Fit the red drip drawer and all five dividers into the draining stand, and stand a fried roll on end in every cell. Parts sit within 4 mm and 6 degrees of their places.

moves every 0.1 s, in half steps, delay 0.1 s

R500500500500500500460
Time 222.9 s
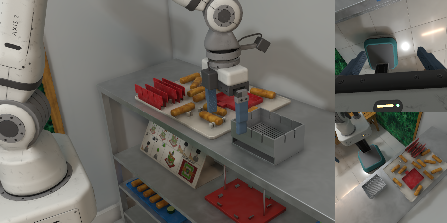C526 R526607443501600500542500409110e448498442

R499500509500500500460
R499498525501498498460
R501496551503498495460
R503496575504498493460
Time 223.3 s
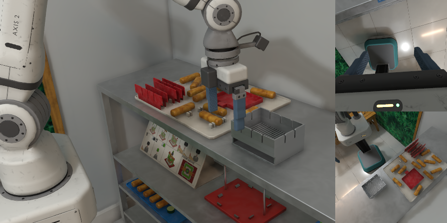C526 R526607449502600501543500410088e447498443

R503496594504496493460
R505496602505494491463
R504494604505494491500
R503494606505496491500
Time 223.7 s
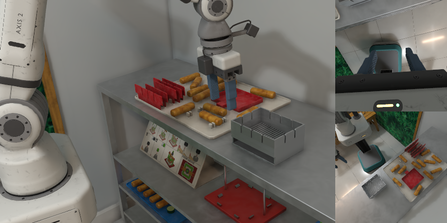C526 R527606470508600504546500411052e446498449

R503494606505496491500
R503496606505496491500
R503494606506496490500
R503496606508494491500
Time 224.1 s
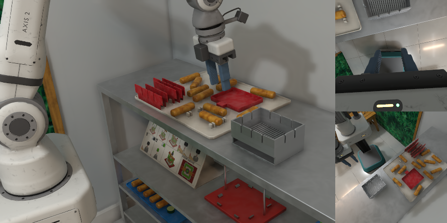C526 R528605493515599507548499413042e447499456

R503494606507494492500
R502494605505496491500
R503494606505496491500
R502494605508494491500
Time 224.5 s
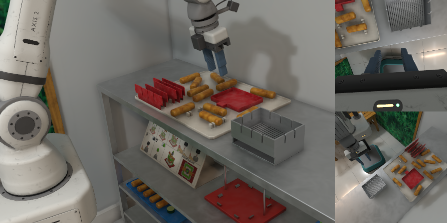C526 R528603516521597511551499414042e449501464

R503494606508494491500
R503494606507496492500
R503494606507496492500
R503496606507494492500
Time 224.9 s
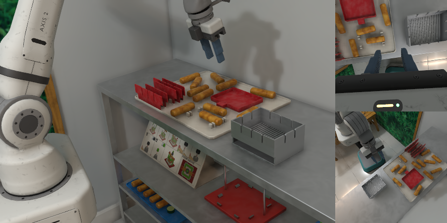C526 R529602540526595517554500416042e452505474

R502494605506494490500
R503494606506494490500
R503494603507496492500
R503496599507496492500
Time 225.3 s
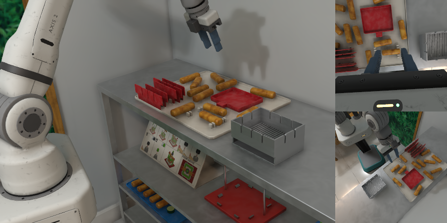C526 R530601562531593522558500418042e455512485

R502496580506496494500
R500496556505496496500
R502496529
R500498512
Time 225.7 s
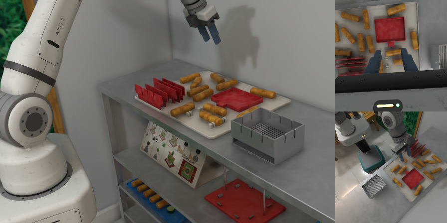C526 R530600575534591525560500420042e456516492

hold
hold
hold
R501502498
R500512500e500512500
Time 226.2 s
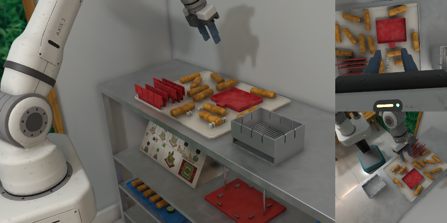C526 R530600576534591525560500420042e456517492

R500524500e500524500
R500536500e498534499
R500544500e500540500
R498550499e501544503
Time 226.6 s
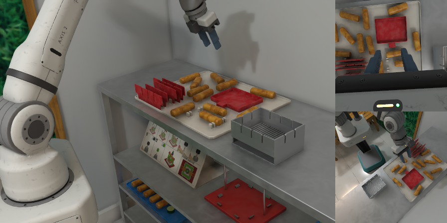C526 R530608576534591525560500420042e456523492

R500548500e500542500
R500540500e500540500
R500536500e498540499
R500538500e498540499
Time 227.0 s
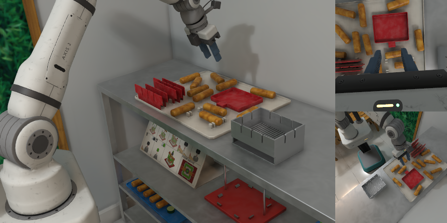C526 R530618576534591525560500420042e456532492

R500542500e500540500
R500540500e500540500
R498540499e498540499
R498540499e498540499
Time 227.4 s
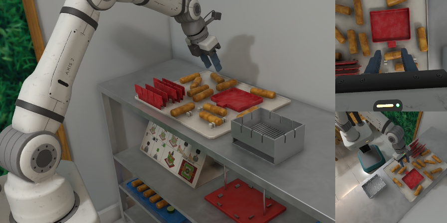C526 R530627576534591525560500420042e456541492

R500536500e498540499
R500538500e500542500
R500542500e500542500
R500542500e500542500
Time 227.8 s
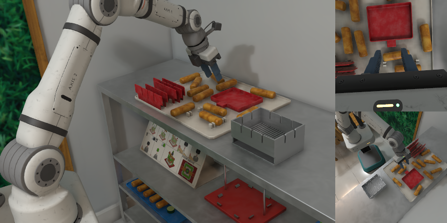C526 R530635576534591525560500420042e456550492

R500540500e500542500
R500540500e498542499
R500534500e498540499
R500526500e498534496
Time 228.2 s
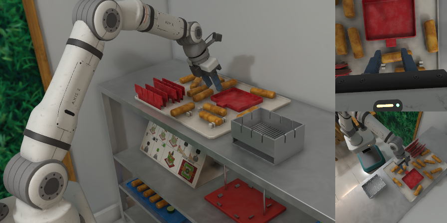C526 R530644576534591525560500420042e456559492

R500514500e497520498
hold
hold
R498500499
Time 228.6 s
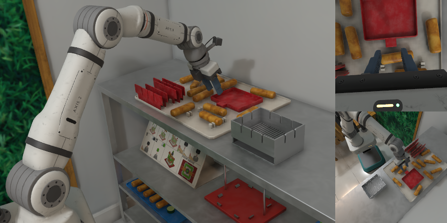C526 R530646576534591525560500420042e456562492

hold
hold
R503508502
R507520504
R511534509
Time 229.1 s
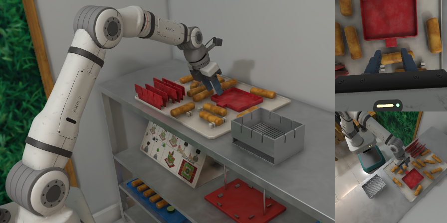C526 R530648576534591525560500420042e457563493

R515544511
R516548512
R516548512
R515540511
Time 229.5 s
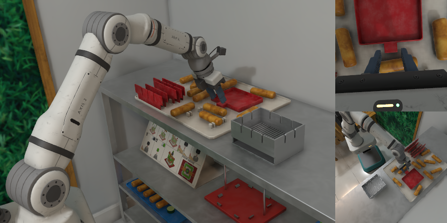C526 R534657579534591525560500420042e461568497

R513534510
R508522507
R505512503
hold
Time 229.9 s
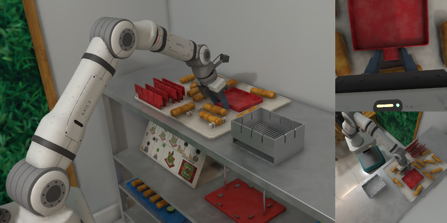C526 R536663580534591525560500420042e463572499

hold
R500500500500502500460
R500500500500502500460
R500500500500500500460
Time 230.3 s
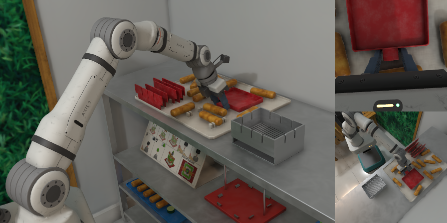C526 R536663580534591525559500419040e463572500

R500500500500500500460
hold
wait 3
R498490499
R498478499
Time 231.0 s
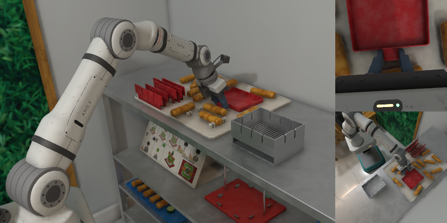C526 R536663580534591525559500419032e463572499

R499458495
R497442485501498498500
R493434459502500497500
R489436436502500497500
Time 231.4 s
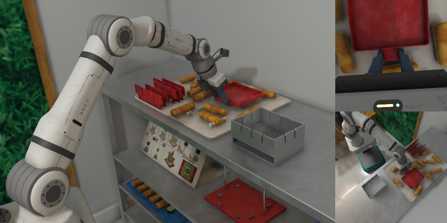C526 R535653578534590525559500420032e460565494

R486446416503500495500
R483458405
R480468398502500497500
R481472397502500497500
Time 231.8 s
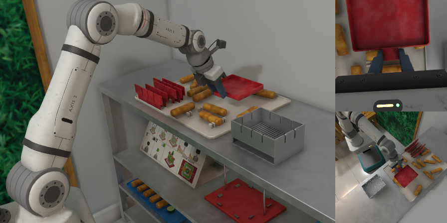C526 R532643559537589527559500420032e452552479

R482476395502500497500
R482480395502500497500
R482482395503500495500
R480482394503500495500
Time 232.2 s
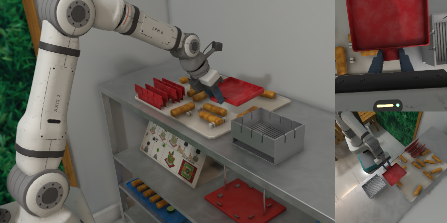C526 R528638536539587529560500420032e442544463

R481484392502502497500
R483486393502502497500
R482486395502500497500
R480486394503500495500
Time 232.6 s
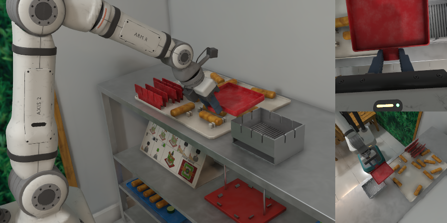C526 R524635513542585531559500419032e430540450

R480490394503500495500
R483490393502500497500
R483490398502500497500
R483492405502500497500
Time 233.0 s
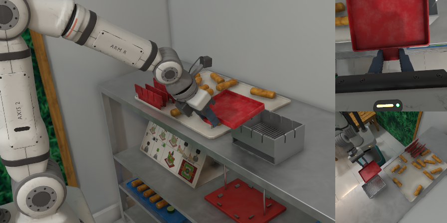C526 R520633490545583533560500420032e417538442

R488496429
R494498455
R499498478
R500498493501500498500
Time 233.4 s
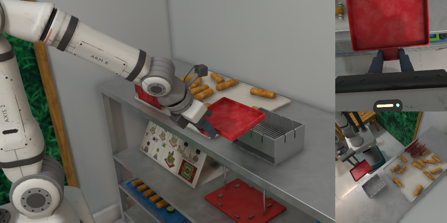C526 R518632477546582534560500420032e412538441

hold
hold
R500512500499500502500
R498528499497500505500
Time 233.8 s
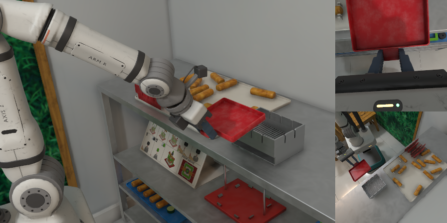C526 R518632476546582534560500420032e412538441

R497552498493502508500
R495570497492502509500
R494582499491500511500
R496584500491500511500
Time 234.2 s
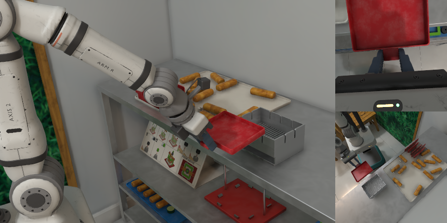C526 R517645476541586530559500419032e422539443

R498574499492500509500
R502560501495500509500
R508540507
R513522510
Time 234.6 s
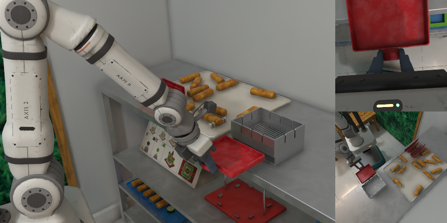C526 R517660476534590525559500419032e435540446

R513508510
R509500508
R504498505
R502498501
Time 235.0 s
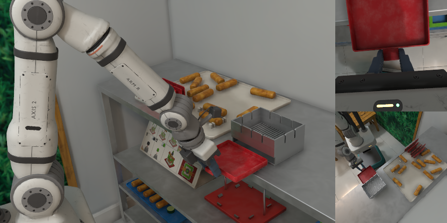C526 R520662478535590525559500419032e438541447

hold
hold
R502500501
R503500502
R507500504
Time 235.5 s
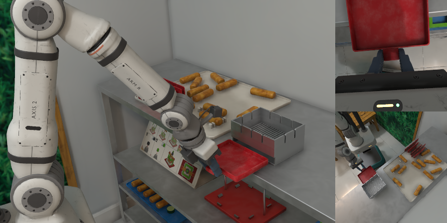C526 R520662478535590525559500419032e439541447

R510500506
R513500510
R515498511
R516498512
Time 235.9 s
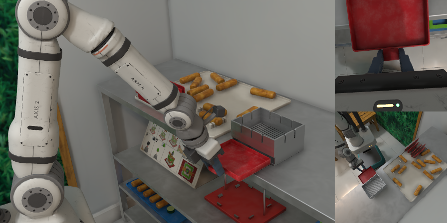C526 R523662480534590525559500419032e441542448

R516498512
R513498510
R508498507
R504498505
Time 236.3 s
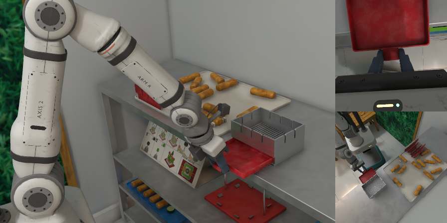C526 R525662482534590525559500419032e443542449

hold
hold
hold
R505498503
R510498506
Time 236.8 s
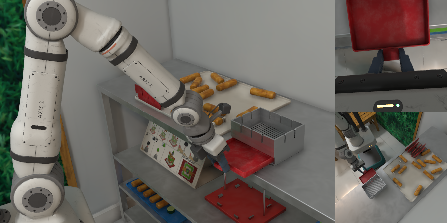C526 R526662482535590525559500419032e444543449

R516500512
R522500517
R529500521
R534500524
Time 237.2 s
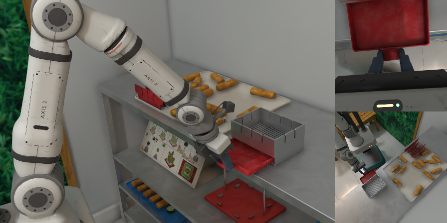C526 R530662485535590525559500419032e448544451

R537500528
R539498529
R539500529
R539500529
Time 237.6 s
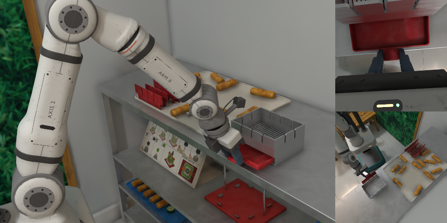C526 R538662491534590525559500419032e454547455

R533500526
R529500521
R522500515
R515500511
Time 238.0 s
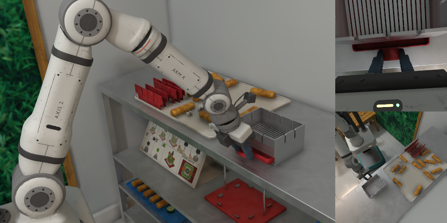C526 R545662497535590525559500419032e459549457

R509500508
R506500506
hold
hold
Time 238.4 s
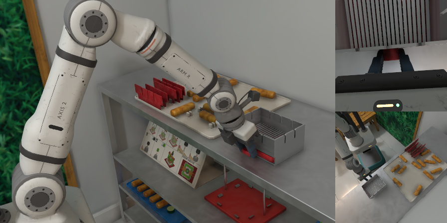C526 R547662498535590525559500419032e460550458

R502502501498500499511
hold
R502502501500500500500
hold
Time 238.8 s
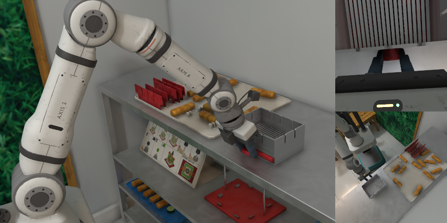C526 R547662498534591525559500419040e460550458

hold
hold
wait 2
R498492499
R495482497
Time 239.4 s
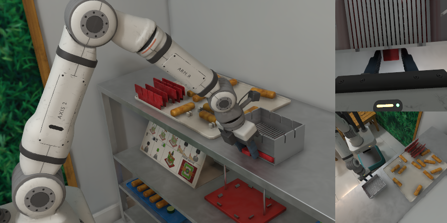C526 R547662498534591525559500419043e459550458

R487468495500500500500
R480456495499496502500
R464450510498488503500
R450448527495480504475
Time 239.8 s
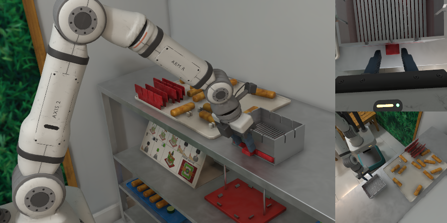C526 R542653498532591526562500422043e452546455

R434454547494472506500
R421464561493466508500
R414474568492464507500
R412480569492464507500
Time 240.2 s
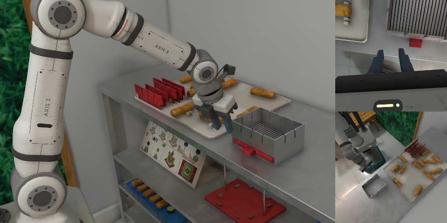C526 R526645510522594527579499438022e443543456

R410484568492464507500
R410486568492464507500
R410488568492464507500
R412490569493464505500
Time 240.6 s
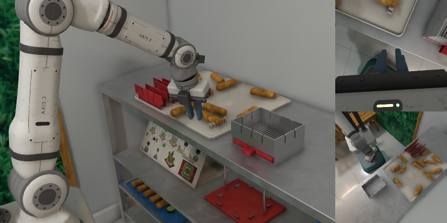C526 R506642524511596524592499461018e436542458

R412492569491464504500
R410492568489464503500
R411494566489464503500
R413494567491464504500
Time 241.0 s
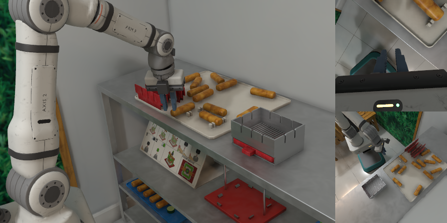C526 R487640539504598519599498488018e433542463

R413494567492464502500
R413494567490464501500
R413496567490464501500
R413496567491464499500
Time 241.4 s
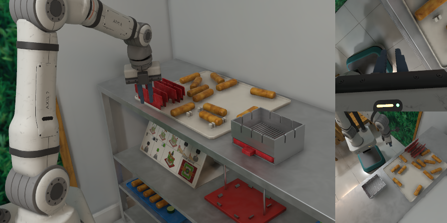C526 R468639554499599511599499515018e431544471

R414496566489464498500
R415496567490464497500
R419500564492466498500
R425498558492470498500
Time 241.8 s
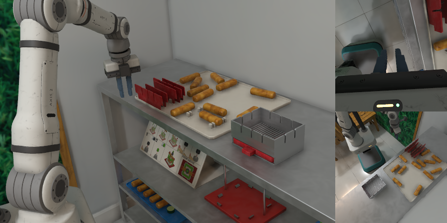C526 R449638568499600503592499540018e427547482

R443498546495476497500
R464500530497484498500
R483500513
R495500504
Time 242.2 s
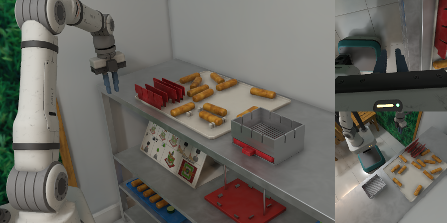C526 R441638575501600500586499551018e425550488

hold
hold
hold
hold
B506500502
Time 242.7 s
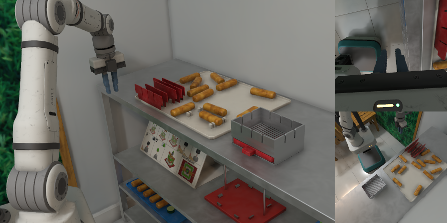C526 R441638575501600500586499551018e425550488

B515500505
B525500509
B534501514
B542501519
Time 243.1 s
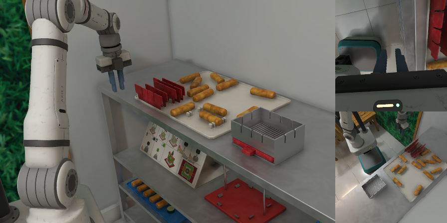C526 R448638579501600500585499552018e433550493

B548501521
R500500500 B550501522
B550502523
B548502523
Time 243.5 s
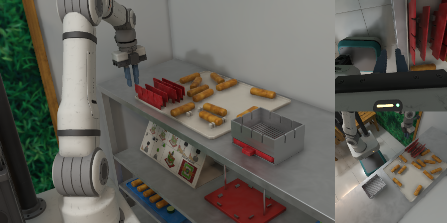C526 R461638590501600500583499556018e449550503

B543502520
B535503515
B525503510
B515504503
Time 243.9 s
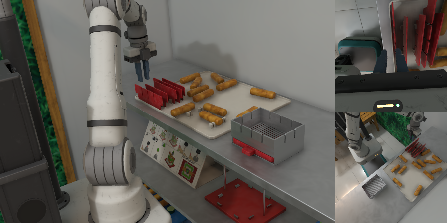C526 R467638599501600500580499560018e460550511

hold
hold
hold
hold
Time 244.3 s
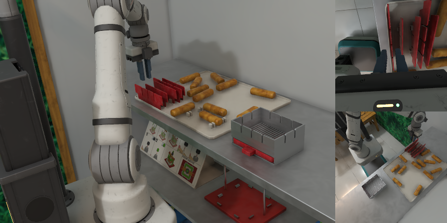C526 R468638599501600500580499560018e462550512

hold
hold
R500510500 B500500500
R500520500
R502534501
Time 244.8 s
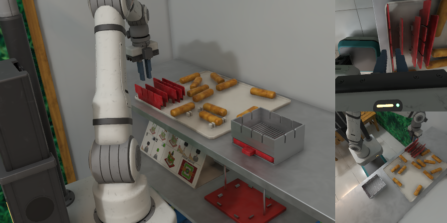C526 R469640600501600500580499560018e462551512

R500544500499500502500
R500548500
R500548500
R500542500
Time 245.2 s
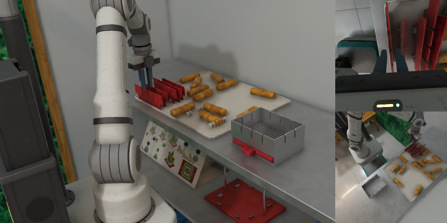C526 R469649600500600500580500560018e462553516

R500534500
R500524500
R500512500
R500504500
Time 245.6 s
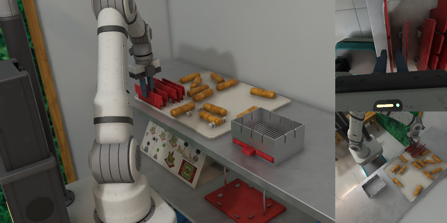C526 R469656600500600500580500560018e462554518

hold
R500500500500500500483
hold
hold
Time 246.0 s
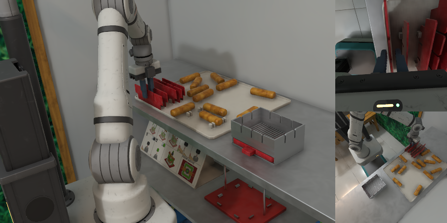C526 R469656600500600500580500560011e462554518

hold
hold
hold
R500490500
R500478500
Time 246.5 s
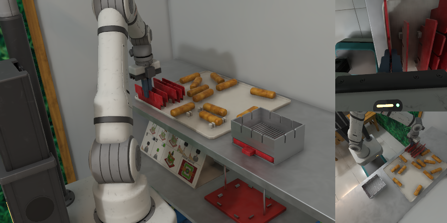C526 R469656600500600500580500560003e462554518

R501462498
R502450497
R511442488
R524440478
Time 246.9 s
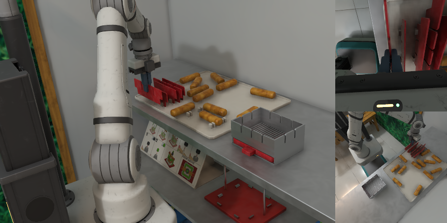C526 R469647599500600500580500560003e462551513

R544446460
R560456445
R573466434
R575474431
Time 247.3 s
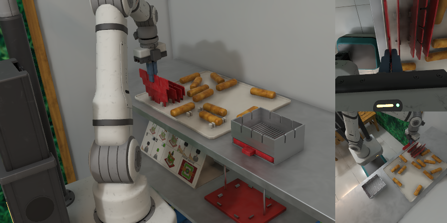C526 R480637590500600500580500560003e466546502

R576480429
R576482429
R579484429
R579486429
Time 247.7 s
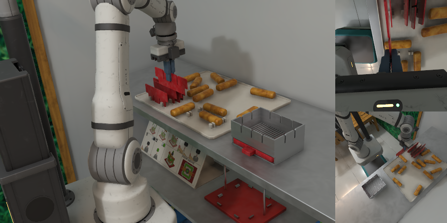C526 R496632574500600500580500560003e468542490

R579488429
R577490428
R577492428
R579492429
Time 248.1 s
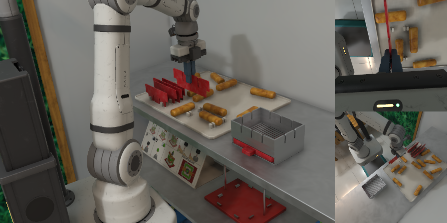C526 R513630559500600500580500560003e470541482

R579494429
R579494429
R579496429501502498500
R579496429
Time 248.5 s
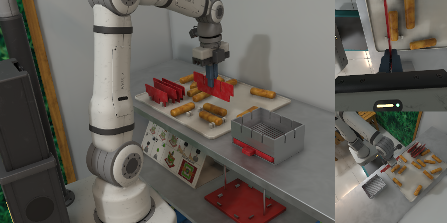C526 R530629543500600500580500560003e472540478

R579498429
R581500430
R581502430
R578506431
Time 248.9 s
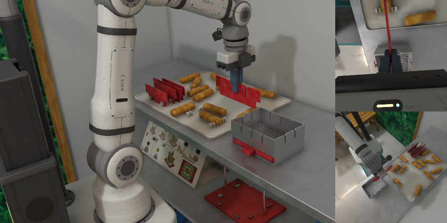C526 R547628528500600501580500559003e476541476

R574512433
R566518440
R551518458
R532514474
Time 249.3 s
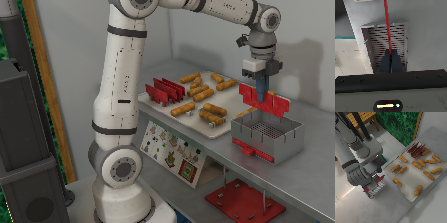C526 R563631514500600500580500559003e484542476

R514508488498500499500
hold
R500500500
hold
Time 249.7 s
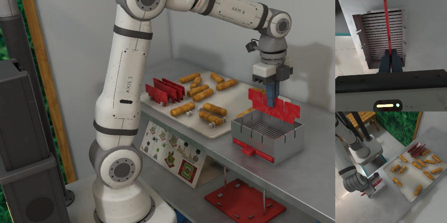C526 R565633512501600500580500559003e485543476

R500500500
R497506500
R497514500
R498526499
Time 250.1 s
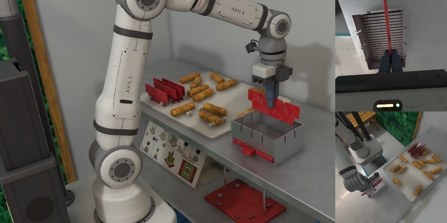C526 R565634512501600500580500559003e485543476

R498536499
R498536499498500499500
R500532500
R500528500
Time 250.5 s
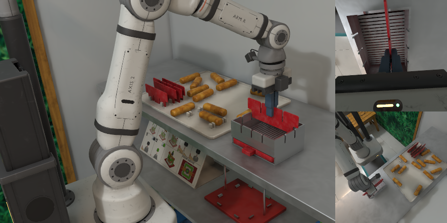C526 R565642512501600499580500559003e488544477

R500528500
R500526500
R500522500
R501516498
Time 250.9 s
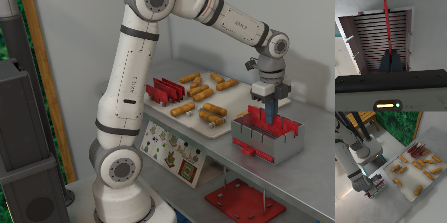C526 R565648512501600499580500559003e490545478

R498510499
hold
R500502500
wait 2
R500502500500500500511
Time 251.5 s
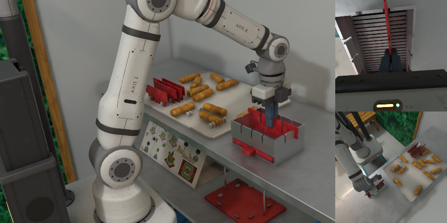C526 R565649511501600499580500559003e491545479

hold
hold
hold
hold
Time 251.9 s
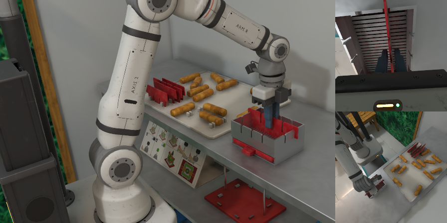C526 R565649511501600499580500559014e491545479

hold
hold
R500490500
R500480500
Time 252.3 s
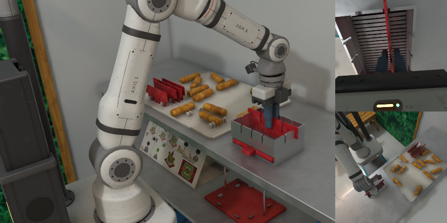C526 R565648512501600499580500559014e490545479

R499468502
R496456505
R486452519
R471458536
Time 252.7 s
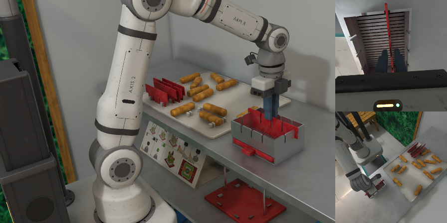C526 R564640513501600499580499559014e487543477

R454470560
R440482575500500500497
R433492585
R434498588
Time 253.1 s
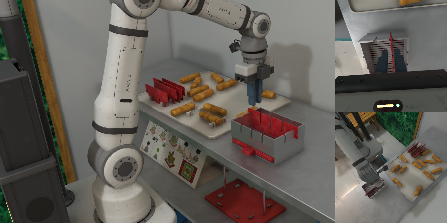C526 R552635528501600499580499559013e480542480

R432502589
R431504588
R432504587
R434506588
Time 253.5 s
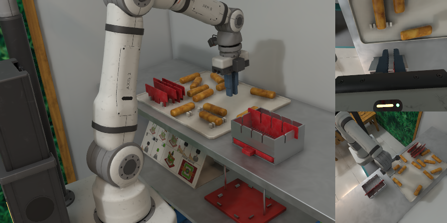C526 R537636547501600499580499560011e478542485

R434508588
R432508587
R432508587
R434508588
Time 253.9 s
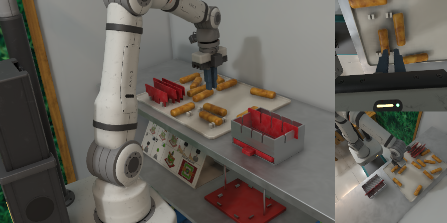C526 R522638566501600499580499559011e476544494

R434510588
R434510588
R434510588
R434510588502498501500
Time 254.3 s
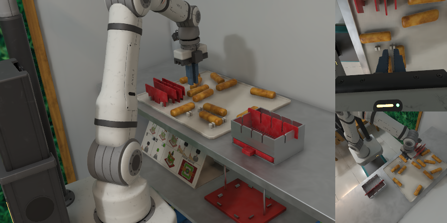C526 R508640585501600499580500559011e475549505

R432512587
R433514585
R436514584
R441514578
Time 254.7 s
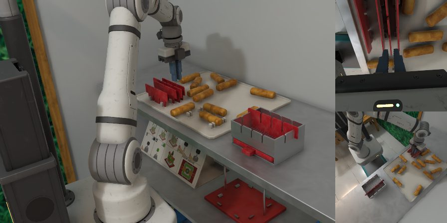C526 R493642604501600499580500560011e472555519

R456512557
R471508536
R488504516
R495500506
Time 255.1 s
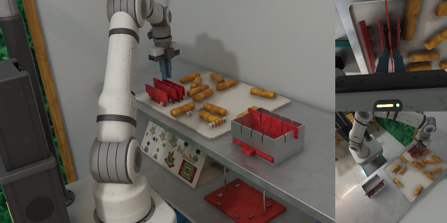C526 R486644613501600500580500560011e470560525

hold
hold
R501506498
R501512498
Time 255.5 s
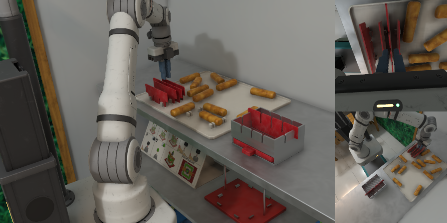C526 R486645613501600500580500560011e470560526

R500520497
R498526499
R500528500
R500528500
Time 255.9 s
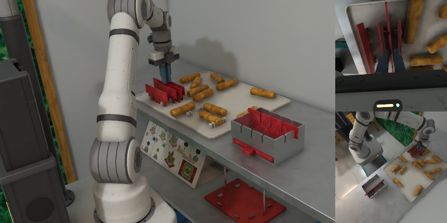C526 R486650613501600500580500560011e470561527

R500526500
R500522500
R500518500
R500512500
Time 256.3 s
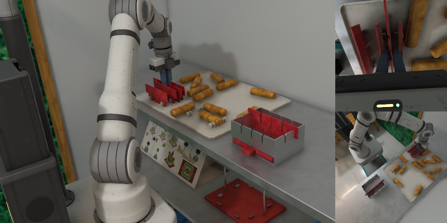C526 R486655613501600500580500560011e470562528

hold
hold
R500500500500500500489
hold
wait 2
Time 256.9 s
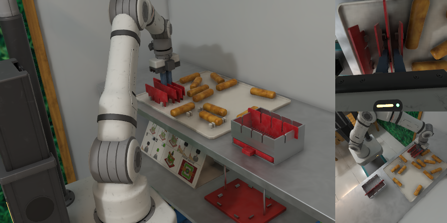C526 R486656613501600500580500560005e470563528

hold
hold
R498490499
R498478499
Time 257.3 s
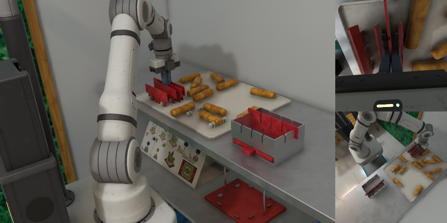C526 R486655613501600500580500560003e470562528

R501460498
R504446495
R512438484
R522438467
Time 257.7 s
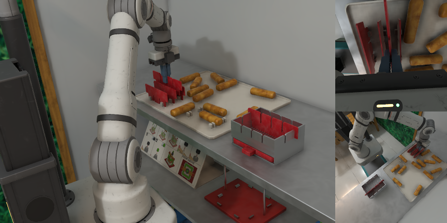C526 R487645611501600500580500560003e470559524

R537446443
R549456422
R556466412
R559474409
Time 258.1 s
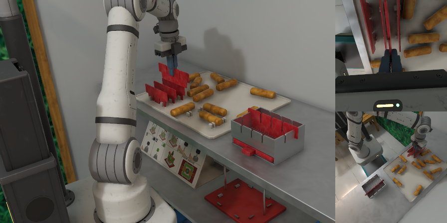C526 R497635596500600500580499560003e472551510

R561480406
R561482406
R563486407
R562488409
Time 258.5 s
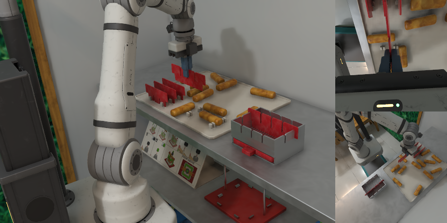C526 R510631576500600500580499560003e473545496

R561488406
R561488406
R561492406
R563494407
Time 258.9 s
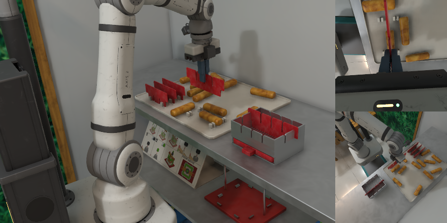C526 R524629556500600500580500560003e472541484

R563494407
R563494407
R563496407498502499500
R563500407
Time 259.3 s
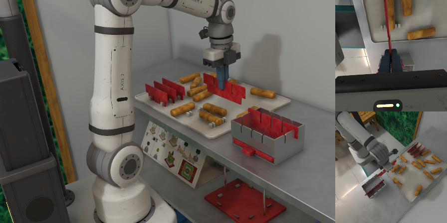C526 R537628535500600500580500560003e472540476

R561502406
R561504406
R560510410
R557516418
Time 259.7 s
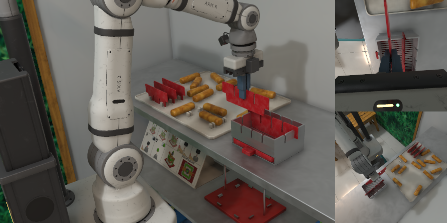C526 R550629515501600500580499559003e473540473

R544518436
R531516458
R515510479
hold
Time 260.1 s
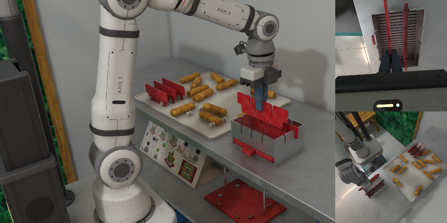C526 R557633505501600499580500559003e477540472

hold
hold
R502508501
R502516501
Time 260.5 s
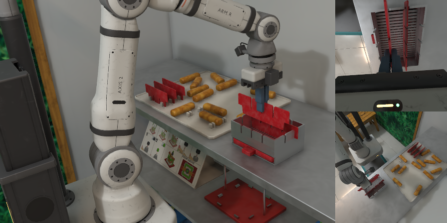C526 R557633505501600499580500559003e477540472

R499528502
R499538502
R500538500
R500530500
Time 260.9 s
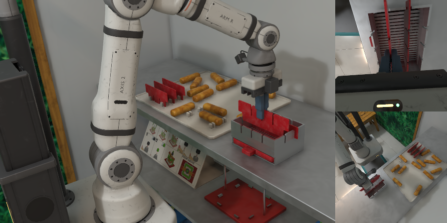C526 R557641505501600499580500559003e480541473

R500526500
R500526500
R500526500
R498522499
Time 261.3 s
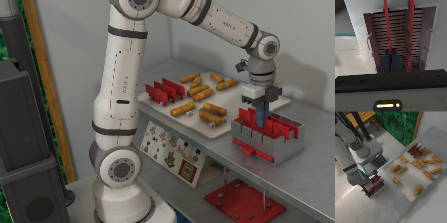C526 R557646505501600499580500559003e482542474

R500514500
R500508500
R500504500
hold
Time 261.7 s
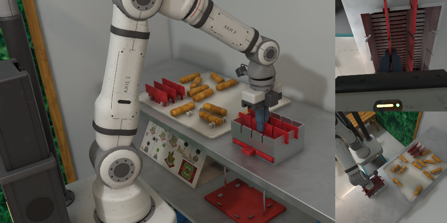C526 R557649505501600499580500559003e483542475

hold
R500502500500500500511
hold
hold
hold
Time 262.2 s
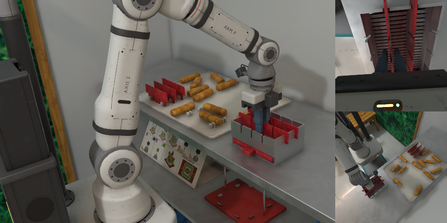C526 R557649505501600499580500559014e483542475

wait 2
R500492500
R500482500
R499468502
R496456505
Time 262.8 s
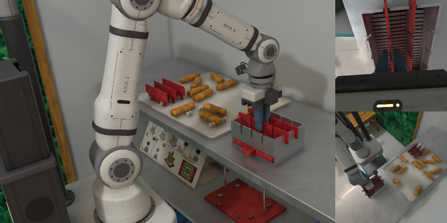C526 R557645506501600499580500559014e482542474

R487452518
R474458536
R458470558
R445482576500500500503
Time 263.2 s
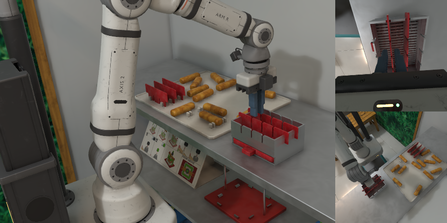C526 R552636513501600499580499559014e476540474

R439492587
R438498588
R438502588
R435504589
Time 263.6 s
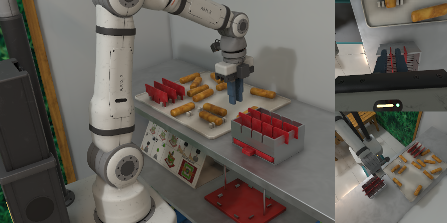C526 R538635532502600499580499559017e473540477

R437506590
R437506590
R437506590
R438508588
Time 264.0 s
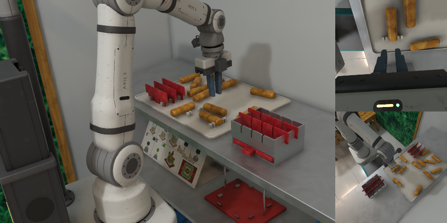C526 R524637551502600499580499559017e473541483

R438508588
R438510588
R437510590
R437510590
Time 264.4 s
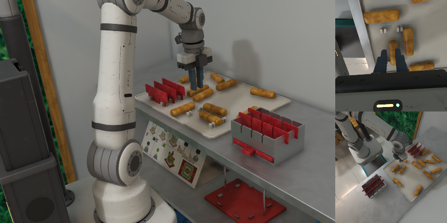C526 R511638570501600499580499559017e473544494

R438510588
R438512588
R438512588502500501500
R438514588
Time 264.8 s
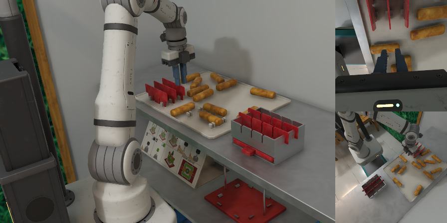C526 R497641589501600499580499559017e471549507

R440514585
R446514577
R459512557
R473508537
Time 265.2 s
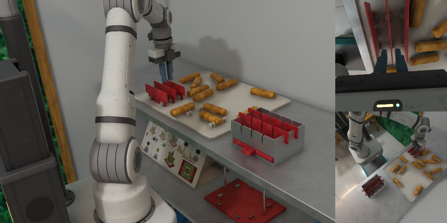C526 R486644606501600499580499559017e469556519

R487504518
hold
hold
hold
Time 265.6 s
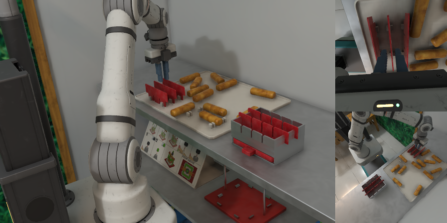C526 R484644608501600500580499559017e468557521

R500506500
R500514500
R501528498
R501538498
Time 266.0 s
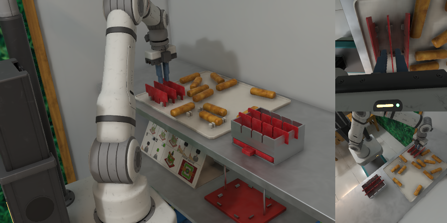C526 R484647608501600500580499559017e469557522

R500540500
R500536500
R500526500
R500514500
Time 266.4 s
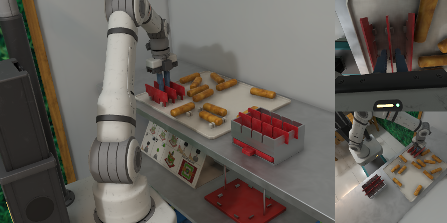C526 R484655608501600500580500559017e469559524

R500506500
hold
hold
R500498500500500500483
hold
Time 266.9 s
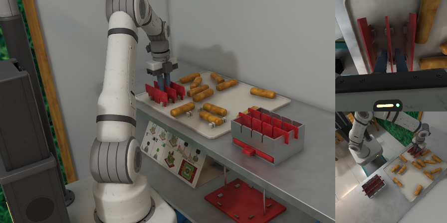C526 R484656608501600500580499559017e469559525

hold
hold
hold
hold
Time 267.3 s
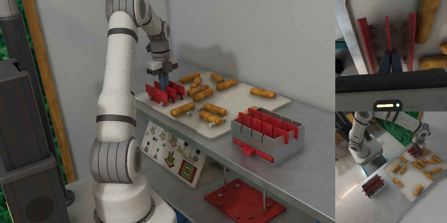C526 R484656608501600500580499559002e469559525

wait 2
R500490500
R500480500
R501462498
R502448497500502500500
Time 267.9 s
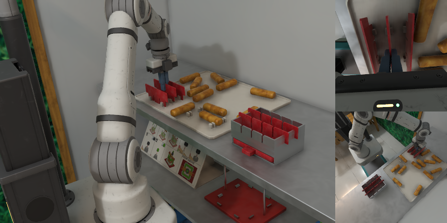C526 R484652608501600500580499559002e469558523

R511438485500508500500
R522438469500516500500
R538444448500524500500
R552454432500530500500
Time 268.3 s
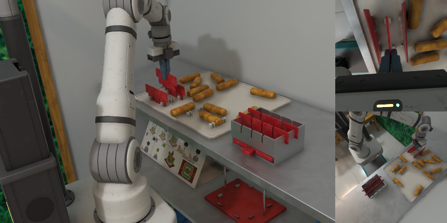C526 R489639601501600500587499550002e470553515

R561464420499534502500
R564472416499536502500
R565478414498536499500
R567480415498536499500
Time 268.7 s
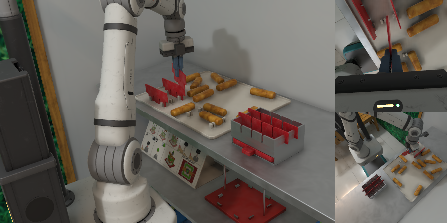C526 R503632584500600500597500526002e472546500

R567482415498536499500
R566486412498534499500
R566486412498534499500
R565488414500536500500
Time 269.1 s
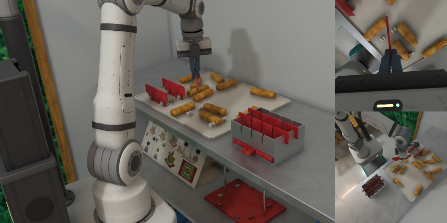C526 R517629565500600500600500499002e473542489

R565490414500536500500
R566490412498536499500
R566490412498534499500
R568492414498534499500
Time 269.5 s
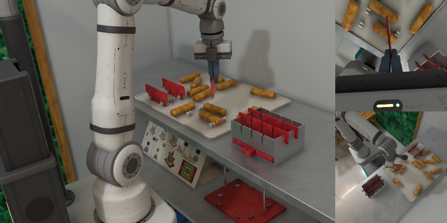C526 R532627546500600500596500473002e473541480

R568494414498536499500
R568496414498536499500
R568496414498534499500
R568498414498536499500
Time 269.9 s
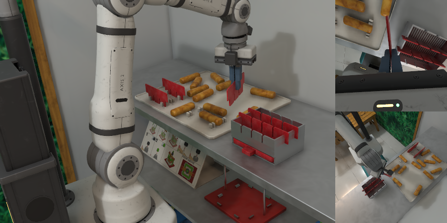C526 R546626527500600500586500449002e474540475

R568502414500536500500
R567504415500534500500
R565510418498534499500
R559516426497532500500
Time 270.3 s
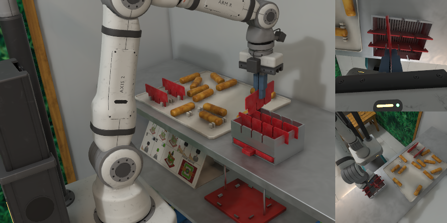C526 R560627509500600500569500428002e479541473

R543516445498524499500
R528514466498514499500
R511508485498506499500
R505504496500502500500
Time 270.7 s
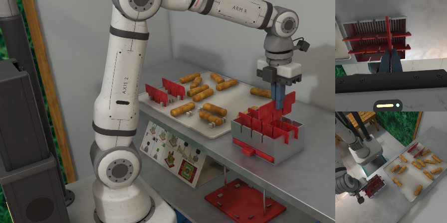C526 R567630500500600499560500420002e484542473

R500500500
hold
R499500502
R499506502
R499514502
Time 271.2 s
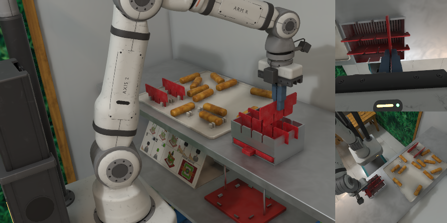C526 R567630500500600499559500420002e484542473

R500524500
R500530500
R500532500
R499532502
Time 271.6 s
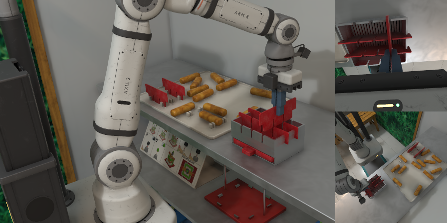C526 R567636500500600499559500420002e486543473

R500530500
R500526500
R500526500
R500526500
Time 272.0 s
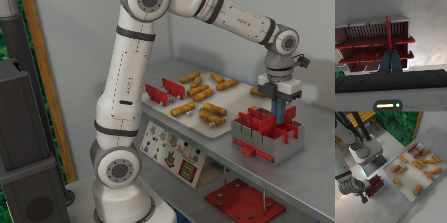C526 R567642500500600499559500420002e488543474

R500524500
R498524499
R498518499
R500512500
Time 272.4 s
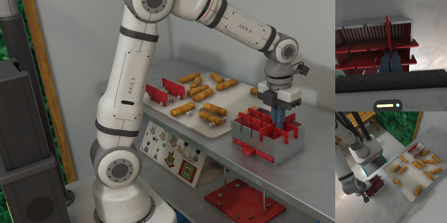C526 R567648500500600499560500420002e490544475

hold
hold
R500500500500500500512
hold
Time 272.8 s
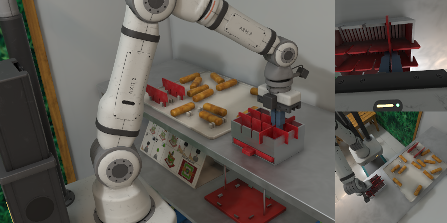C526 R567649500500600499560500420002e491544475

hold
R500500500
hold
hold
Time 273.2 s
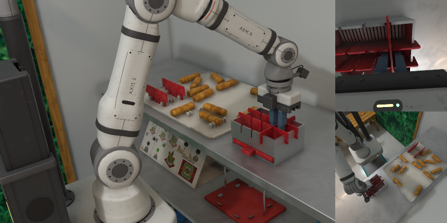C526 R567649500500600499559500420014e491544475

R500492500
R500482500
R500468500
R496458505500498500500
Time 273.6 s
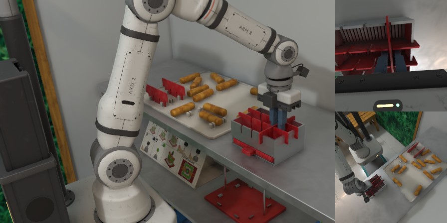C526 R567646500500600499559500420014e489544474

R487454518500492500500
R476456537500484500500
R462468559500476500500
R449482577500470500503
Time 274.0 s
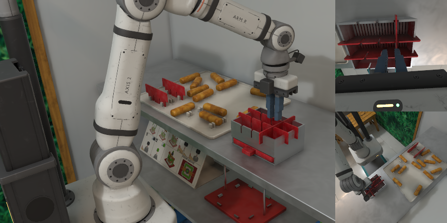C526 R563637506500600499566499425014e483542475

R442492586500466500500
R441498591502464501500
R441500591502464501500
R441502591502464501500
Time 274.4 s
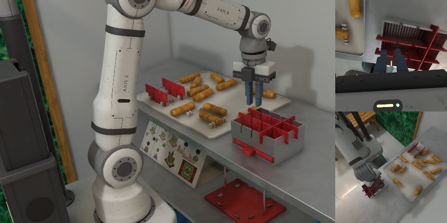C526 R551635525500600499583499444017e479542478

R441504591500464500500
R442504589500466500500
R441506588502466501500
R441506588502464501500
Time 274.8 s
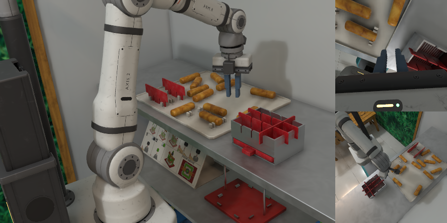C526 R538636544501600499595499468017e477542484

R441506591502464501500
R441508591502464501500
R442510589502466501500
R442510589502466501500
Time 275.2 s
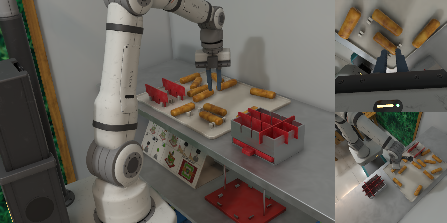C526 R525638564500600499600500494017e477545494

R442508589500464500500
R441508588500464500500
R440510590502466501500
R442512589502466501500
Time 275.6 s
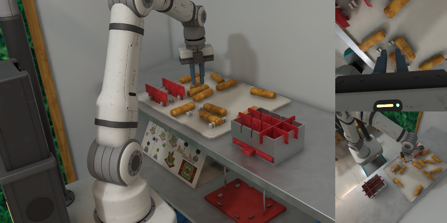C526 R512639583501600499598500521017e476549506

R442512589502464501500
R442512589502464501500
R443512585502466501500
R448514578500470500500
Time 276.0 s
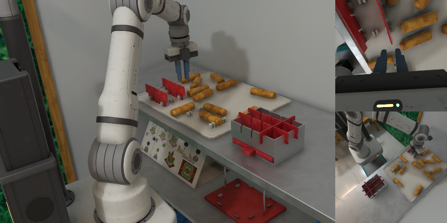C526 R500642602500600500589500546017e474556519

R462510559500476500500
R474508538502484501500
R490502517
R496502505
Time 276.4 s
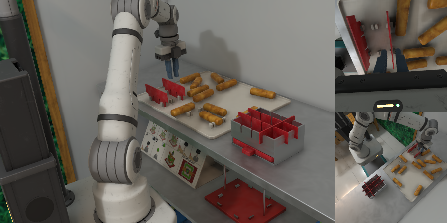C526 R492644614500600500581500559017e472561527

hold
hold
R500506500
R500514500
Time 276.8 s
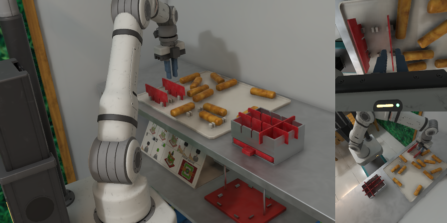C526 R492645614500600500581500559017e472561527

R501528498
R501538498
R500540500
R500536500
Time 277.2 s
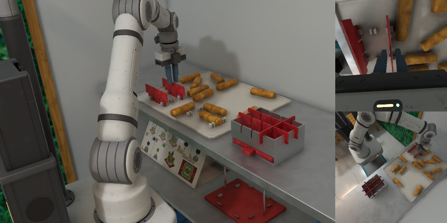C526 R492652614500600500581500559017e473563528

R500526500
R500514500
hold
hold
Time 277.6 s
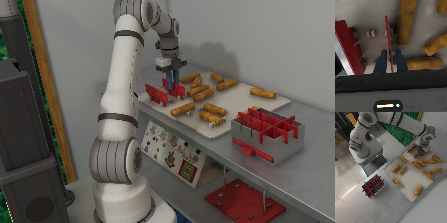C526 R492656614500600500581500559017e473564529

R500500500500500500483
hold
hold
hold
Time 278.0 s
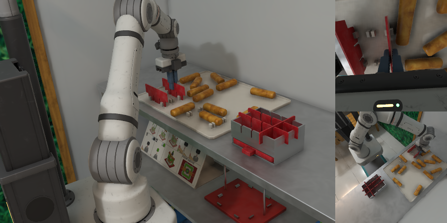C526 R492656614500600500581500559003e473564529

hold
hold
R498490499
R498478499
R501460498
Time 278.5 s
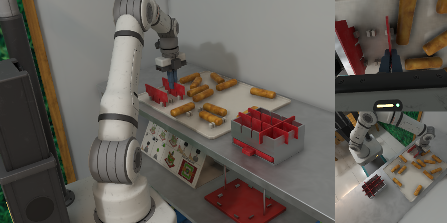C526 R492654614500600500581500559002e473563529

R502446497500502500500
R510438483500508500500
R522438467500516500500
R537442446500528500500
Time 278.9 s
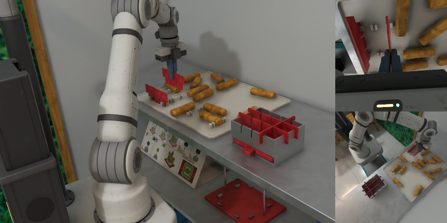C526 R494641610500600500584500554002e473559523

R549452427498536499500
R555462414498538499500
R557472408500538500500
R559478409500538500500
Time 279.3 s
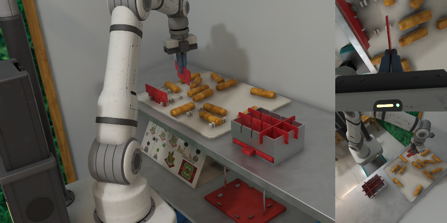C526 R506633593500600500596500529002e475550508

R560480408498538499500
R560482408497538500500
R560484408500538500500
R560486408500538500500
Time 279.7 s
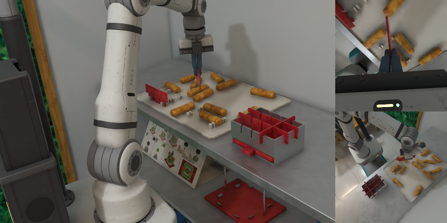C526 R519629573500600501600500500002e475545495

R561486406498538499500
R563488407498538499500
R560490408498538499500
R560492408498538499500
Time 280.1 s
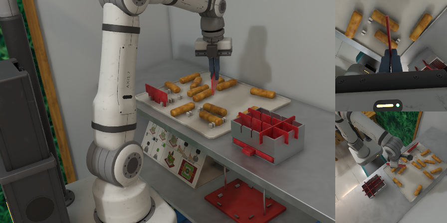C526 R532627552500600500596500472002e475542484

R560494408498538499500
R563496407500538500500
R561498406500538500500
R563500407498540499500
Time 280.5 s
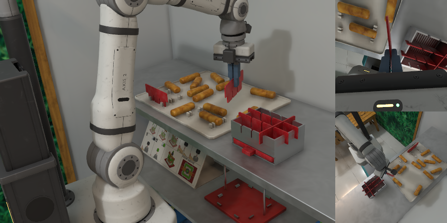C526 R545626532500600501584501445002e475541477

R562502409498538499500
R559508412498536499500
R553514420498534499500
R538518441498526499500
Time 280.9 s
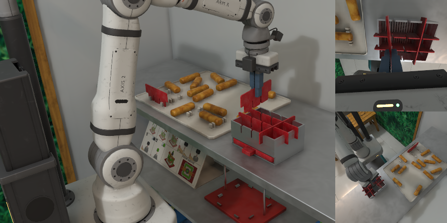C526 R558628513500600500566500425002e478541474

R524516463500516500500
R512508484500508500500
hold
R499500502
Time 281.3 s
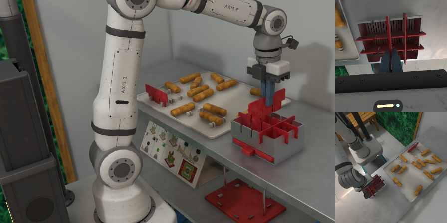C526 R561630508500600500559500420002e480541474

hold
hold
R500506500
R499514502
R499522502
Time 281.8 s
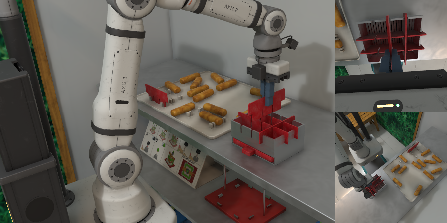C526 R561631508500600500559500420002e481541474

R499526502
R500528500
R498530499
R500528500
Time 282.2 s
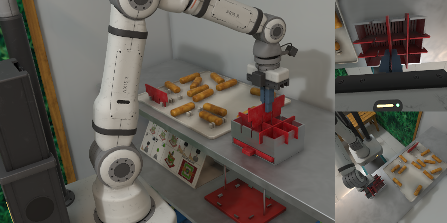C526 R561637509500600500560500420002e483542475

R500524500
R500522500
R500522500
R500522500
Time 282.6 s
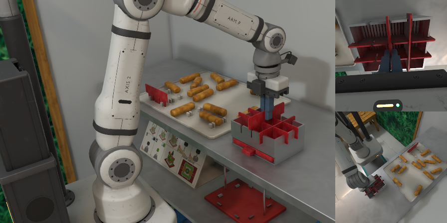C526 R561642509500600500560500420002e485543476

R500524500
R500522500
R500520500
R500512500
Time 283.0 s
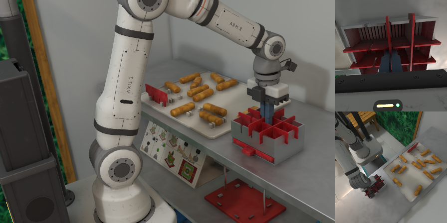C526 R561647509500600500560500420002e487543476

R500508500
hold
hold
R500502500499500502512
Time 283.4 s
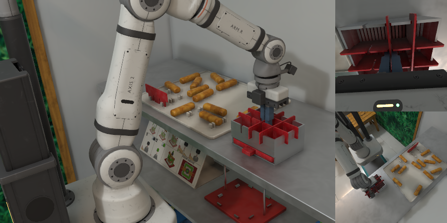C526 R561649509500600500560500420002e487543477

hold
hold
hold
hold
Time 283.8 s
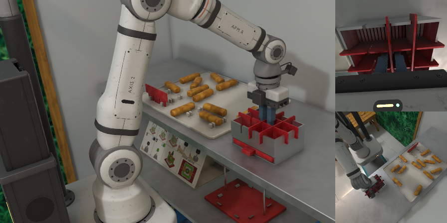C526 R561649509500600500560500420014e488544477

hold
R500490500
R500480500
R497466500
R495456504500504500500
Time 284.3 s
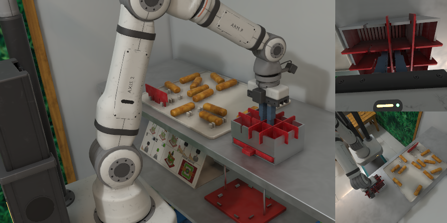C526 R561646509500600500560500420014e486543476

R483454517500510500500
R468458536500518500500
R449470557500528500500
R437482570500534500503
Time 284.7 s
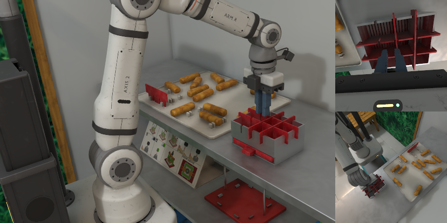C526 R556637514500600500551500414014e479541476

R431492578500538500500
R428498581500538500500
R427502580500538500500
R427504580500538500500
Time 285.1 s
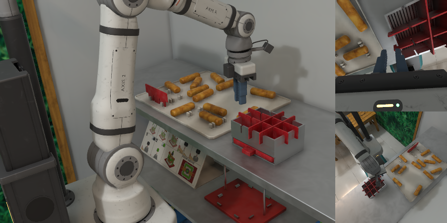C526 R541635531500600499525499403017e474541478

R427506580502540501500
R427506580502540501500
R427508580502538501500
R428508581502538501500
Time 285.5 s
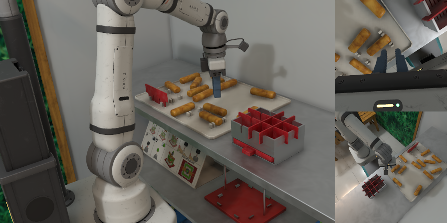C526 R525636548500600499496499400017e472541482

R428510581502538501500
R427510580502538501500
R427510580500540500500
R428510581500540500500
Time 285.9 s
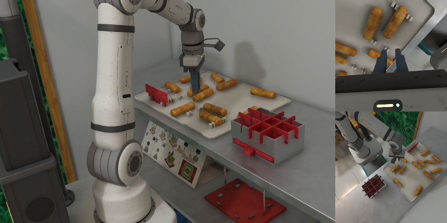C526 R509638565500600500468500405017e471543491

R428512581502538501500
R428512581502538501500
R428512581502538501500
R428514581502538501500
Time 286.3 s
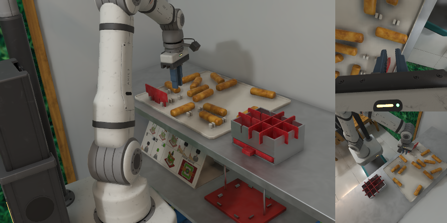C526 R494641583500600500442500418017e469547503

R429514577500538500500
R437514570500536500500
R452512552502526501500
R471508533502516501500
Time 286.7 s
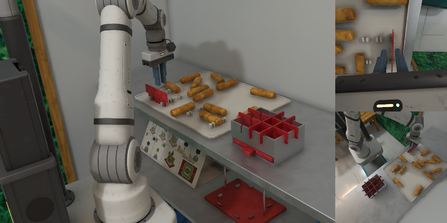C526 R479644599500600500423500437017e466552514

R485504517502508501500
hold
hold
hold
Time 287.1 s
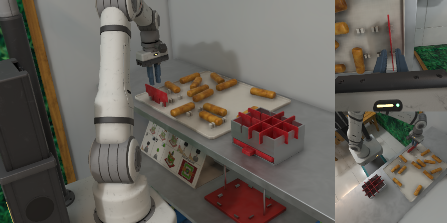C526 R476644602499600500419500441017e465553516

R500504500
R501512498
R500526497
R500536497
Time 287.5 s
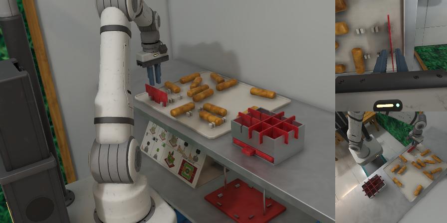C526 R476646602499600501419500441017e465553516

R500540500
R500538500
R500528500
R500516500
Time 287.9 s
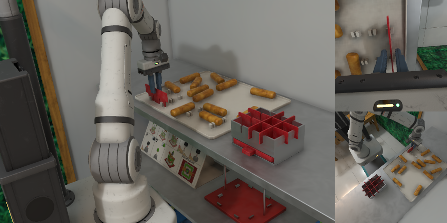C526 R476655602499600500420500441017e466555519

hold
hold
R500498500501500498483
hold
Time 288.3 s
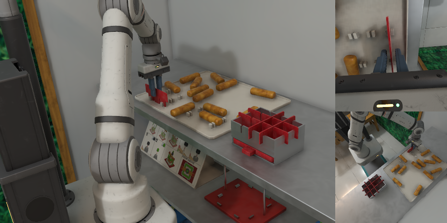C526 R476656602499600501420500441017e466555519

hold
hold
hold
hold
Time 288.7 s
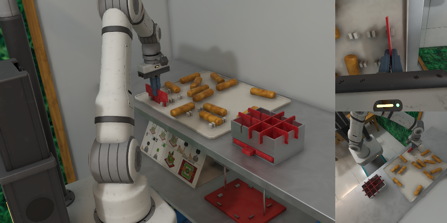C526 R476656602500600501420501441003e466555519

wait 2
R500492500
R500480500
R501460498
R502446497500498500500
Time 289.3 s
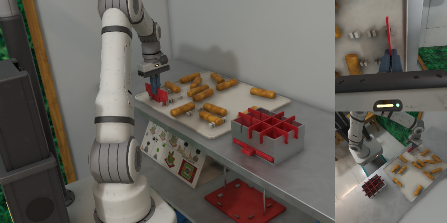C526 R476653602500600501420500441002e465554517

R512438487500492500500
R523436475499482502500
R540442455499472502500
R554454440500466500500
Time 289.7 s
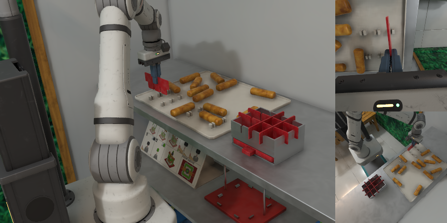C526 R480640598499600501426500433002e466549509

R563464430500464500500
R567472428498462499500
R569478426498460499500
R570480425498460499500
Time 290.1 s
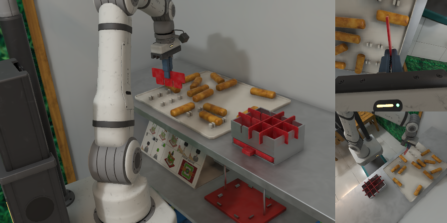C526 R494633583499600501447500415002e469544496

R570482425500462500500
R570484425500462500500
R570486425498462499500
R570488425498460499500
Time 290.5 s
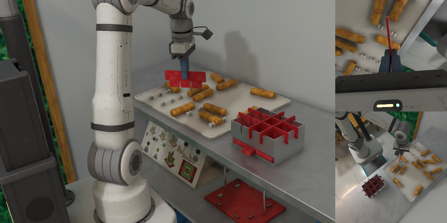C526 R509629566499600501473501404002e470541486

R570490425498460499500
R570490425498462499500
R570492425500462500500
R570494425500460500500
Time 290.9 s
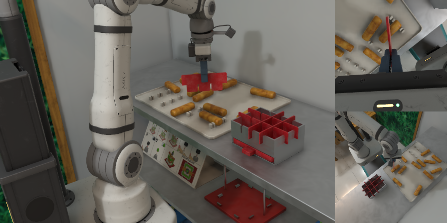C526 R524627550499600500502500400002e471540479

R570496425498460499500
R570498425500462497500
R571500423500462497500
R570504425498460499500
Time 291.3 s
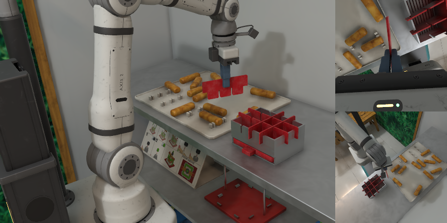C526 R539626533500600500531501405002e472540475

R566510430498462499500
R560516438500466500500
R544516453500474500500
R528516471498482499500
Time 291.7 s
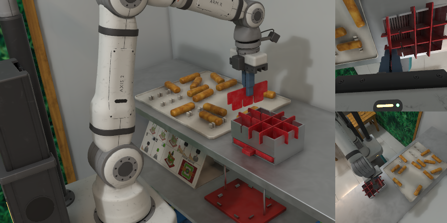C526 R553628519500600500555501416002e477541475

R512508487
hold
R500500500500500500500
hold
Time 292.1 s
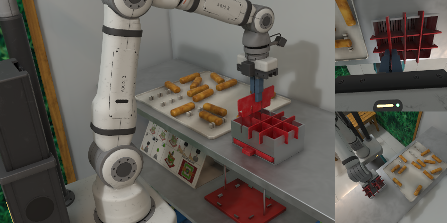C526 R555630516500600499559499420002e478541475

hold
R499504502
R500512503
R500520503
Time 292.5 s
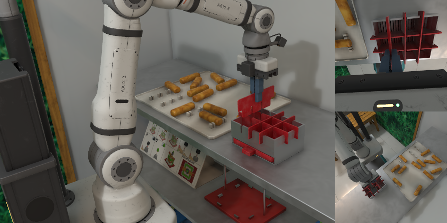C526 R555631516500600500559500420002e479541475

R499526502
R500530500
R500530500
R500526500
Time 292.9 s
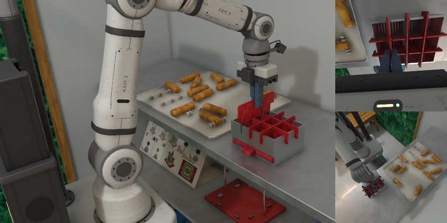C526 R555637517500600499559500420002e481542476

R500524500
R500522500
R500522500
R500522500
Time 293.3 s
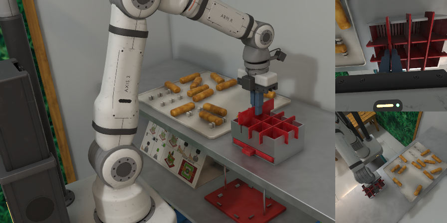C526 R555642517500600499559500420002e483542477

R500524500
R500522500
R500518500
R500514500
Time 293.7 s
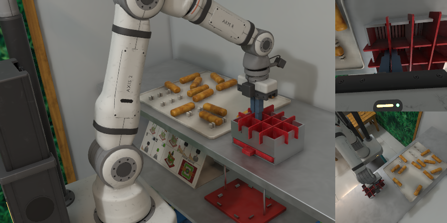C526 R555647517500600500559500420002e485543478

R500508500
hold
hold
R500502500500500500512
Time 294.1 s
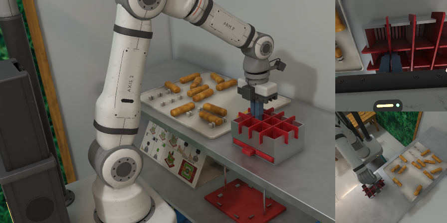C526 R556648517500600500559500420002e485543479

hold
hold
hold
hold
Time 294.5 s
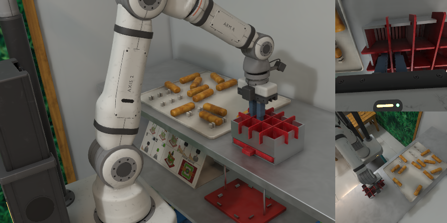C526 R556649517500600500559500420014e485543479

hold
hold
R500492500
R500482500
R497468500
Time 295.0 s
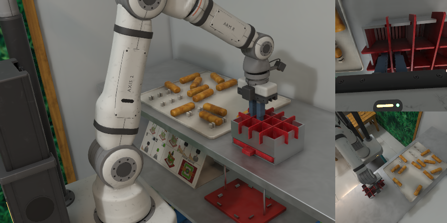C526 R556648517500600500559500420014e484543478

R496456505
R489454519502500497500
R479458539505498494500
R464474563507496490500
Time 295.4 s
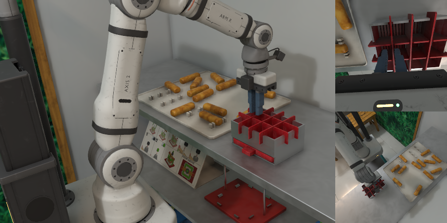C526 R554639520502600501560499420014e479541477

R453488582511496488524
R447500593512496487500
R446506594512496487500
R446514594512496487500
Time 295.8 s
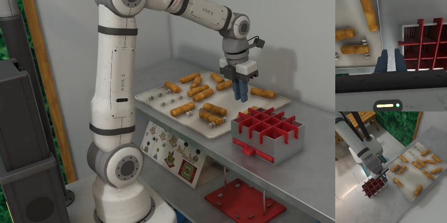C526 R544636537511599508562500421023e473540478

R446516594512496487500
R446518594512494487500
R446518594512494487500
R447520593512496487500
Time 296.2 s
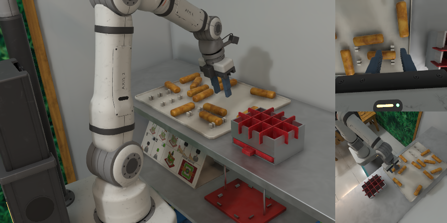C526 R532640558521596517565500424038e471541482

R447520593512496487500
R446524594512496487500
R447524593513494485500
R451526588514494488500
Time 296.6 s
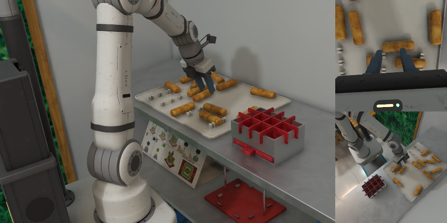C526 R520645578530592526567499425038e470543492

R454528580513496489500
R466524560509498491500
R477518538506498495500
R491508516504498498500
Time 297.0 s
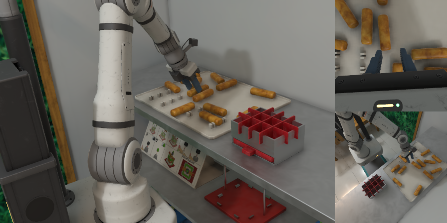C526 R511650593536587533568499427038e469546501

hold
R500500500
hold
R502502501
R505508504
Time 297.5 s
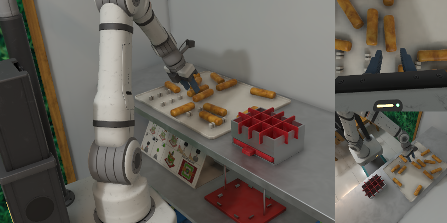C526 R511651594536587534569500428038e469546501

R510518507
R513532512
R517540517
R518540516
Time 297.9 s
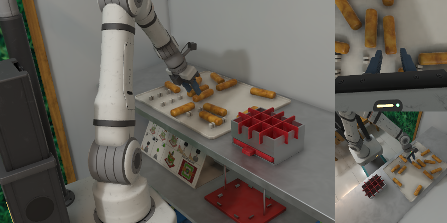C526 R513656596536587534569500428038e471549507

R515534513
R510522510
R505512506
R502504501
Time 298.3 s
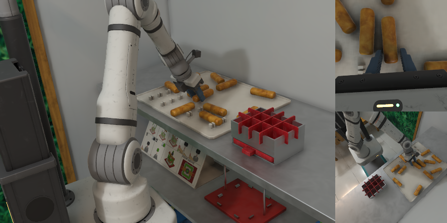C526 R516662599536587534569500428038e473552512

R500502500
hold
R500500500500500500497
R500498500500500500496
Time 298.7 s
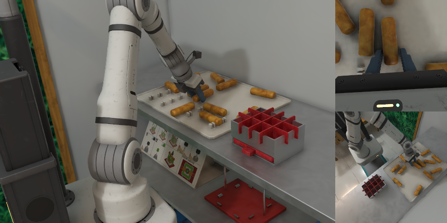C526 R516663599536587534569500428038e474552512

hold
R500500500500500500497
hold
R498500499500500500497
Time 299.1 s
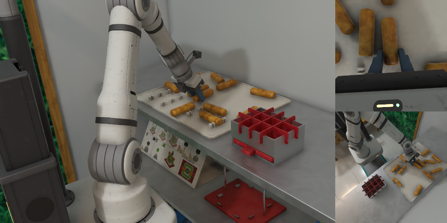C526 R516663599536587534569500428031e474552512

hold
R500500500500500500497
hold
hold
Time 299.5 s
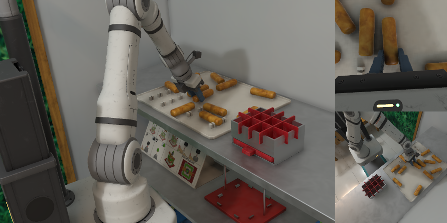C526 R516663599536587534569500428028e474552512

hold
R500500500500500500497
R500500500500500500496
R500500500500500500508
hold
R500500500500500500508
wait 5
R500490500
R501478498
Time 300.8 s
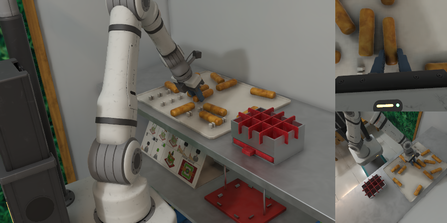C526 R516662599536587534569500428025e473551511

R502458494500498500500
R505440489
R512432477494494505500
R517434463489488509500
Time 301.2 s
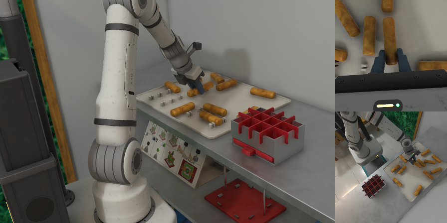C526 R517651596534588533571500429025e472548504

R523444452485480514500
R522456447480476517500
R523466445477474518500
R522470442478474516500
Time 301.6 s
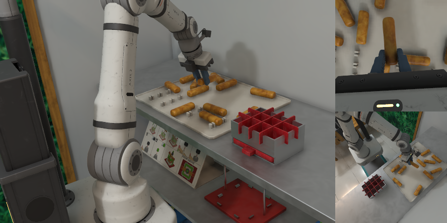C526 R522641585518595525581500442025e474545496

R525472439477474515500
R528474438475474514500
R529478437473474513500
R530478435473474510500
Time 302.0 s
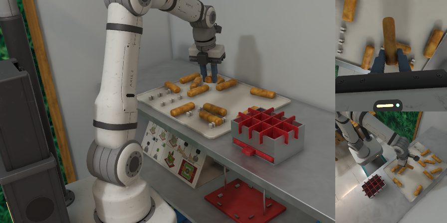C526 R528635572504599510591500459025e477545493

R530478435473474510500
R530480435471474509500
R531480434471474506500
R531480434472474504500
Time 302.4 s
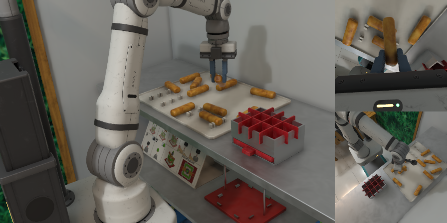C526 R534631558498599490597500477025e481545494

R533480435472474504500
R534480433470474503500
R536482434472474502500
R534482433471476499500
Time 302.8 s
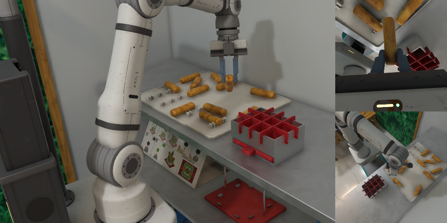C526 R541626543499595469600500497025e484546494

R537482433471476499500
R537480433471474499500
R537480433471474496500
R537482436472474494500
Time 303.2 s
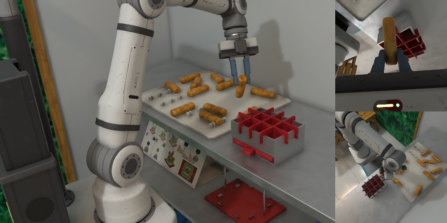C526 R549622529508586450599500515025e484546492

R539482437473474493500
R540482435471474492500
R539480437473474490500
R539480437474474488500
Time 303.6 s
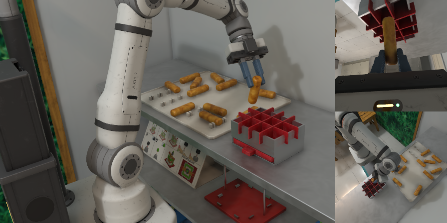C526 R558618515523574437594500534025e483545489

R539482437474474488500
R540482438474474488500
R540482442475476487500
R534484446479478485500
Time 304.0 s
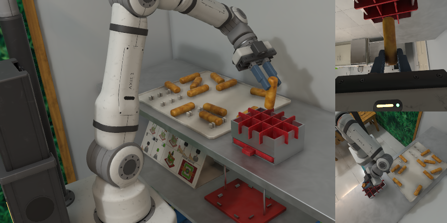C526 R567615501542558430586500551025e480543485

R527488460485482489500
R516492475490488493500
R508496489495494496500
hold
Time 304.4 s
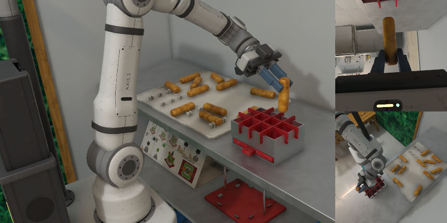C526 R571613495552549430580499559025e478542482

hold
hold
R500508500
R500518500
R500538500
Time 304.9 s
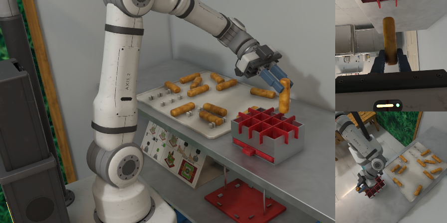C526 R571615495552549430580499559025e479542482

R500554500
R500562500
R500562500
R500558500
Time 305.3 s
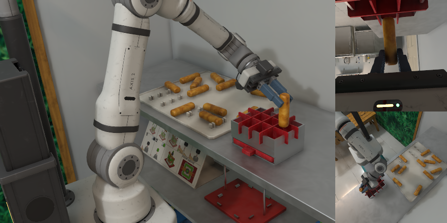C526 R571627495552549430580499559025e484544487

R500556500500500500500
R498544499
R500532500
R500520500
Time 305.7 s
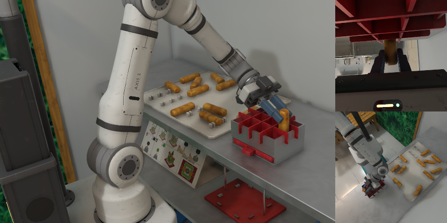C526 R571637495552549430580499559025e488547491

R500512500
hold
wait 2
R500500500500500500510
R500500500500500500509
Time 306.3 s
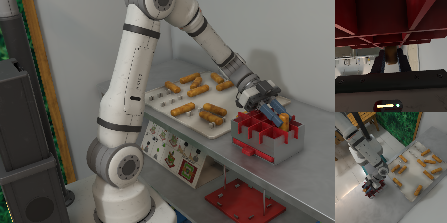C526 R571639495552549430580499559025e489547491

hold
hold
hold
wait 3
R496494505
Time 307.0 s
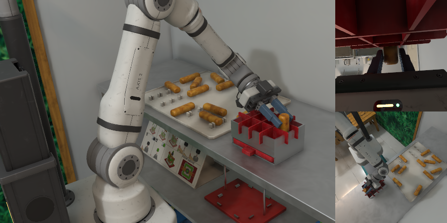C526 R571639495552549430580499559034e489547491

R492488511
R483478523
R478472533503500502500
R478472551510502507500
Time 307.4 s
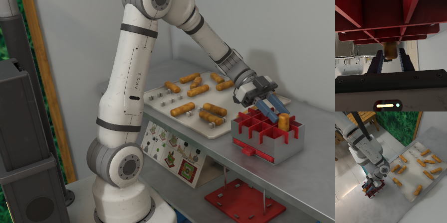C526 R568635500552550431580499559034e486546491

R478476568516506512504
R478490588524508518500
R479500601529508521500
R479508606532506521500
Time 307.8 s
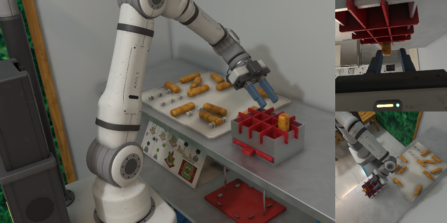C526 R563632518541567438583500555038e485547494

R478512608532508521500
R478514608532508521500
R480516609533508519500
R477518610536508519500
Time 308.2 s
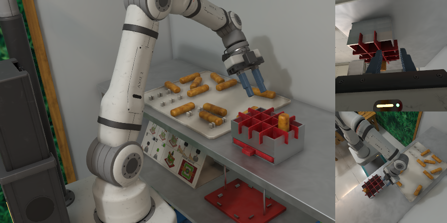C526 R558635541527585454586500551038e488550501

R477518610536508519500
R479518611534508518500
R479518611534508518500
R479520611536508519500
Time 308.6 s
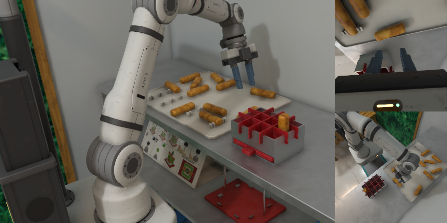C526 R553638565513596476589500546038e492555508

R480518612536508519500
R480518612535508516500
R480520612535510516500
R481520610537510514500
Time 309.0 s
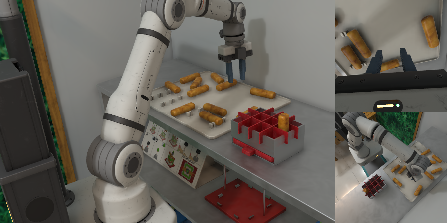C526 R548642589500600501592500540038e496561516

R481520610537508514500
R479518611537508514500
R481520610538510513500
R484522607538510513500
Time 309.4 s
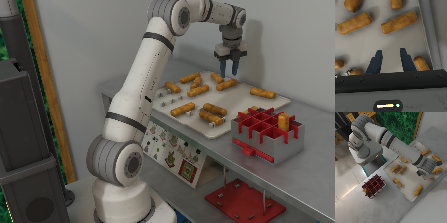C526 R544646613490596527594500535038e499568523

R485522598533508512500
R490522575526506509500
R493518550519504504500
R498508523512504504500
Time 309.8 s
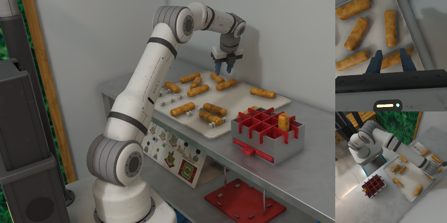C526 R541650630486588546595500531038e501574528

hold
hold
hold
R498510503
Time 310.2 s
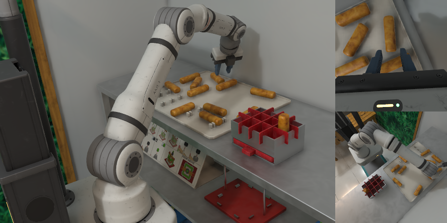C526 R541650631485587548595500530038e501574528

R496522509
R491534519
R491542523
R492542521
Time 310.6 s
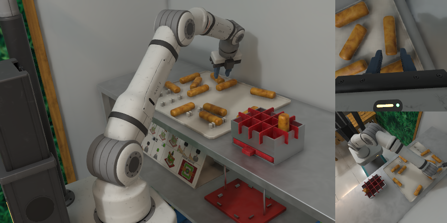C526 R540657634485587548595500530038e501578532

R494534518
R496522512501500498500
R499514509
hold
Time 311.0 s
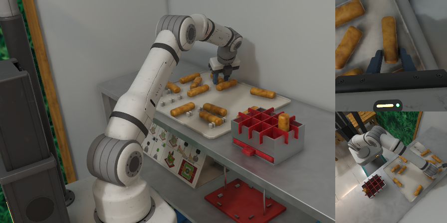C526 R539662637486587548595499530038e502581534

hold
R498498499500500500497
R498500499500500500496
R500500500
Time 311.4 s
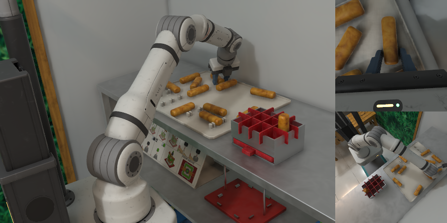C526 R539663637486587548595500530034e502581534

R500500500500500500497
hold
R500498500500500500497
hold
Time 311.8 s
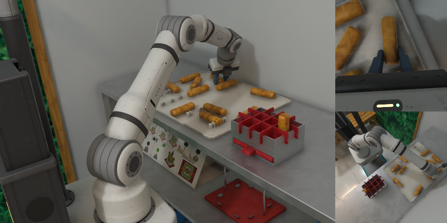C526 R539663637486587548595500530029e502582534

hold
R500500500500500500497
hold
hold
hold
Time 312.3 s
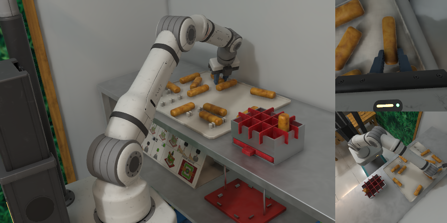C526 R539663638486587548595500530027e502582535

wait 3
R498490499
R500478497
R501456491496500499500
R506440482490498497500
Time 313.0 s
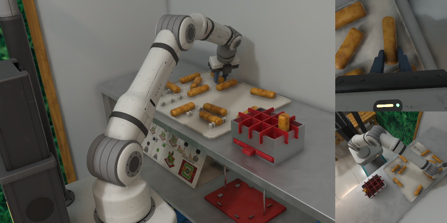C526 R539658637486587547595500530026e501580533

R511430461482496494500
R517430436474494491500
R524438413468492489500
R526448400465492487500
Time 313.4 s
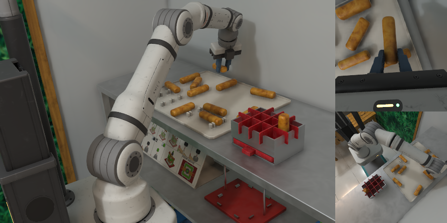C526 R543644624490595530594500534026e500574529

R529456392465492487500
R530460388465492487500
R532466385465492487500
R532468385466492485500
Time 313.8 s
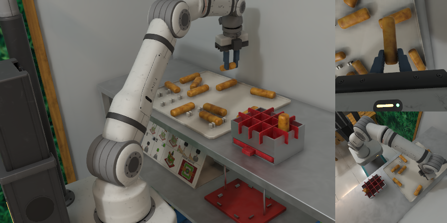C526 R549635600499600505592499539026e498566521

R532470385466492485500
R532470385466492485500
R534472386465492484500
R535472384465492484500
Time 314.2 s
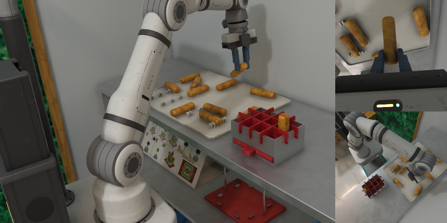C526 R556629576510598481590499544026e495559513

R535474384466492482500
R533474383467492484500
R533474383467492484500
R536474383466492482500
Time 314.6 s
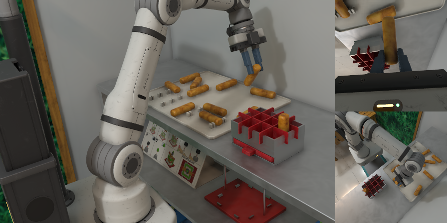C526 R564623551524588459587499549026e492553505

R535474384467492481500
R534476386467492481500
R534476386468490479500
R535476387470490480500
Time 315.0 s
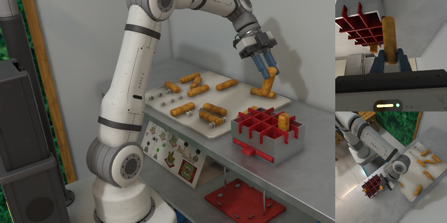C526 R571618526538572442584499554026e488548496

R533476390470492480500
R531480396471494482500
R523484418476494485500
R517490443483496490500
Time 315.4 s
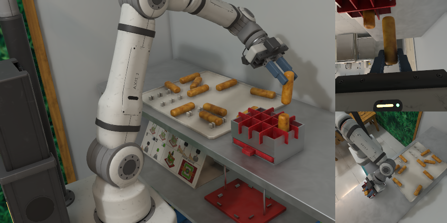C526 R578613505550554432581499559026e485545488

R508494471492498494500
R503500490497498498500
R500500497
hold
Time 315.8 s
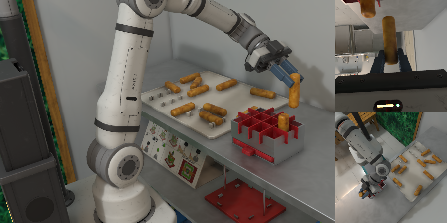C526 R579613501552550431580499560026e485545487

hold
R500506500
R500516500
R500536500
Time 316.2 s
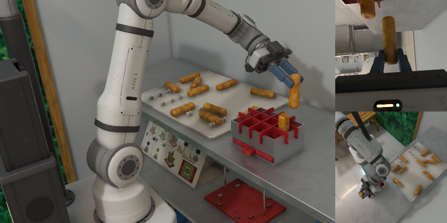C526 R579614501552550430580499560026e485545487

R500552500
R500562500
R498564499
R498562499
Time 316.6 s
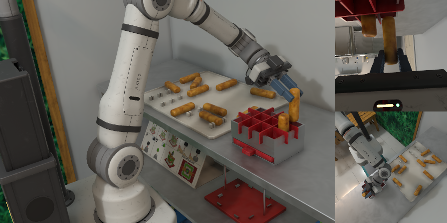C526 R579627501552549430580499560026e490547491

R500556500
R500544500
R500532500
R500520500
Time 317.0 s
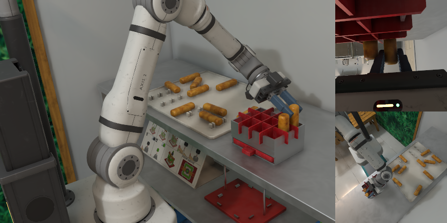C526 R579637501552549430580499560026e494550495

R500512500
hold
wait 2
R500500500
R500500500500500500507
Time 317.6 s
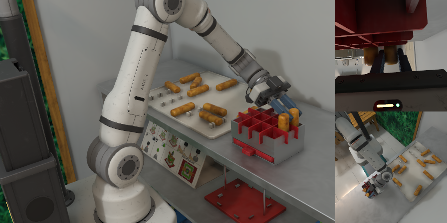C526 R579639501552550431580499560026e495550495

hold
hold
hold
hold
hold
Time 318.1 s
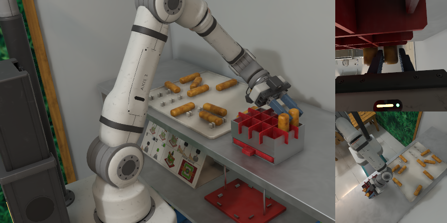C526 R579639501552550431580499560033e495550495

R496494505
R492490511
R484480518
R480474525502500501500
R478474531508500506500
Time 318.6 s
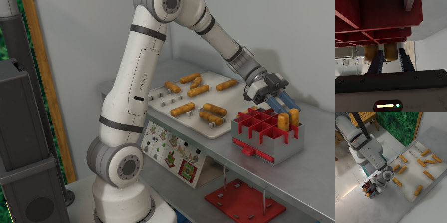C526 R577636504552550431580499560033e492549495

R477476535515500511500
R473486540521498515500
R469496542525498520500
R468504544528498523500
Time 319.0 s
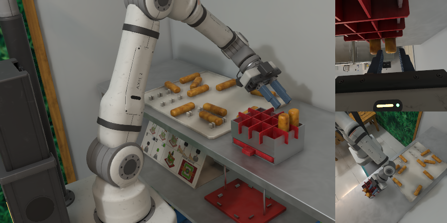C526 R571632512548562438580499560033e487547492

R467510548531498522505
R466514550529498521500
R466516550528498523500
R466516550530496524500
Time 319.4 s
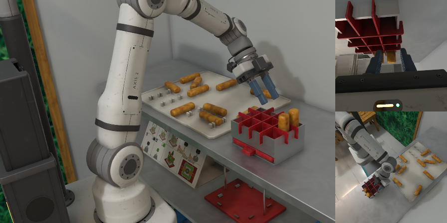C526 R564634523537581454579500562038e484545490

R466516547530498524500
R466516547528498523500
R467518548528498523500
R466518547530498524500
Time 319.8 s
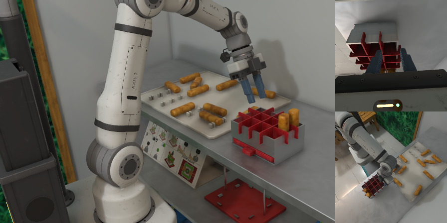C526 R557638533522594473578500563038e484545489

R466518547530498524500
R466518547530498524500
R466518550528498523500
R465518548528498523500
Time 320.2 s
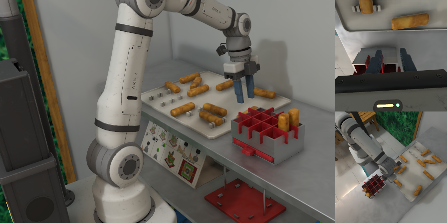C526 R549642543505600494577500564038e485545489

R466518547530498524500
R467518545530498524500
R469520546528498523500
R468520544527498524500
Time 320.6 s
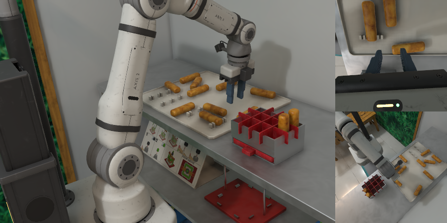C526 R542646554488598515575499566038e488546490

R473520537525498523500
R481516526518498516500
R488512516513500509500
hold
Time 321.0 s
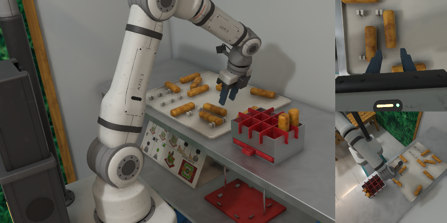C526 R537650561474592530574500567038e492548492

R499502502
hold
hold
R498508503
R492520507
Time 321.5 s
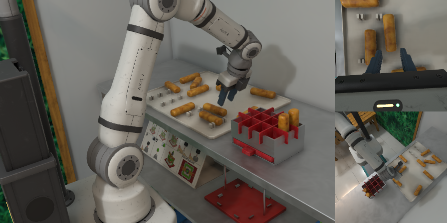C526 R537650562473591531575499566038e492549492

R488534513
R485544517499498502500
R487544515
R489536512500500500500
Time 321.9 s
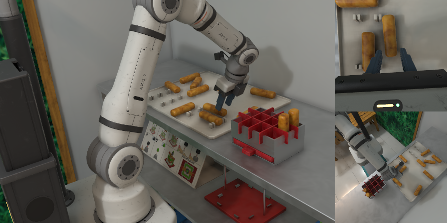C526 R534658565472591531574500567038e495551497

R492522507
R495514504
hold
R499502502
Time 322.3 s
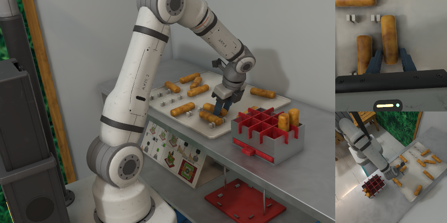C526 R533663566473591531574500567038e495552498

R500500500500500500497
hold
hold
R500498500500500500496
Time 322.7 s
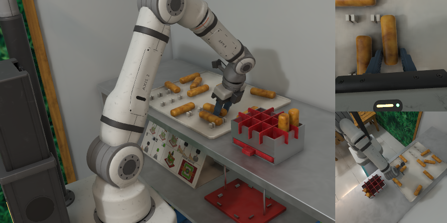C526 R533663566473591531574500567035e495552498

R500498500500500500497
hold
R500500500500500500497
hold
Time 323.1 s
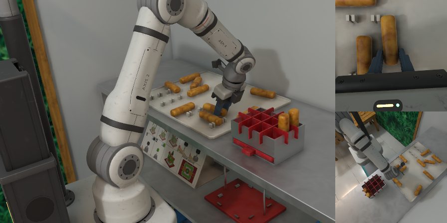C526 R533663566473591531574500567029e495552498

R500500500500500500497
hold
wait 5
R500490500
R500480500
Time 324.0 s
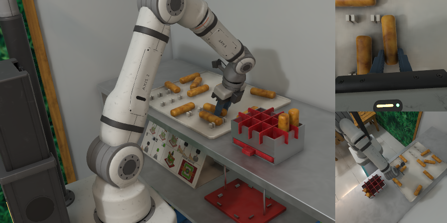C526 R533663566473591531574500567027e495552498

R501462498497500498500
R502448494495500494500
R506440485487502488500
R512440474479502482500
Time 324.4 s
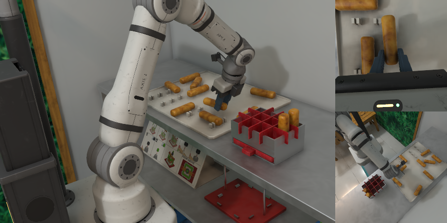C526 R533654565476593528574499567027e490548494

R517442463474502478500
R520444453473502476500
R522448447473502476500
R524452443472502477500
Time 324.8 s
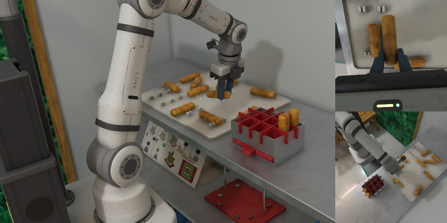C526 R537642556492599510576499565027e482544489

R525456439470502476500
R524458436470502476500
R524460433470502476500
R527462433470502476500
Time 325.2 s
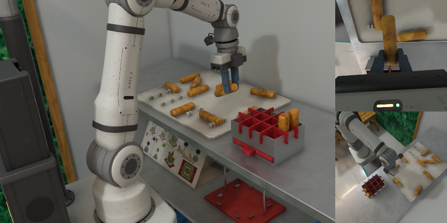C526 R542632543510599489577499564027e477542485

R527464433470502476500
R526464430470502476500
R526466430471502479500
R526466430471502479500
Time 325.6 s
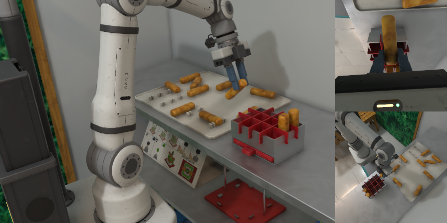C526 R548624528527591469578499563027e473541481

R527468428469502478500
R526468427470502476500
R526472427469502478500
R526472427469502478500
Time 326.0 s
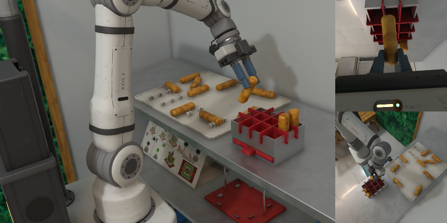C526 R554617513541576450579499562027e471540478

R527474428469502478500
R525478429471504479500
R524486433471504479500
R522494439473502480500
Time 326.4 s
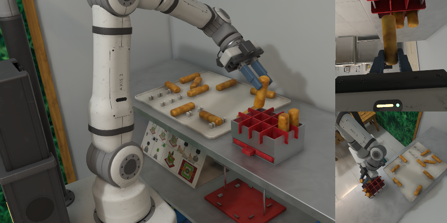C526 R560612497550556434580499560027e471540477

R516502455479500485500
R508506471487500491500
R503502490494500495500
R500500497
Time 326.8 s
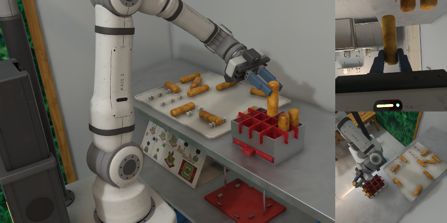C526 R563612489555541427580499560027e473540477

R500500500
hold
R500502500
R500508500
R500518500
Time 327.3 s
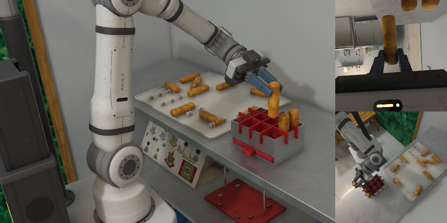C526 R563613489555541427580499560027e473540478

R500536500
R500554500
R500562500
R500562500
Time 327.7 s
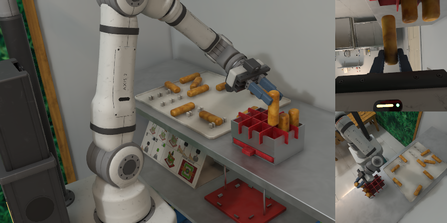C526 R563622489555541427580499560027e478542482

R500560500
R500556500
R500546500500500500500
R500532500
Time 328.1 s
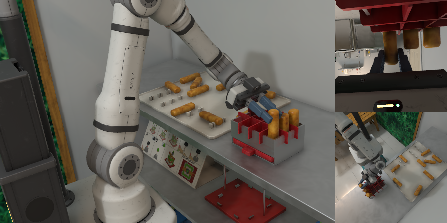C526 R563635489555541427580499560027e484545488

R499520502
R497512500
hold
R500500500
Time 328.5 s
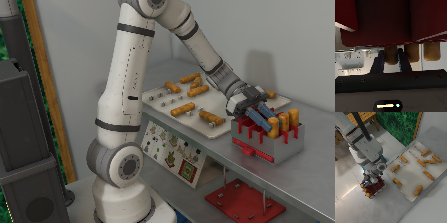C526 R563639489555541427580499560027e485546490

hold
hold
R500500500500500500507
hold
hold
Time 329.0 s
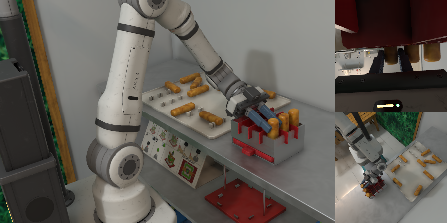C526 R563639489555541427580499560034e486546490

hold
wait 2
R496494505
R490490510
R481482519500502500500
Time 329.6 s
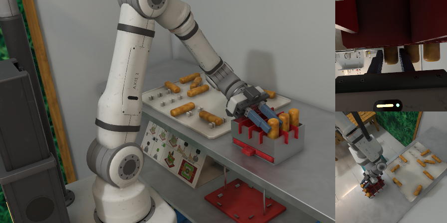C526 R562638490555541427580499560034e485545490

R472474524502504501500
R455474517505510504500
R438476507508518503500
R422484498511526505500
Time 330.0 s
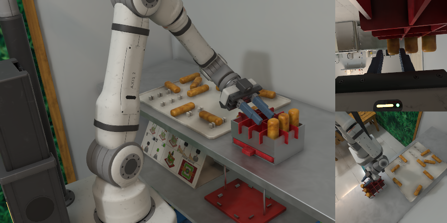C526 R554633494550544425583499555034e479543487

R411494492516532509504
R406502493517534510500
R407506499519534509500
R410508508521534508500
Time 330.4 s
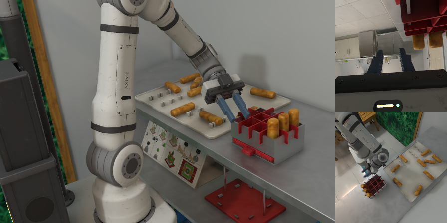C526 R535632493530555422594499535038e472541482

R412510512522534507500
R416512520524532505500
R420514525525530503500
R424516533528530503500
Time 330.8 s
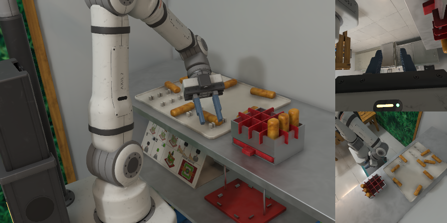C526 R517634496510568428599499513038e467540477

R429516540528530503500
R435516544527530500500
R442516549528528498500
R447516553530528497500
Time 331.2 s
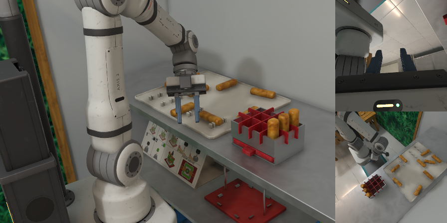C526 R502638505496582442600499492038e463539472

R453516557530528497500
R461516561529528494500
R466516564529526494500
R470516565529524491500
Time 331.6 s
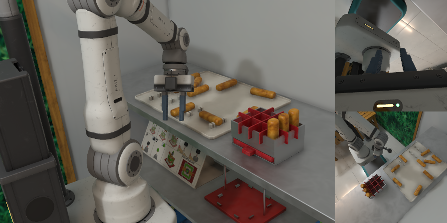C526 R493641517490592462596499472038e461539470

R477514565530524490500
R482514566531526488500
R487514565529524487500
R490512565528522486500
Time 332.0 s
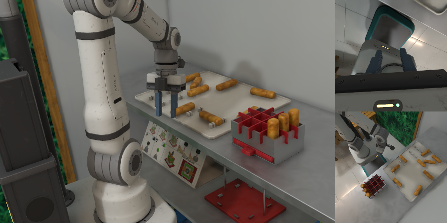C526 R488644531493599485589500455038e460538468

R494512565529522484500
R497510565527522483500
R500510562526522482500
R502510561527522480500
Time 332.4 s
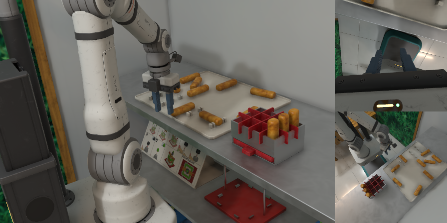C526 R486647545504600505581499441038e460538468

R506510559525522479500
R509508559524520478500
R510508557525520476500
R511508553524520478500
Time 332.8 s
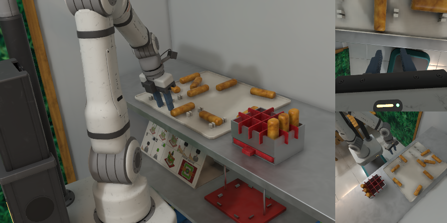C526 R488649558522595521570499429038e460539473

R512508548521518478500
R511508535515514483500
R506506522511508488500
R503502510
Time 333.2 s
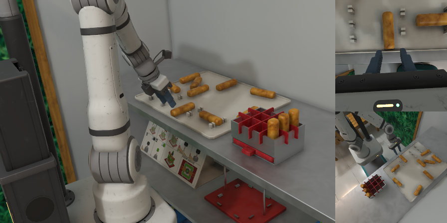C526 R490650567538588529561500421038e460540480

hold
R500498500500502500500
hold
R500500500
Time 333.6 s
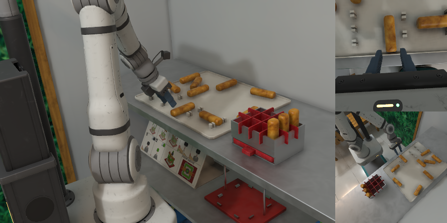C526 R490651568540587530560500420038e460540480

R503502500
R505508504
R508518506
R515532511
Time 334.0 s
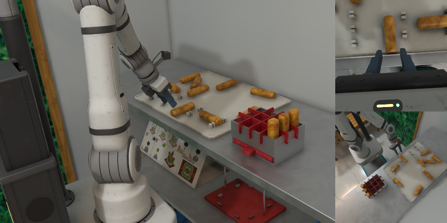C526 R491652569540587530560500420038e460540482

R519542514
R519540514
R516532512
R511522508
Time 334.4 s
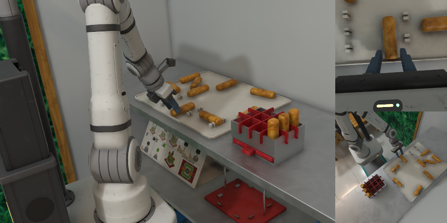C526 R495660571540587530560500420038e462542491

R505514506
R502506501
hold
R500500500
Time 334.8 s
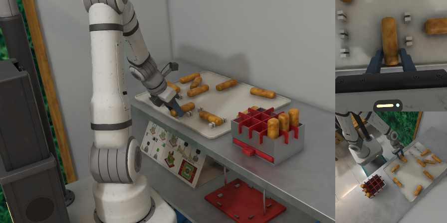C526 R496663572540587530560500420038e463543493

R500498500500500500497
R500500500
R500500500
R500500500500500500496
R500498500500500500497
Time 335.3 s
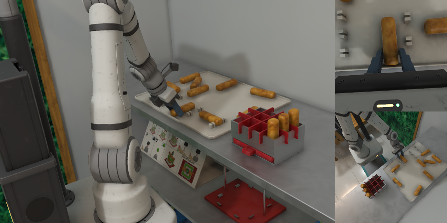C526 R496663572540587530560500420034e463543493

hold
R500500500500500500497
hold
R500500500500500500497
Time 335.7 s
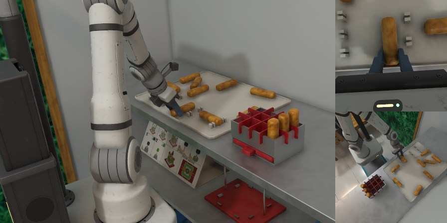C526 R496663572540587530560500420028e463543493

hold
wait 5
R500490500
R500478500
R501456498
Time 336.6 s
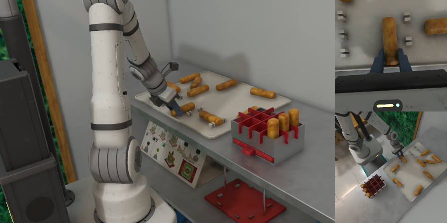C526 R496661573540587530560500420027e463542492

R502434497
R509416491
R515410486499496502500
R520418480494490508500
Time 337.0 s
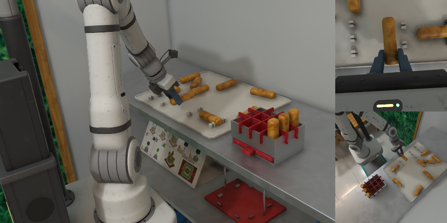C526 R497646571539587530561500420027e461539478

R522430477489484512500
R523444475484478515500
R523456472481474519500
R524464468480472520500
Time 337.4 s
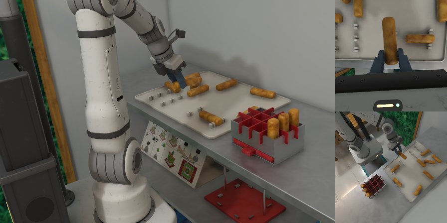C526 R502632566527593526570500429027e460539470

R525466466480472517500
R529470464478472516500
R533474462477472515500
R534476460475472514500
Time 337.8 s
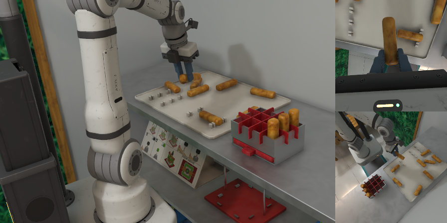C526 R508625558509598515584501445027e462539471

R535478459475472511500
R538480458475474511500
R539482457475474511500
R539484457474472508500
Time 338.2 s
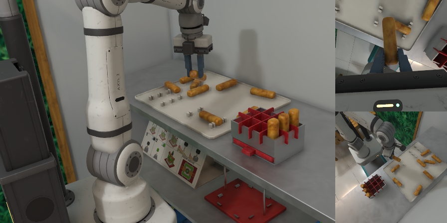C526 R515621549499600497593500463027e467539477

R540486455474472506500
R541486453472474504500
R543488455472474504500
R543488455472472504500
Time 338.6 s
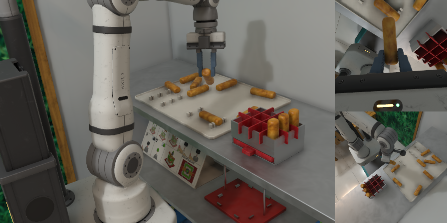C526 R524617539496597477599500483027e472541482

R543490455472472502500
R545490456471474499500
R547492455471474499500
R547492455472472497500
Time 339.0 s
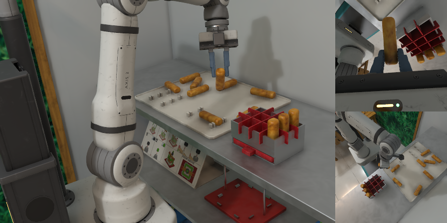C526 R534615529502590457600499503027e476542485

R547492455474472496500
R546492454472472494500
R547494455472472494500
R548496458473474493500
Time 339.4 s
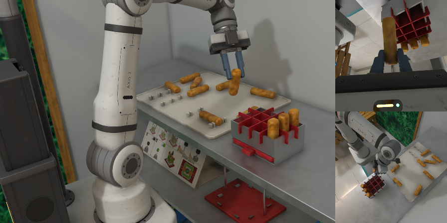C526 R544614520515579441597500524027e477543486

R549496459474474491500
R549496459474472488500
R549496459475472487500
R548496461476474485500
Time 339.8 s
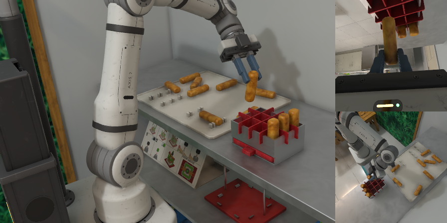C526 R555613511533565431590499543027e478543486

R547498463478474486500
R537498470483480490500
R524498480489486492500
R513498492494492495500
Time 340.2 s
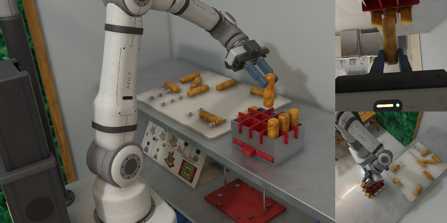C526 R564613503550551430582500557027e477542484

hold
hold
hold
R498506499
R499514502
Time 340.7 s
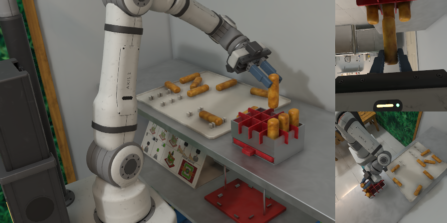C526 R565613503552549430581499559027e477542484

R499532502502500501500
R499548502
R500560500
R500566500
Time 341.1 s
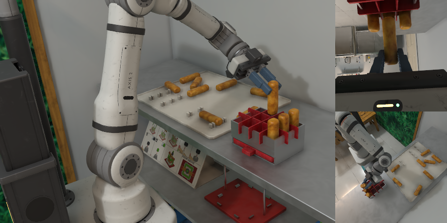C526 R565621503552550430581500559027e481544488

R500564500
R500558500
R499548502
R498536499
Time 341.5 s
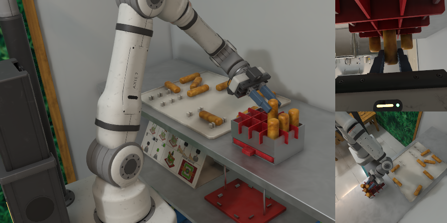C526 R565634503552550430581500559027e486547493

R498522499
R500512500
hold
hold
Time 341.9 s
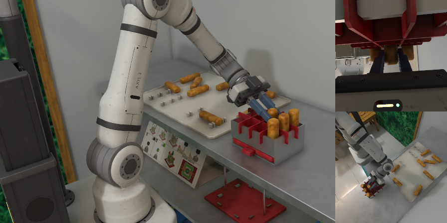C526 R565639503552550430581500559027e487547494

hold
R500500500500500500507
hold
hold
hold
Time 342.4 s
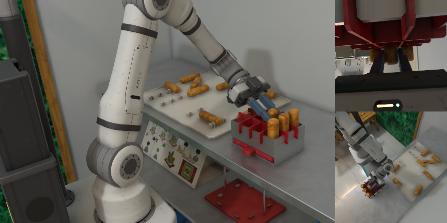C526 R565639503552550430581500559034e487547494

hold
hold
R496494505
R492488511
R484480518
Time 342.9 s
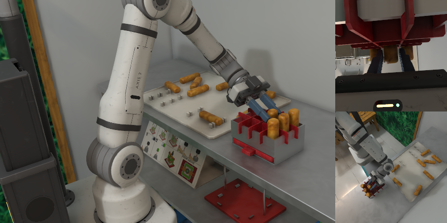C526 R564638504552550430581500559034e486547494

R478474526502502501500
R474472536506508505500
R471476540511512508500
R467484545517518510500
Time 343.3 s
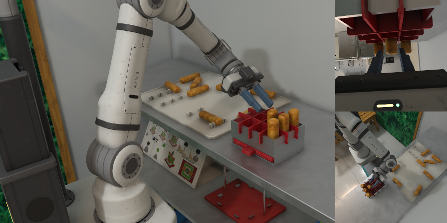C526 R559632512546555430583500555034e483546494

R463492550519524511504
R463500554522526511500
R462506556523526512500
R462508556525526510500
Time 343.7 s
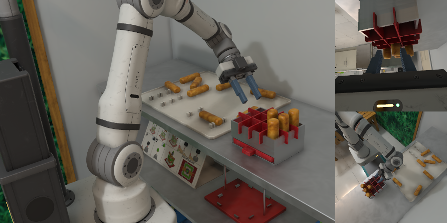C526 R551632523529569433592499539038e484547497

R463510557526526509500
R463510557527528507500
R462510556527528507500
R462510559525526506500
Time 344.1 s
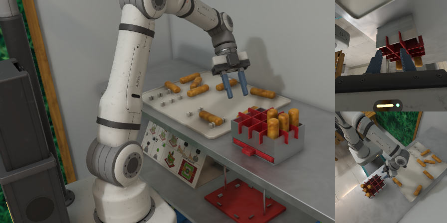C526 R542634536512582444598499520038e485549500

R465510558526526504500
R465512558526526502500
R465512558526526502500
R465512561527526500500
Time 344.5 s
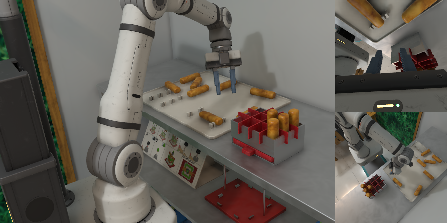C526 R534636548501591460600499500038e484549501

R466512560527526500500
R466510560527526497500
R468510561528526496500
R468512561526526494500
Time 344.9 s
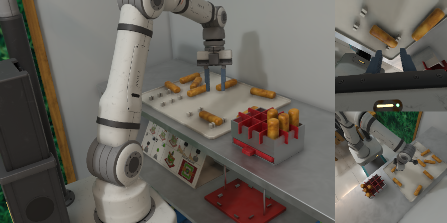C526 R527639562497598479598499481038e482549501

R469512559526526494500
R471512560525524493500
R472510559526526492500
R471512560525526489500
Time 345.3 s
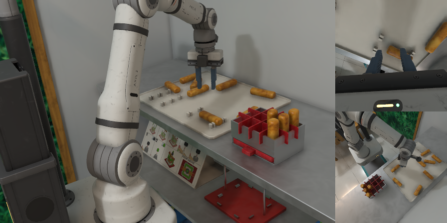C526 R521642575500600498593500462038e479548501

R472510559525526489500
R472512559524526488500
R473512557522526487500
R473512557522524487500
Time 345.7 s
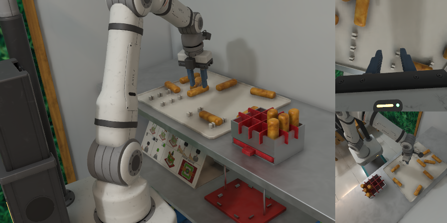C526 R515644588510598515583500445038e475547502

R474512556522526484500
R474514556520526483500
R476514554520526483500
R479516552519526481500
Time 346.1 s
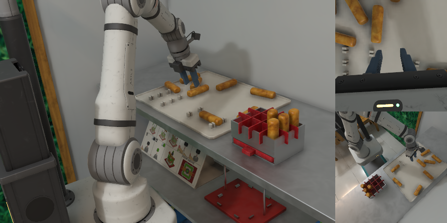C526 R509647600526593526571500430038e471548506

R481516546517524483500
R484514535512518487500
R490508520509512491500
R496504509
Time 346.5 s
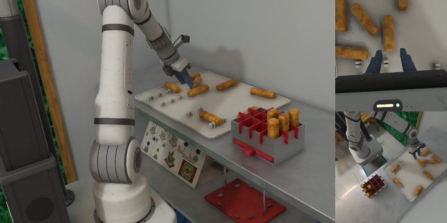C526 R506650607539587530561500421038e468551512

hold
hold
R505508504
R510520507
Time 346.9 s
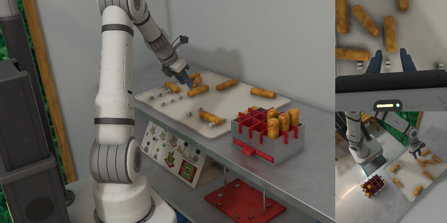C526 R506651608540587530560500420038e468551513

R515534511
R518542513
R519542514
R516536512
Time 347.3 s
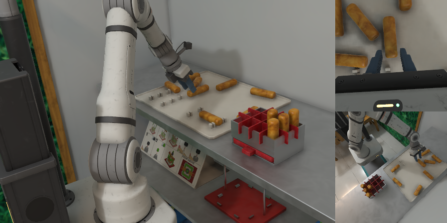C526 R510659611539587530560500420038e470555519

R510522507
R506512505
R503506502
hold
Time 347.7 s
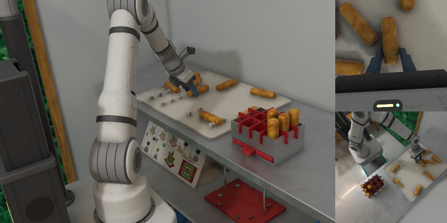C526 R511663612539587530560500420038e471557521

hold
R500498500500500500497
hold
R500500500500500500496
R500500500500500500497
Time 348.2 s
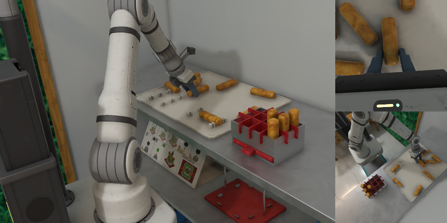C526 R511663612539587530560500420034e471557521

hold
R500498500500500500497
hold
R500500500500500500497
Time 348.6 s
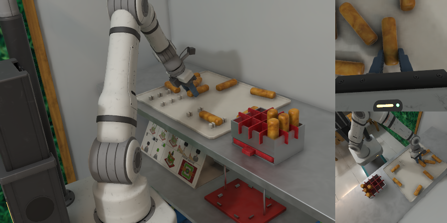C526 R511663612539587530560500420029e471557521

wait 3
R500500500500500500497
R500500500500500500496
R500500500500500500508
hold
R500500500500500500508
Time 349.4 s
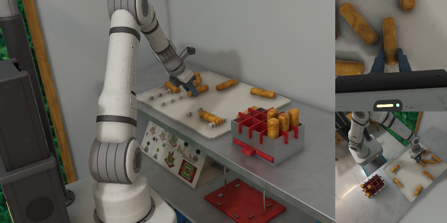C526 R511663612539587530560500420025e471557521

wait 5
R498490499
R500478497
R501462496499498502500
R502450494496494505500
R506442485490486510500
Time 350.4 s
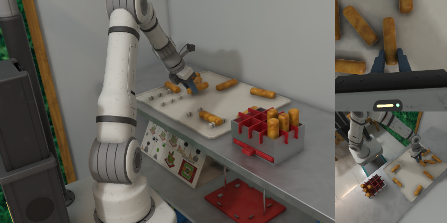C526 R511657612538587530561500421025e471555517

R513442472485480517500
R518448461483476520500
R523456452481472519500
R524462446480472517500
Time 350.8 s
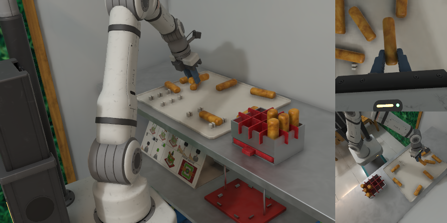C526 R514645605523594525573500431025e474551510

R528466441478472516500
R530470438477472515500
R532472436477474515500
R533474438475474514500
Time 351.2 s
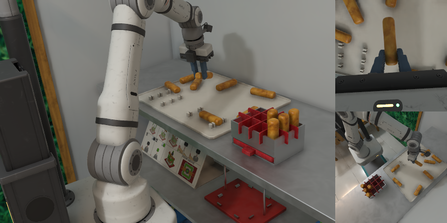C526 R521638592507599513585500448025e479549505

R534474436475472511500
R536478434475472511500
R536478434474474508500
R538478434472474507500
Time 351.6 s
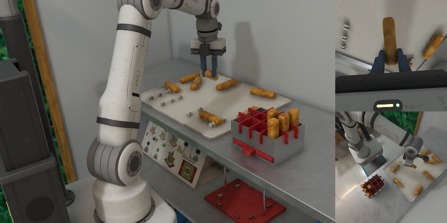C526 R528633578498600495594500466025e483550504

R537478433472474507500
R538478431474472506500
R540480432473472503500
R541480433472474502500
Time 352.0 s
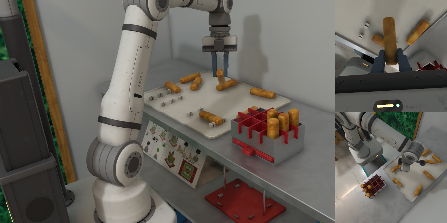C526 R536628563496597475599500486025e487551504

R541480433472474502500
R541480433471472499500
R542480432472472497500
R542480432472474497500
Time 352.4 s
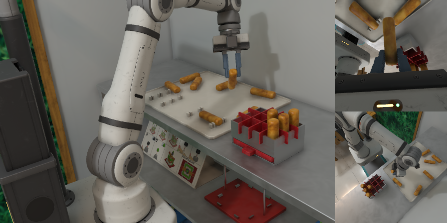C526 R545624549503589455600500506025e488551503

R544480433474474496500
R544480436473472493500
R544480436473472493500
R544480436474474491500
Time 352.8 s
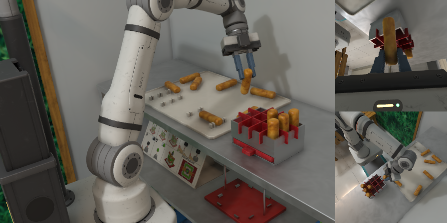C526 R555620534517578440597499526025e488550500

R546482434473474490500
R547482435474472488500
R545482439477472488500
R544482440478474486500
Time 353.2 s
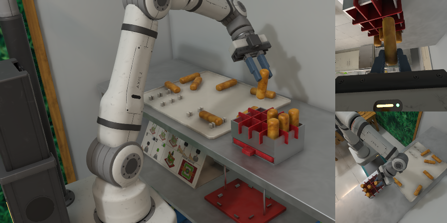C526 R565616520535564431589500545025e486547495

R540484445479476487500
R531488461485482489500
R520492475490488493500
R509496487495494496500
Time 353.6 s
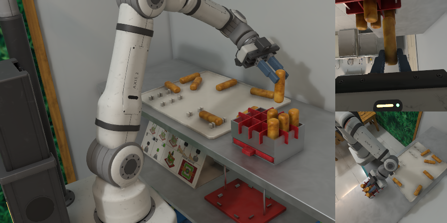C526 R573613510550551430581499558025e484545490

hold
hold
hold
R499506502
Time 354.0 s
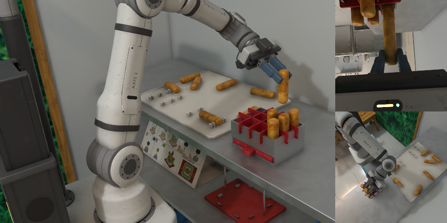C526 R573613509552550430580499559025e484545490

R499516502
R500534503
R500550503
R500562500
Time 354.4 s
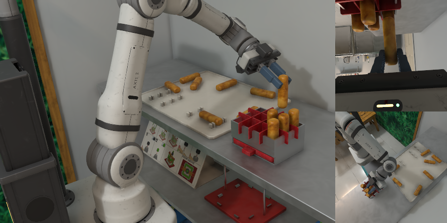C526 R573620509552550430581499559025e486546492

R498564499
R500562500
R500558500
R500548500
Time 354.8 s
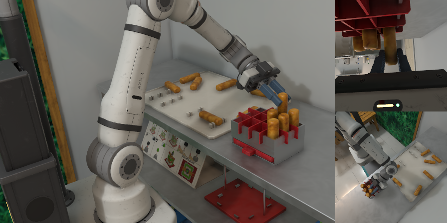C526 R573633509552549430580499559025e491550497

R500534500
R500522500
R500512500
hold
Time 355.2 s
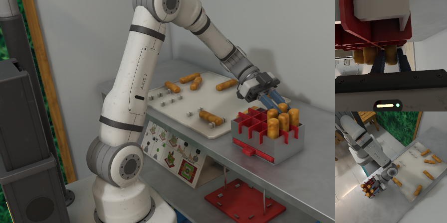C526 R573639509552550430580499559025e493551499

hold
hold
R498500499500500500510
R500500500500500500509
hold
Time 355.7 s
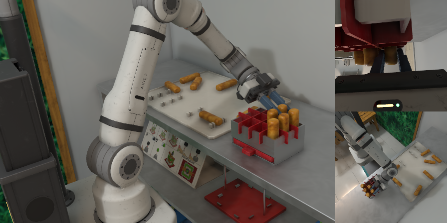C526 R573639509552550430580499559035e493551499

hold
hold
hold
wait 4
R495494504
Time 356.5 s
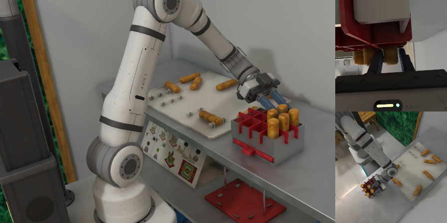C526 R573639510552550430580499559034e493551499

R490488510
R485480521
R479474529502502501500
R472472542508506506500
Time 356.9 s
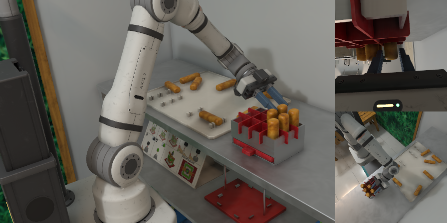C526 R570635514551550430581499559034e490550499

R466474550514510508504
R461486561521514513500
R455496569525518516500
R454504573527520517500
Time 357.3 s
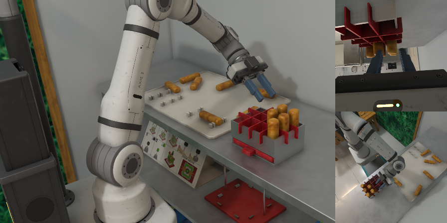C526 R562632526539564434586499551038e488550501

R455508576528520516500
R455512576529520514500
R455512576531520512500
R455514576531520512500
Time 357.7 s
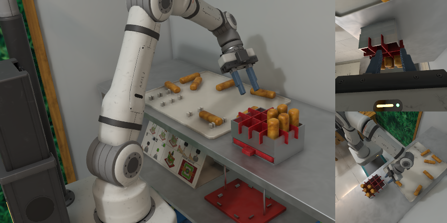C526 R552634543523580445593499537038e488552505

R455514576531520512500
R456514577532520511500
R457514575533520509500
R456516577532518506500
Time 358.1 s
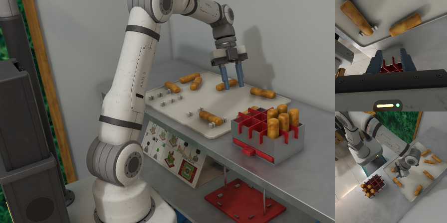C526 R542637560509592463597500523038e488553508

R458516578532518506500
R458514578534520505500
R461514578534520505500
R459514579533520502500
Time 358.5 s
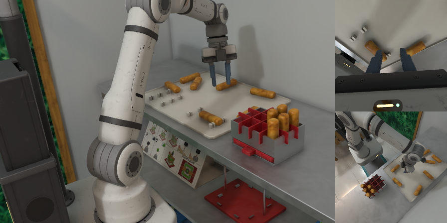C526 R533640577502599486600500509038e486554510

R461514578533520502500
R461514578534520500500
R461514578533520499500
R462516579534520498500
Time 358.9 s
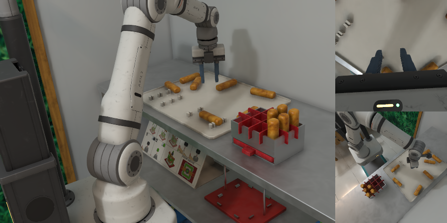C526 R524643594501600510600500494038e483553511

R463516577534520498500
R465516576534518495500
R466516577532518494500
R466518574532518494500
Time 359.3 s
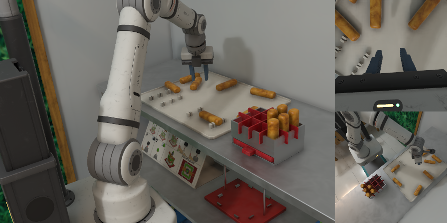C526 R516647611507594533598500480038e479554513

R469520566530518492500
R477518548522514494500
R488512531514508495500
R495506514507504498500
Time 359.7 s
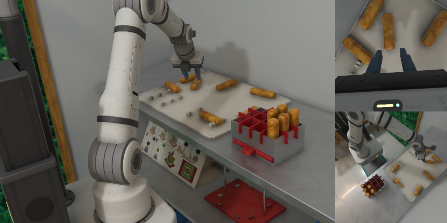C526 R511650622515587546595500470038e476555517

hold
hold
hold
R502510504
R503520510
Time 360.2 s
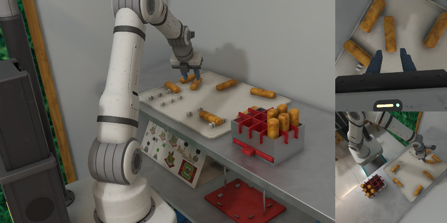C526 R511650622516587547595500469038e476556518

R504534518
R506542522
R506542522
R507532518
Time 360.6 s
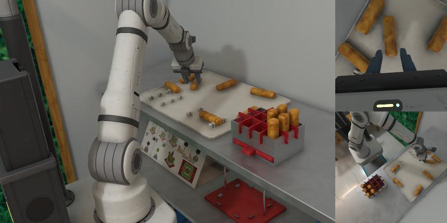C526 R512658626515587547595500469038e478560524

R505522511
R502514507
R502506504
hold
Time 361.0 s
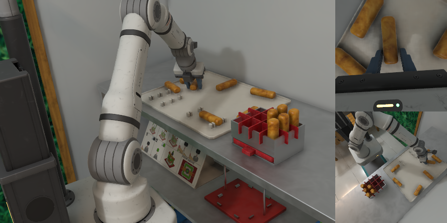C526 R513663629516587547595500469038e479563526

hold
R500498500500500500497
R500498500500500500496
hold
hold
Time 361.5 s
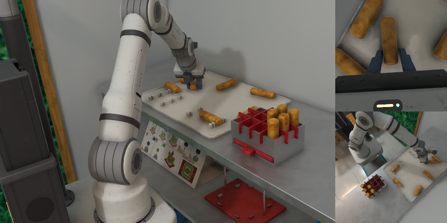C526 R513663629516587547595500469034e479563526

R498500499500500500497
hold
R500500500500500500497
hold
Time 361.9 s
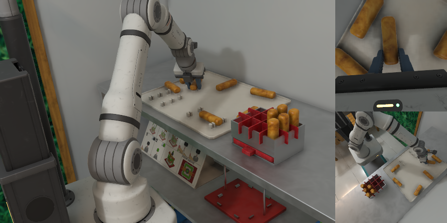C526 R513663629516587547595500469029e479563526

R500500500500500500497
hold
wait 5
R500490500
R500480500
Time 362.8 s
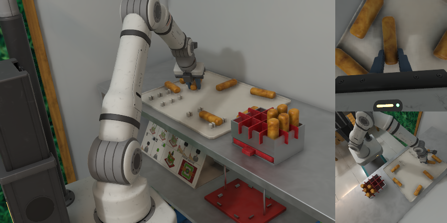C526 R513662629515587547595500469027e479562526

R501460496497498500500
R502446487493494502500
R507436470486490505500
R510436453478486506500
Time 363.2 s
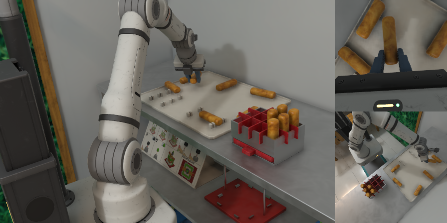C526 R514652625512589543596500473027e479559521

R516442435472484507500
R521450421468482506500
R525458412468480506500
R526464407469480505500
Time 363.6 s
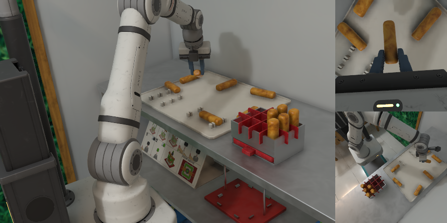C526 R518641609503597524599500486028e481555515

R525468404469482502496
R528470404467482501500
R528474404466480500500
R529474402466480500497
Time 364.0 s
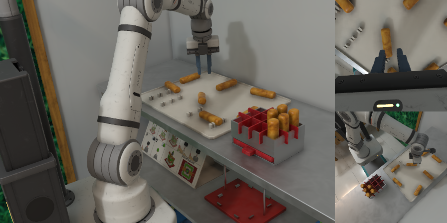C526 R524634589501600501600499500024e482552509

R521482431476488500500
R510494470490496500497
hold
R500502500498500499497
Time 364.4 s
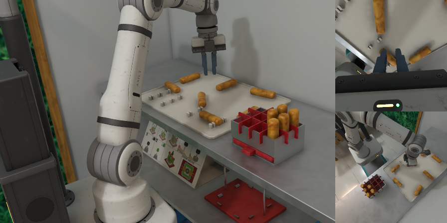C526 R526632580501600491600500506018e482551507

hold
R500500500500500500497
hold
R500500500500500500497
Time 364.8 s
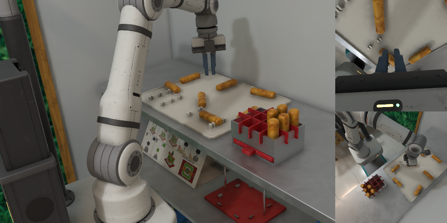C526 R527632580501600491600500506012e482551507

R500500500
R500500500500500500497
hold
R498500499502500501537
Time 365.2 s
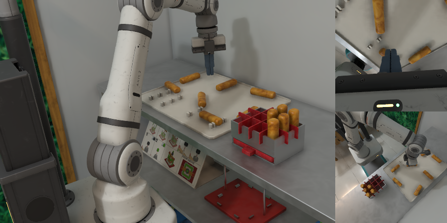C526 R527632580501600491600500506000e482551507

R496506499506500499500
R491512499513502499500
R486522499522504501500
R481530499530504502500
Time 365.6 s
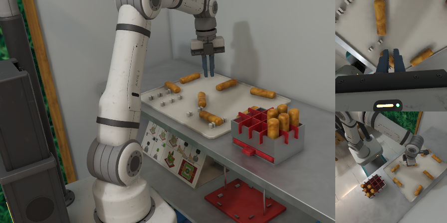C526 R525635580501600500600499504019e481549503

R478534499533504502500
R478536499536504502500
R480538500536504502500
R483536500536506502500
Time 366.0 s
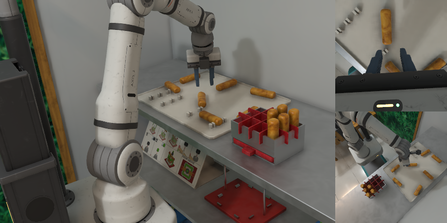C526 R520643580500597526600500501038e477545494

R486536502536506502500
R489532502533504499500
R494524501524504498500
R497516500516502499500
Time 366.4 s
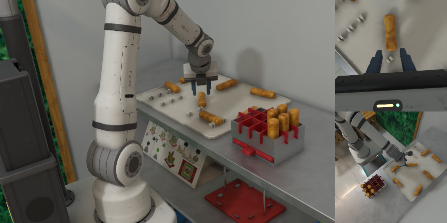C526 R518650580501588547600500498038e476543490

R499508502
hold
hold
hold
R499508504
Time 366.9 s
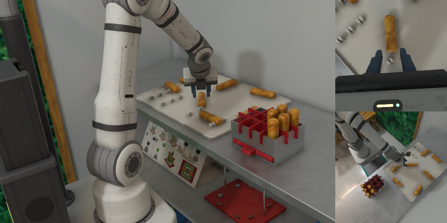C526 R518651581501587550600500498038e476543490

R499518512
R500532520
R502540524
R502540524
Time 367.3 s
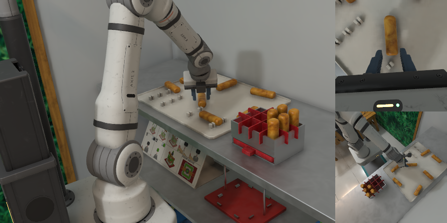C526 R518657584501587550600500498038e479546496

R500532520
R501522513
R500514507
hold
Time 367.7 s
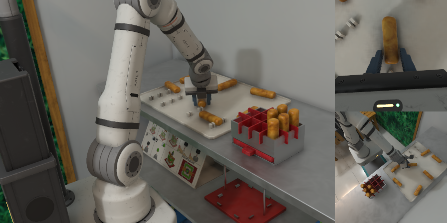C526 R518662587501587550600500498038e481548501

hold
R500500500500500500497
R500500500500500500496
hold
hold
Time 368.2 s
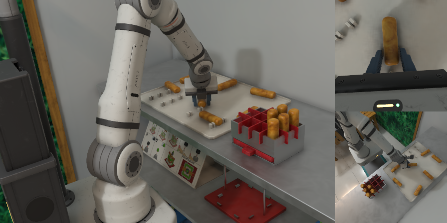C526 R518663588501587550600500498034e481548501

R500500500500500500497
hold
R500500500500500500497
hold
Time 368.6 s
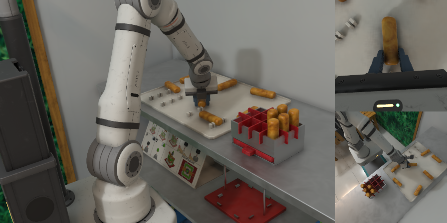C526 R518663588501587550600500498030e482548501

hold
hold
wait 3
R500490500
R501480498
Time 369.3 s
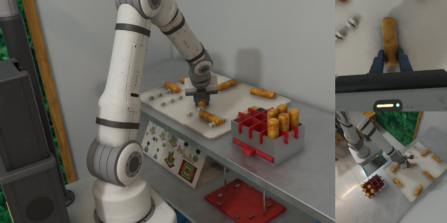C526 R518662588501587550600500498028e481548501

R501462496497500500500
R500448493493496500497
R503440482483492500500
R508442471473490500509
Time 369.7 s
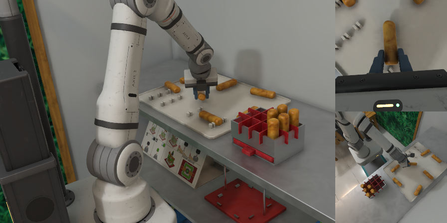C526 R518652586500590544600500501028e478546496

R516446457468488499500
R520450445467486498497
R524456436465486497509
R527460433465486497500
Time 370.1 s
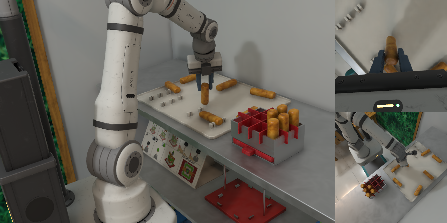C526 R522641574498598521599500510027e477544492

R526464430466486495500
R526468430466484495500
R527470428466484495500
R530472428466486492500
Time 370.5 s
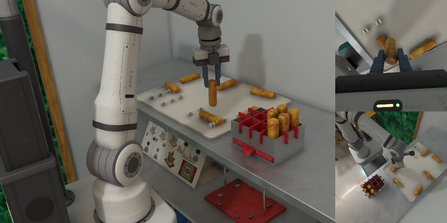C526 R528634559501600496598500521028e477544490

R529472427467486491500
R529474427467484491500
R531474426467484491500
R531474426465486490500
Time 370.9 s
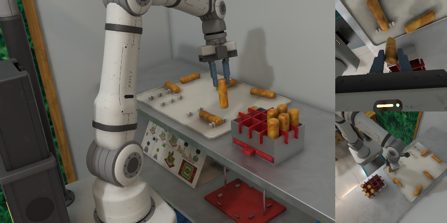C526 R535628543510596473595499531028e477543489

R531476426467486488500
R531478426468486489500
R531478426468484489500
R533476428468484486500
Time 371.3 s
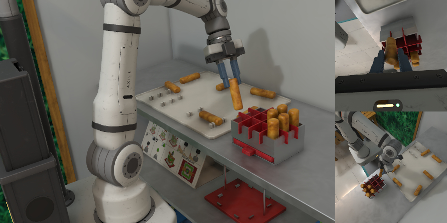C526 R542623527521585453591500541028e475542486

R533476428469486485500
R533478428469486485500
R533478428470484483500
R533478430470484483500
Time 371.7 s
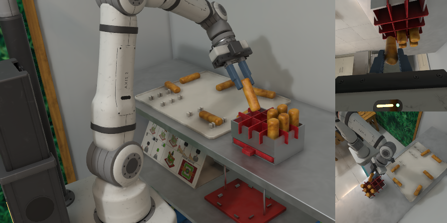C526 R550617512537569438586499551028e473541482

R531478434471486482500
R530482438475488484500
R523486452481490489500
R514490471487494491500
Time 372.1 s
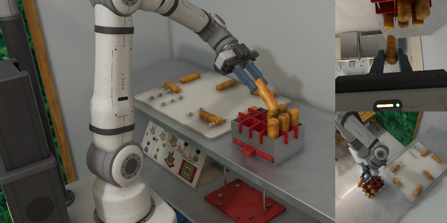C526 R556613499550553431581500558028e471540478

R507496488494496495500
R501498496
R498500499500500500500
hold
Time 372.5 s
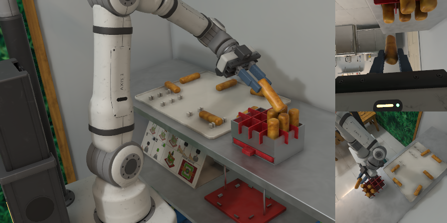C526 R557613497552549430580499560028e471540478

hold
R502494497502500501500
R504488495506500505500
R504488495513500509500
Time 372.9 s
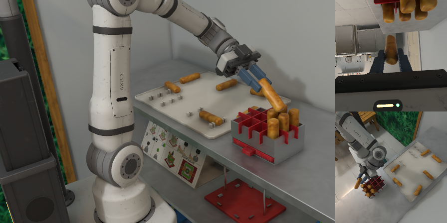C526 R557612496551552431580500560028e470540477

R502490497519500514500
R500496500526500519500
R496502502529500521500
R496504505529500521500
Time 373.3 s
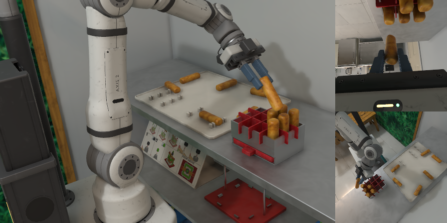C526 R557611496543569442580500560028e467539472

R496504505529500521500
R496502505528500523500
R496502505529500521500
R495502506529500521500
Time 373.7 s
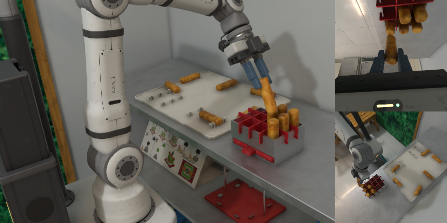C526 R556612497530586459580500560028e465539469

R495500506529500521500
R495500506527500520500
R496500505526500519500
R496498505519500514500
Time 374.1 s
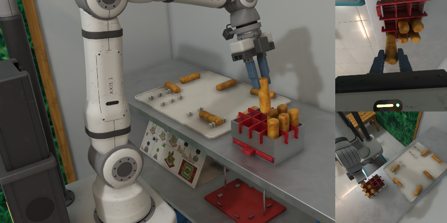C526 R555612499517596478580500560028e465539468

R498498503513500509500
hold
R500500500
hold
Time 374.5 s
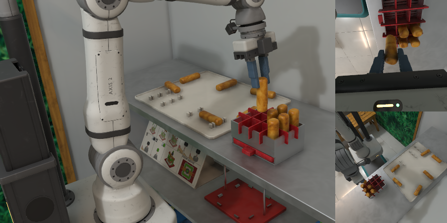C526 R555612499513598484580500560028e466539468

hold
R500506500
R500516500
R500534500497500500500
R500550500
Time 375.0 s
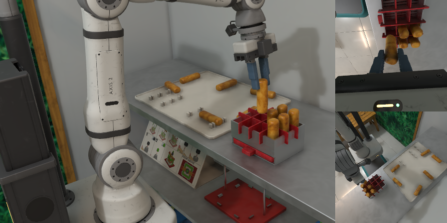C526 R555614499513598483580500560028e467539469

R500560500498500499500
R500564500
R500562500
R500558500
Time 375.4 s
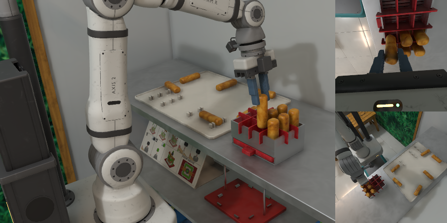C526 R555628499513598482580500560028e470539470

R498546499
R500534500
R500520500
R500512500
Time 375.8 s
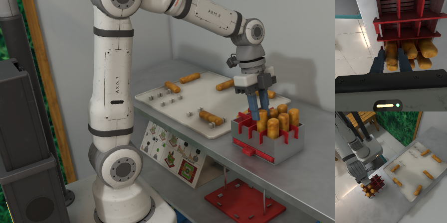C526 R555637499513598482580500560028e473540472

hold
hold
hold
R500500500500500500510
R500500500500500500506
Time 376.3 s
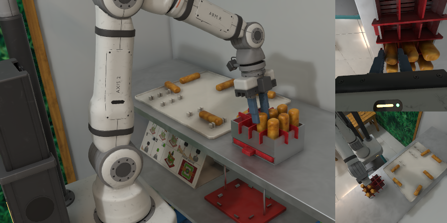C526 R555638499513598482580500560028e474540472

hold
hold
hold
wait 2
R499492502
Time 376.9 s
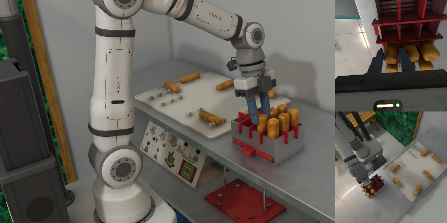C526 R555638499513598482580500560034e474540472

R498482503
R496468505
R495456511502502501500
R490454527503510502500
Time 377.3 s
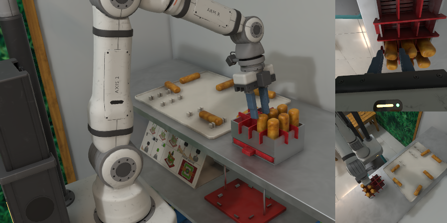C526 R555631501513598483580500559034e471539471

R487464545506518505500
R485480568510526507500
R481492583514532508505
R480502592515534506500
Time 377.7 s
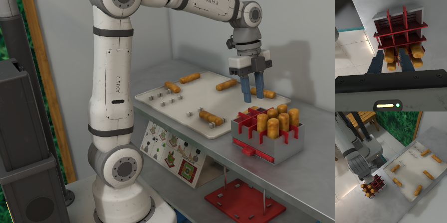C526 R551626514506599488590500544034e473540474

R480508595515534506500
R479512596516534505500
R480514595516534505500
R482514593518536503500
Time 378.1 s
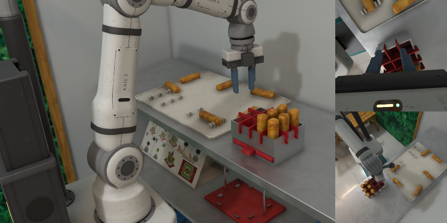C526 R547628535500600498598500520039e478542480

R483516594519536501500
R483518594519536501500
R483518594517534500500
R485518595518534499500
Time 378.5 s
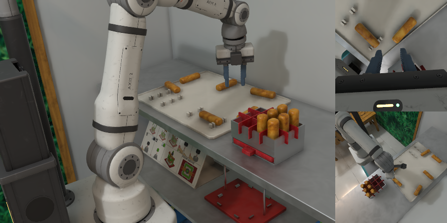C526 R543632555501599511600500493039e481544487

R486518594518536496500
R486520591518536496500
R487520592518534496500
R487520592516534495500
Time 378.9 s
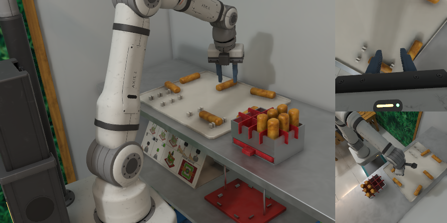C526 R540636575507597522595500467039e482546494

R487522592516536492500
R487522589516536492500
R488524588516534492500
R490524589515534489500
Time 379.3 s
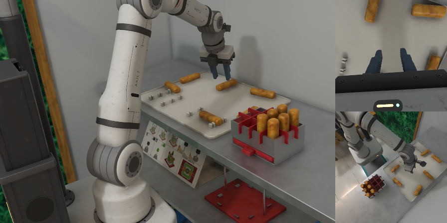C526 R537641595520594529583500444039e482550504

R489528586514536488500
R490530582513534489500
R491532573511530488500
R494526552509524491500
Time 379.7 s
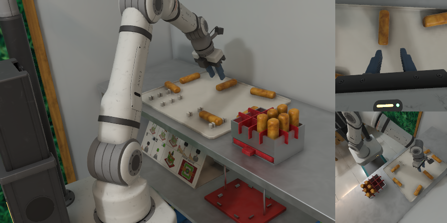C526 R535648613535589531566500425039e481557517

R496518529506516495500
R499508512502508497500
R499504504
hold
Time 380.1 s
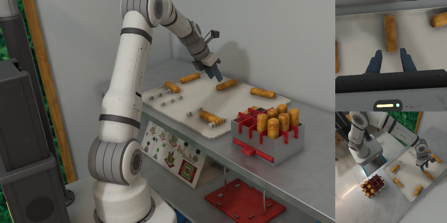C526 R534650617540587530560500420039e481559521

hold
hold
R504508501
R509518504
R516532509
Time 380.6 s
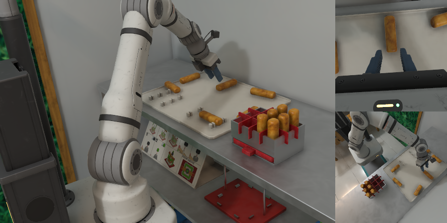C526 R535652617539587530561500420039e481560522

R518540513
R518540513
R516534512
R511524508
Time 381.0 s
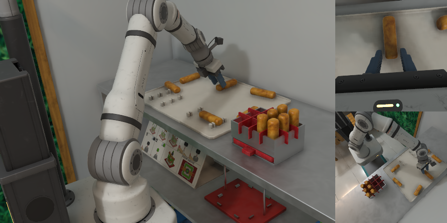C526 R539660620539587530561500420039e485565527

R506516505
hold
hold
R501500498500500500497
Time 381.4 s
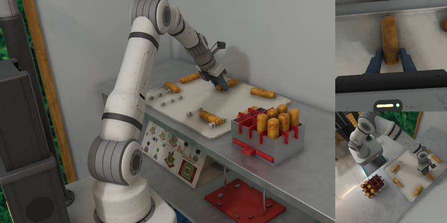C526 R540662621539587530561500420039e485566528

R500500500500500500496
hold
R500500500500500500497
hold
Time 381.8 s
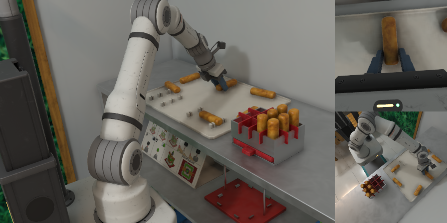C526 R540662621539587530561500420032e485566528

R500500500500500500497
hold
R498498499500500500497
hold
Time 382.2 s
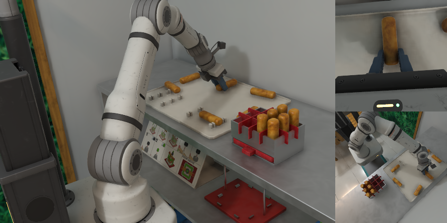C526 R540663621539587530560500420028e485566528

hold
hold
R500500500500500500497
R500500500500500500496
R500500500500500500508
hold
R500500500500500500508
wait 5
R500490500
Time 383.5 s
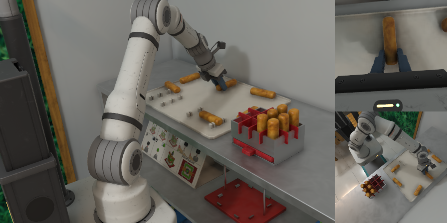C526 R540662621539587530560500420025e485566528

R500478500
R500460497499496502500
R499448494496492505500
R500442483492486511500
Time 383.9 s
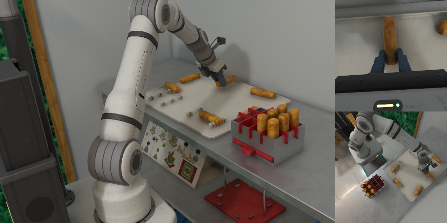C526 R540655620537588530563500422025e485564525

R500446473485480517500
R499450460483476520500
R501456451481474519500
R504460444480472517500
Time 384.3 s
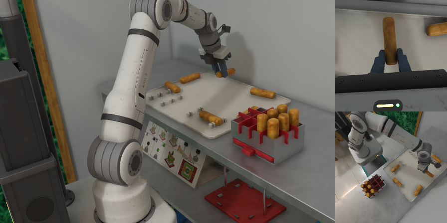C526 R540644612521595524575500434025e487560519

R503466438478472516500
R504468436477474515500
R507470433477474515500
R507474433475472514500
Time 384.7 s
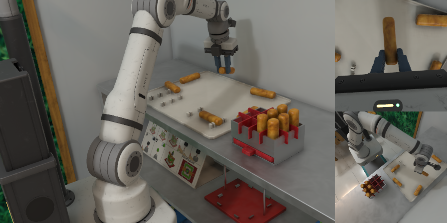C526 R541637598506599510587500450025e490558515

R508476431475472511500
R509476430475474511500
R510476428473474510500
R510478428472474507500
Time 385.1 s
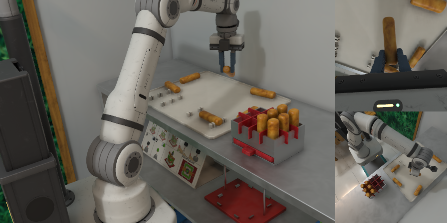C526 R543632583497600492595501469025e492558513

R510478428474474506500
R513478428474474506500
R513480428472474504500
R512480429472472502500
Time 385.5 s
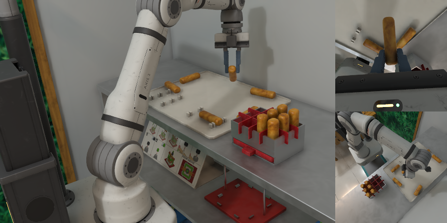C526 R545628567496596472599500488025e493557510

R513480428472472502500
R513480428471474499500
R515480429472474497500
R515480429472472497500
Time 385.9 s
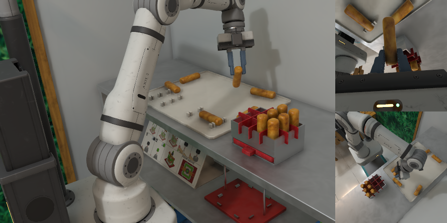C526 R548623552504588453600500509025e491554507

R517480429474474496500
R517480429472474494500
R516480430473472493500
R518480431474472491500
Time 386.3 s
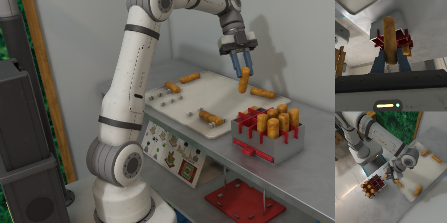C526 R552619536519576438596500529025e487550501

R518480431474474491500
R518482431474474488500
R518482434475474487500
R517482436477474488500
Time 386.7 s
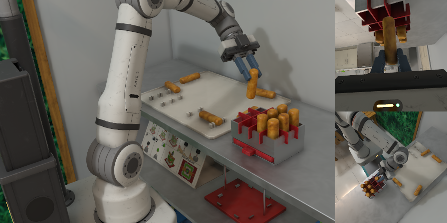C526 R556615522537561430588499547025e481546494

R517484443479476487500
R512488457485482489500
R508490471490488493500
R505496486
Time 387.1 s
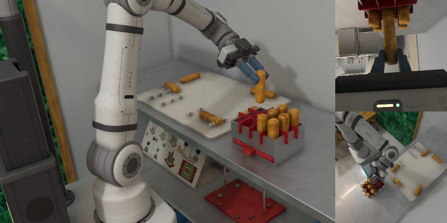C526 R559613512552550430581499559025e477543488

R501498496
hold
hold
R500508500
R500518500
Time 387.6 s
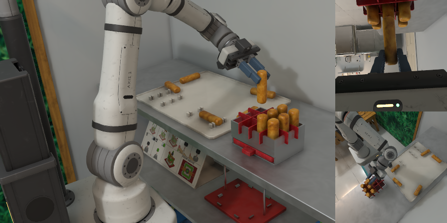C526 R559613511552549430580499559025e477543487

R498538499
R497554500
R499562502
R500564500
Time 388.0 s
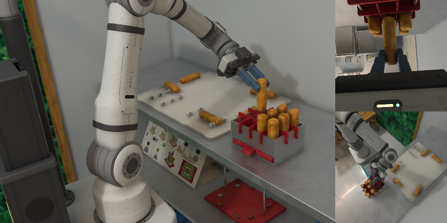C526 R559622511552549430580499559025e480545491

R498560499
R500556500
R500546500
R500534500
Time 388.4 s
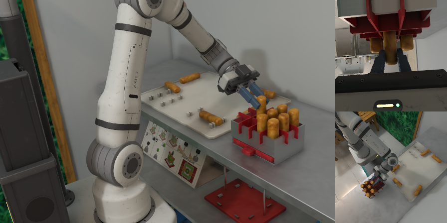C526 R559635511552549430580500559025e484547497

R500520500
R500510500
R500504500
hold
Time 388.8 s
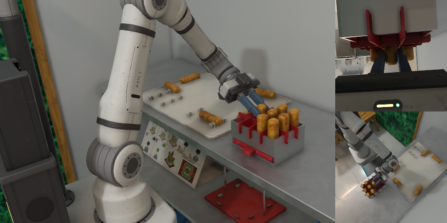C526 R559639511552549430580499559025e485548498

hold
hold
R500500500498500499510
R500500500498500499509
R500500500500500500500
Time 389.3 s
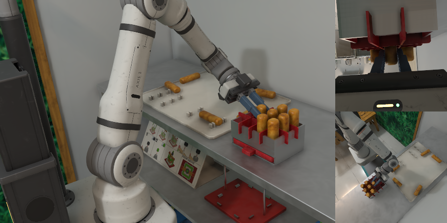C526 R559639511552549430580499559029e486548498

hold
hold
hold
hold
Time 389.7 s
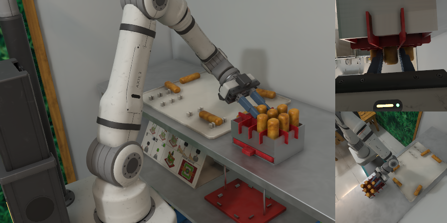C526 R559639511552549430580499559034e486548498

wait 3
R495494504
R490488510
R485480521
R483474527502502501500
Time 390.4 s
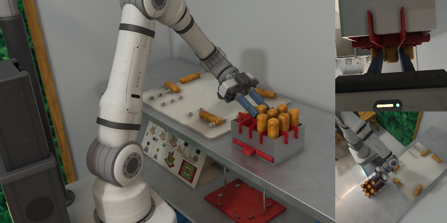C526 R558637513552549430580499559034e484548498

R482472529505510504500
R484476528508518506500
R492486531512526507500
R496492532514532508500
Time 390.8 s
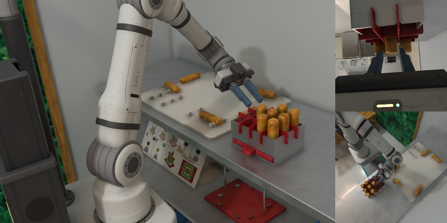C526 R554632519544554428586499552034e484549500

R498498533516534509500
R497502535517534507500
R497504535516534505500
R497504538518534503506
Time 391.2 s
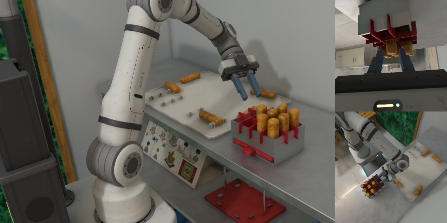C526 R553632527522565427596500528034e490553505

R497504538518534503500
R497506538518534503500
R499508539519532501500
R499506539520532500500
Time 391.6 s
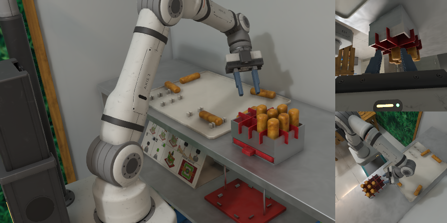C526 R553633535502574433600500503040e496557508

R500506537518534499500
R501508540517534497500
R501508540518534496500
R501508540518534496500
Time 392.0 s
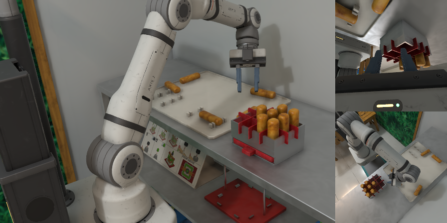C526 R553635544488583445598500478040e500560510

R501508540519534494500
R504508542518534493500
R502506541516532492500
R503508540516532492500
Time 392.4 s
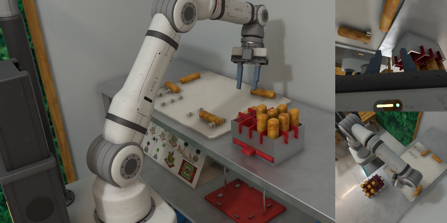C526 R553636553480590461589500454040e503562511

R503508540517534490500
R505508541515534489500
R505508541514534488500
R507508542514534488500
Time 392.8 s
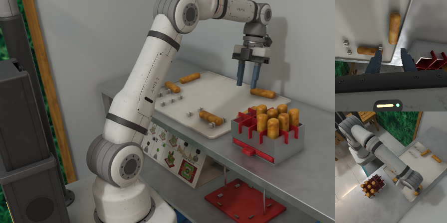C526 R554638562479595476575500434040e503562510

R506506539512534487500
R507508538511534485500
R509508539512532484500
R509508539512532484500
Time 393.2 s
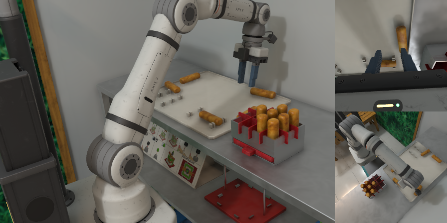C526 R556640570485598489555500417040e502561511

R507506538509534484500
R509508539507534483500
R510508537506534482500
R508508536506534482500
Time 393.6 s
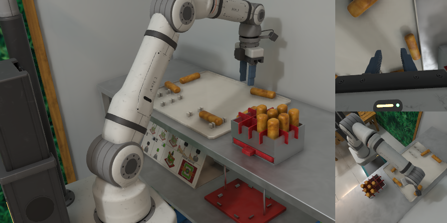C526 R558641579496600498533500405040e500561512

R508508536504532481500
R510508534503532482500
R510508534503534482500
R511508533501534481500
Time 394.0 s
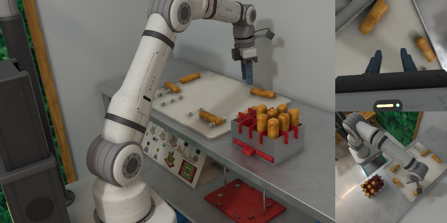C526 R560643586509600500508500400040e499563516

R509508531500534480500
R508508533499534482500
R509508531499532482500
R509508529496530482500
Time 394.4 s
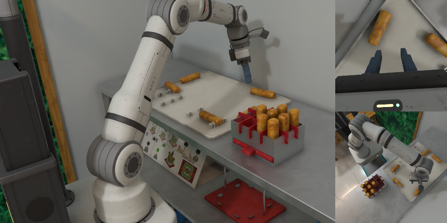C526 R562645593522597496482500402040e498567522

R504504518498520489500
hold
R501500498
hold
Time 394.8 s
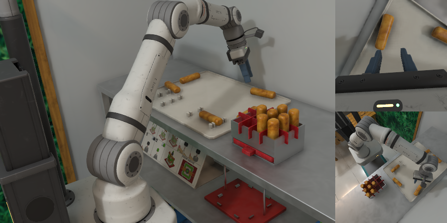C526 R563646596528596492471501404040e497569525

hold
hold
R503502512496514492500
R507506525493528485500
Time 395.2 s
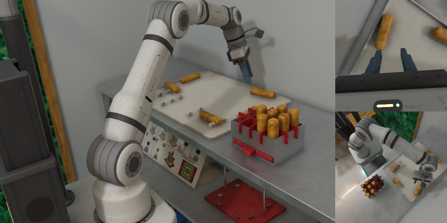C526 R563646597528596492470501405040e498570526

R506512532492534484500
R507510525492534484500
R507512525492532484500
R505512524491530486500
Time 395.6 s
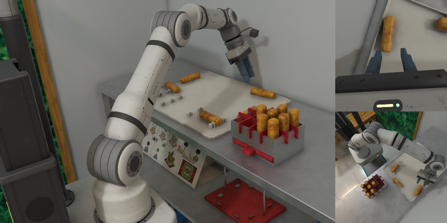C526 R564648603536591478447500415040e499582537

R504512515493522490500
R501508508495514494500
R499502502
R499502502498502499500
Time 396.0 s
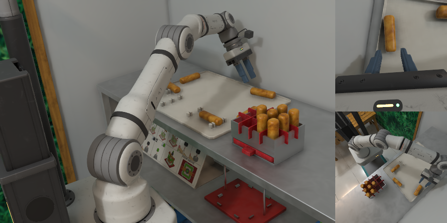C526 R565650606537587468435500424040e500591542

hold
hold
R505508496
R509518491
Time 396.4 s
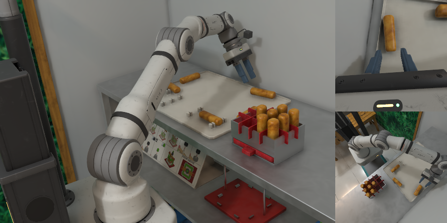C526 R565651606538587468435500424040e500592543

R515532486
R517540483
R517540483
R514534488
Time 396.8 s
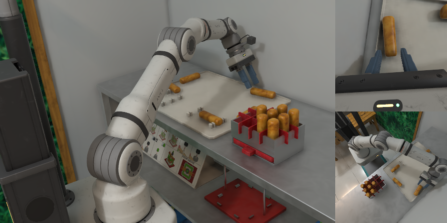C526 R568658603537587468435500424040e502592541

R509522491
R506514495
hold
hold
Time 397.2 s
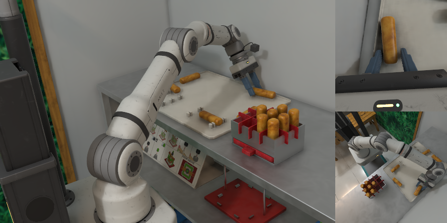C526 R570662601537587468435500424040e503592541

R500498500500500500497
hold
hold
hold
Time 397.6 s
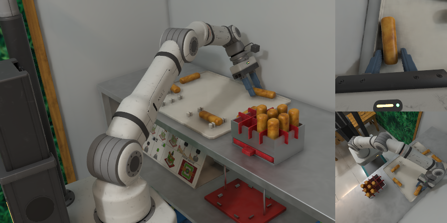C526 R570662601537587468435500424037e503592541

R498500499501500498497
hold
R500498500500500500497
hold
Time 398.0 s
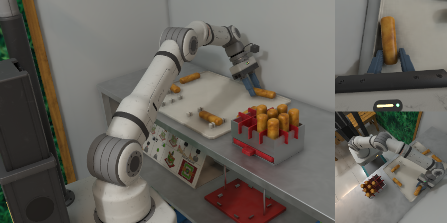C526 R570662601538587468435501424031e503592541

R500500500500500500497
hold
R500500500500500500497
hold
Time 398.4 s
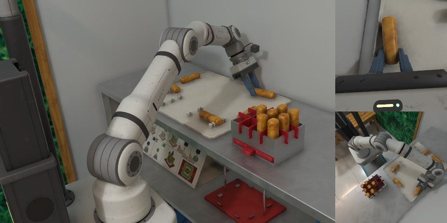C526 R570662601538587468435500424028e503592541

hold
hold
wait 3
R498490499
R498476499
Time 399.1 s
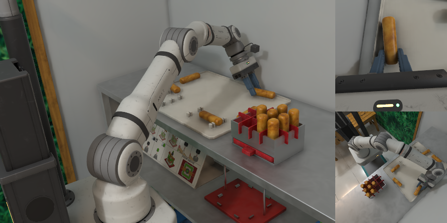C526 R570662601538587468435500424027e503592541

R500456500
R500444500
R501438498
R500438500
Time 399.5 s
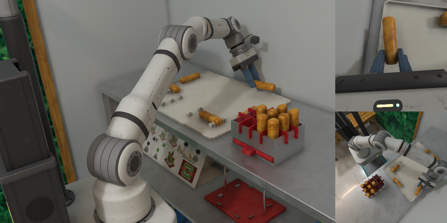C526 R570651601538587468435500424027e502589540

R500452500
R500470500
R500486500
R500496500
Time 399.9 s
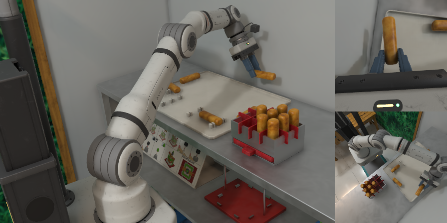C526 R570644601538587468435500424027e502588539

hold
hold
R501498496502496501500
R499496492502490504500
R497492483506480509500
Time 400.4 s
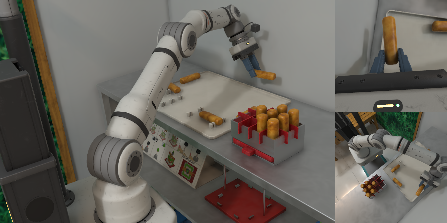C526 R570643600538588470438500422027e501586538

R498492479509474511500
R497488473509470514500
R494490474508468516500
R494490474508468516500
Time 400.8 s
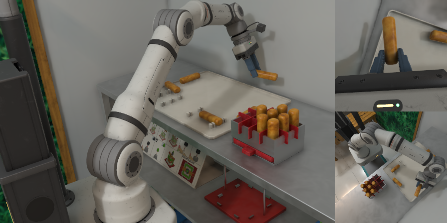C526 R570642595534593483456500410027e500573528

R496488472507468518500
R496488472505466516500
R496490472504466518500
R493488472504468518500
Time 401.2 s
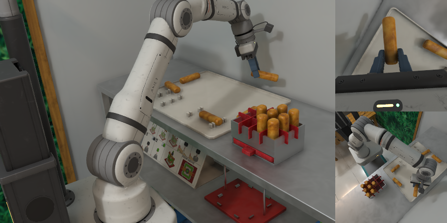C526 R569640589524597495480500402027e500566519

R494490471501468518500
R494488471501468518500
R495490469500468517500
R494488468500466517500
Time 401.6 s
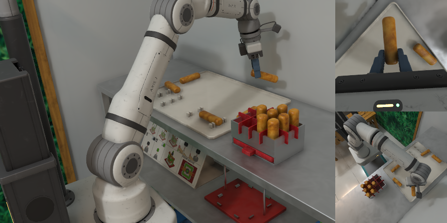C526 R567637583512599500504500400027e501562513

R492488470497466518500
R494488468496468519500
R494488468494468518500
R493488465494468518500
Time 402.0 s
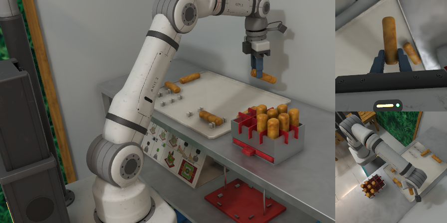C526 R566635576498600499529500404027e503562511

R493488465493468517500
R495488466494468515500
R495488466491468516500
R494488464491466516500
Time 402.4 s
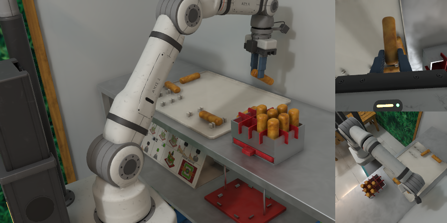C526 R565632568487599492551500414027e506563509

R494488464489466515500
R494486464488468513500
R497486463488468513500
R497488463488468513500
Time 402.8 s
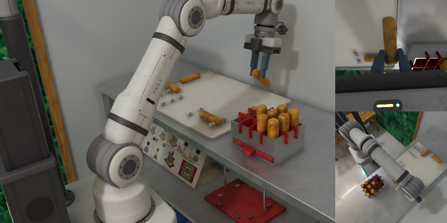C526 R564630561480596480571500430027e508564510

R497486463486468512500
R497488463485468511500
R500488463484466508500
R500486463484466508500
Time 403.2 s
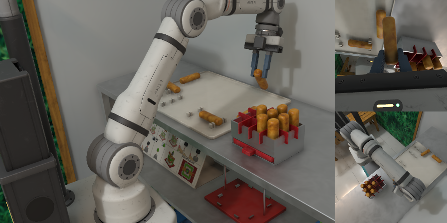C526 R563627553480591465586500449027e508565510

R500484463484468508500
R500486463482468507500
R500486463484468505500
R500486463484466505500
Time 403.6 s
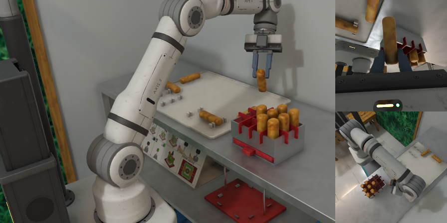C526 R563624545485585450596500472027e506563510

R503484462482466504500
R503486465482468501500
R503486465482468501500
R502484464483468500500
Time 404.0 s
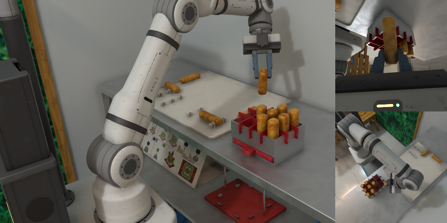C526 R564622537498577436600500496027e502560509

R503484465483468500500
R506484465481466499500
R505486469482468497500
R501490481490480497500
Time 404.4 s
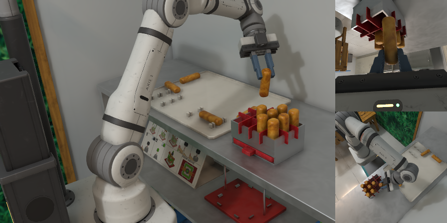C526 R565618529515568428598500520027e496555505

hold
hold
hold
R502494484494488498500
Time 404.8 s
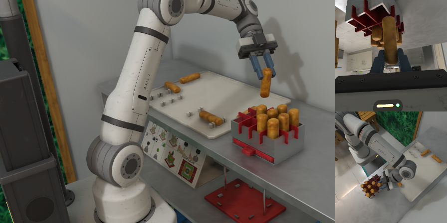C526 R565618529518567428597500523027e495554504

R506488472486474495500
R505482466485466494500
R505484469485466494500
R504486471485468494500
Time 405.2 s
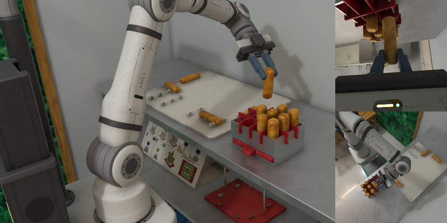C526 R566615522536558427590499544027e488549499

R504486474486472492500
R504488481490478493500
R504492488494486495500
R502496494497492498500
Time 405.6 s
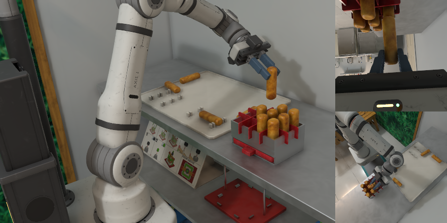C526 R567613518551550430581499559027e483546494

hold
hold
hold
R500508500
R498518499
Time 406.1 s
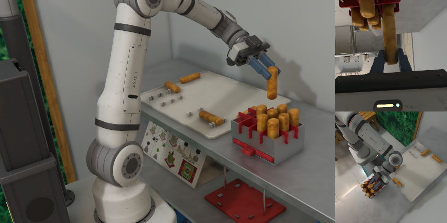C526 R567613517552550431580499560027e483546493

R497536500
R499552502
R500562500
R500562500
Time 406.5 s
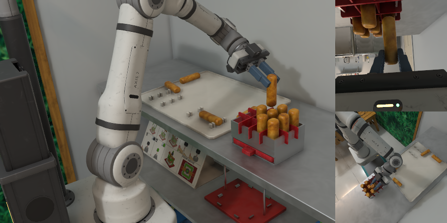C526 R567622518552549430580499560027e485548497

R498560499
R500556500
R500546500
R500534500
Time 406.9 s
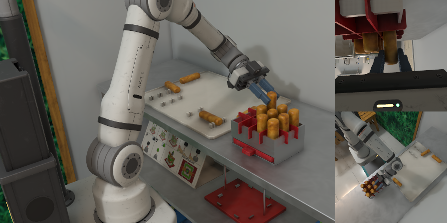C526 R567635517552549430580499560027e489551501

R498522499
R498512499
hold
hold
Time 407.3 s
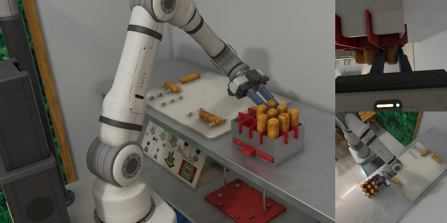C526 R567639517552549430580499560027e490552503

R500500500
hold
R500500500500500500507
hold
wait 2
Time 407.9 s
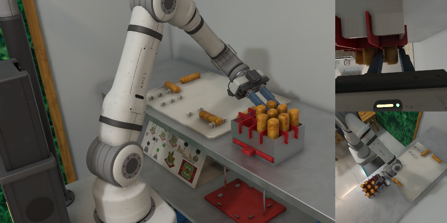C526 R567639517552550431580499560034e490552503

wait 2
R496494505
R492488511
R485480521
R477474528502504501500
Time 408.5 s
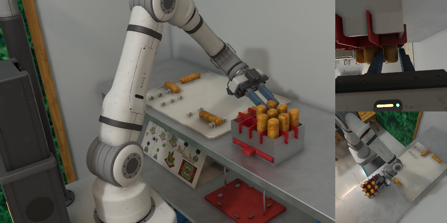C526 R566637519552550431580499560034e489551503

R472472539506510505500
R467474545511516508500
R463484554517522510500
R458494561521526513504
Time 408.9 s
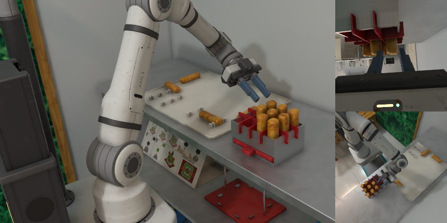C526 R559632528544556430585499553034e487552505

R457502565522528514500
R456506567523530512500
R456508567523530512500
R457508570525530510500
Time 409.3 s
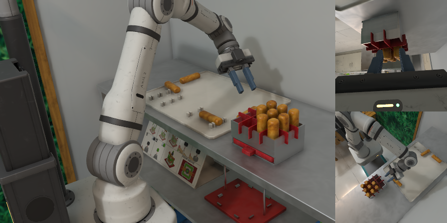C526 R550632542523571433594500533034e489555511

R458510568526528509500
R458510568524528508500
R459512569525530506500
R460512572526530504500
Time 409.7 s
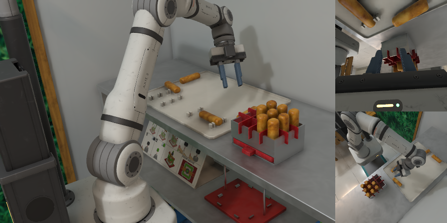C526 R541634557505583444599502513038e491559515

R458510571526528504500
R460510572528528503500
R461512571528528503500
R463512572527528500500
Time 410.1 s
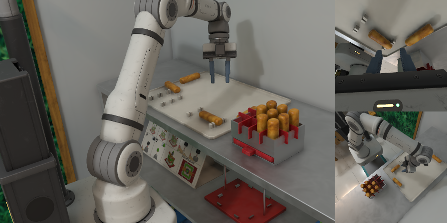C526 R532637573493592462600505492038e490560518

R463512572527528497500
R463512572527528497500
R465510571527528497500
R464510573526528494500
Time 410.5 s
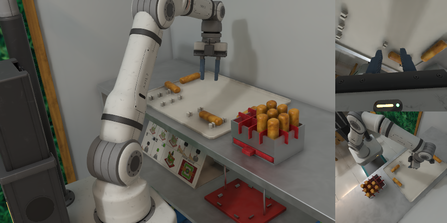C526 R524639589488598483596507473038e488560519

R464512573528526493500
R465512571526526492500
R468512571526528492500
R468510571524528490500
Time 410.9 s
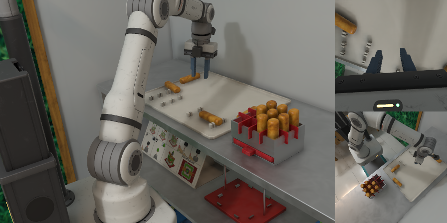C526 R516642604492600504589509455038e483559521

R468510571524526488500
R468512571524526488500
R469512569523526485500
R470512568523526485500
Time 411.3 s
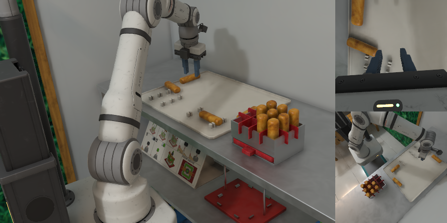C526 R509644620504597522579511440038e478560523

R470514568522526484500
R472514566520526483500
R473514564519526481500
R476516557517524483500
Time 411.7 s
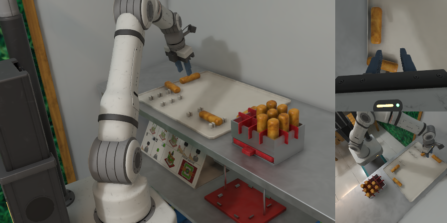C526 R503647634521592534567512427038e471564530

R482516541512518487500
R488510526509512491500
R496504512
hold
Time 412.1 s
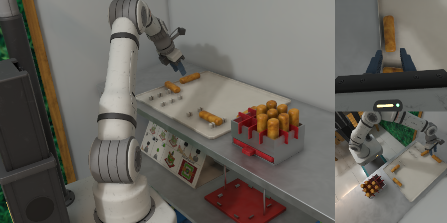C526 R499650643533586538559513420038e468567534

hold
hold
R503508502
R507518508
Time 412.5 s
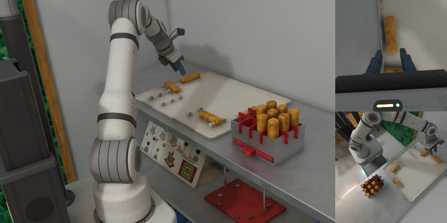C526 R500650643533586539559513420038e468568534

R512530514498500499500
R515538516
R515538516
R513532512
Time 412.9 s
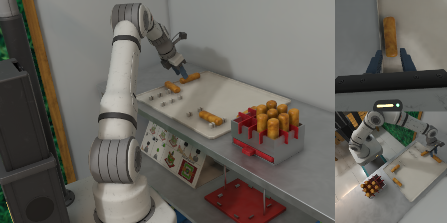C526 R503657646533586538559512420038e470573539

R509520509
R504512505
R500504503
hold
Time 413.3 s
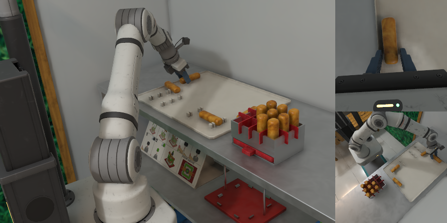C526 R504661647533586538559512420038e471575541

R500500500
R500500500500500500497
hold
hold
R501498498500500500497
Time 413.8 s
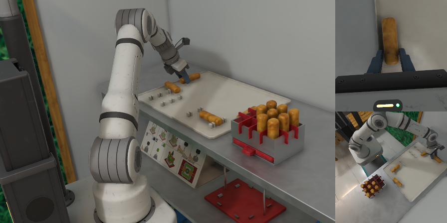C526 R504662648533586538559512420035e471575541

hold
R500500500500500500497
hold
hold
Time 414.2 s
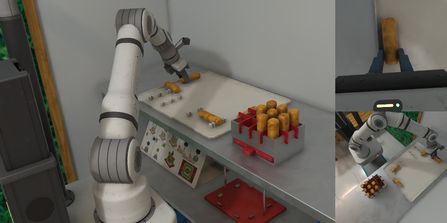C526 R504661647534586538559512420030e471575541

R500500500500500500497
hold
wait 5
R500490500
R498478499
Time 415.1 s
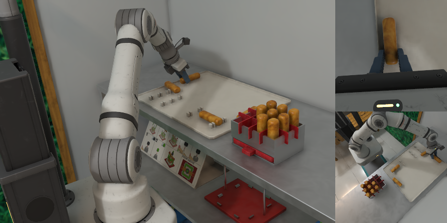C526 R504661647534586538559512420027e471575541

R499460494499496502500
R501446488496492505500
R507440473492486511500
R509438457485482517500
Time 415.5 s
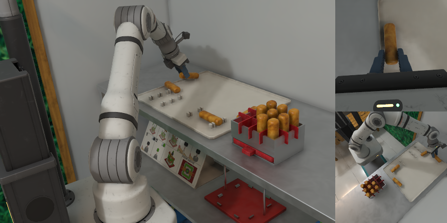C526 R504652646530588537562512423027e472570536

R512446439481478519500
R516456427481474519500
R519464420480474517500
R521466417477474518500
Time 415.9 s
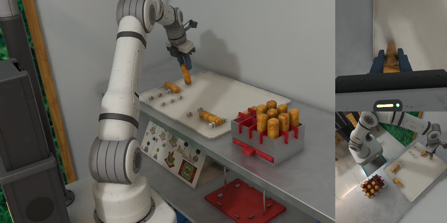C526 R507641632512595529573512433027e477563527

R520470415475474517500
R524474413477474515500
R523476410475474514500
R526478410475474511500
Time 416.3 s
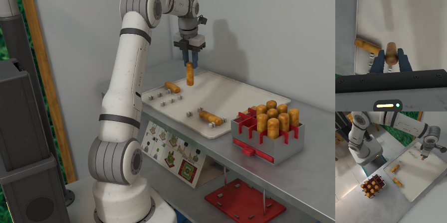C526 R512635613496599513584510447027e481559520

R526478410473474510500
R524478409473474510500
R527480408471474509500
R527480408471472506500
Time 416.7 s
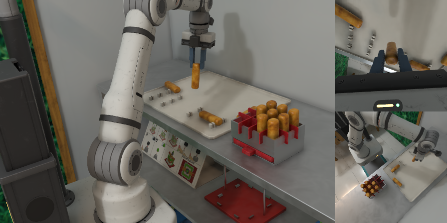C526 R517630594488599493592509462027e484557516

R530482408472472504500
R530482408470474503500
R531480406470474503500
R531482406470472500500
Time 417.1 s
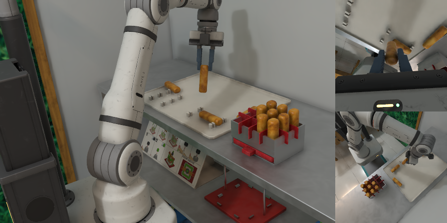C526 R523626575488595471598507480027e486555512

R534482406471472499500
R533482408471472499500
R534482409471472496500
R534482409470472493500
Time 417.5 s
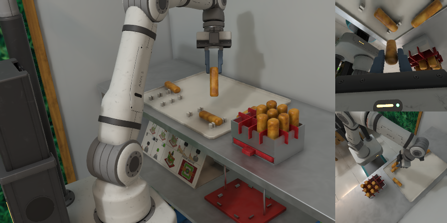C526 R530623555496587451600505500027e485551506

R534480409470472493500
R536480410471472492500
R538482411473472490500
R538482411473470490500
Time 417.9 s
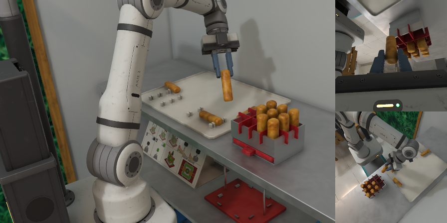C526 R537619536511575435598502520027e481547499

R538482411473470490500
R538482414474470488500
R536482417475472487500
R534484423478474486500
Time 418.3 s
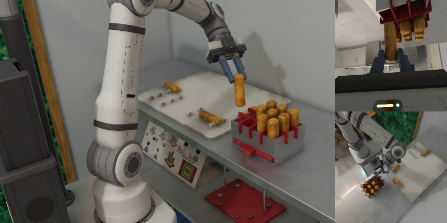C526 R545615517531561427592501540027e477543489

R527488443484480488500
R519492464489486492500
R509496484494492495500
hold
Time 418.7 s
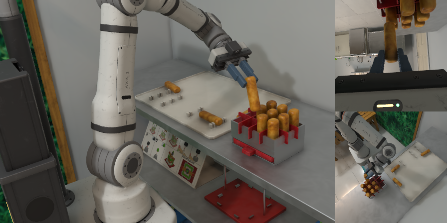C526 R550613506544550425586500551027e474542484

hold
hold
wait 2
R500500500503500500500
R500500500504500501500
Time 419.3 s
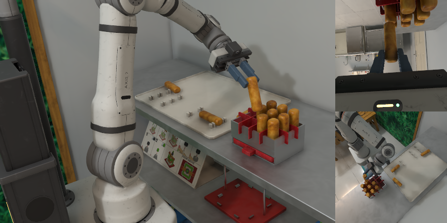C526 R550613506545550426586499552027e473541484

R500498500505500504500
R500498500505500504500
R500500500503500502500
R499502502503500502500
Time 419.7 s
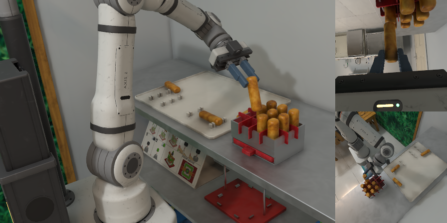C526 R550613506544553428586500552027e473541483

R500502503503500502500
R500500500504500501500
R500498500506500502500
R498498499505500504500
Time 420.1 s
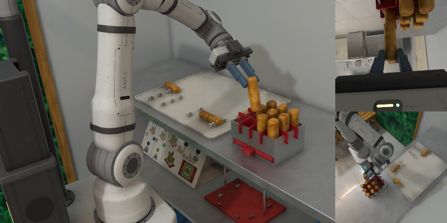C526 R550613506543556430586499552027e472541482

R500500500503500502500
R499500502503500502500
R499500502503500502500
R500500500504500501500
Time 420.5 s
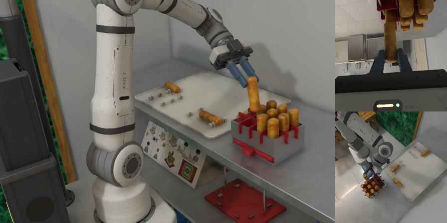C526 R550613506542559431586500552027e472541481

R500500500506500502500
R499500502505500504500
R499500502503500502500
R499506502503500502500
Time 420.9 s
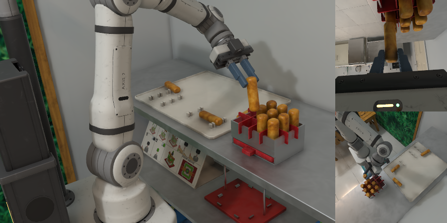C526 R550613507541562433586499552027e471540480

R500522500
R500540500502500501500
R500558500
R500566500
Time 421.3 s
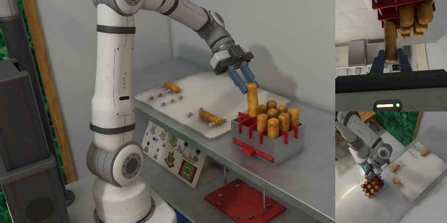C526 R550621507540563434586499552027e473541482

R500564500
R500560500
R500552497
R501540498
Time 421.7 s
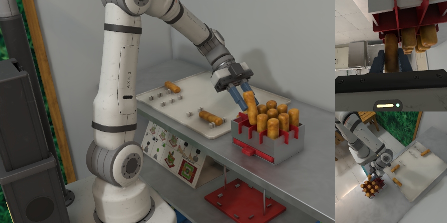C526 R550633507541563434586499552028e478543487

R500528497
R501516498502500501496
R501508498502500501509
hold
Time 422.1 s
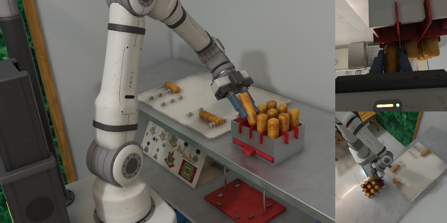C526 R550637507540564434586499552028e479544489

R501500498500500500497
R501500498500500500496
R500498500500500500509
R500498500500500500497
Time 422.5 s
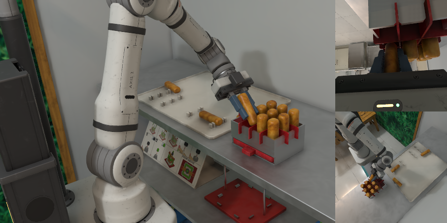C526 R550638507540564434586499552026e479544489

hold
R500500500500500500496
R500500500500500500509
hold
R501500498500500500508
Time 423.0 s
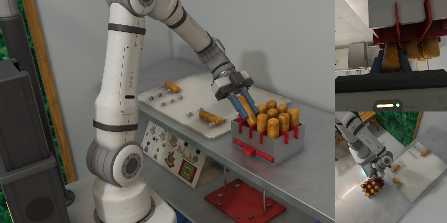C526 R550637507540564434586499552026e479544489

hold
R500500500
hold
hold
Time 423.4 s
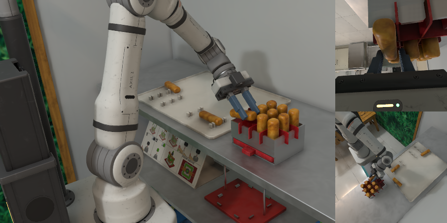C526 R550638507540564434586499552034e479544489

hold
R496494505
R493486510
R487476518
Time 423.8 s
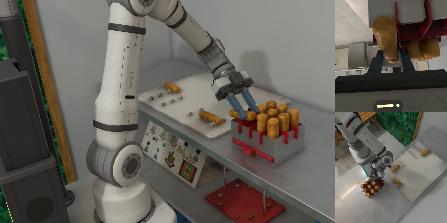C526 R549637507540563434586499552034e478544489

R485470524502504501500
R482468524505512504500
R483474523508518503500
R483482520511526505500
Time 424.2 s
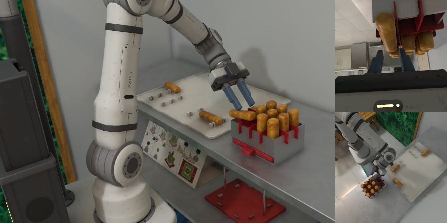C526 R546631512536566434588499547034e477543489

R482490521514532505500
R482498521515536506500
R481502523515536506500
R481504523515536503500
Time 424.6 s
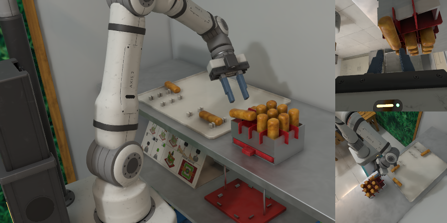C526 R542629517517574434597499524034e480545491

R480504525516536502500
R481506526517534500500
R481506526517534500504
R481506526516536499500
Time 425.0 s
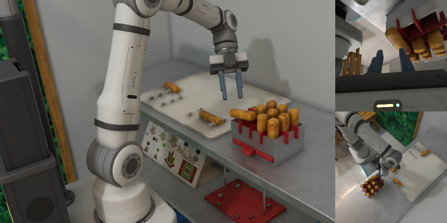C526 R538630522500581442600499498034e483545492

R483506527516536499500
R483508527517534497500
R483508527516534495500
R486508527516536495500
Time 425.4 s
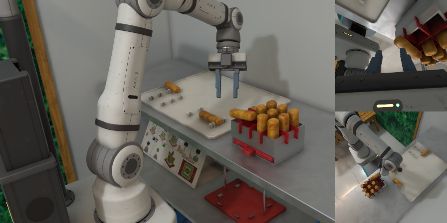C526 R534632528487588454596499472038e483545491

R486508527515536493500
R486508527515534493500
R484508528515534493500
R487508528514536491500
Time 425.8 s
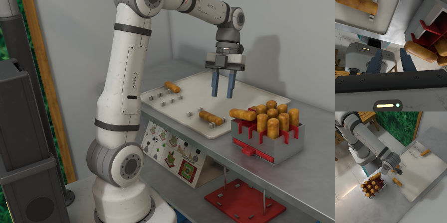C526 R531633534481593468585499448038e482545490

R488508526513536489500
R488508526513534489500
R488508526511534488500
R488510526511536488500
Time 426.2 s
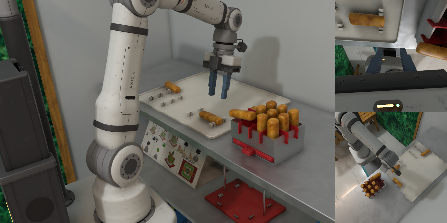C526 R528635540482597482568499427038e480543487

R491510526509536487500
R492508524509534487500
R490508525508534486500
R491508523508534486500
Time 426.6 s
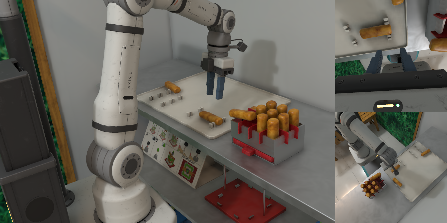C526 R526637545488599493547499412038e476542485

R491508523506534485500
R492510521505536484500
R491510523505536484500
R493508522505534484500
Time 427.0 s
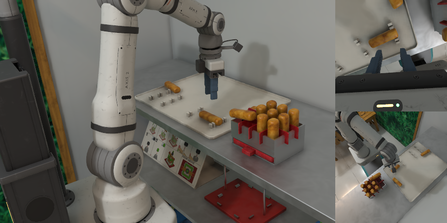C526 R524639550499600499522499402038e473542484

R492508521502534484500
R492510521502536484500
R493510520500536483500
R493510517499534484500
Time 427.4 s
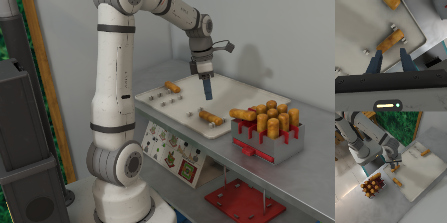C526 R523642555511599499495500400038e472542486

R491510519499534484500
R493510517496536485500
R491510516495536484500
R491510516495536484500
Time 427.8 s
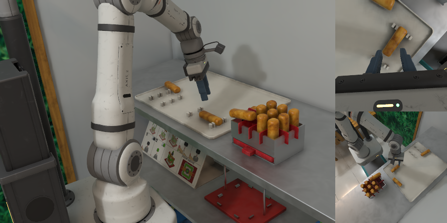C526 R521644559522597493470500405038e471543491

R491508516495532486500
R495506511496520492500
hold
hold
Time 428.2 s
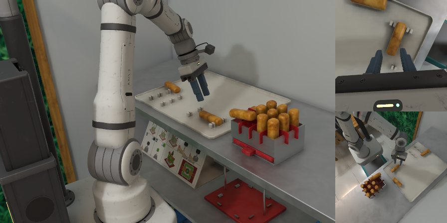C526 R519645562528595485452500412038e472544496

hold
R496504505498516493500
R492508511494530488500
R489514515489534487500
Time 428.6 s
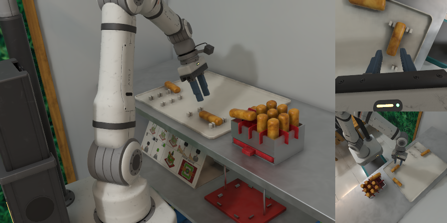C526 R519646562529594481445500416038e472546499

R491514513489534487500
R492514511489534487500
R490514510490532490500
R494512505492524494500
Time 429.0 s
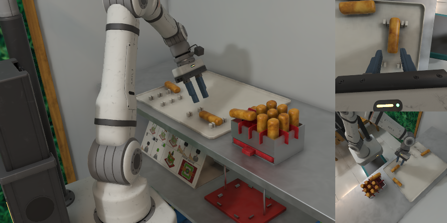C526 R517649565531589466426500433038e473551510

R496508502494514495500
R497502500497506498500
hold
hold
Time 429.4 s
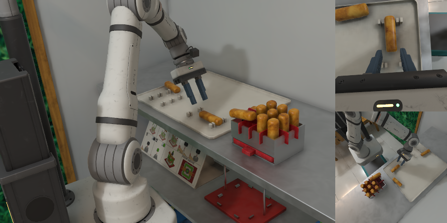C526 R516650566530587460420500440038e474552513

hold
R504510495
R507520490
R512532484
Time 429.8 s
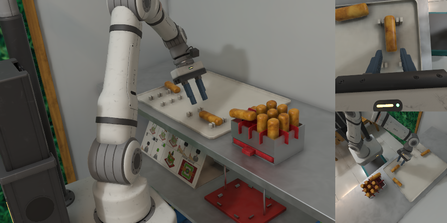C526 R516652565530587460420500440038e474553513

R513542479
R513542479
R512534484
R508522489
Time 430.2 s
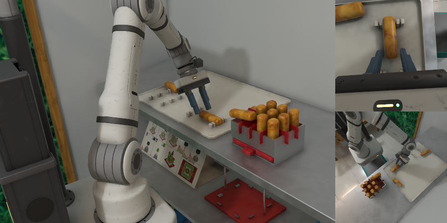C526 R519660561530587460420500440038e477554514

R505514494
hold
hold
R500500500500502500497
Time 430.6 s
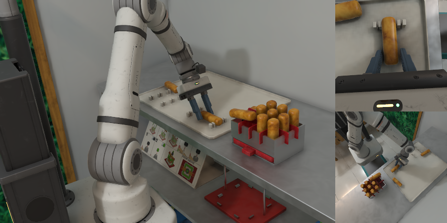C526 R520663560530587460420500440038e477554515

hold
R500500500500500500500
R500498500500500500497
hold
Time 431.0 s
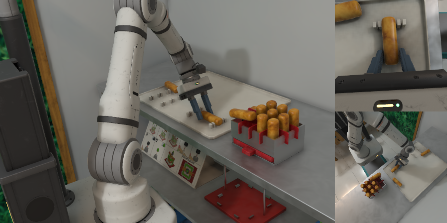C526 R520663560529587460420500441033e477554515

R500500500500500500497
hold
R500500500500500500497
hold
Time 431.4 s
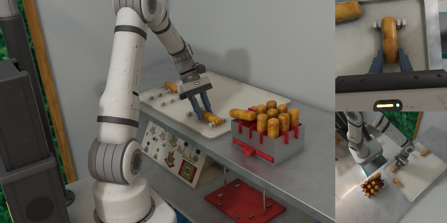C526 R520663560529587460420500441029e477554515

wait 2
R500500500500500500497
R500500500500500500496
R500500500500500500508
hold
R500500500500500500508
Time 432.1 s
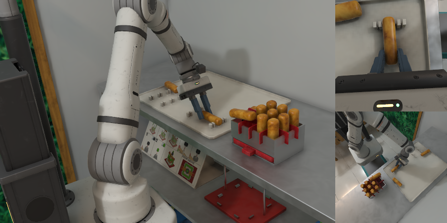C526 R520663560529587460419500441025e477554515

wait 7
R500490500
R500476500
R500458497
R500444497
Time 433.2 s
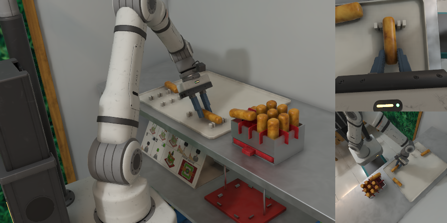C526 R520659560529587460420500441025e476553513

R500436500
R502438501
R500454500
R500470500
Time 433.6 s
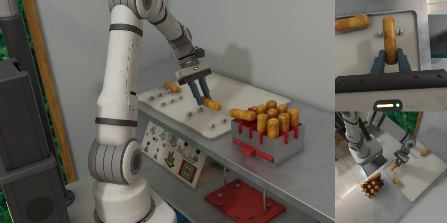C526 R520646560529587460420500441025e474549507

R500486500
hold
hold
hold
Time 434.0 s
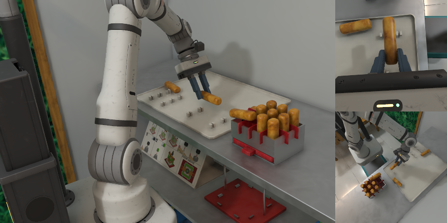C526 R520644560529587460419500441025e474549507

R501498498502494501500
R504496498505488504500
R508494496508480506500
R510492493510474510500
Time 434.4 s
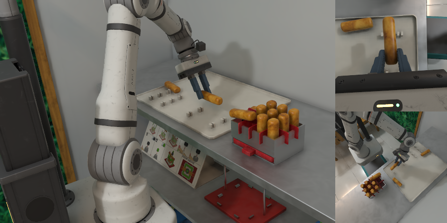C526 R521643559530589466425500434025e474548503

R510490490512468511500
R511490491513466512500
R511490491511466513500
R510490490509466514500
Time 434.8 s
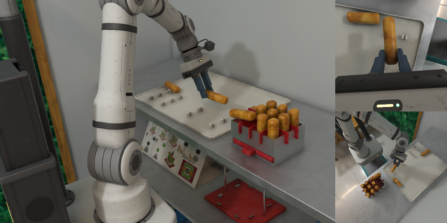C526 R523641557529594481443500418025e472544494

R509490491508466516500
R510490490507468515500
R510490490507466515500
R508490489505466516500
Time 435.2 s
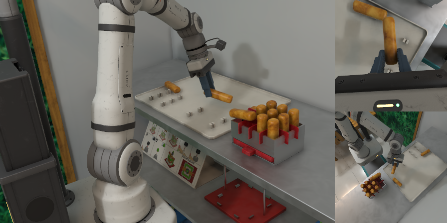C526 R525639555521597493466500406025e471542487

R507490488504466518500
R508490489503466517500
R507488488503466517500
R507490488501466516500
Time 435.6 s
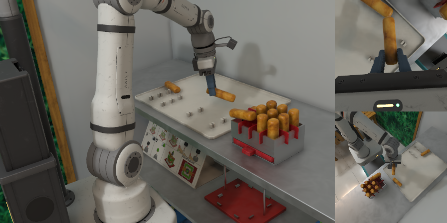C526 R527637553510600499491500400025e472541484

R508490486500466517500
R508488486500466517500
R506488485498466516500
R506488485495466516500
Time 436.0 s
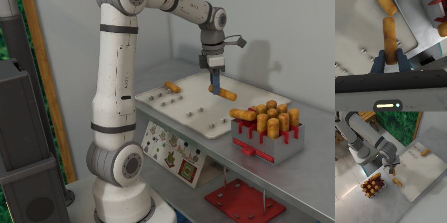C526 R529635549497600500516500401025e475542484

R509490484495466516500
R509490484495466516500
R507488483494466515500
R507488483494466515500
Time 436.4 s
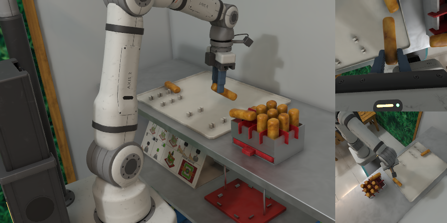C526 R530632546486599494541500409025e479543486

R509490481491466516500
R509488481489466515500
R509488481489466515500
R510488480489466512500
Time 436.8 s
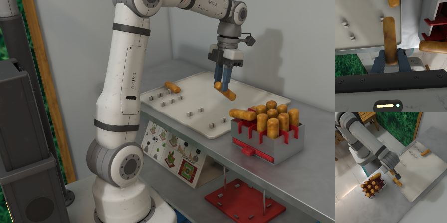C526 R532630542478596482563500422025e483545490

R511488478489468512500
R511486481487466511500
R511486481487466511500
R511488481486466509500
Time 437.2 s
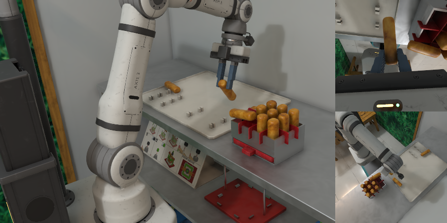C526 R535627538476592468581500441025e486547493

R513488479484466508500
R513488479484466508500
R515486479484466508500
R515484479484466505500
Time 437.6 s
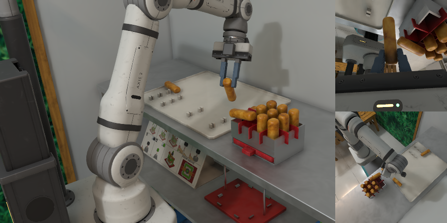C526 R538625533481586452593500463025e488548496

R514486481484466505500
R514486481483466503500
R517486480483466503500
R516486482483466503500
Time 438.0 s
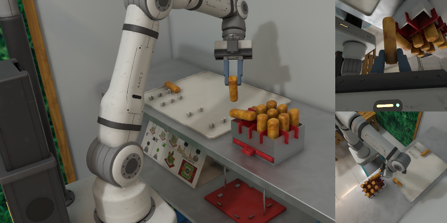C526 R541622529493579439599500488025e487549498

R517488483483466500500
R519486481483466500500
R519484481484466498500
R517486483484470498500
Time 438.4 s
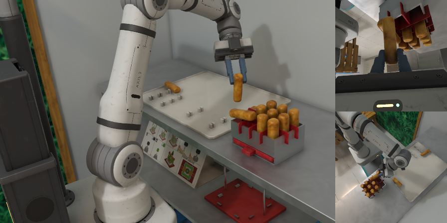C526 R545619525510570429599500514025e485548498

R510490490490482497500
hold
R500500500500498500500
hold
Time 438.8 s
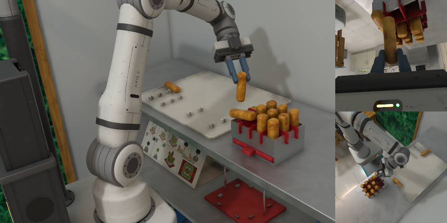C526 R546618524517567427598500522025e484547497

hold
R509494494494486498500
R517488487486472495500
R519484484485466494500
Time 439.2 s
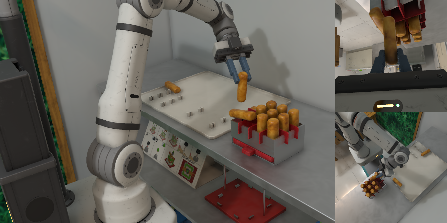C526 R548617523525563426595499532025e482547496

R519484484485466494500
R519484487485468494500
R517486490486470492500
R513490492490476493500
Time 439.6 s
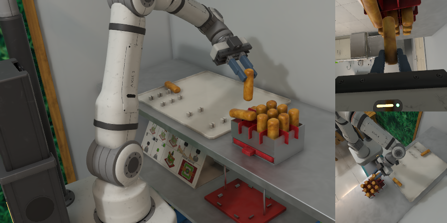C526 R552614520546553428584500554025e478544492

R508492493494484495500
hold
hold
hold
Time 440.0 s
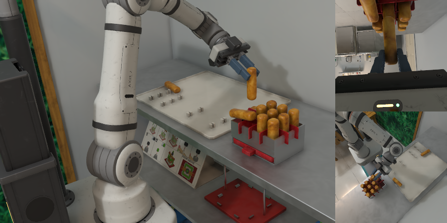C526 R553613519552550430580500559025e476543490

R500508500
R500518500500498500500
R502536501
R499552502
R500562500
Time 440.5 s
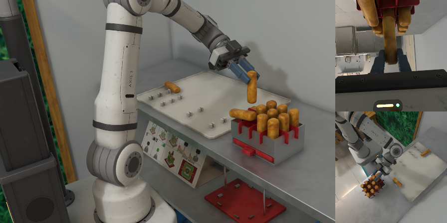C526 R553618519552550431580500560025e478545493

R500564500
R500562500
R500556500
R498544499
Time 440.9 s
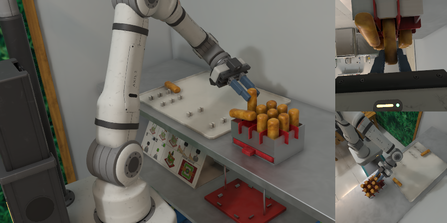C526 R553632519552550431580500560025e482548499

R498532499
R499520502
R500512500
R500506500
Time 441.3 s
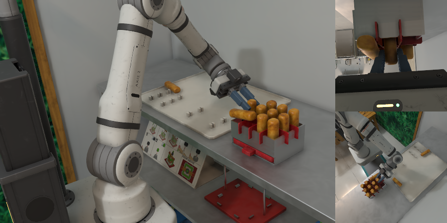C526 R553638519552550431580500560025e483549501

hold
hold
hold
R500498500500500500510
R500498500500500500509
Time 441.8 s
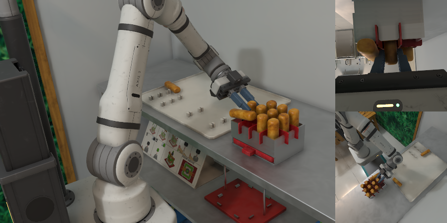C526 R553639519552550431580500560026e484549502

hold
hold
hold
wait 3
R496496505
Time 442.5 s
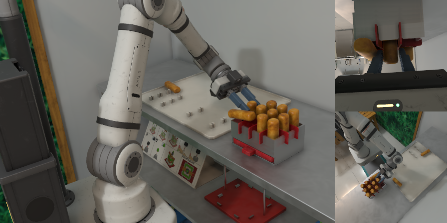C526 R553639519552550431580500560034e483549502

R491490509
R485480517
R482474524502500501500
R483474523506500505500
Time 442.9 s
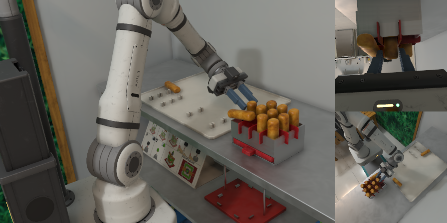C526 R551635523552550431580500560034e481548501

R487474515513500509500
R492474504521500515500
R496478495527502520500
R499484487529502521500
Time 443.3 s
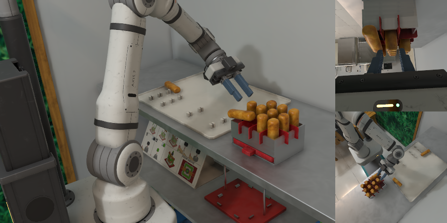C526 R549630524546565439580500560034e478545493

R501486486529502521500
R500488483529500521500
R500490480529500521500
R501492478529502521500
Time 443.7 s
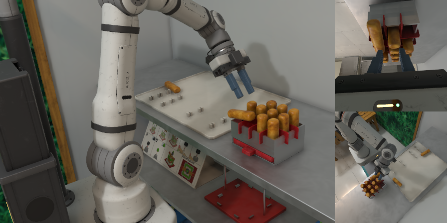C526 R549627520534583455580500559034e474541482

R501494478529502521500
R501496478529500521500
R499498477529500521500
R501498478529502521500
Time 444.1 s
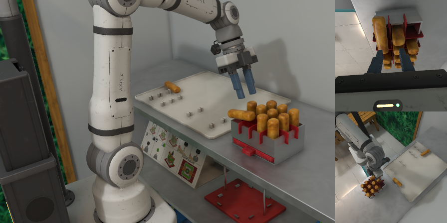C526 R549626516519595474581500559034e471540475

R501498478529502521500
R501498478529500521500
R499500477529500521503
R502500477529502521500
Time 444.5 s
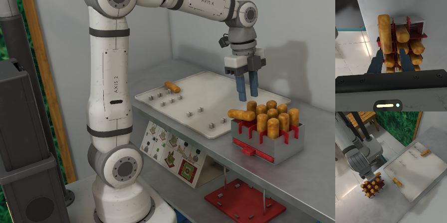C526 R549626511503600496581500558034e470539471

R501500478529502521500
R501500478527500520500
R500500480526500519500
R501498486519500514500
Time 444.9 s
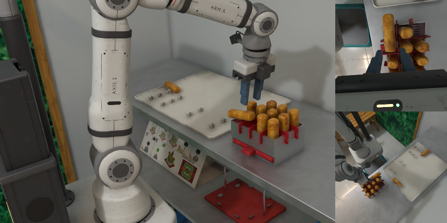C526 R549626506488598517582500558037e473539469

R501498491513500509500
hold
R500500497
hold
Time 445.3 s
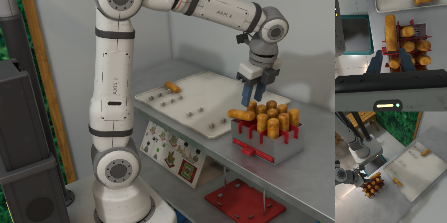C526 R549626505484596523581500558037e474540468

hold
R498510503
R495520506500502500500
R493534510
R490546510
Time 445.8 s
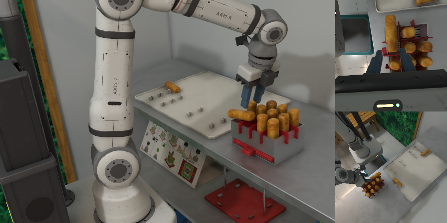C526 R549629506484596523582500557037e475540469

R492546511
R493540510
R495528506
R496516505
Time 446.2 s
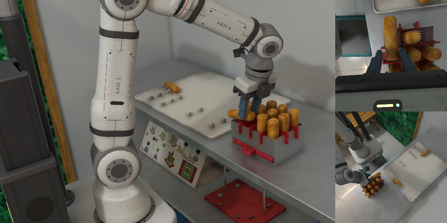C526 R547638508484596523582500557037e477540470

hold
hold
R500500500500500500497
R500500500500500500496
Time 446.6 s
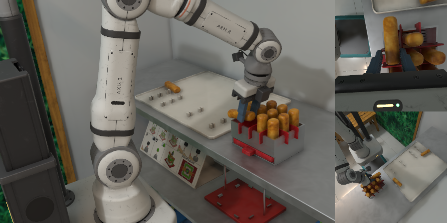C526 R547640509484596523582500557036e478540470

hold
R498500499500500500497
hold
R500500500500500500497
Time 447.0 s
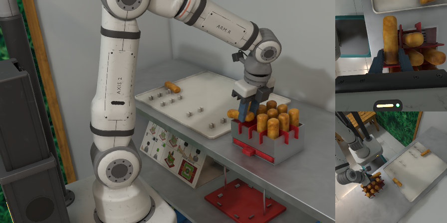C526 R546640509484596523582500557030e477540470

hold
hold
R500500500500500500497
hold
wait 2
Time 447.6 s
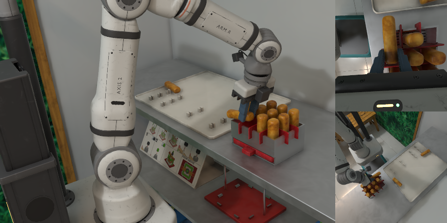C526 R547640509484596523582500557026e478540470

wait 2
R500490500
R501480498498500499500
R501468498495500496500
R501462498492500494500
R502464497485498489500
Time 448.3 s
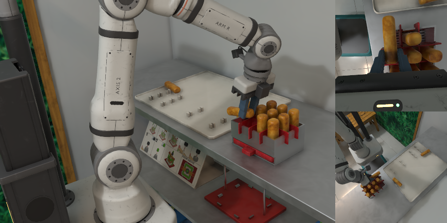C526 R547635508486597520582500557026e474540470

R505474494477498483500
R505480494473500480500
R506482492471500479500
R506482492469500478500
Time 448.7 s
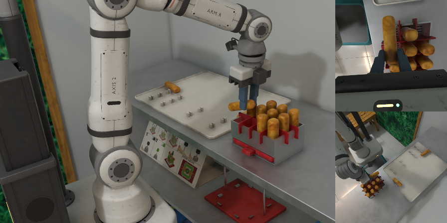C526 R548630507498600503582500558026e469539469

R506482492469498478500
R505482494469498478500
R505480494468500479500
R505480494468500479500
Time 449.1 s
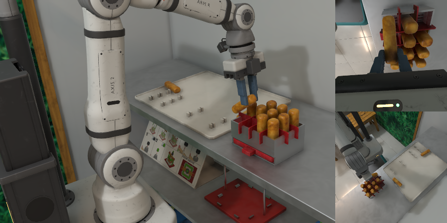C526 R549626505515597480581499558026e466539470

R506480495469498478500
R505480496471498479500
R504478495471500479500
R505478496469500478500
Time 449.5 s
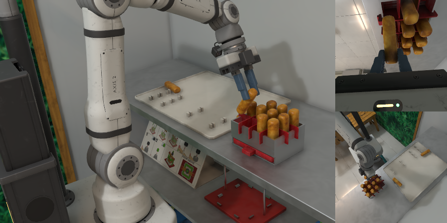C526 R550621504530586460581499559026e466539471

R504478498469500478500
R503478500469498478500
R502478501469498478500
R500480503471500479500
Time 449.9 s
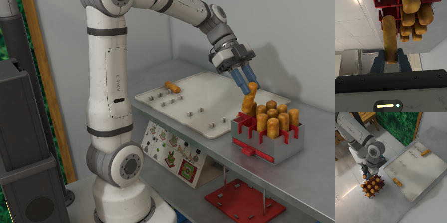C526 R551616504544569442580499560026e468539475

R502482504474500481500
R500486503479500485500
R499490502485500489500
hold
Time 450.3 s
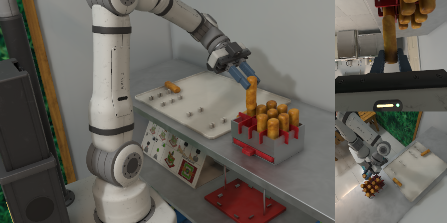C526 R551613505552551431580499560026e470540480

hold
R500500500
hold
hold
R500506500
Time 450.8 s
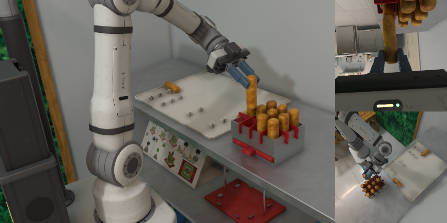C526 R551613505552550431580499560026e471540480

R500518500
R499536502
R499552502
R500562500
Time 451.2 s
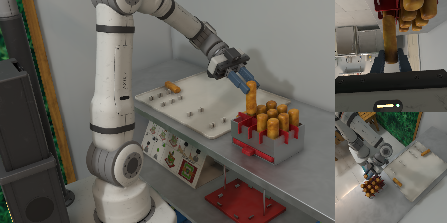C526 R551620505552550431580499560026e473541483

R500564500
R500560500
R500556500
R500546500
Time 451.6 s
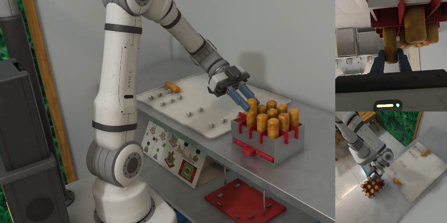C526 R551633505552550430580499560026e478544490

R500534500
R500520500
R500512500
hold
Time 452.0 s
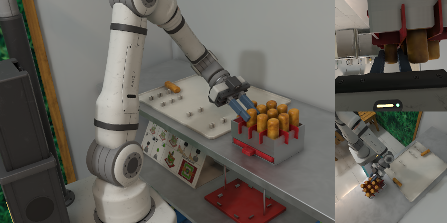C526 R551638505552550431580499560026e480545493

hold
hold
R498500499500500500505
hold
hold
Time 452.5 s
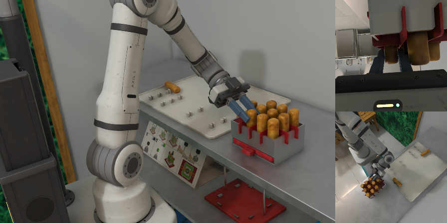C526 R551639505552550431580499560031e480545493

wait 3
R496494505
R492488511
R485478521
R480470530503500502500
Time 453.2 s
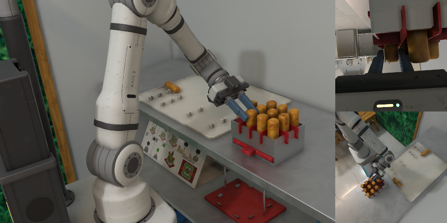C526 R549637507552550431580499560031e479545492

R475462541509504509500
R471458550515506513507
R466466567521508518500
R462478579528510523500
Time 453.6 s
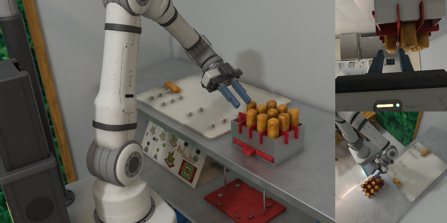C526 R544629517546559434582500557036e475543490

R460494589528510526500
R459504594528510526500
R456512597530510524500
R456516597531510525500
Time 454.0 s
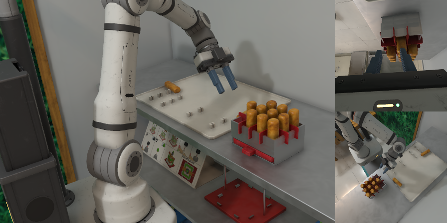C526 R535628536529579445585504552038e476545495

R458520595531510525500
R459522597530510524500
R456524597531508522500
R456524597532508524500
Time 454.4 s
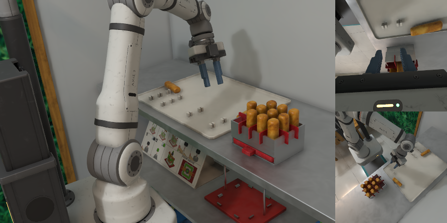C526 R525632557511592463588509547038e478548502

R458524595532510524500
R459526597532508524500
R459526597532508524500
R459528597532508524500
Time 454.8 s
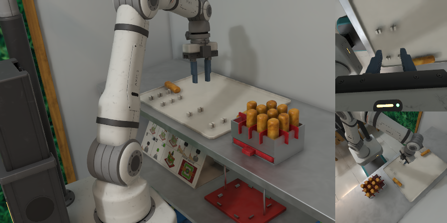C526 R516636578493599485588513545038e481551508

R459528597533508522500
R459528597533506522500
R459530597533506522500
R460532595535506520500
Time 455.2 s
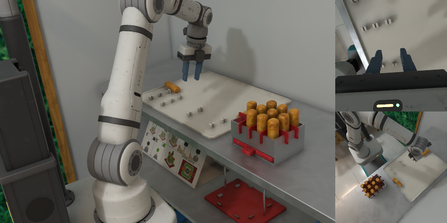C526 R507642599476597509588517545038e483556515

R462534589533506519500
R467532580530506517500
R476528560523504512500
R486522537516502509500
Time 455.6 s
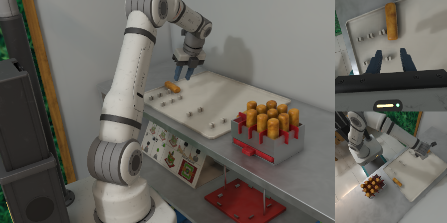C526 R499648617464588531587519546038e485561521

R495512516509502504500
hold
R500500500
hold
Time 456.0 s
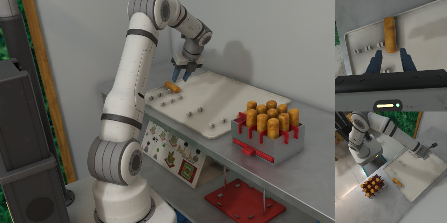C526 R498650620462585536587518546038e485561522

hold
hold
R496508502
R492516504
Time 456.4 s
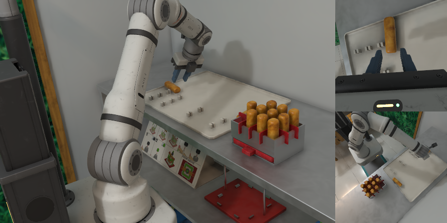C526 R498651621463585537587518546038e485562523

R487528511
R485536514
R484538515
R486530512
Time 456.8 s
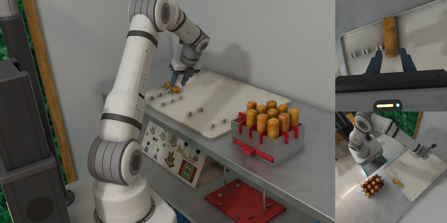C526 R495658623462585536587519546038e485565526

R490520507
R494512505
hold
hold
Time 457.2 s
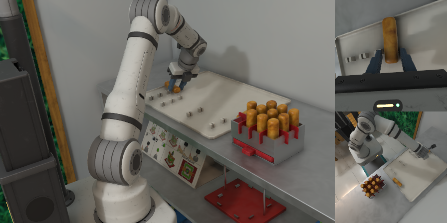C526 R493661624462585536587519546038e485566528

R500500500500500500497
hold
R500500500500500500496
R500500500500500500497
hold
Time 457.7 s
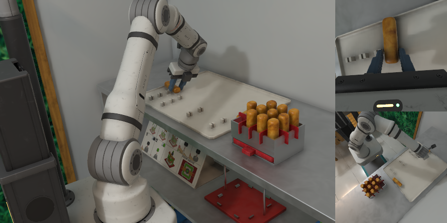C526 R493661624462585536587519546033e485566528

R500500500500502500497
hold
R499500502500500500497
hold
hold
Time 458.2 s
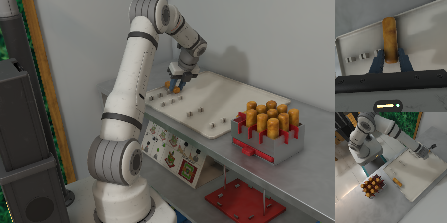C526 R493661624462585536587519546029e485566528

hold
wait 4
R502492501
R502480501
R504460495497500498500
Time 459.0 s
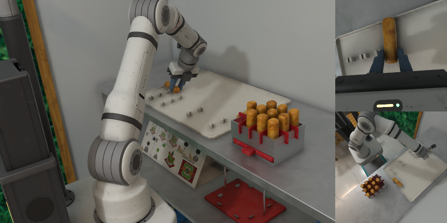C526 R493660625462585536587519546028e484565528

R507446488492500494500
R516436475483500490500
R528434458475500487497
R538440441472500484496
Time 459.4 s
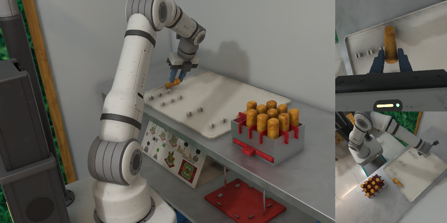C526 R496648621467590528588518544028e482561523

R546448430469498482509
R552456422467498481500
R556462420467498481497
R556466417467498481500
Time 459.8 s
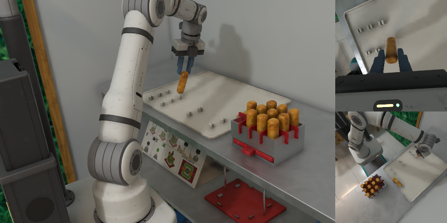C526 R506637605480598507590516541027e482558518

R556468417467498481509
R557468415467496481500
R558470414467496481497
R558474414468496479496
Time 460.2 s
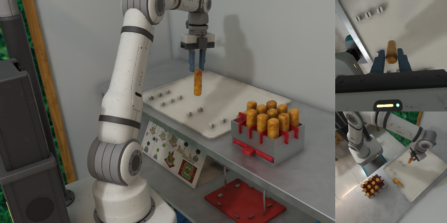C526 R518630587494598483591512539026e483555514

R558474414468496479500
R553476420469496482497
R533486452480496490500
R510498483492498497497
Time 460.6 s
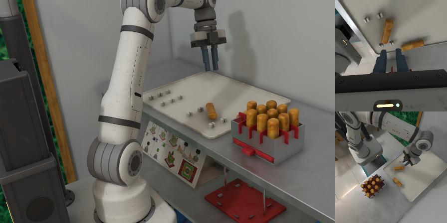C526 R530625570508593463592508539019e483554511

hold
R500500500498500499497
R500500500
R500500500500500500497
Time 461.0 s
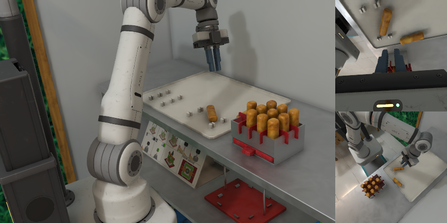C526 R531625570509592461592508539013e483554512

hold
R500498500500500500497
hold
R500500500500500500497
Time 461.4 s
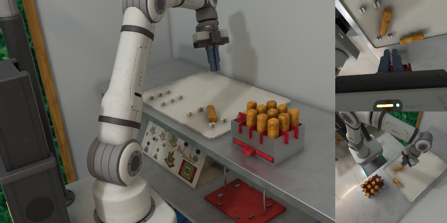C526 R531625570509592461592508539003e483554512

R500502497502500501537
R498506493506502502500
R494510488512506504500
R493518480521510505500
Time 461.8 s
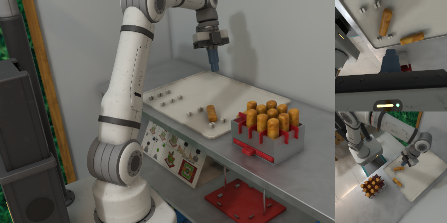C526 R530626569507593464592508538004e483552509

R492524474527512507500
R490526470530512510500
R490528473531512508500
R491528471532514506500
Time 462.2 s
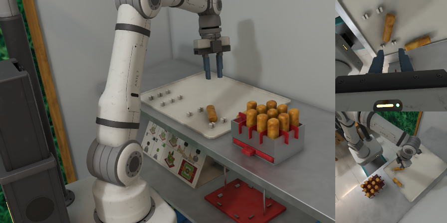C526 R528631563499598483595506531039e480546497

R491528471532514506500
R491528471532514506500
R492528474532514504500
R493528475532514504500
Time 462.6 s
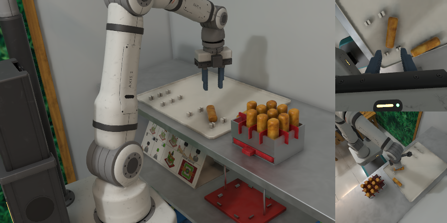C526 R527638557494600507597504523040e476542485

R493530475532514504500
R495532476533516502500
R494532481532516501500
R496532485532514501500
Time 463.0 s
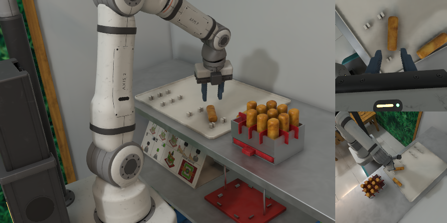C526 R525644552495595532599501512040e472540477

R498530489527512500500
R500522493518510499500
R500514497511506498500
hold
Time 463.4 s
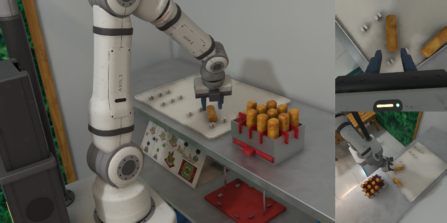C526 R525650550498588548600500504040e471540475

hold
hold
R501508506
R501520513500502500500
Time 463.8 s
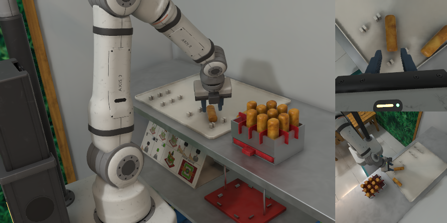C526 R525651550499587549600499504040e472540476

R500534520
R500542524
R500540524
R500534520
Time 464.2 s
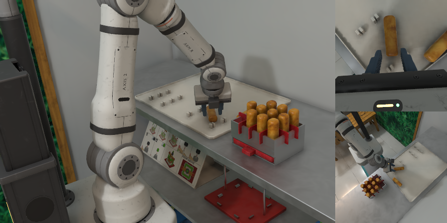C526 R525658555499587549600500503040e478542482

R499522512
R500512507
R499506504
hold
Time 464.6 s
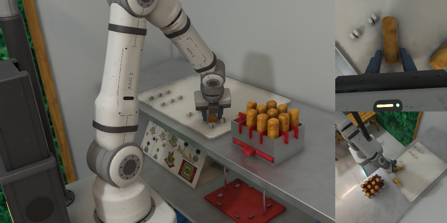C526 R525663557499587549600499503040e480543485

hold
R500498500500500500497
hold
hold
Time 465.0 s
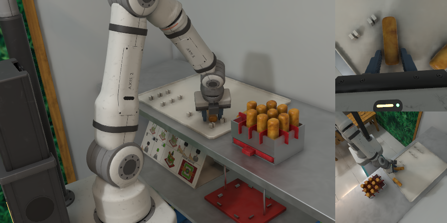C526 R525663557499587549600500503039e480543485

R498500499500500500497
hold
R500500500500500500497
hold
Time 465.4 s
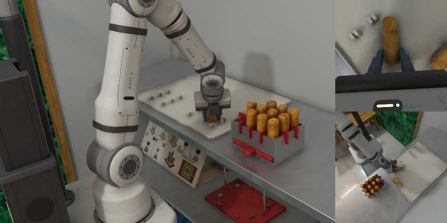C526 R525663557499587549600500503031e480543485

R500498500500500500497
hold
R500500500500500500497
hold
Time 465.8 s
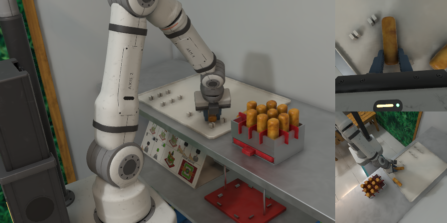C526 R525663557499587549600500503028e480543485

hold
hold
R500500500500500500497
R500500500500500500496
R500500500500500500508
hold
R500500500500500500508
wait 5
R500490500
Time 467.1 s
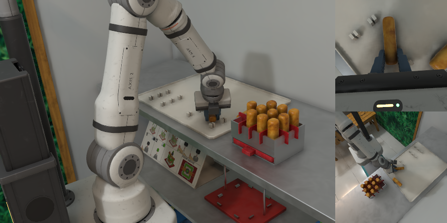C526 R525663557499587549600500503025e480543485

R500480500
R498466499497498500500
R500456497493496500500
R502452494484492498500
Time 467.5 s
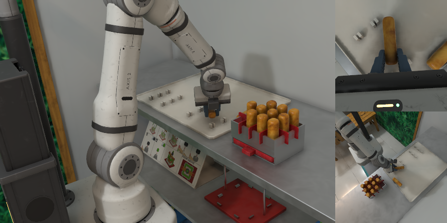C526 R525656557498588547600500504025e477542482

R504456491476490500500
R508460489470488498500
R512462484466488495500
R514462481466488495500
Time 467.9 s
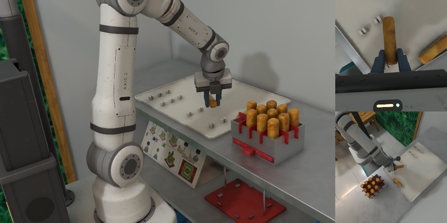C526 R526647554497596527599499513025e474541481

R518464479466488495500
R521466478465488494500
R522466477466486492500
R523466475466486492500
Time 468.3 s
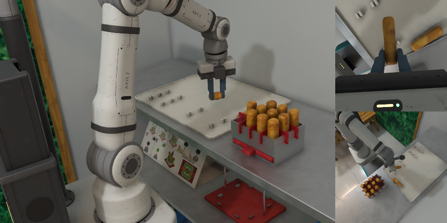C526 R531639550500600502598499522025e476542484

R526466474467488491500
R529468474467488491500
R529468474467486491500
R532470474468486489500
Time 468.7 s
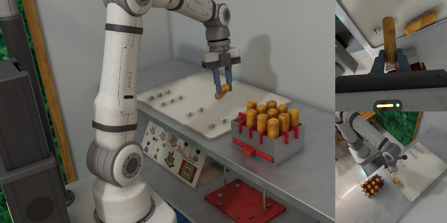C526 R537632544508597478595499532025e478543489

R532470474469488488500
R533470472469488488500
R534470473468486486500
R534470473468486486500
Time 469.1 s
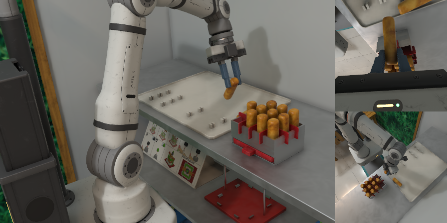C526 R544626538520588457591499541025e480545492

R534472473469488485500
R536472472469488485500
R536472472470486483500
R536474474470486483500
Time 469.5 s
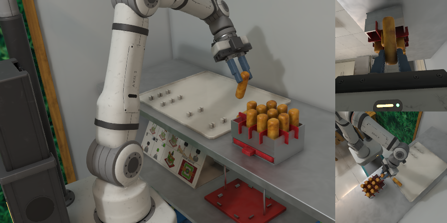C526 R552620532534573441587499549025e481546495

R536474474470488483500
R537474477471488482500
R534474478476488482500
R525482483482490487500
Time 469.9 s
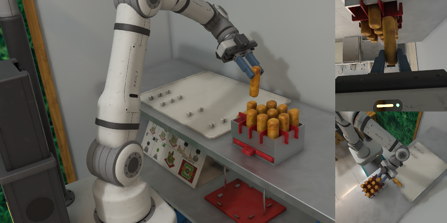C526 R559614527548555432582499557025e482547497

R517488487487494491500
hold
R501498498
hold
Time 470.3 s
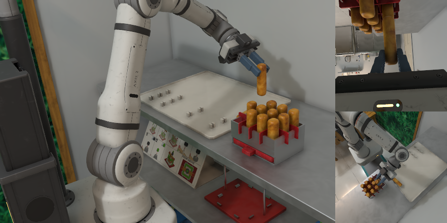C526 R562613525552549430580499559025e482547497

hold
R500508500
R500518497
R500536497
R500552500
R499562502
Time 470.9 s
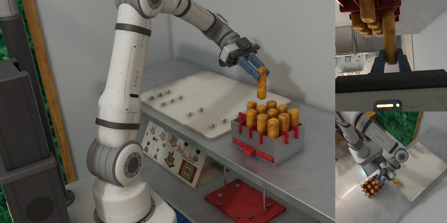C526 R562618525552549430580499559025e483548499

R500564500
R498562499
R500556500
R500544500
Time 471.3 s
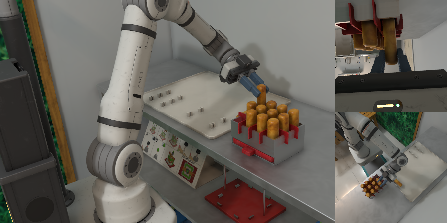C526 R562632525552549430581499559025e487551504

R500532500
R500520500
R500512500
hold
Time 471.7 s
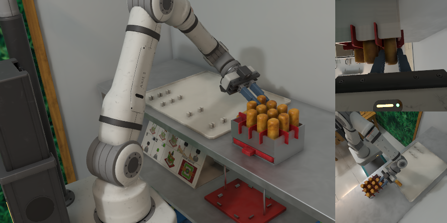C526 R562638525552549430580499559025e489553507

hold
hold
R500500500500500500510
R500500500500500500509
hold
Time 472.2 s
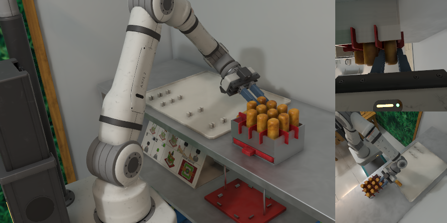C526 R562639525552549430580499559027e489553507

hold
hold
hold
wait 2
R496494505
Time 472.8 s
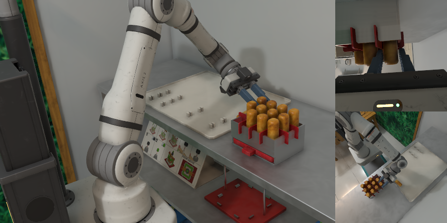C526 R562639525552549430580499559034e489553507

R490488510
R483480520502500501500
R481474526503502502500
R481474523506508505500
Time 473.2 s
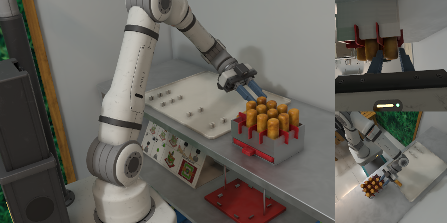C526 R559635529551550430581499559034e487552507

R483480517512514507500
R486486512520518510500
R489492509523522512500
R486500509525524513500
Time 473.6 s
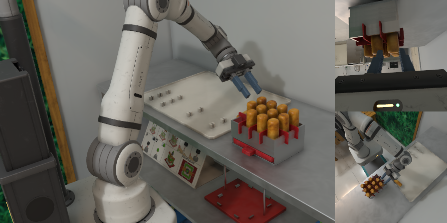C526 R555632532539562432588498548034e486551505

R483506513526524512500
R482508514527524507500
R484510515528526506500
R487514515528526506500
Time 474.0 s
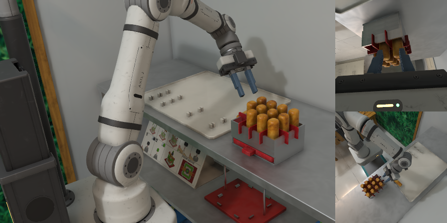C526 R552634535522577441595496530034e487551502

R488514513528524506500
R487514515528524503500
R487516515529526501500
R489516515529526501500
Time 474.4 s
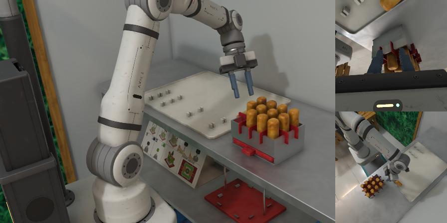C526 R549637538510589455599494511034e488549499

R489514515528524498500
R491516516530524497500
R491516516528526496500
R493514512528526496500
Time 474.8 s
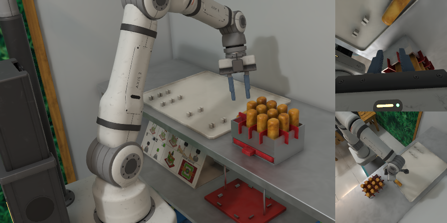C526 R547641542505596474599492491034e486547494

R494514515528526493500
R494514515527526490500
R495514514527526490500
R496512512527526490500
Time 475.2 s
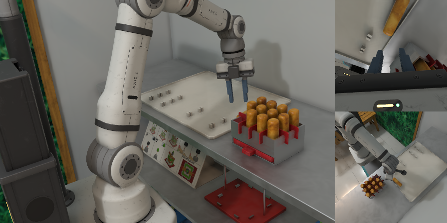C526 R546644545508599493595490470034e483545489

R496512512527526487500
R498514513525526486500
R497514510523526485504
R500514510522526484500
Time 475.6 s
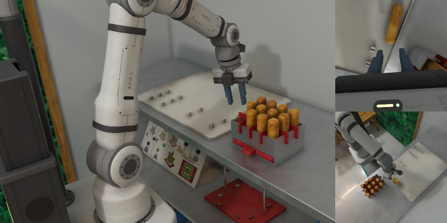C526 R545647547518598509586489450034e479543485

R500512510523526482500
R501512508521526481500
R502510504517524483500
R502508504514518488500
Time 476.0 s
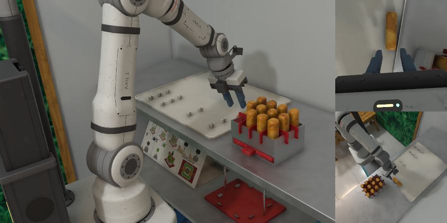C526 R546649549534592519573487433038e475541482

R502506504509512491500
R502502501504506495500
R500500500501502498500
hold
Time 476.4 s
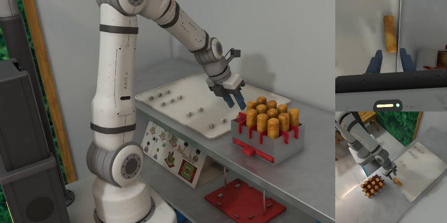C526 R546650550539590521568487428038e474541482

hold
R503510502
R508520503
R512532507
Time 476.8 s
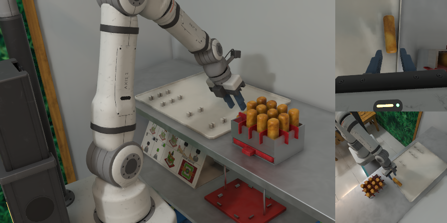C526 R547652550538590521568487428038e476542484

R516540509
R517538510
R515532506
R509520504
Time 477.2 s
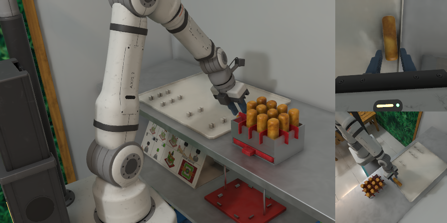C526 R550660552538590520568487428038e481544489

R505512504
R502506501
hold
hold
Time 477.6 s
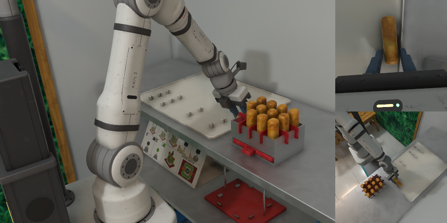C526 R551662552539590521568487428038e483545491

R500500500500500500497
hold
hold
R500500500500500500497
hold
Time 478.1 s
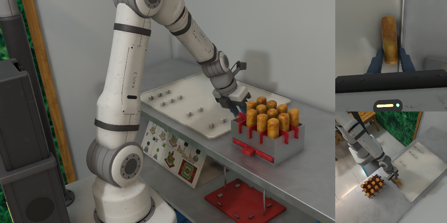C526 R551662552539590521568487428032e483545491

R500500500500500500497
hold
R500500500500500500497
hold
hold
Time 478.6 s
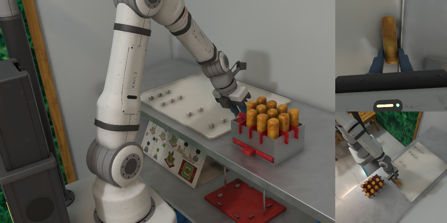C526 R551662552539590521568487428028e483545491

hold
R500500500500500500497
R500500500500500500496
R500500500500500500508
hold
R500500500500500500508
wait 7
R500490500
R500480500
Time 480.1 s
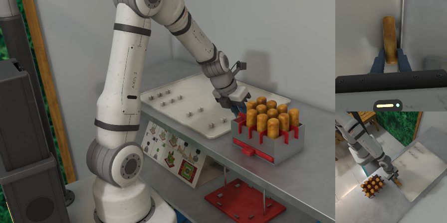C526 R551662552539590520568487428026e482545490

R500466500499496502500
R498458499495492506500
R495456496490488510500
R494462495485480514500
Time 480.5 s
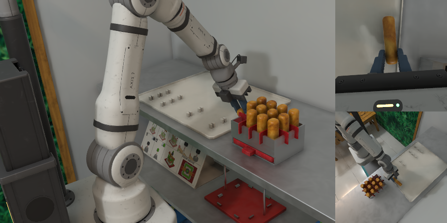C526 R551654552535592520571488431026e480543487

R492466494483476517500
R494468491480474517500
R494468488478474516500
R493470485477474515500
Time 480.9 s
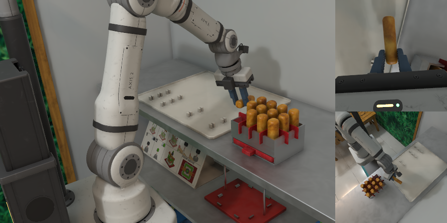C526 R549647550521597511584488447026e481543487

R492470484477474515500
R493470482476474512500
R493470480476474512500
R494468478475476511500
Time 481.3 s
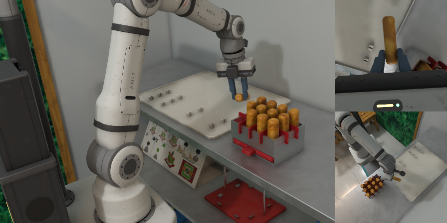C526 R547640547510599497594490466026e482544488

R495468476474476508500
R495470476474474508500
R494472474472474507500
R496472475472476504500
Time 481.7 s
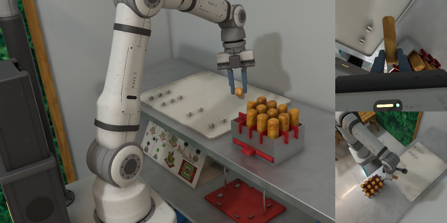C526 R546634541505598479599492487026e483545491

R496470475473476503500
R496470472473476503500
R496470472473476503500
R497472473473476500500
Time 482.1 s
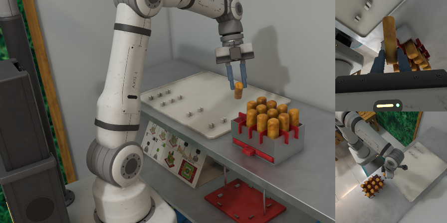C526 R545627536508592461600494506026e482545492

R498472472472476497500
R497472470472476497500
R497472470472476497500
R498472472474476496500
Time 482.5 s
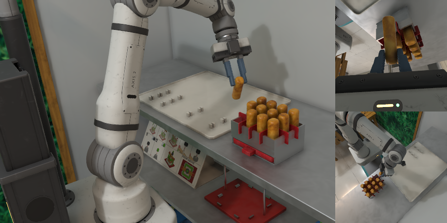C526 R545621530518582446597495525026e479545492

R500474470473476493500
R500474470474476491500
R500476470474476491500
R498476469475476490500
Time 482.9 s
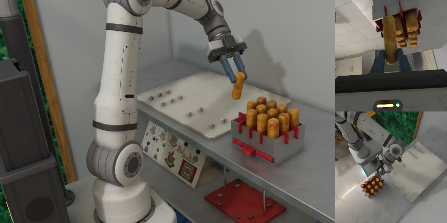C526 R544616523533569435590497543026e475543489

R498478469474476488500
R498482469475476487500
R500492473478478486500
R499498477482480487500
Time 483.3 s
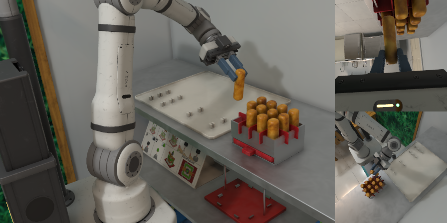C526 R544612516551552432581499559026e471541485

R501504486485484489500
R500506493490490493500
R500504497495496496500
hold
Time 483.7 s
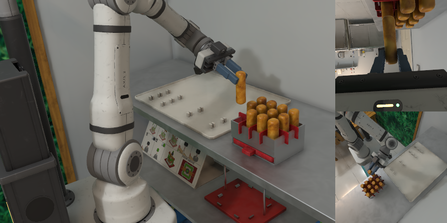C526 R544613514561542433574499567026e469541484

hold
hold
R500508500
R500518500
R500538500
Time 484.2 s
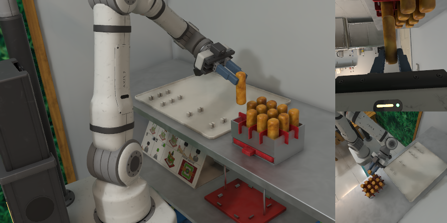C526 R544614514561542433574499567026e470541485

R500554500
R500562500
R500562500
R498560499
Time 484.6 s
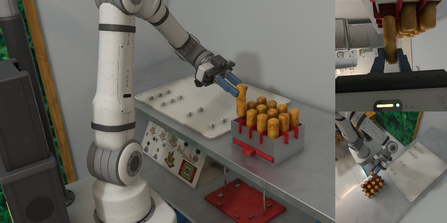C526 R544625514561541433574499567026e474543491

R500554500
R500544500502498501500
R501532498
R500520500
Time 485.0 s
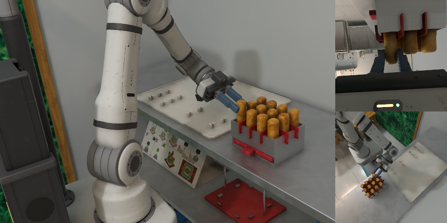C526 R544636514561542433574499567026e477546497

R500512500
hold
hold
hold
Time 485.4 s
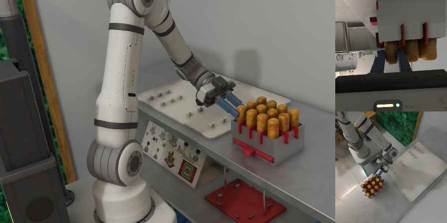C526 R544639514561542433574499567026e477546498

R500500500500500500510
R500500500500500500508
hold
hold
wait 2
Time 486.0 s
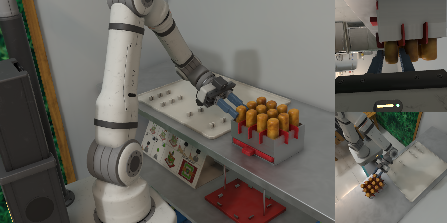C526 R544639514561542433574499567034e477546498

hold
R495496504
R490490510
R484482518
R477474525
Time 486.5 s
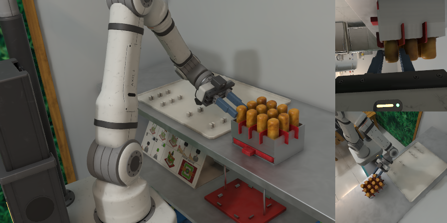C526 R543637515561542433574499567034e476546497

R472464532
R471456533500500500540
R468446534500500500540
R467438535498500499540
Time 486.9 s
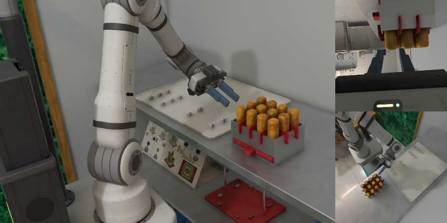C526 R537629522562542433574499568034e472544495

R467434535500502500540
R468434536500502500540
R470438535500500500540
R471442533500500500540
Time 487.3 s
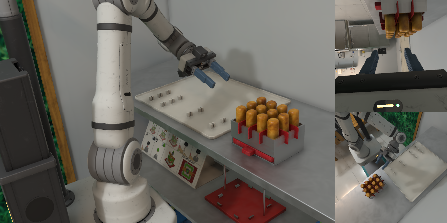C526 R530615530561542433574499567065e468543493

R478456523500500500540
R485472514498500499532
R494486505
hold
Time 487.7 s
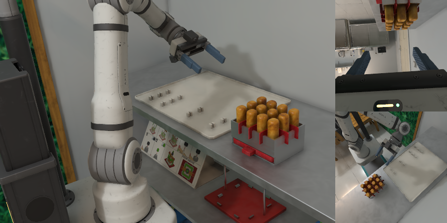C526 R525607534561542433574499567101e466543492

hold
hold
hold
hold
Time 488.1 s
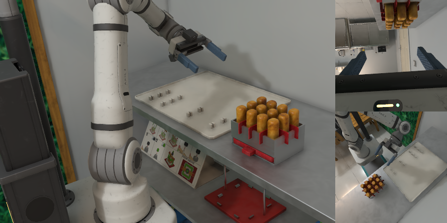C526 R525606534561542433574499567110e466543493

hold
hold
hold
hold
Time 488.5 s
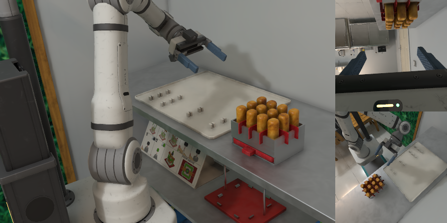C526 R525606534561542433574499567110e466543493

hold
hold
hold
hold
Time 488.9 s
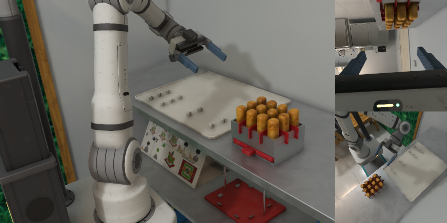C526 R525606534561542433574499567110e466543493

done
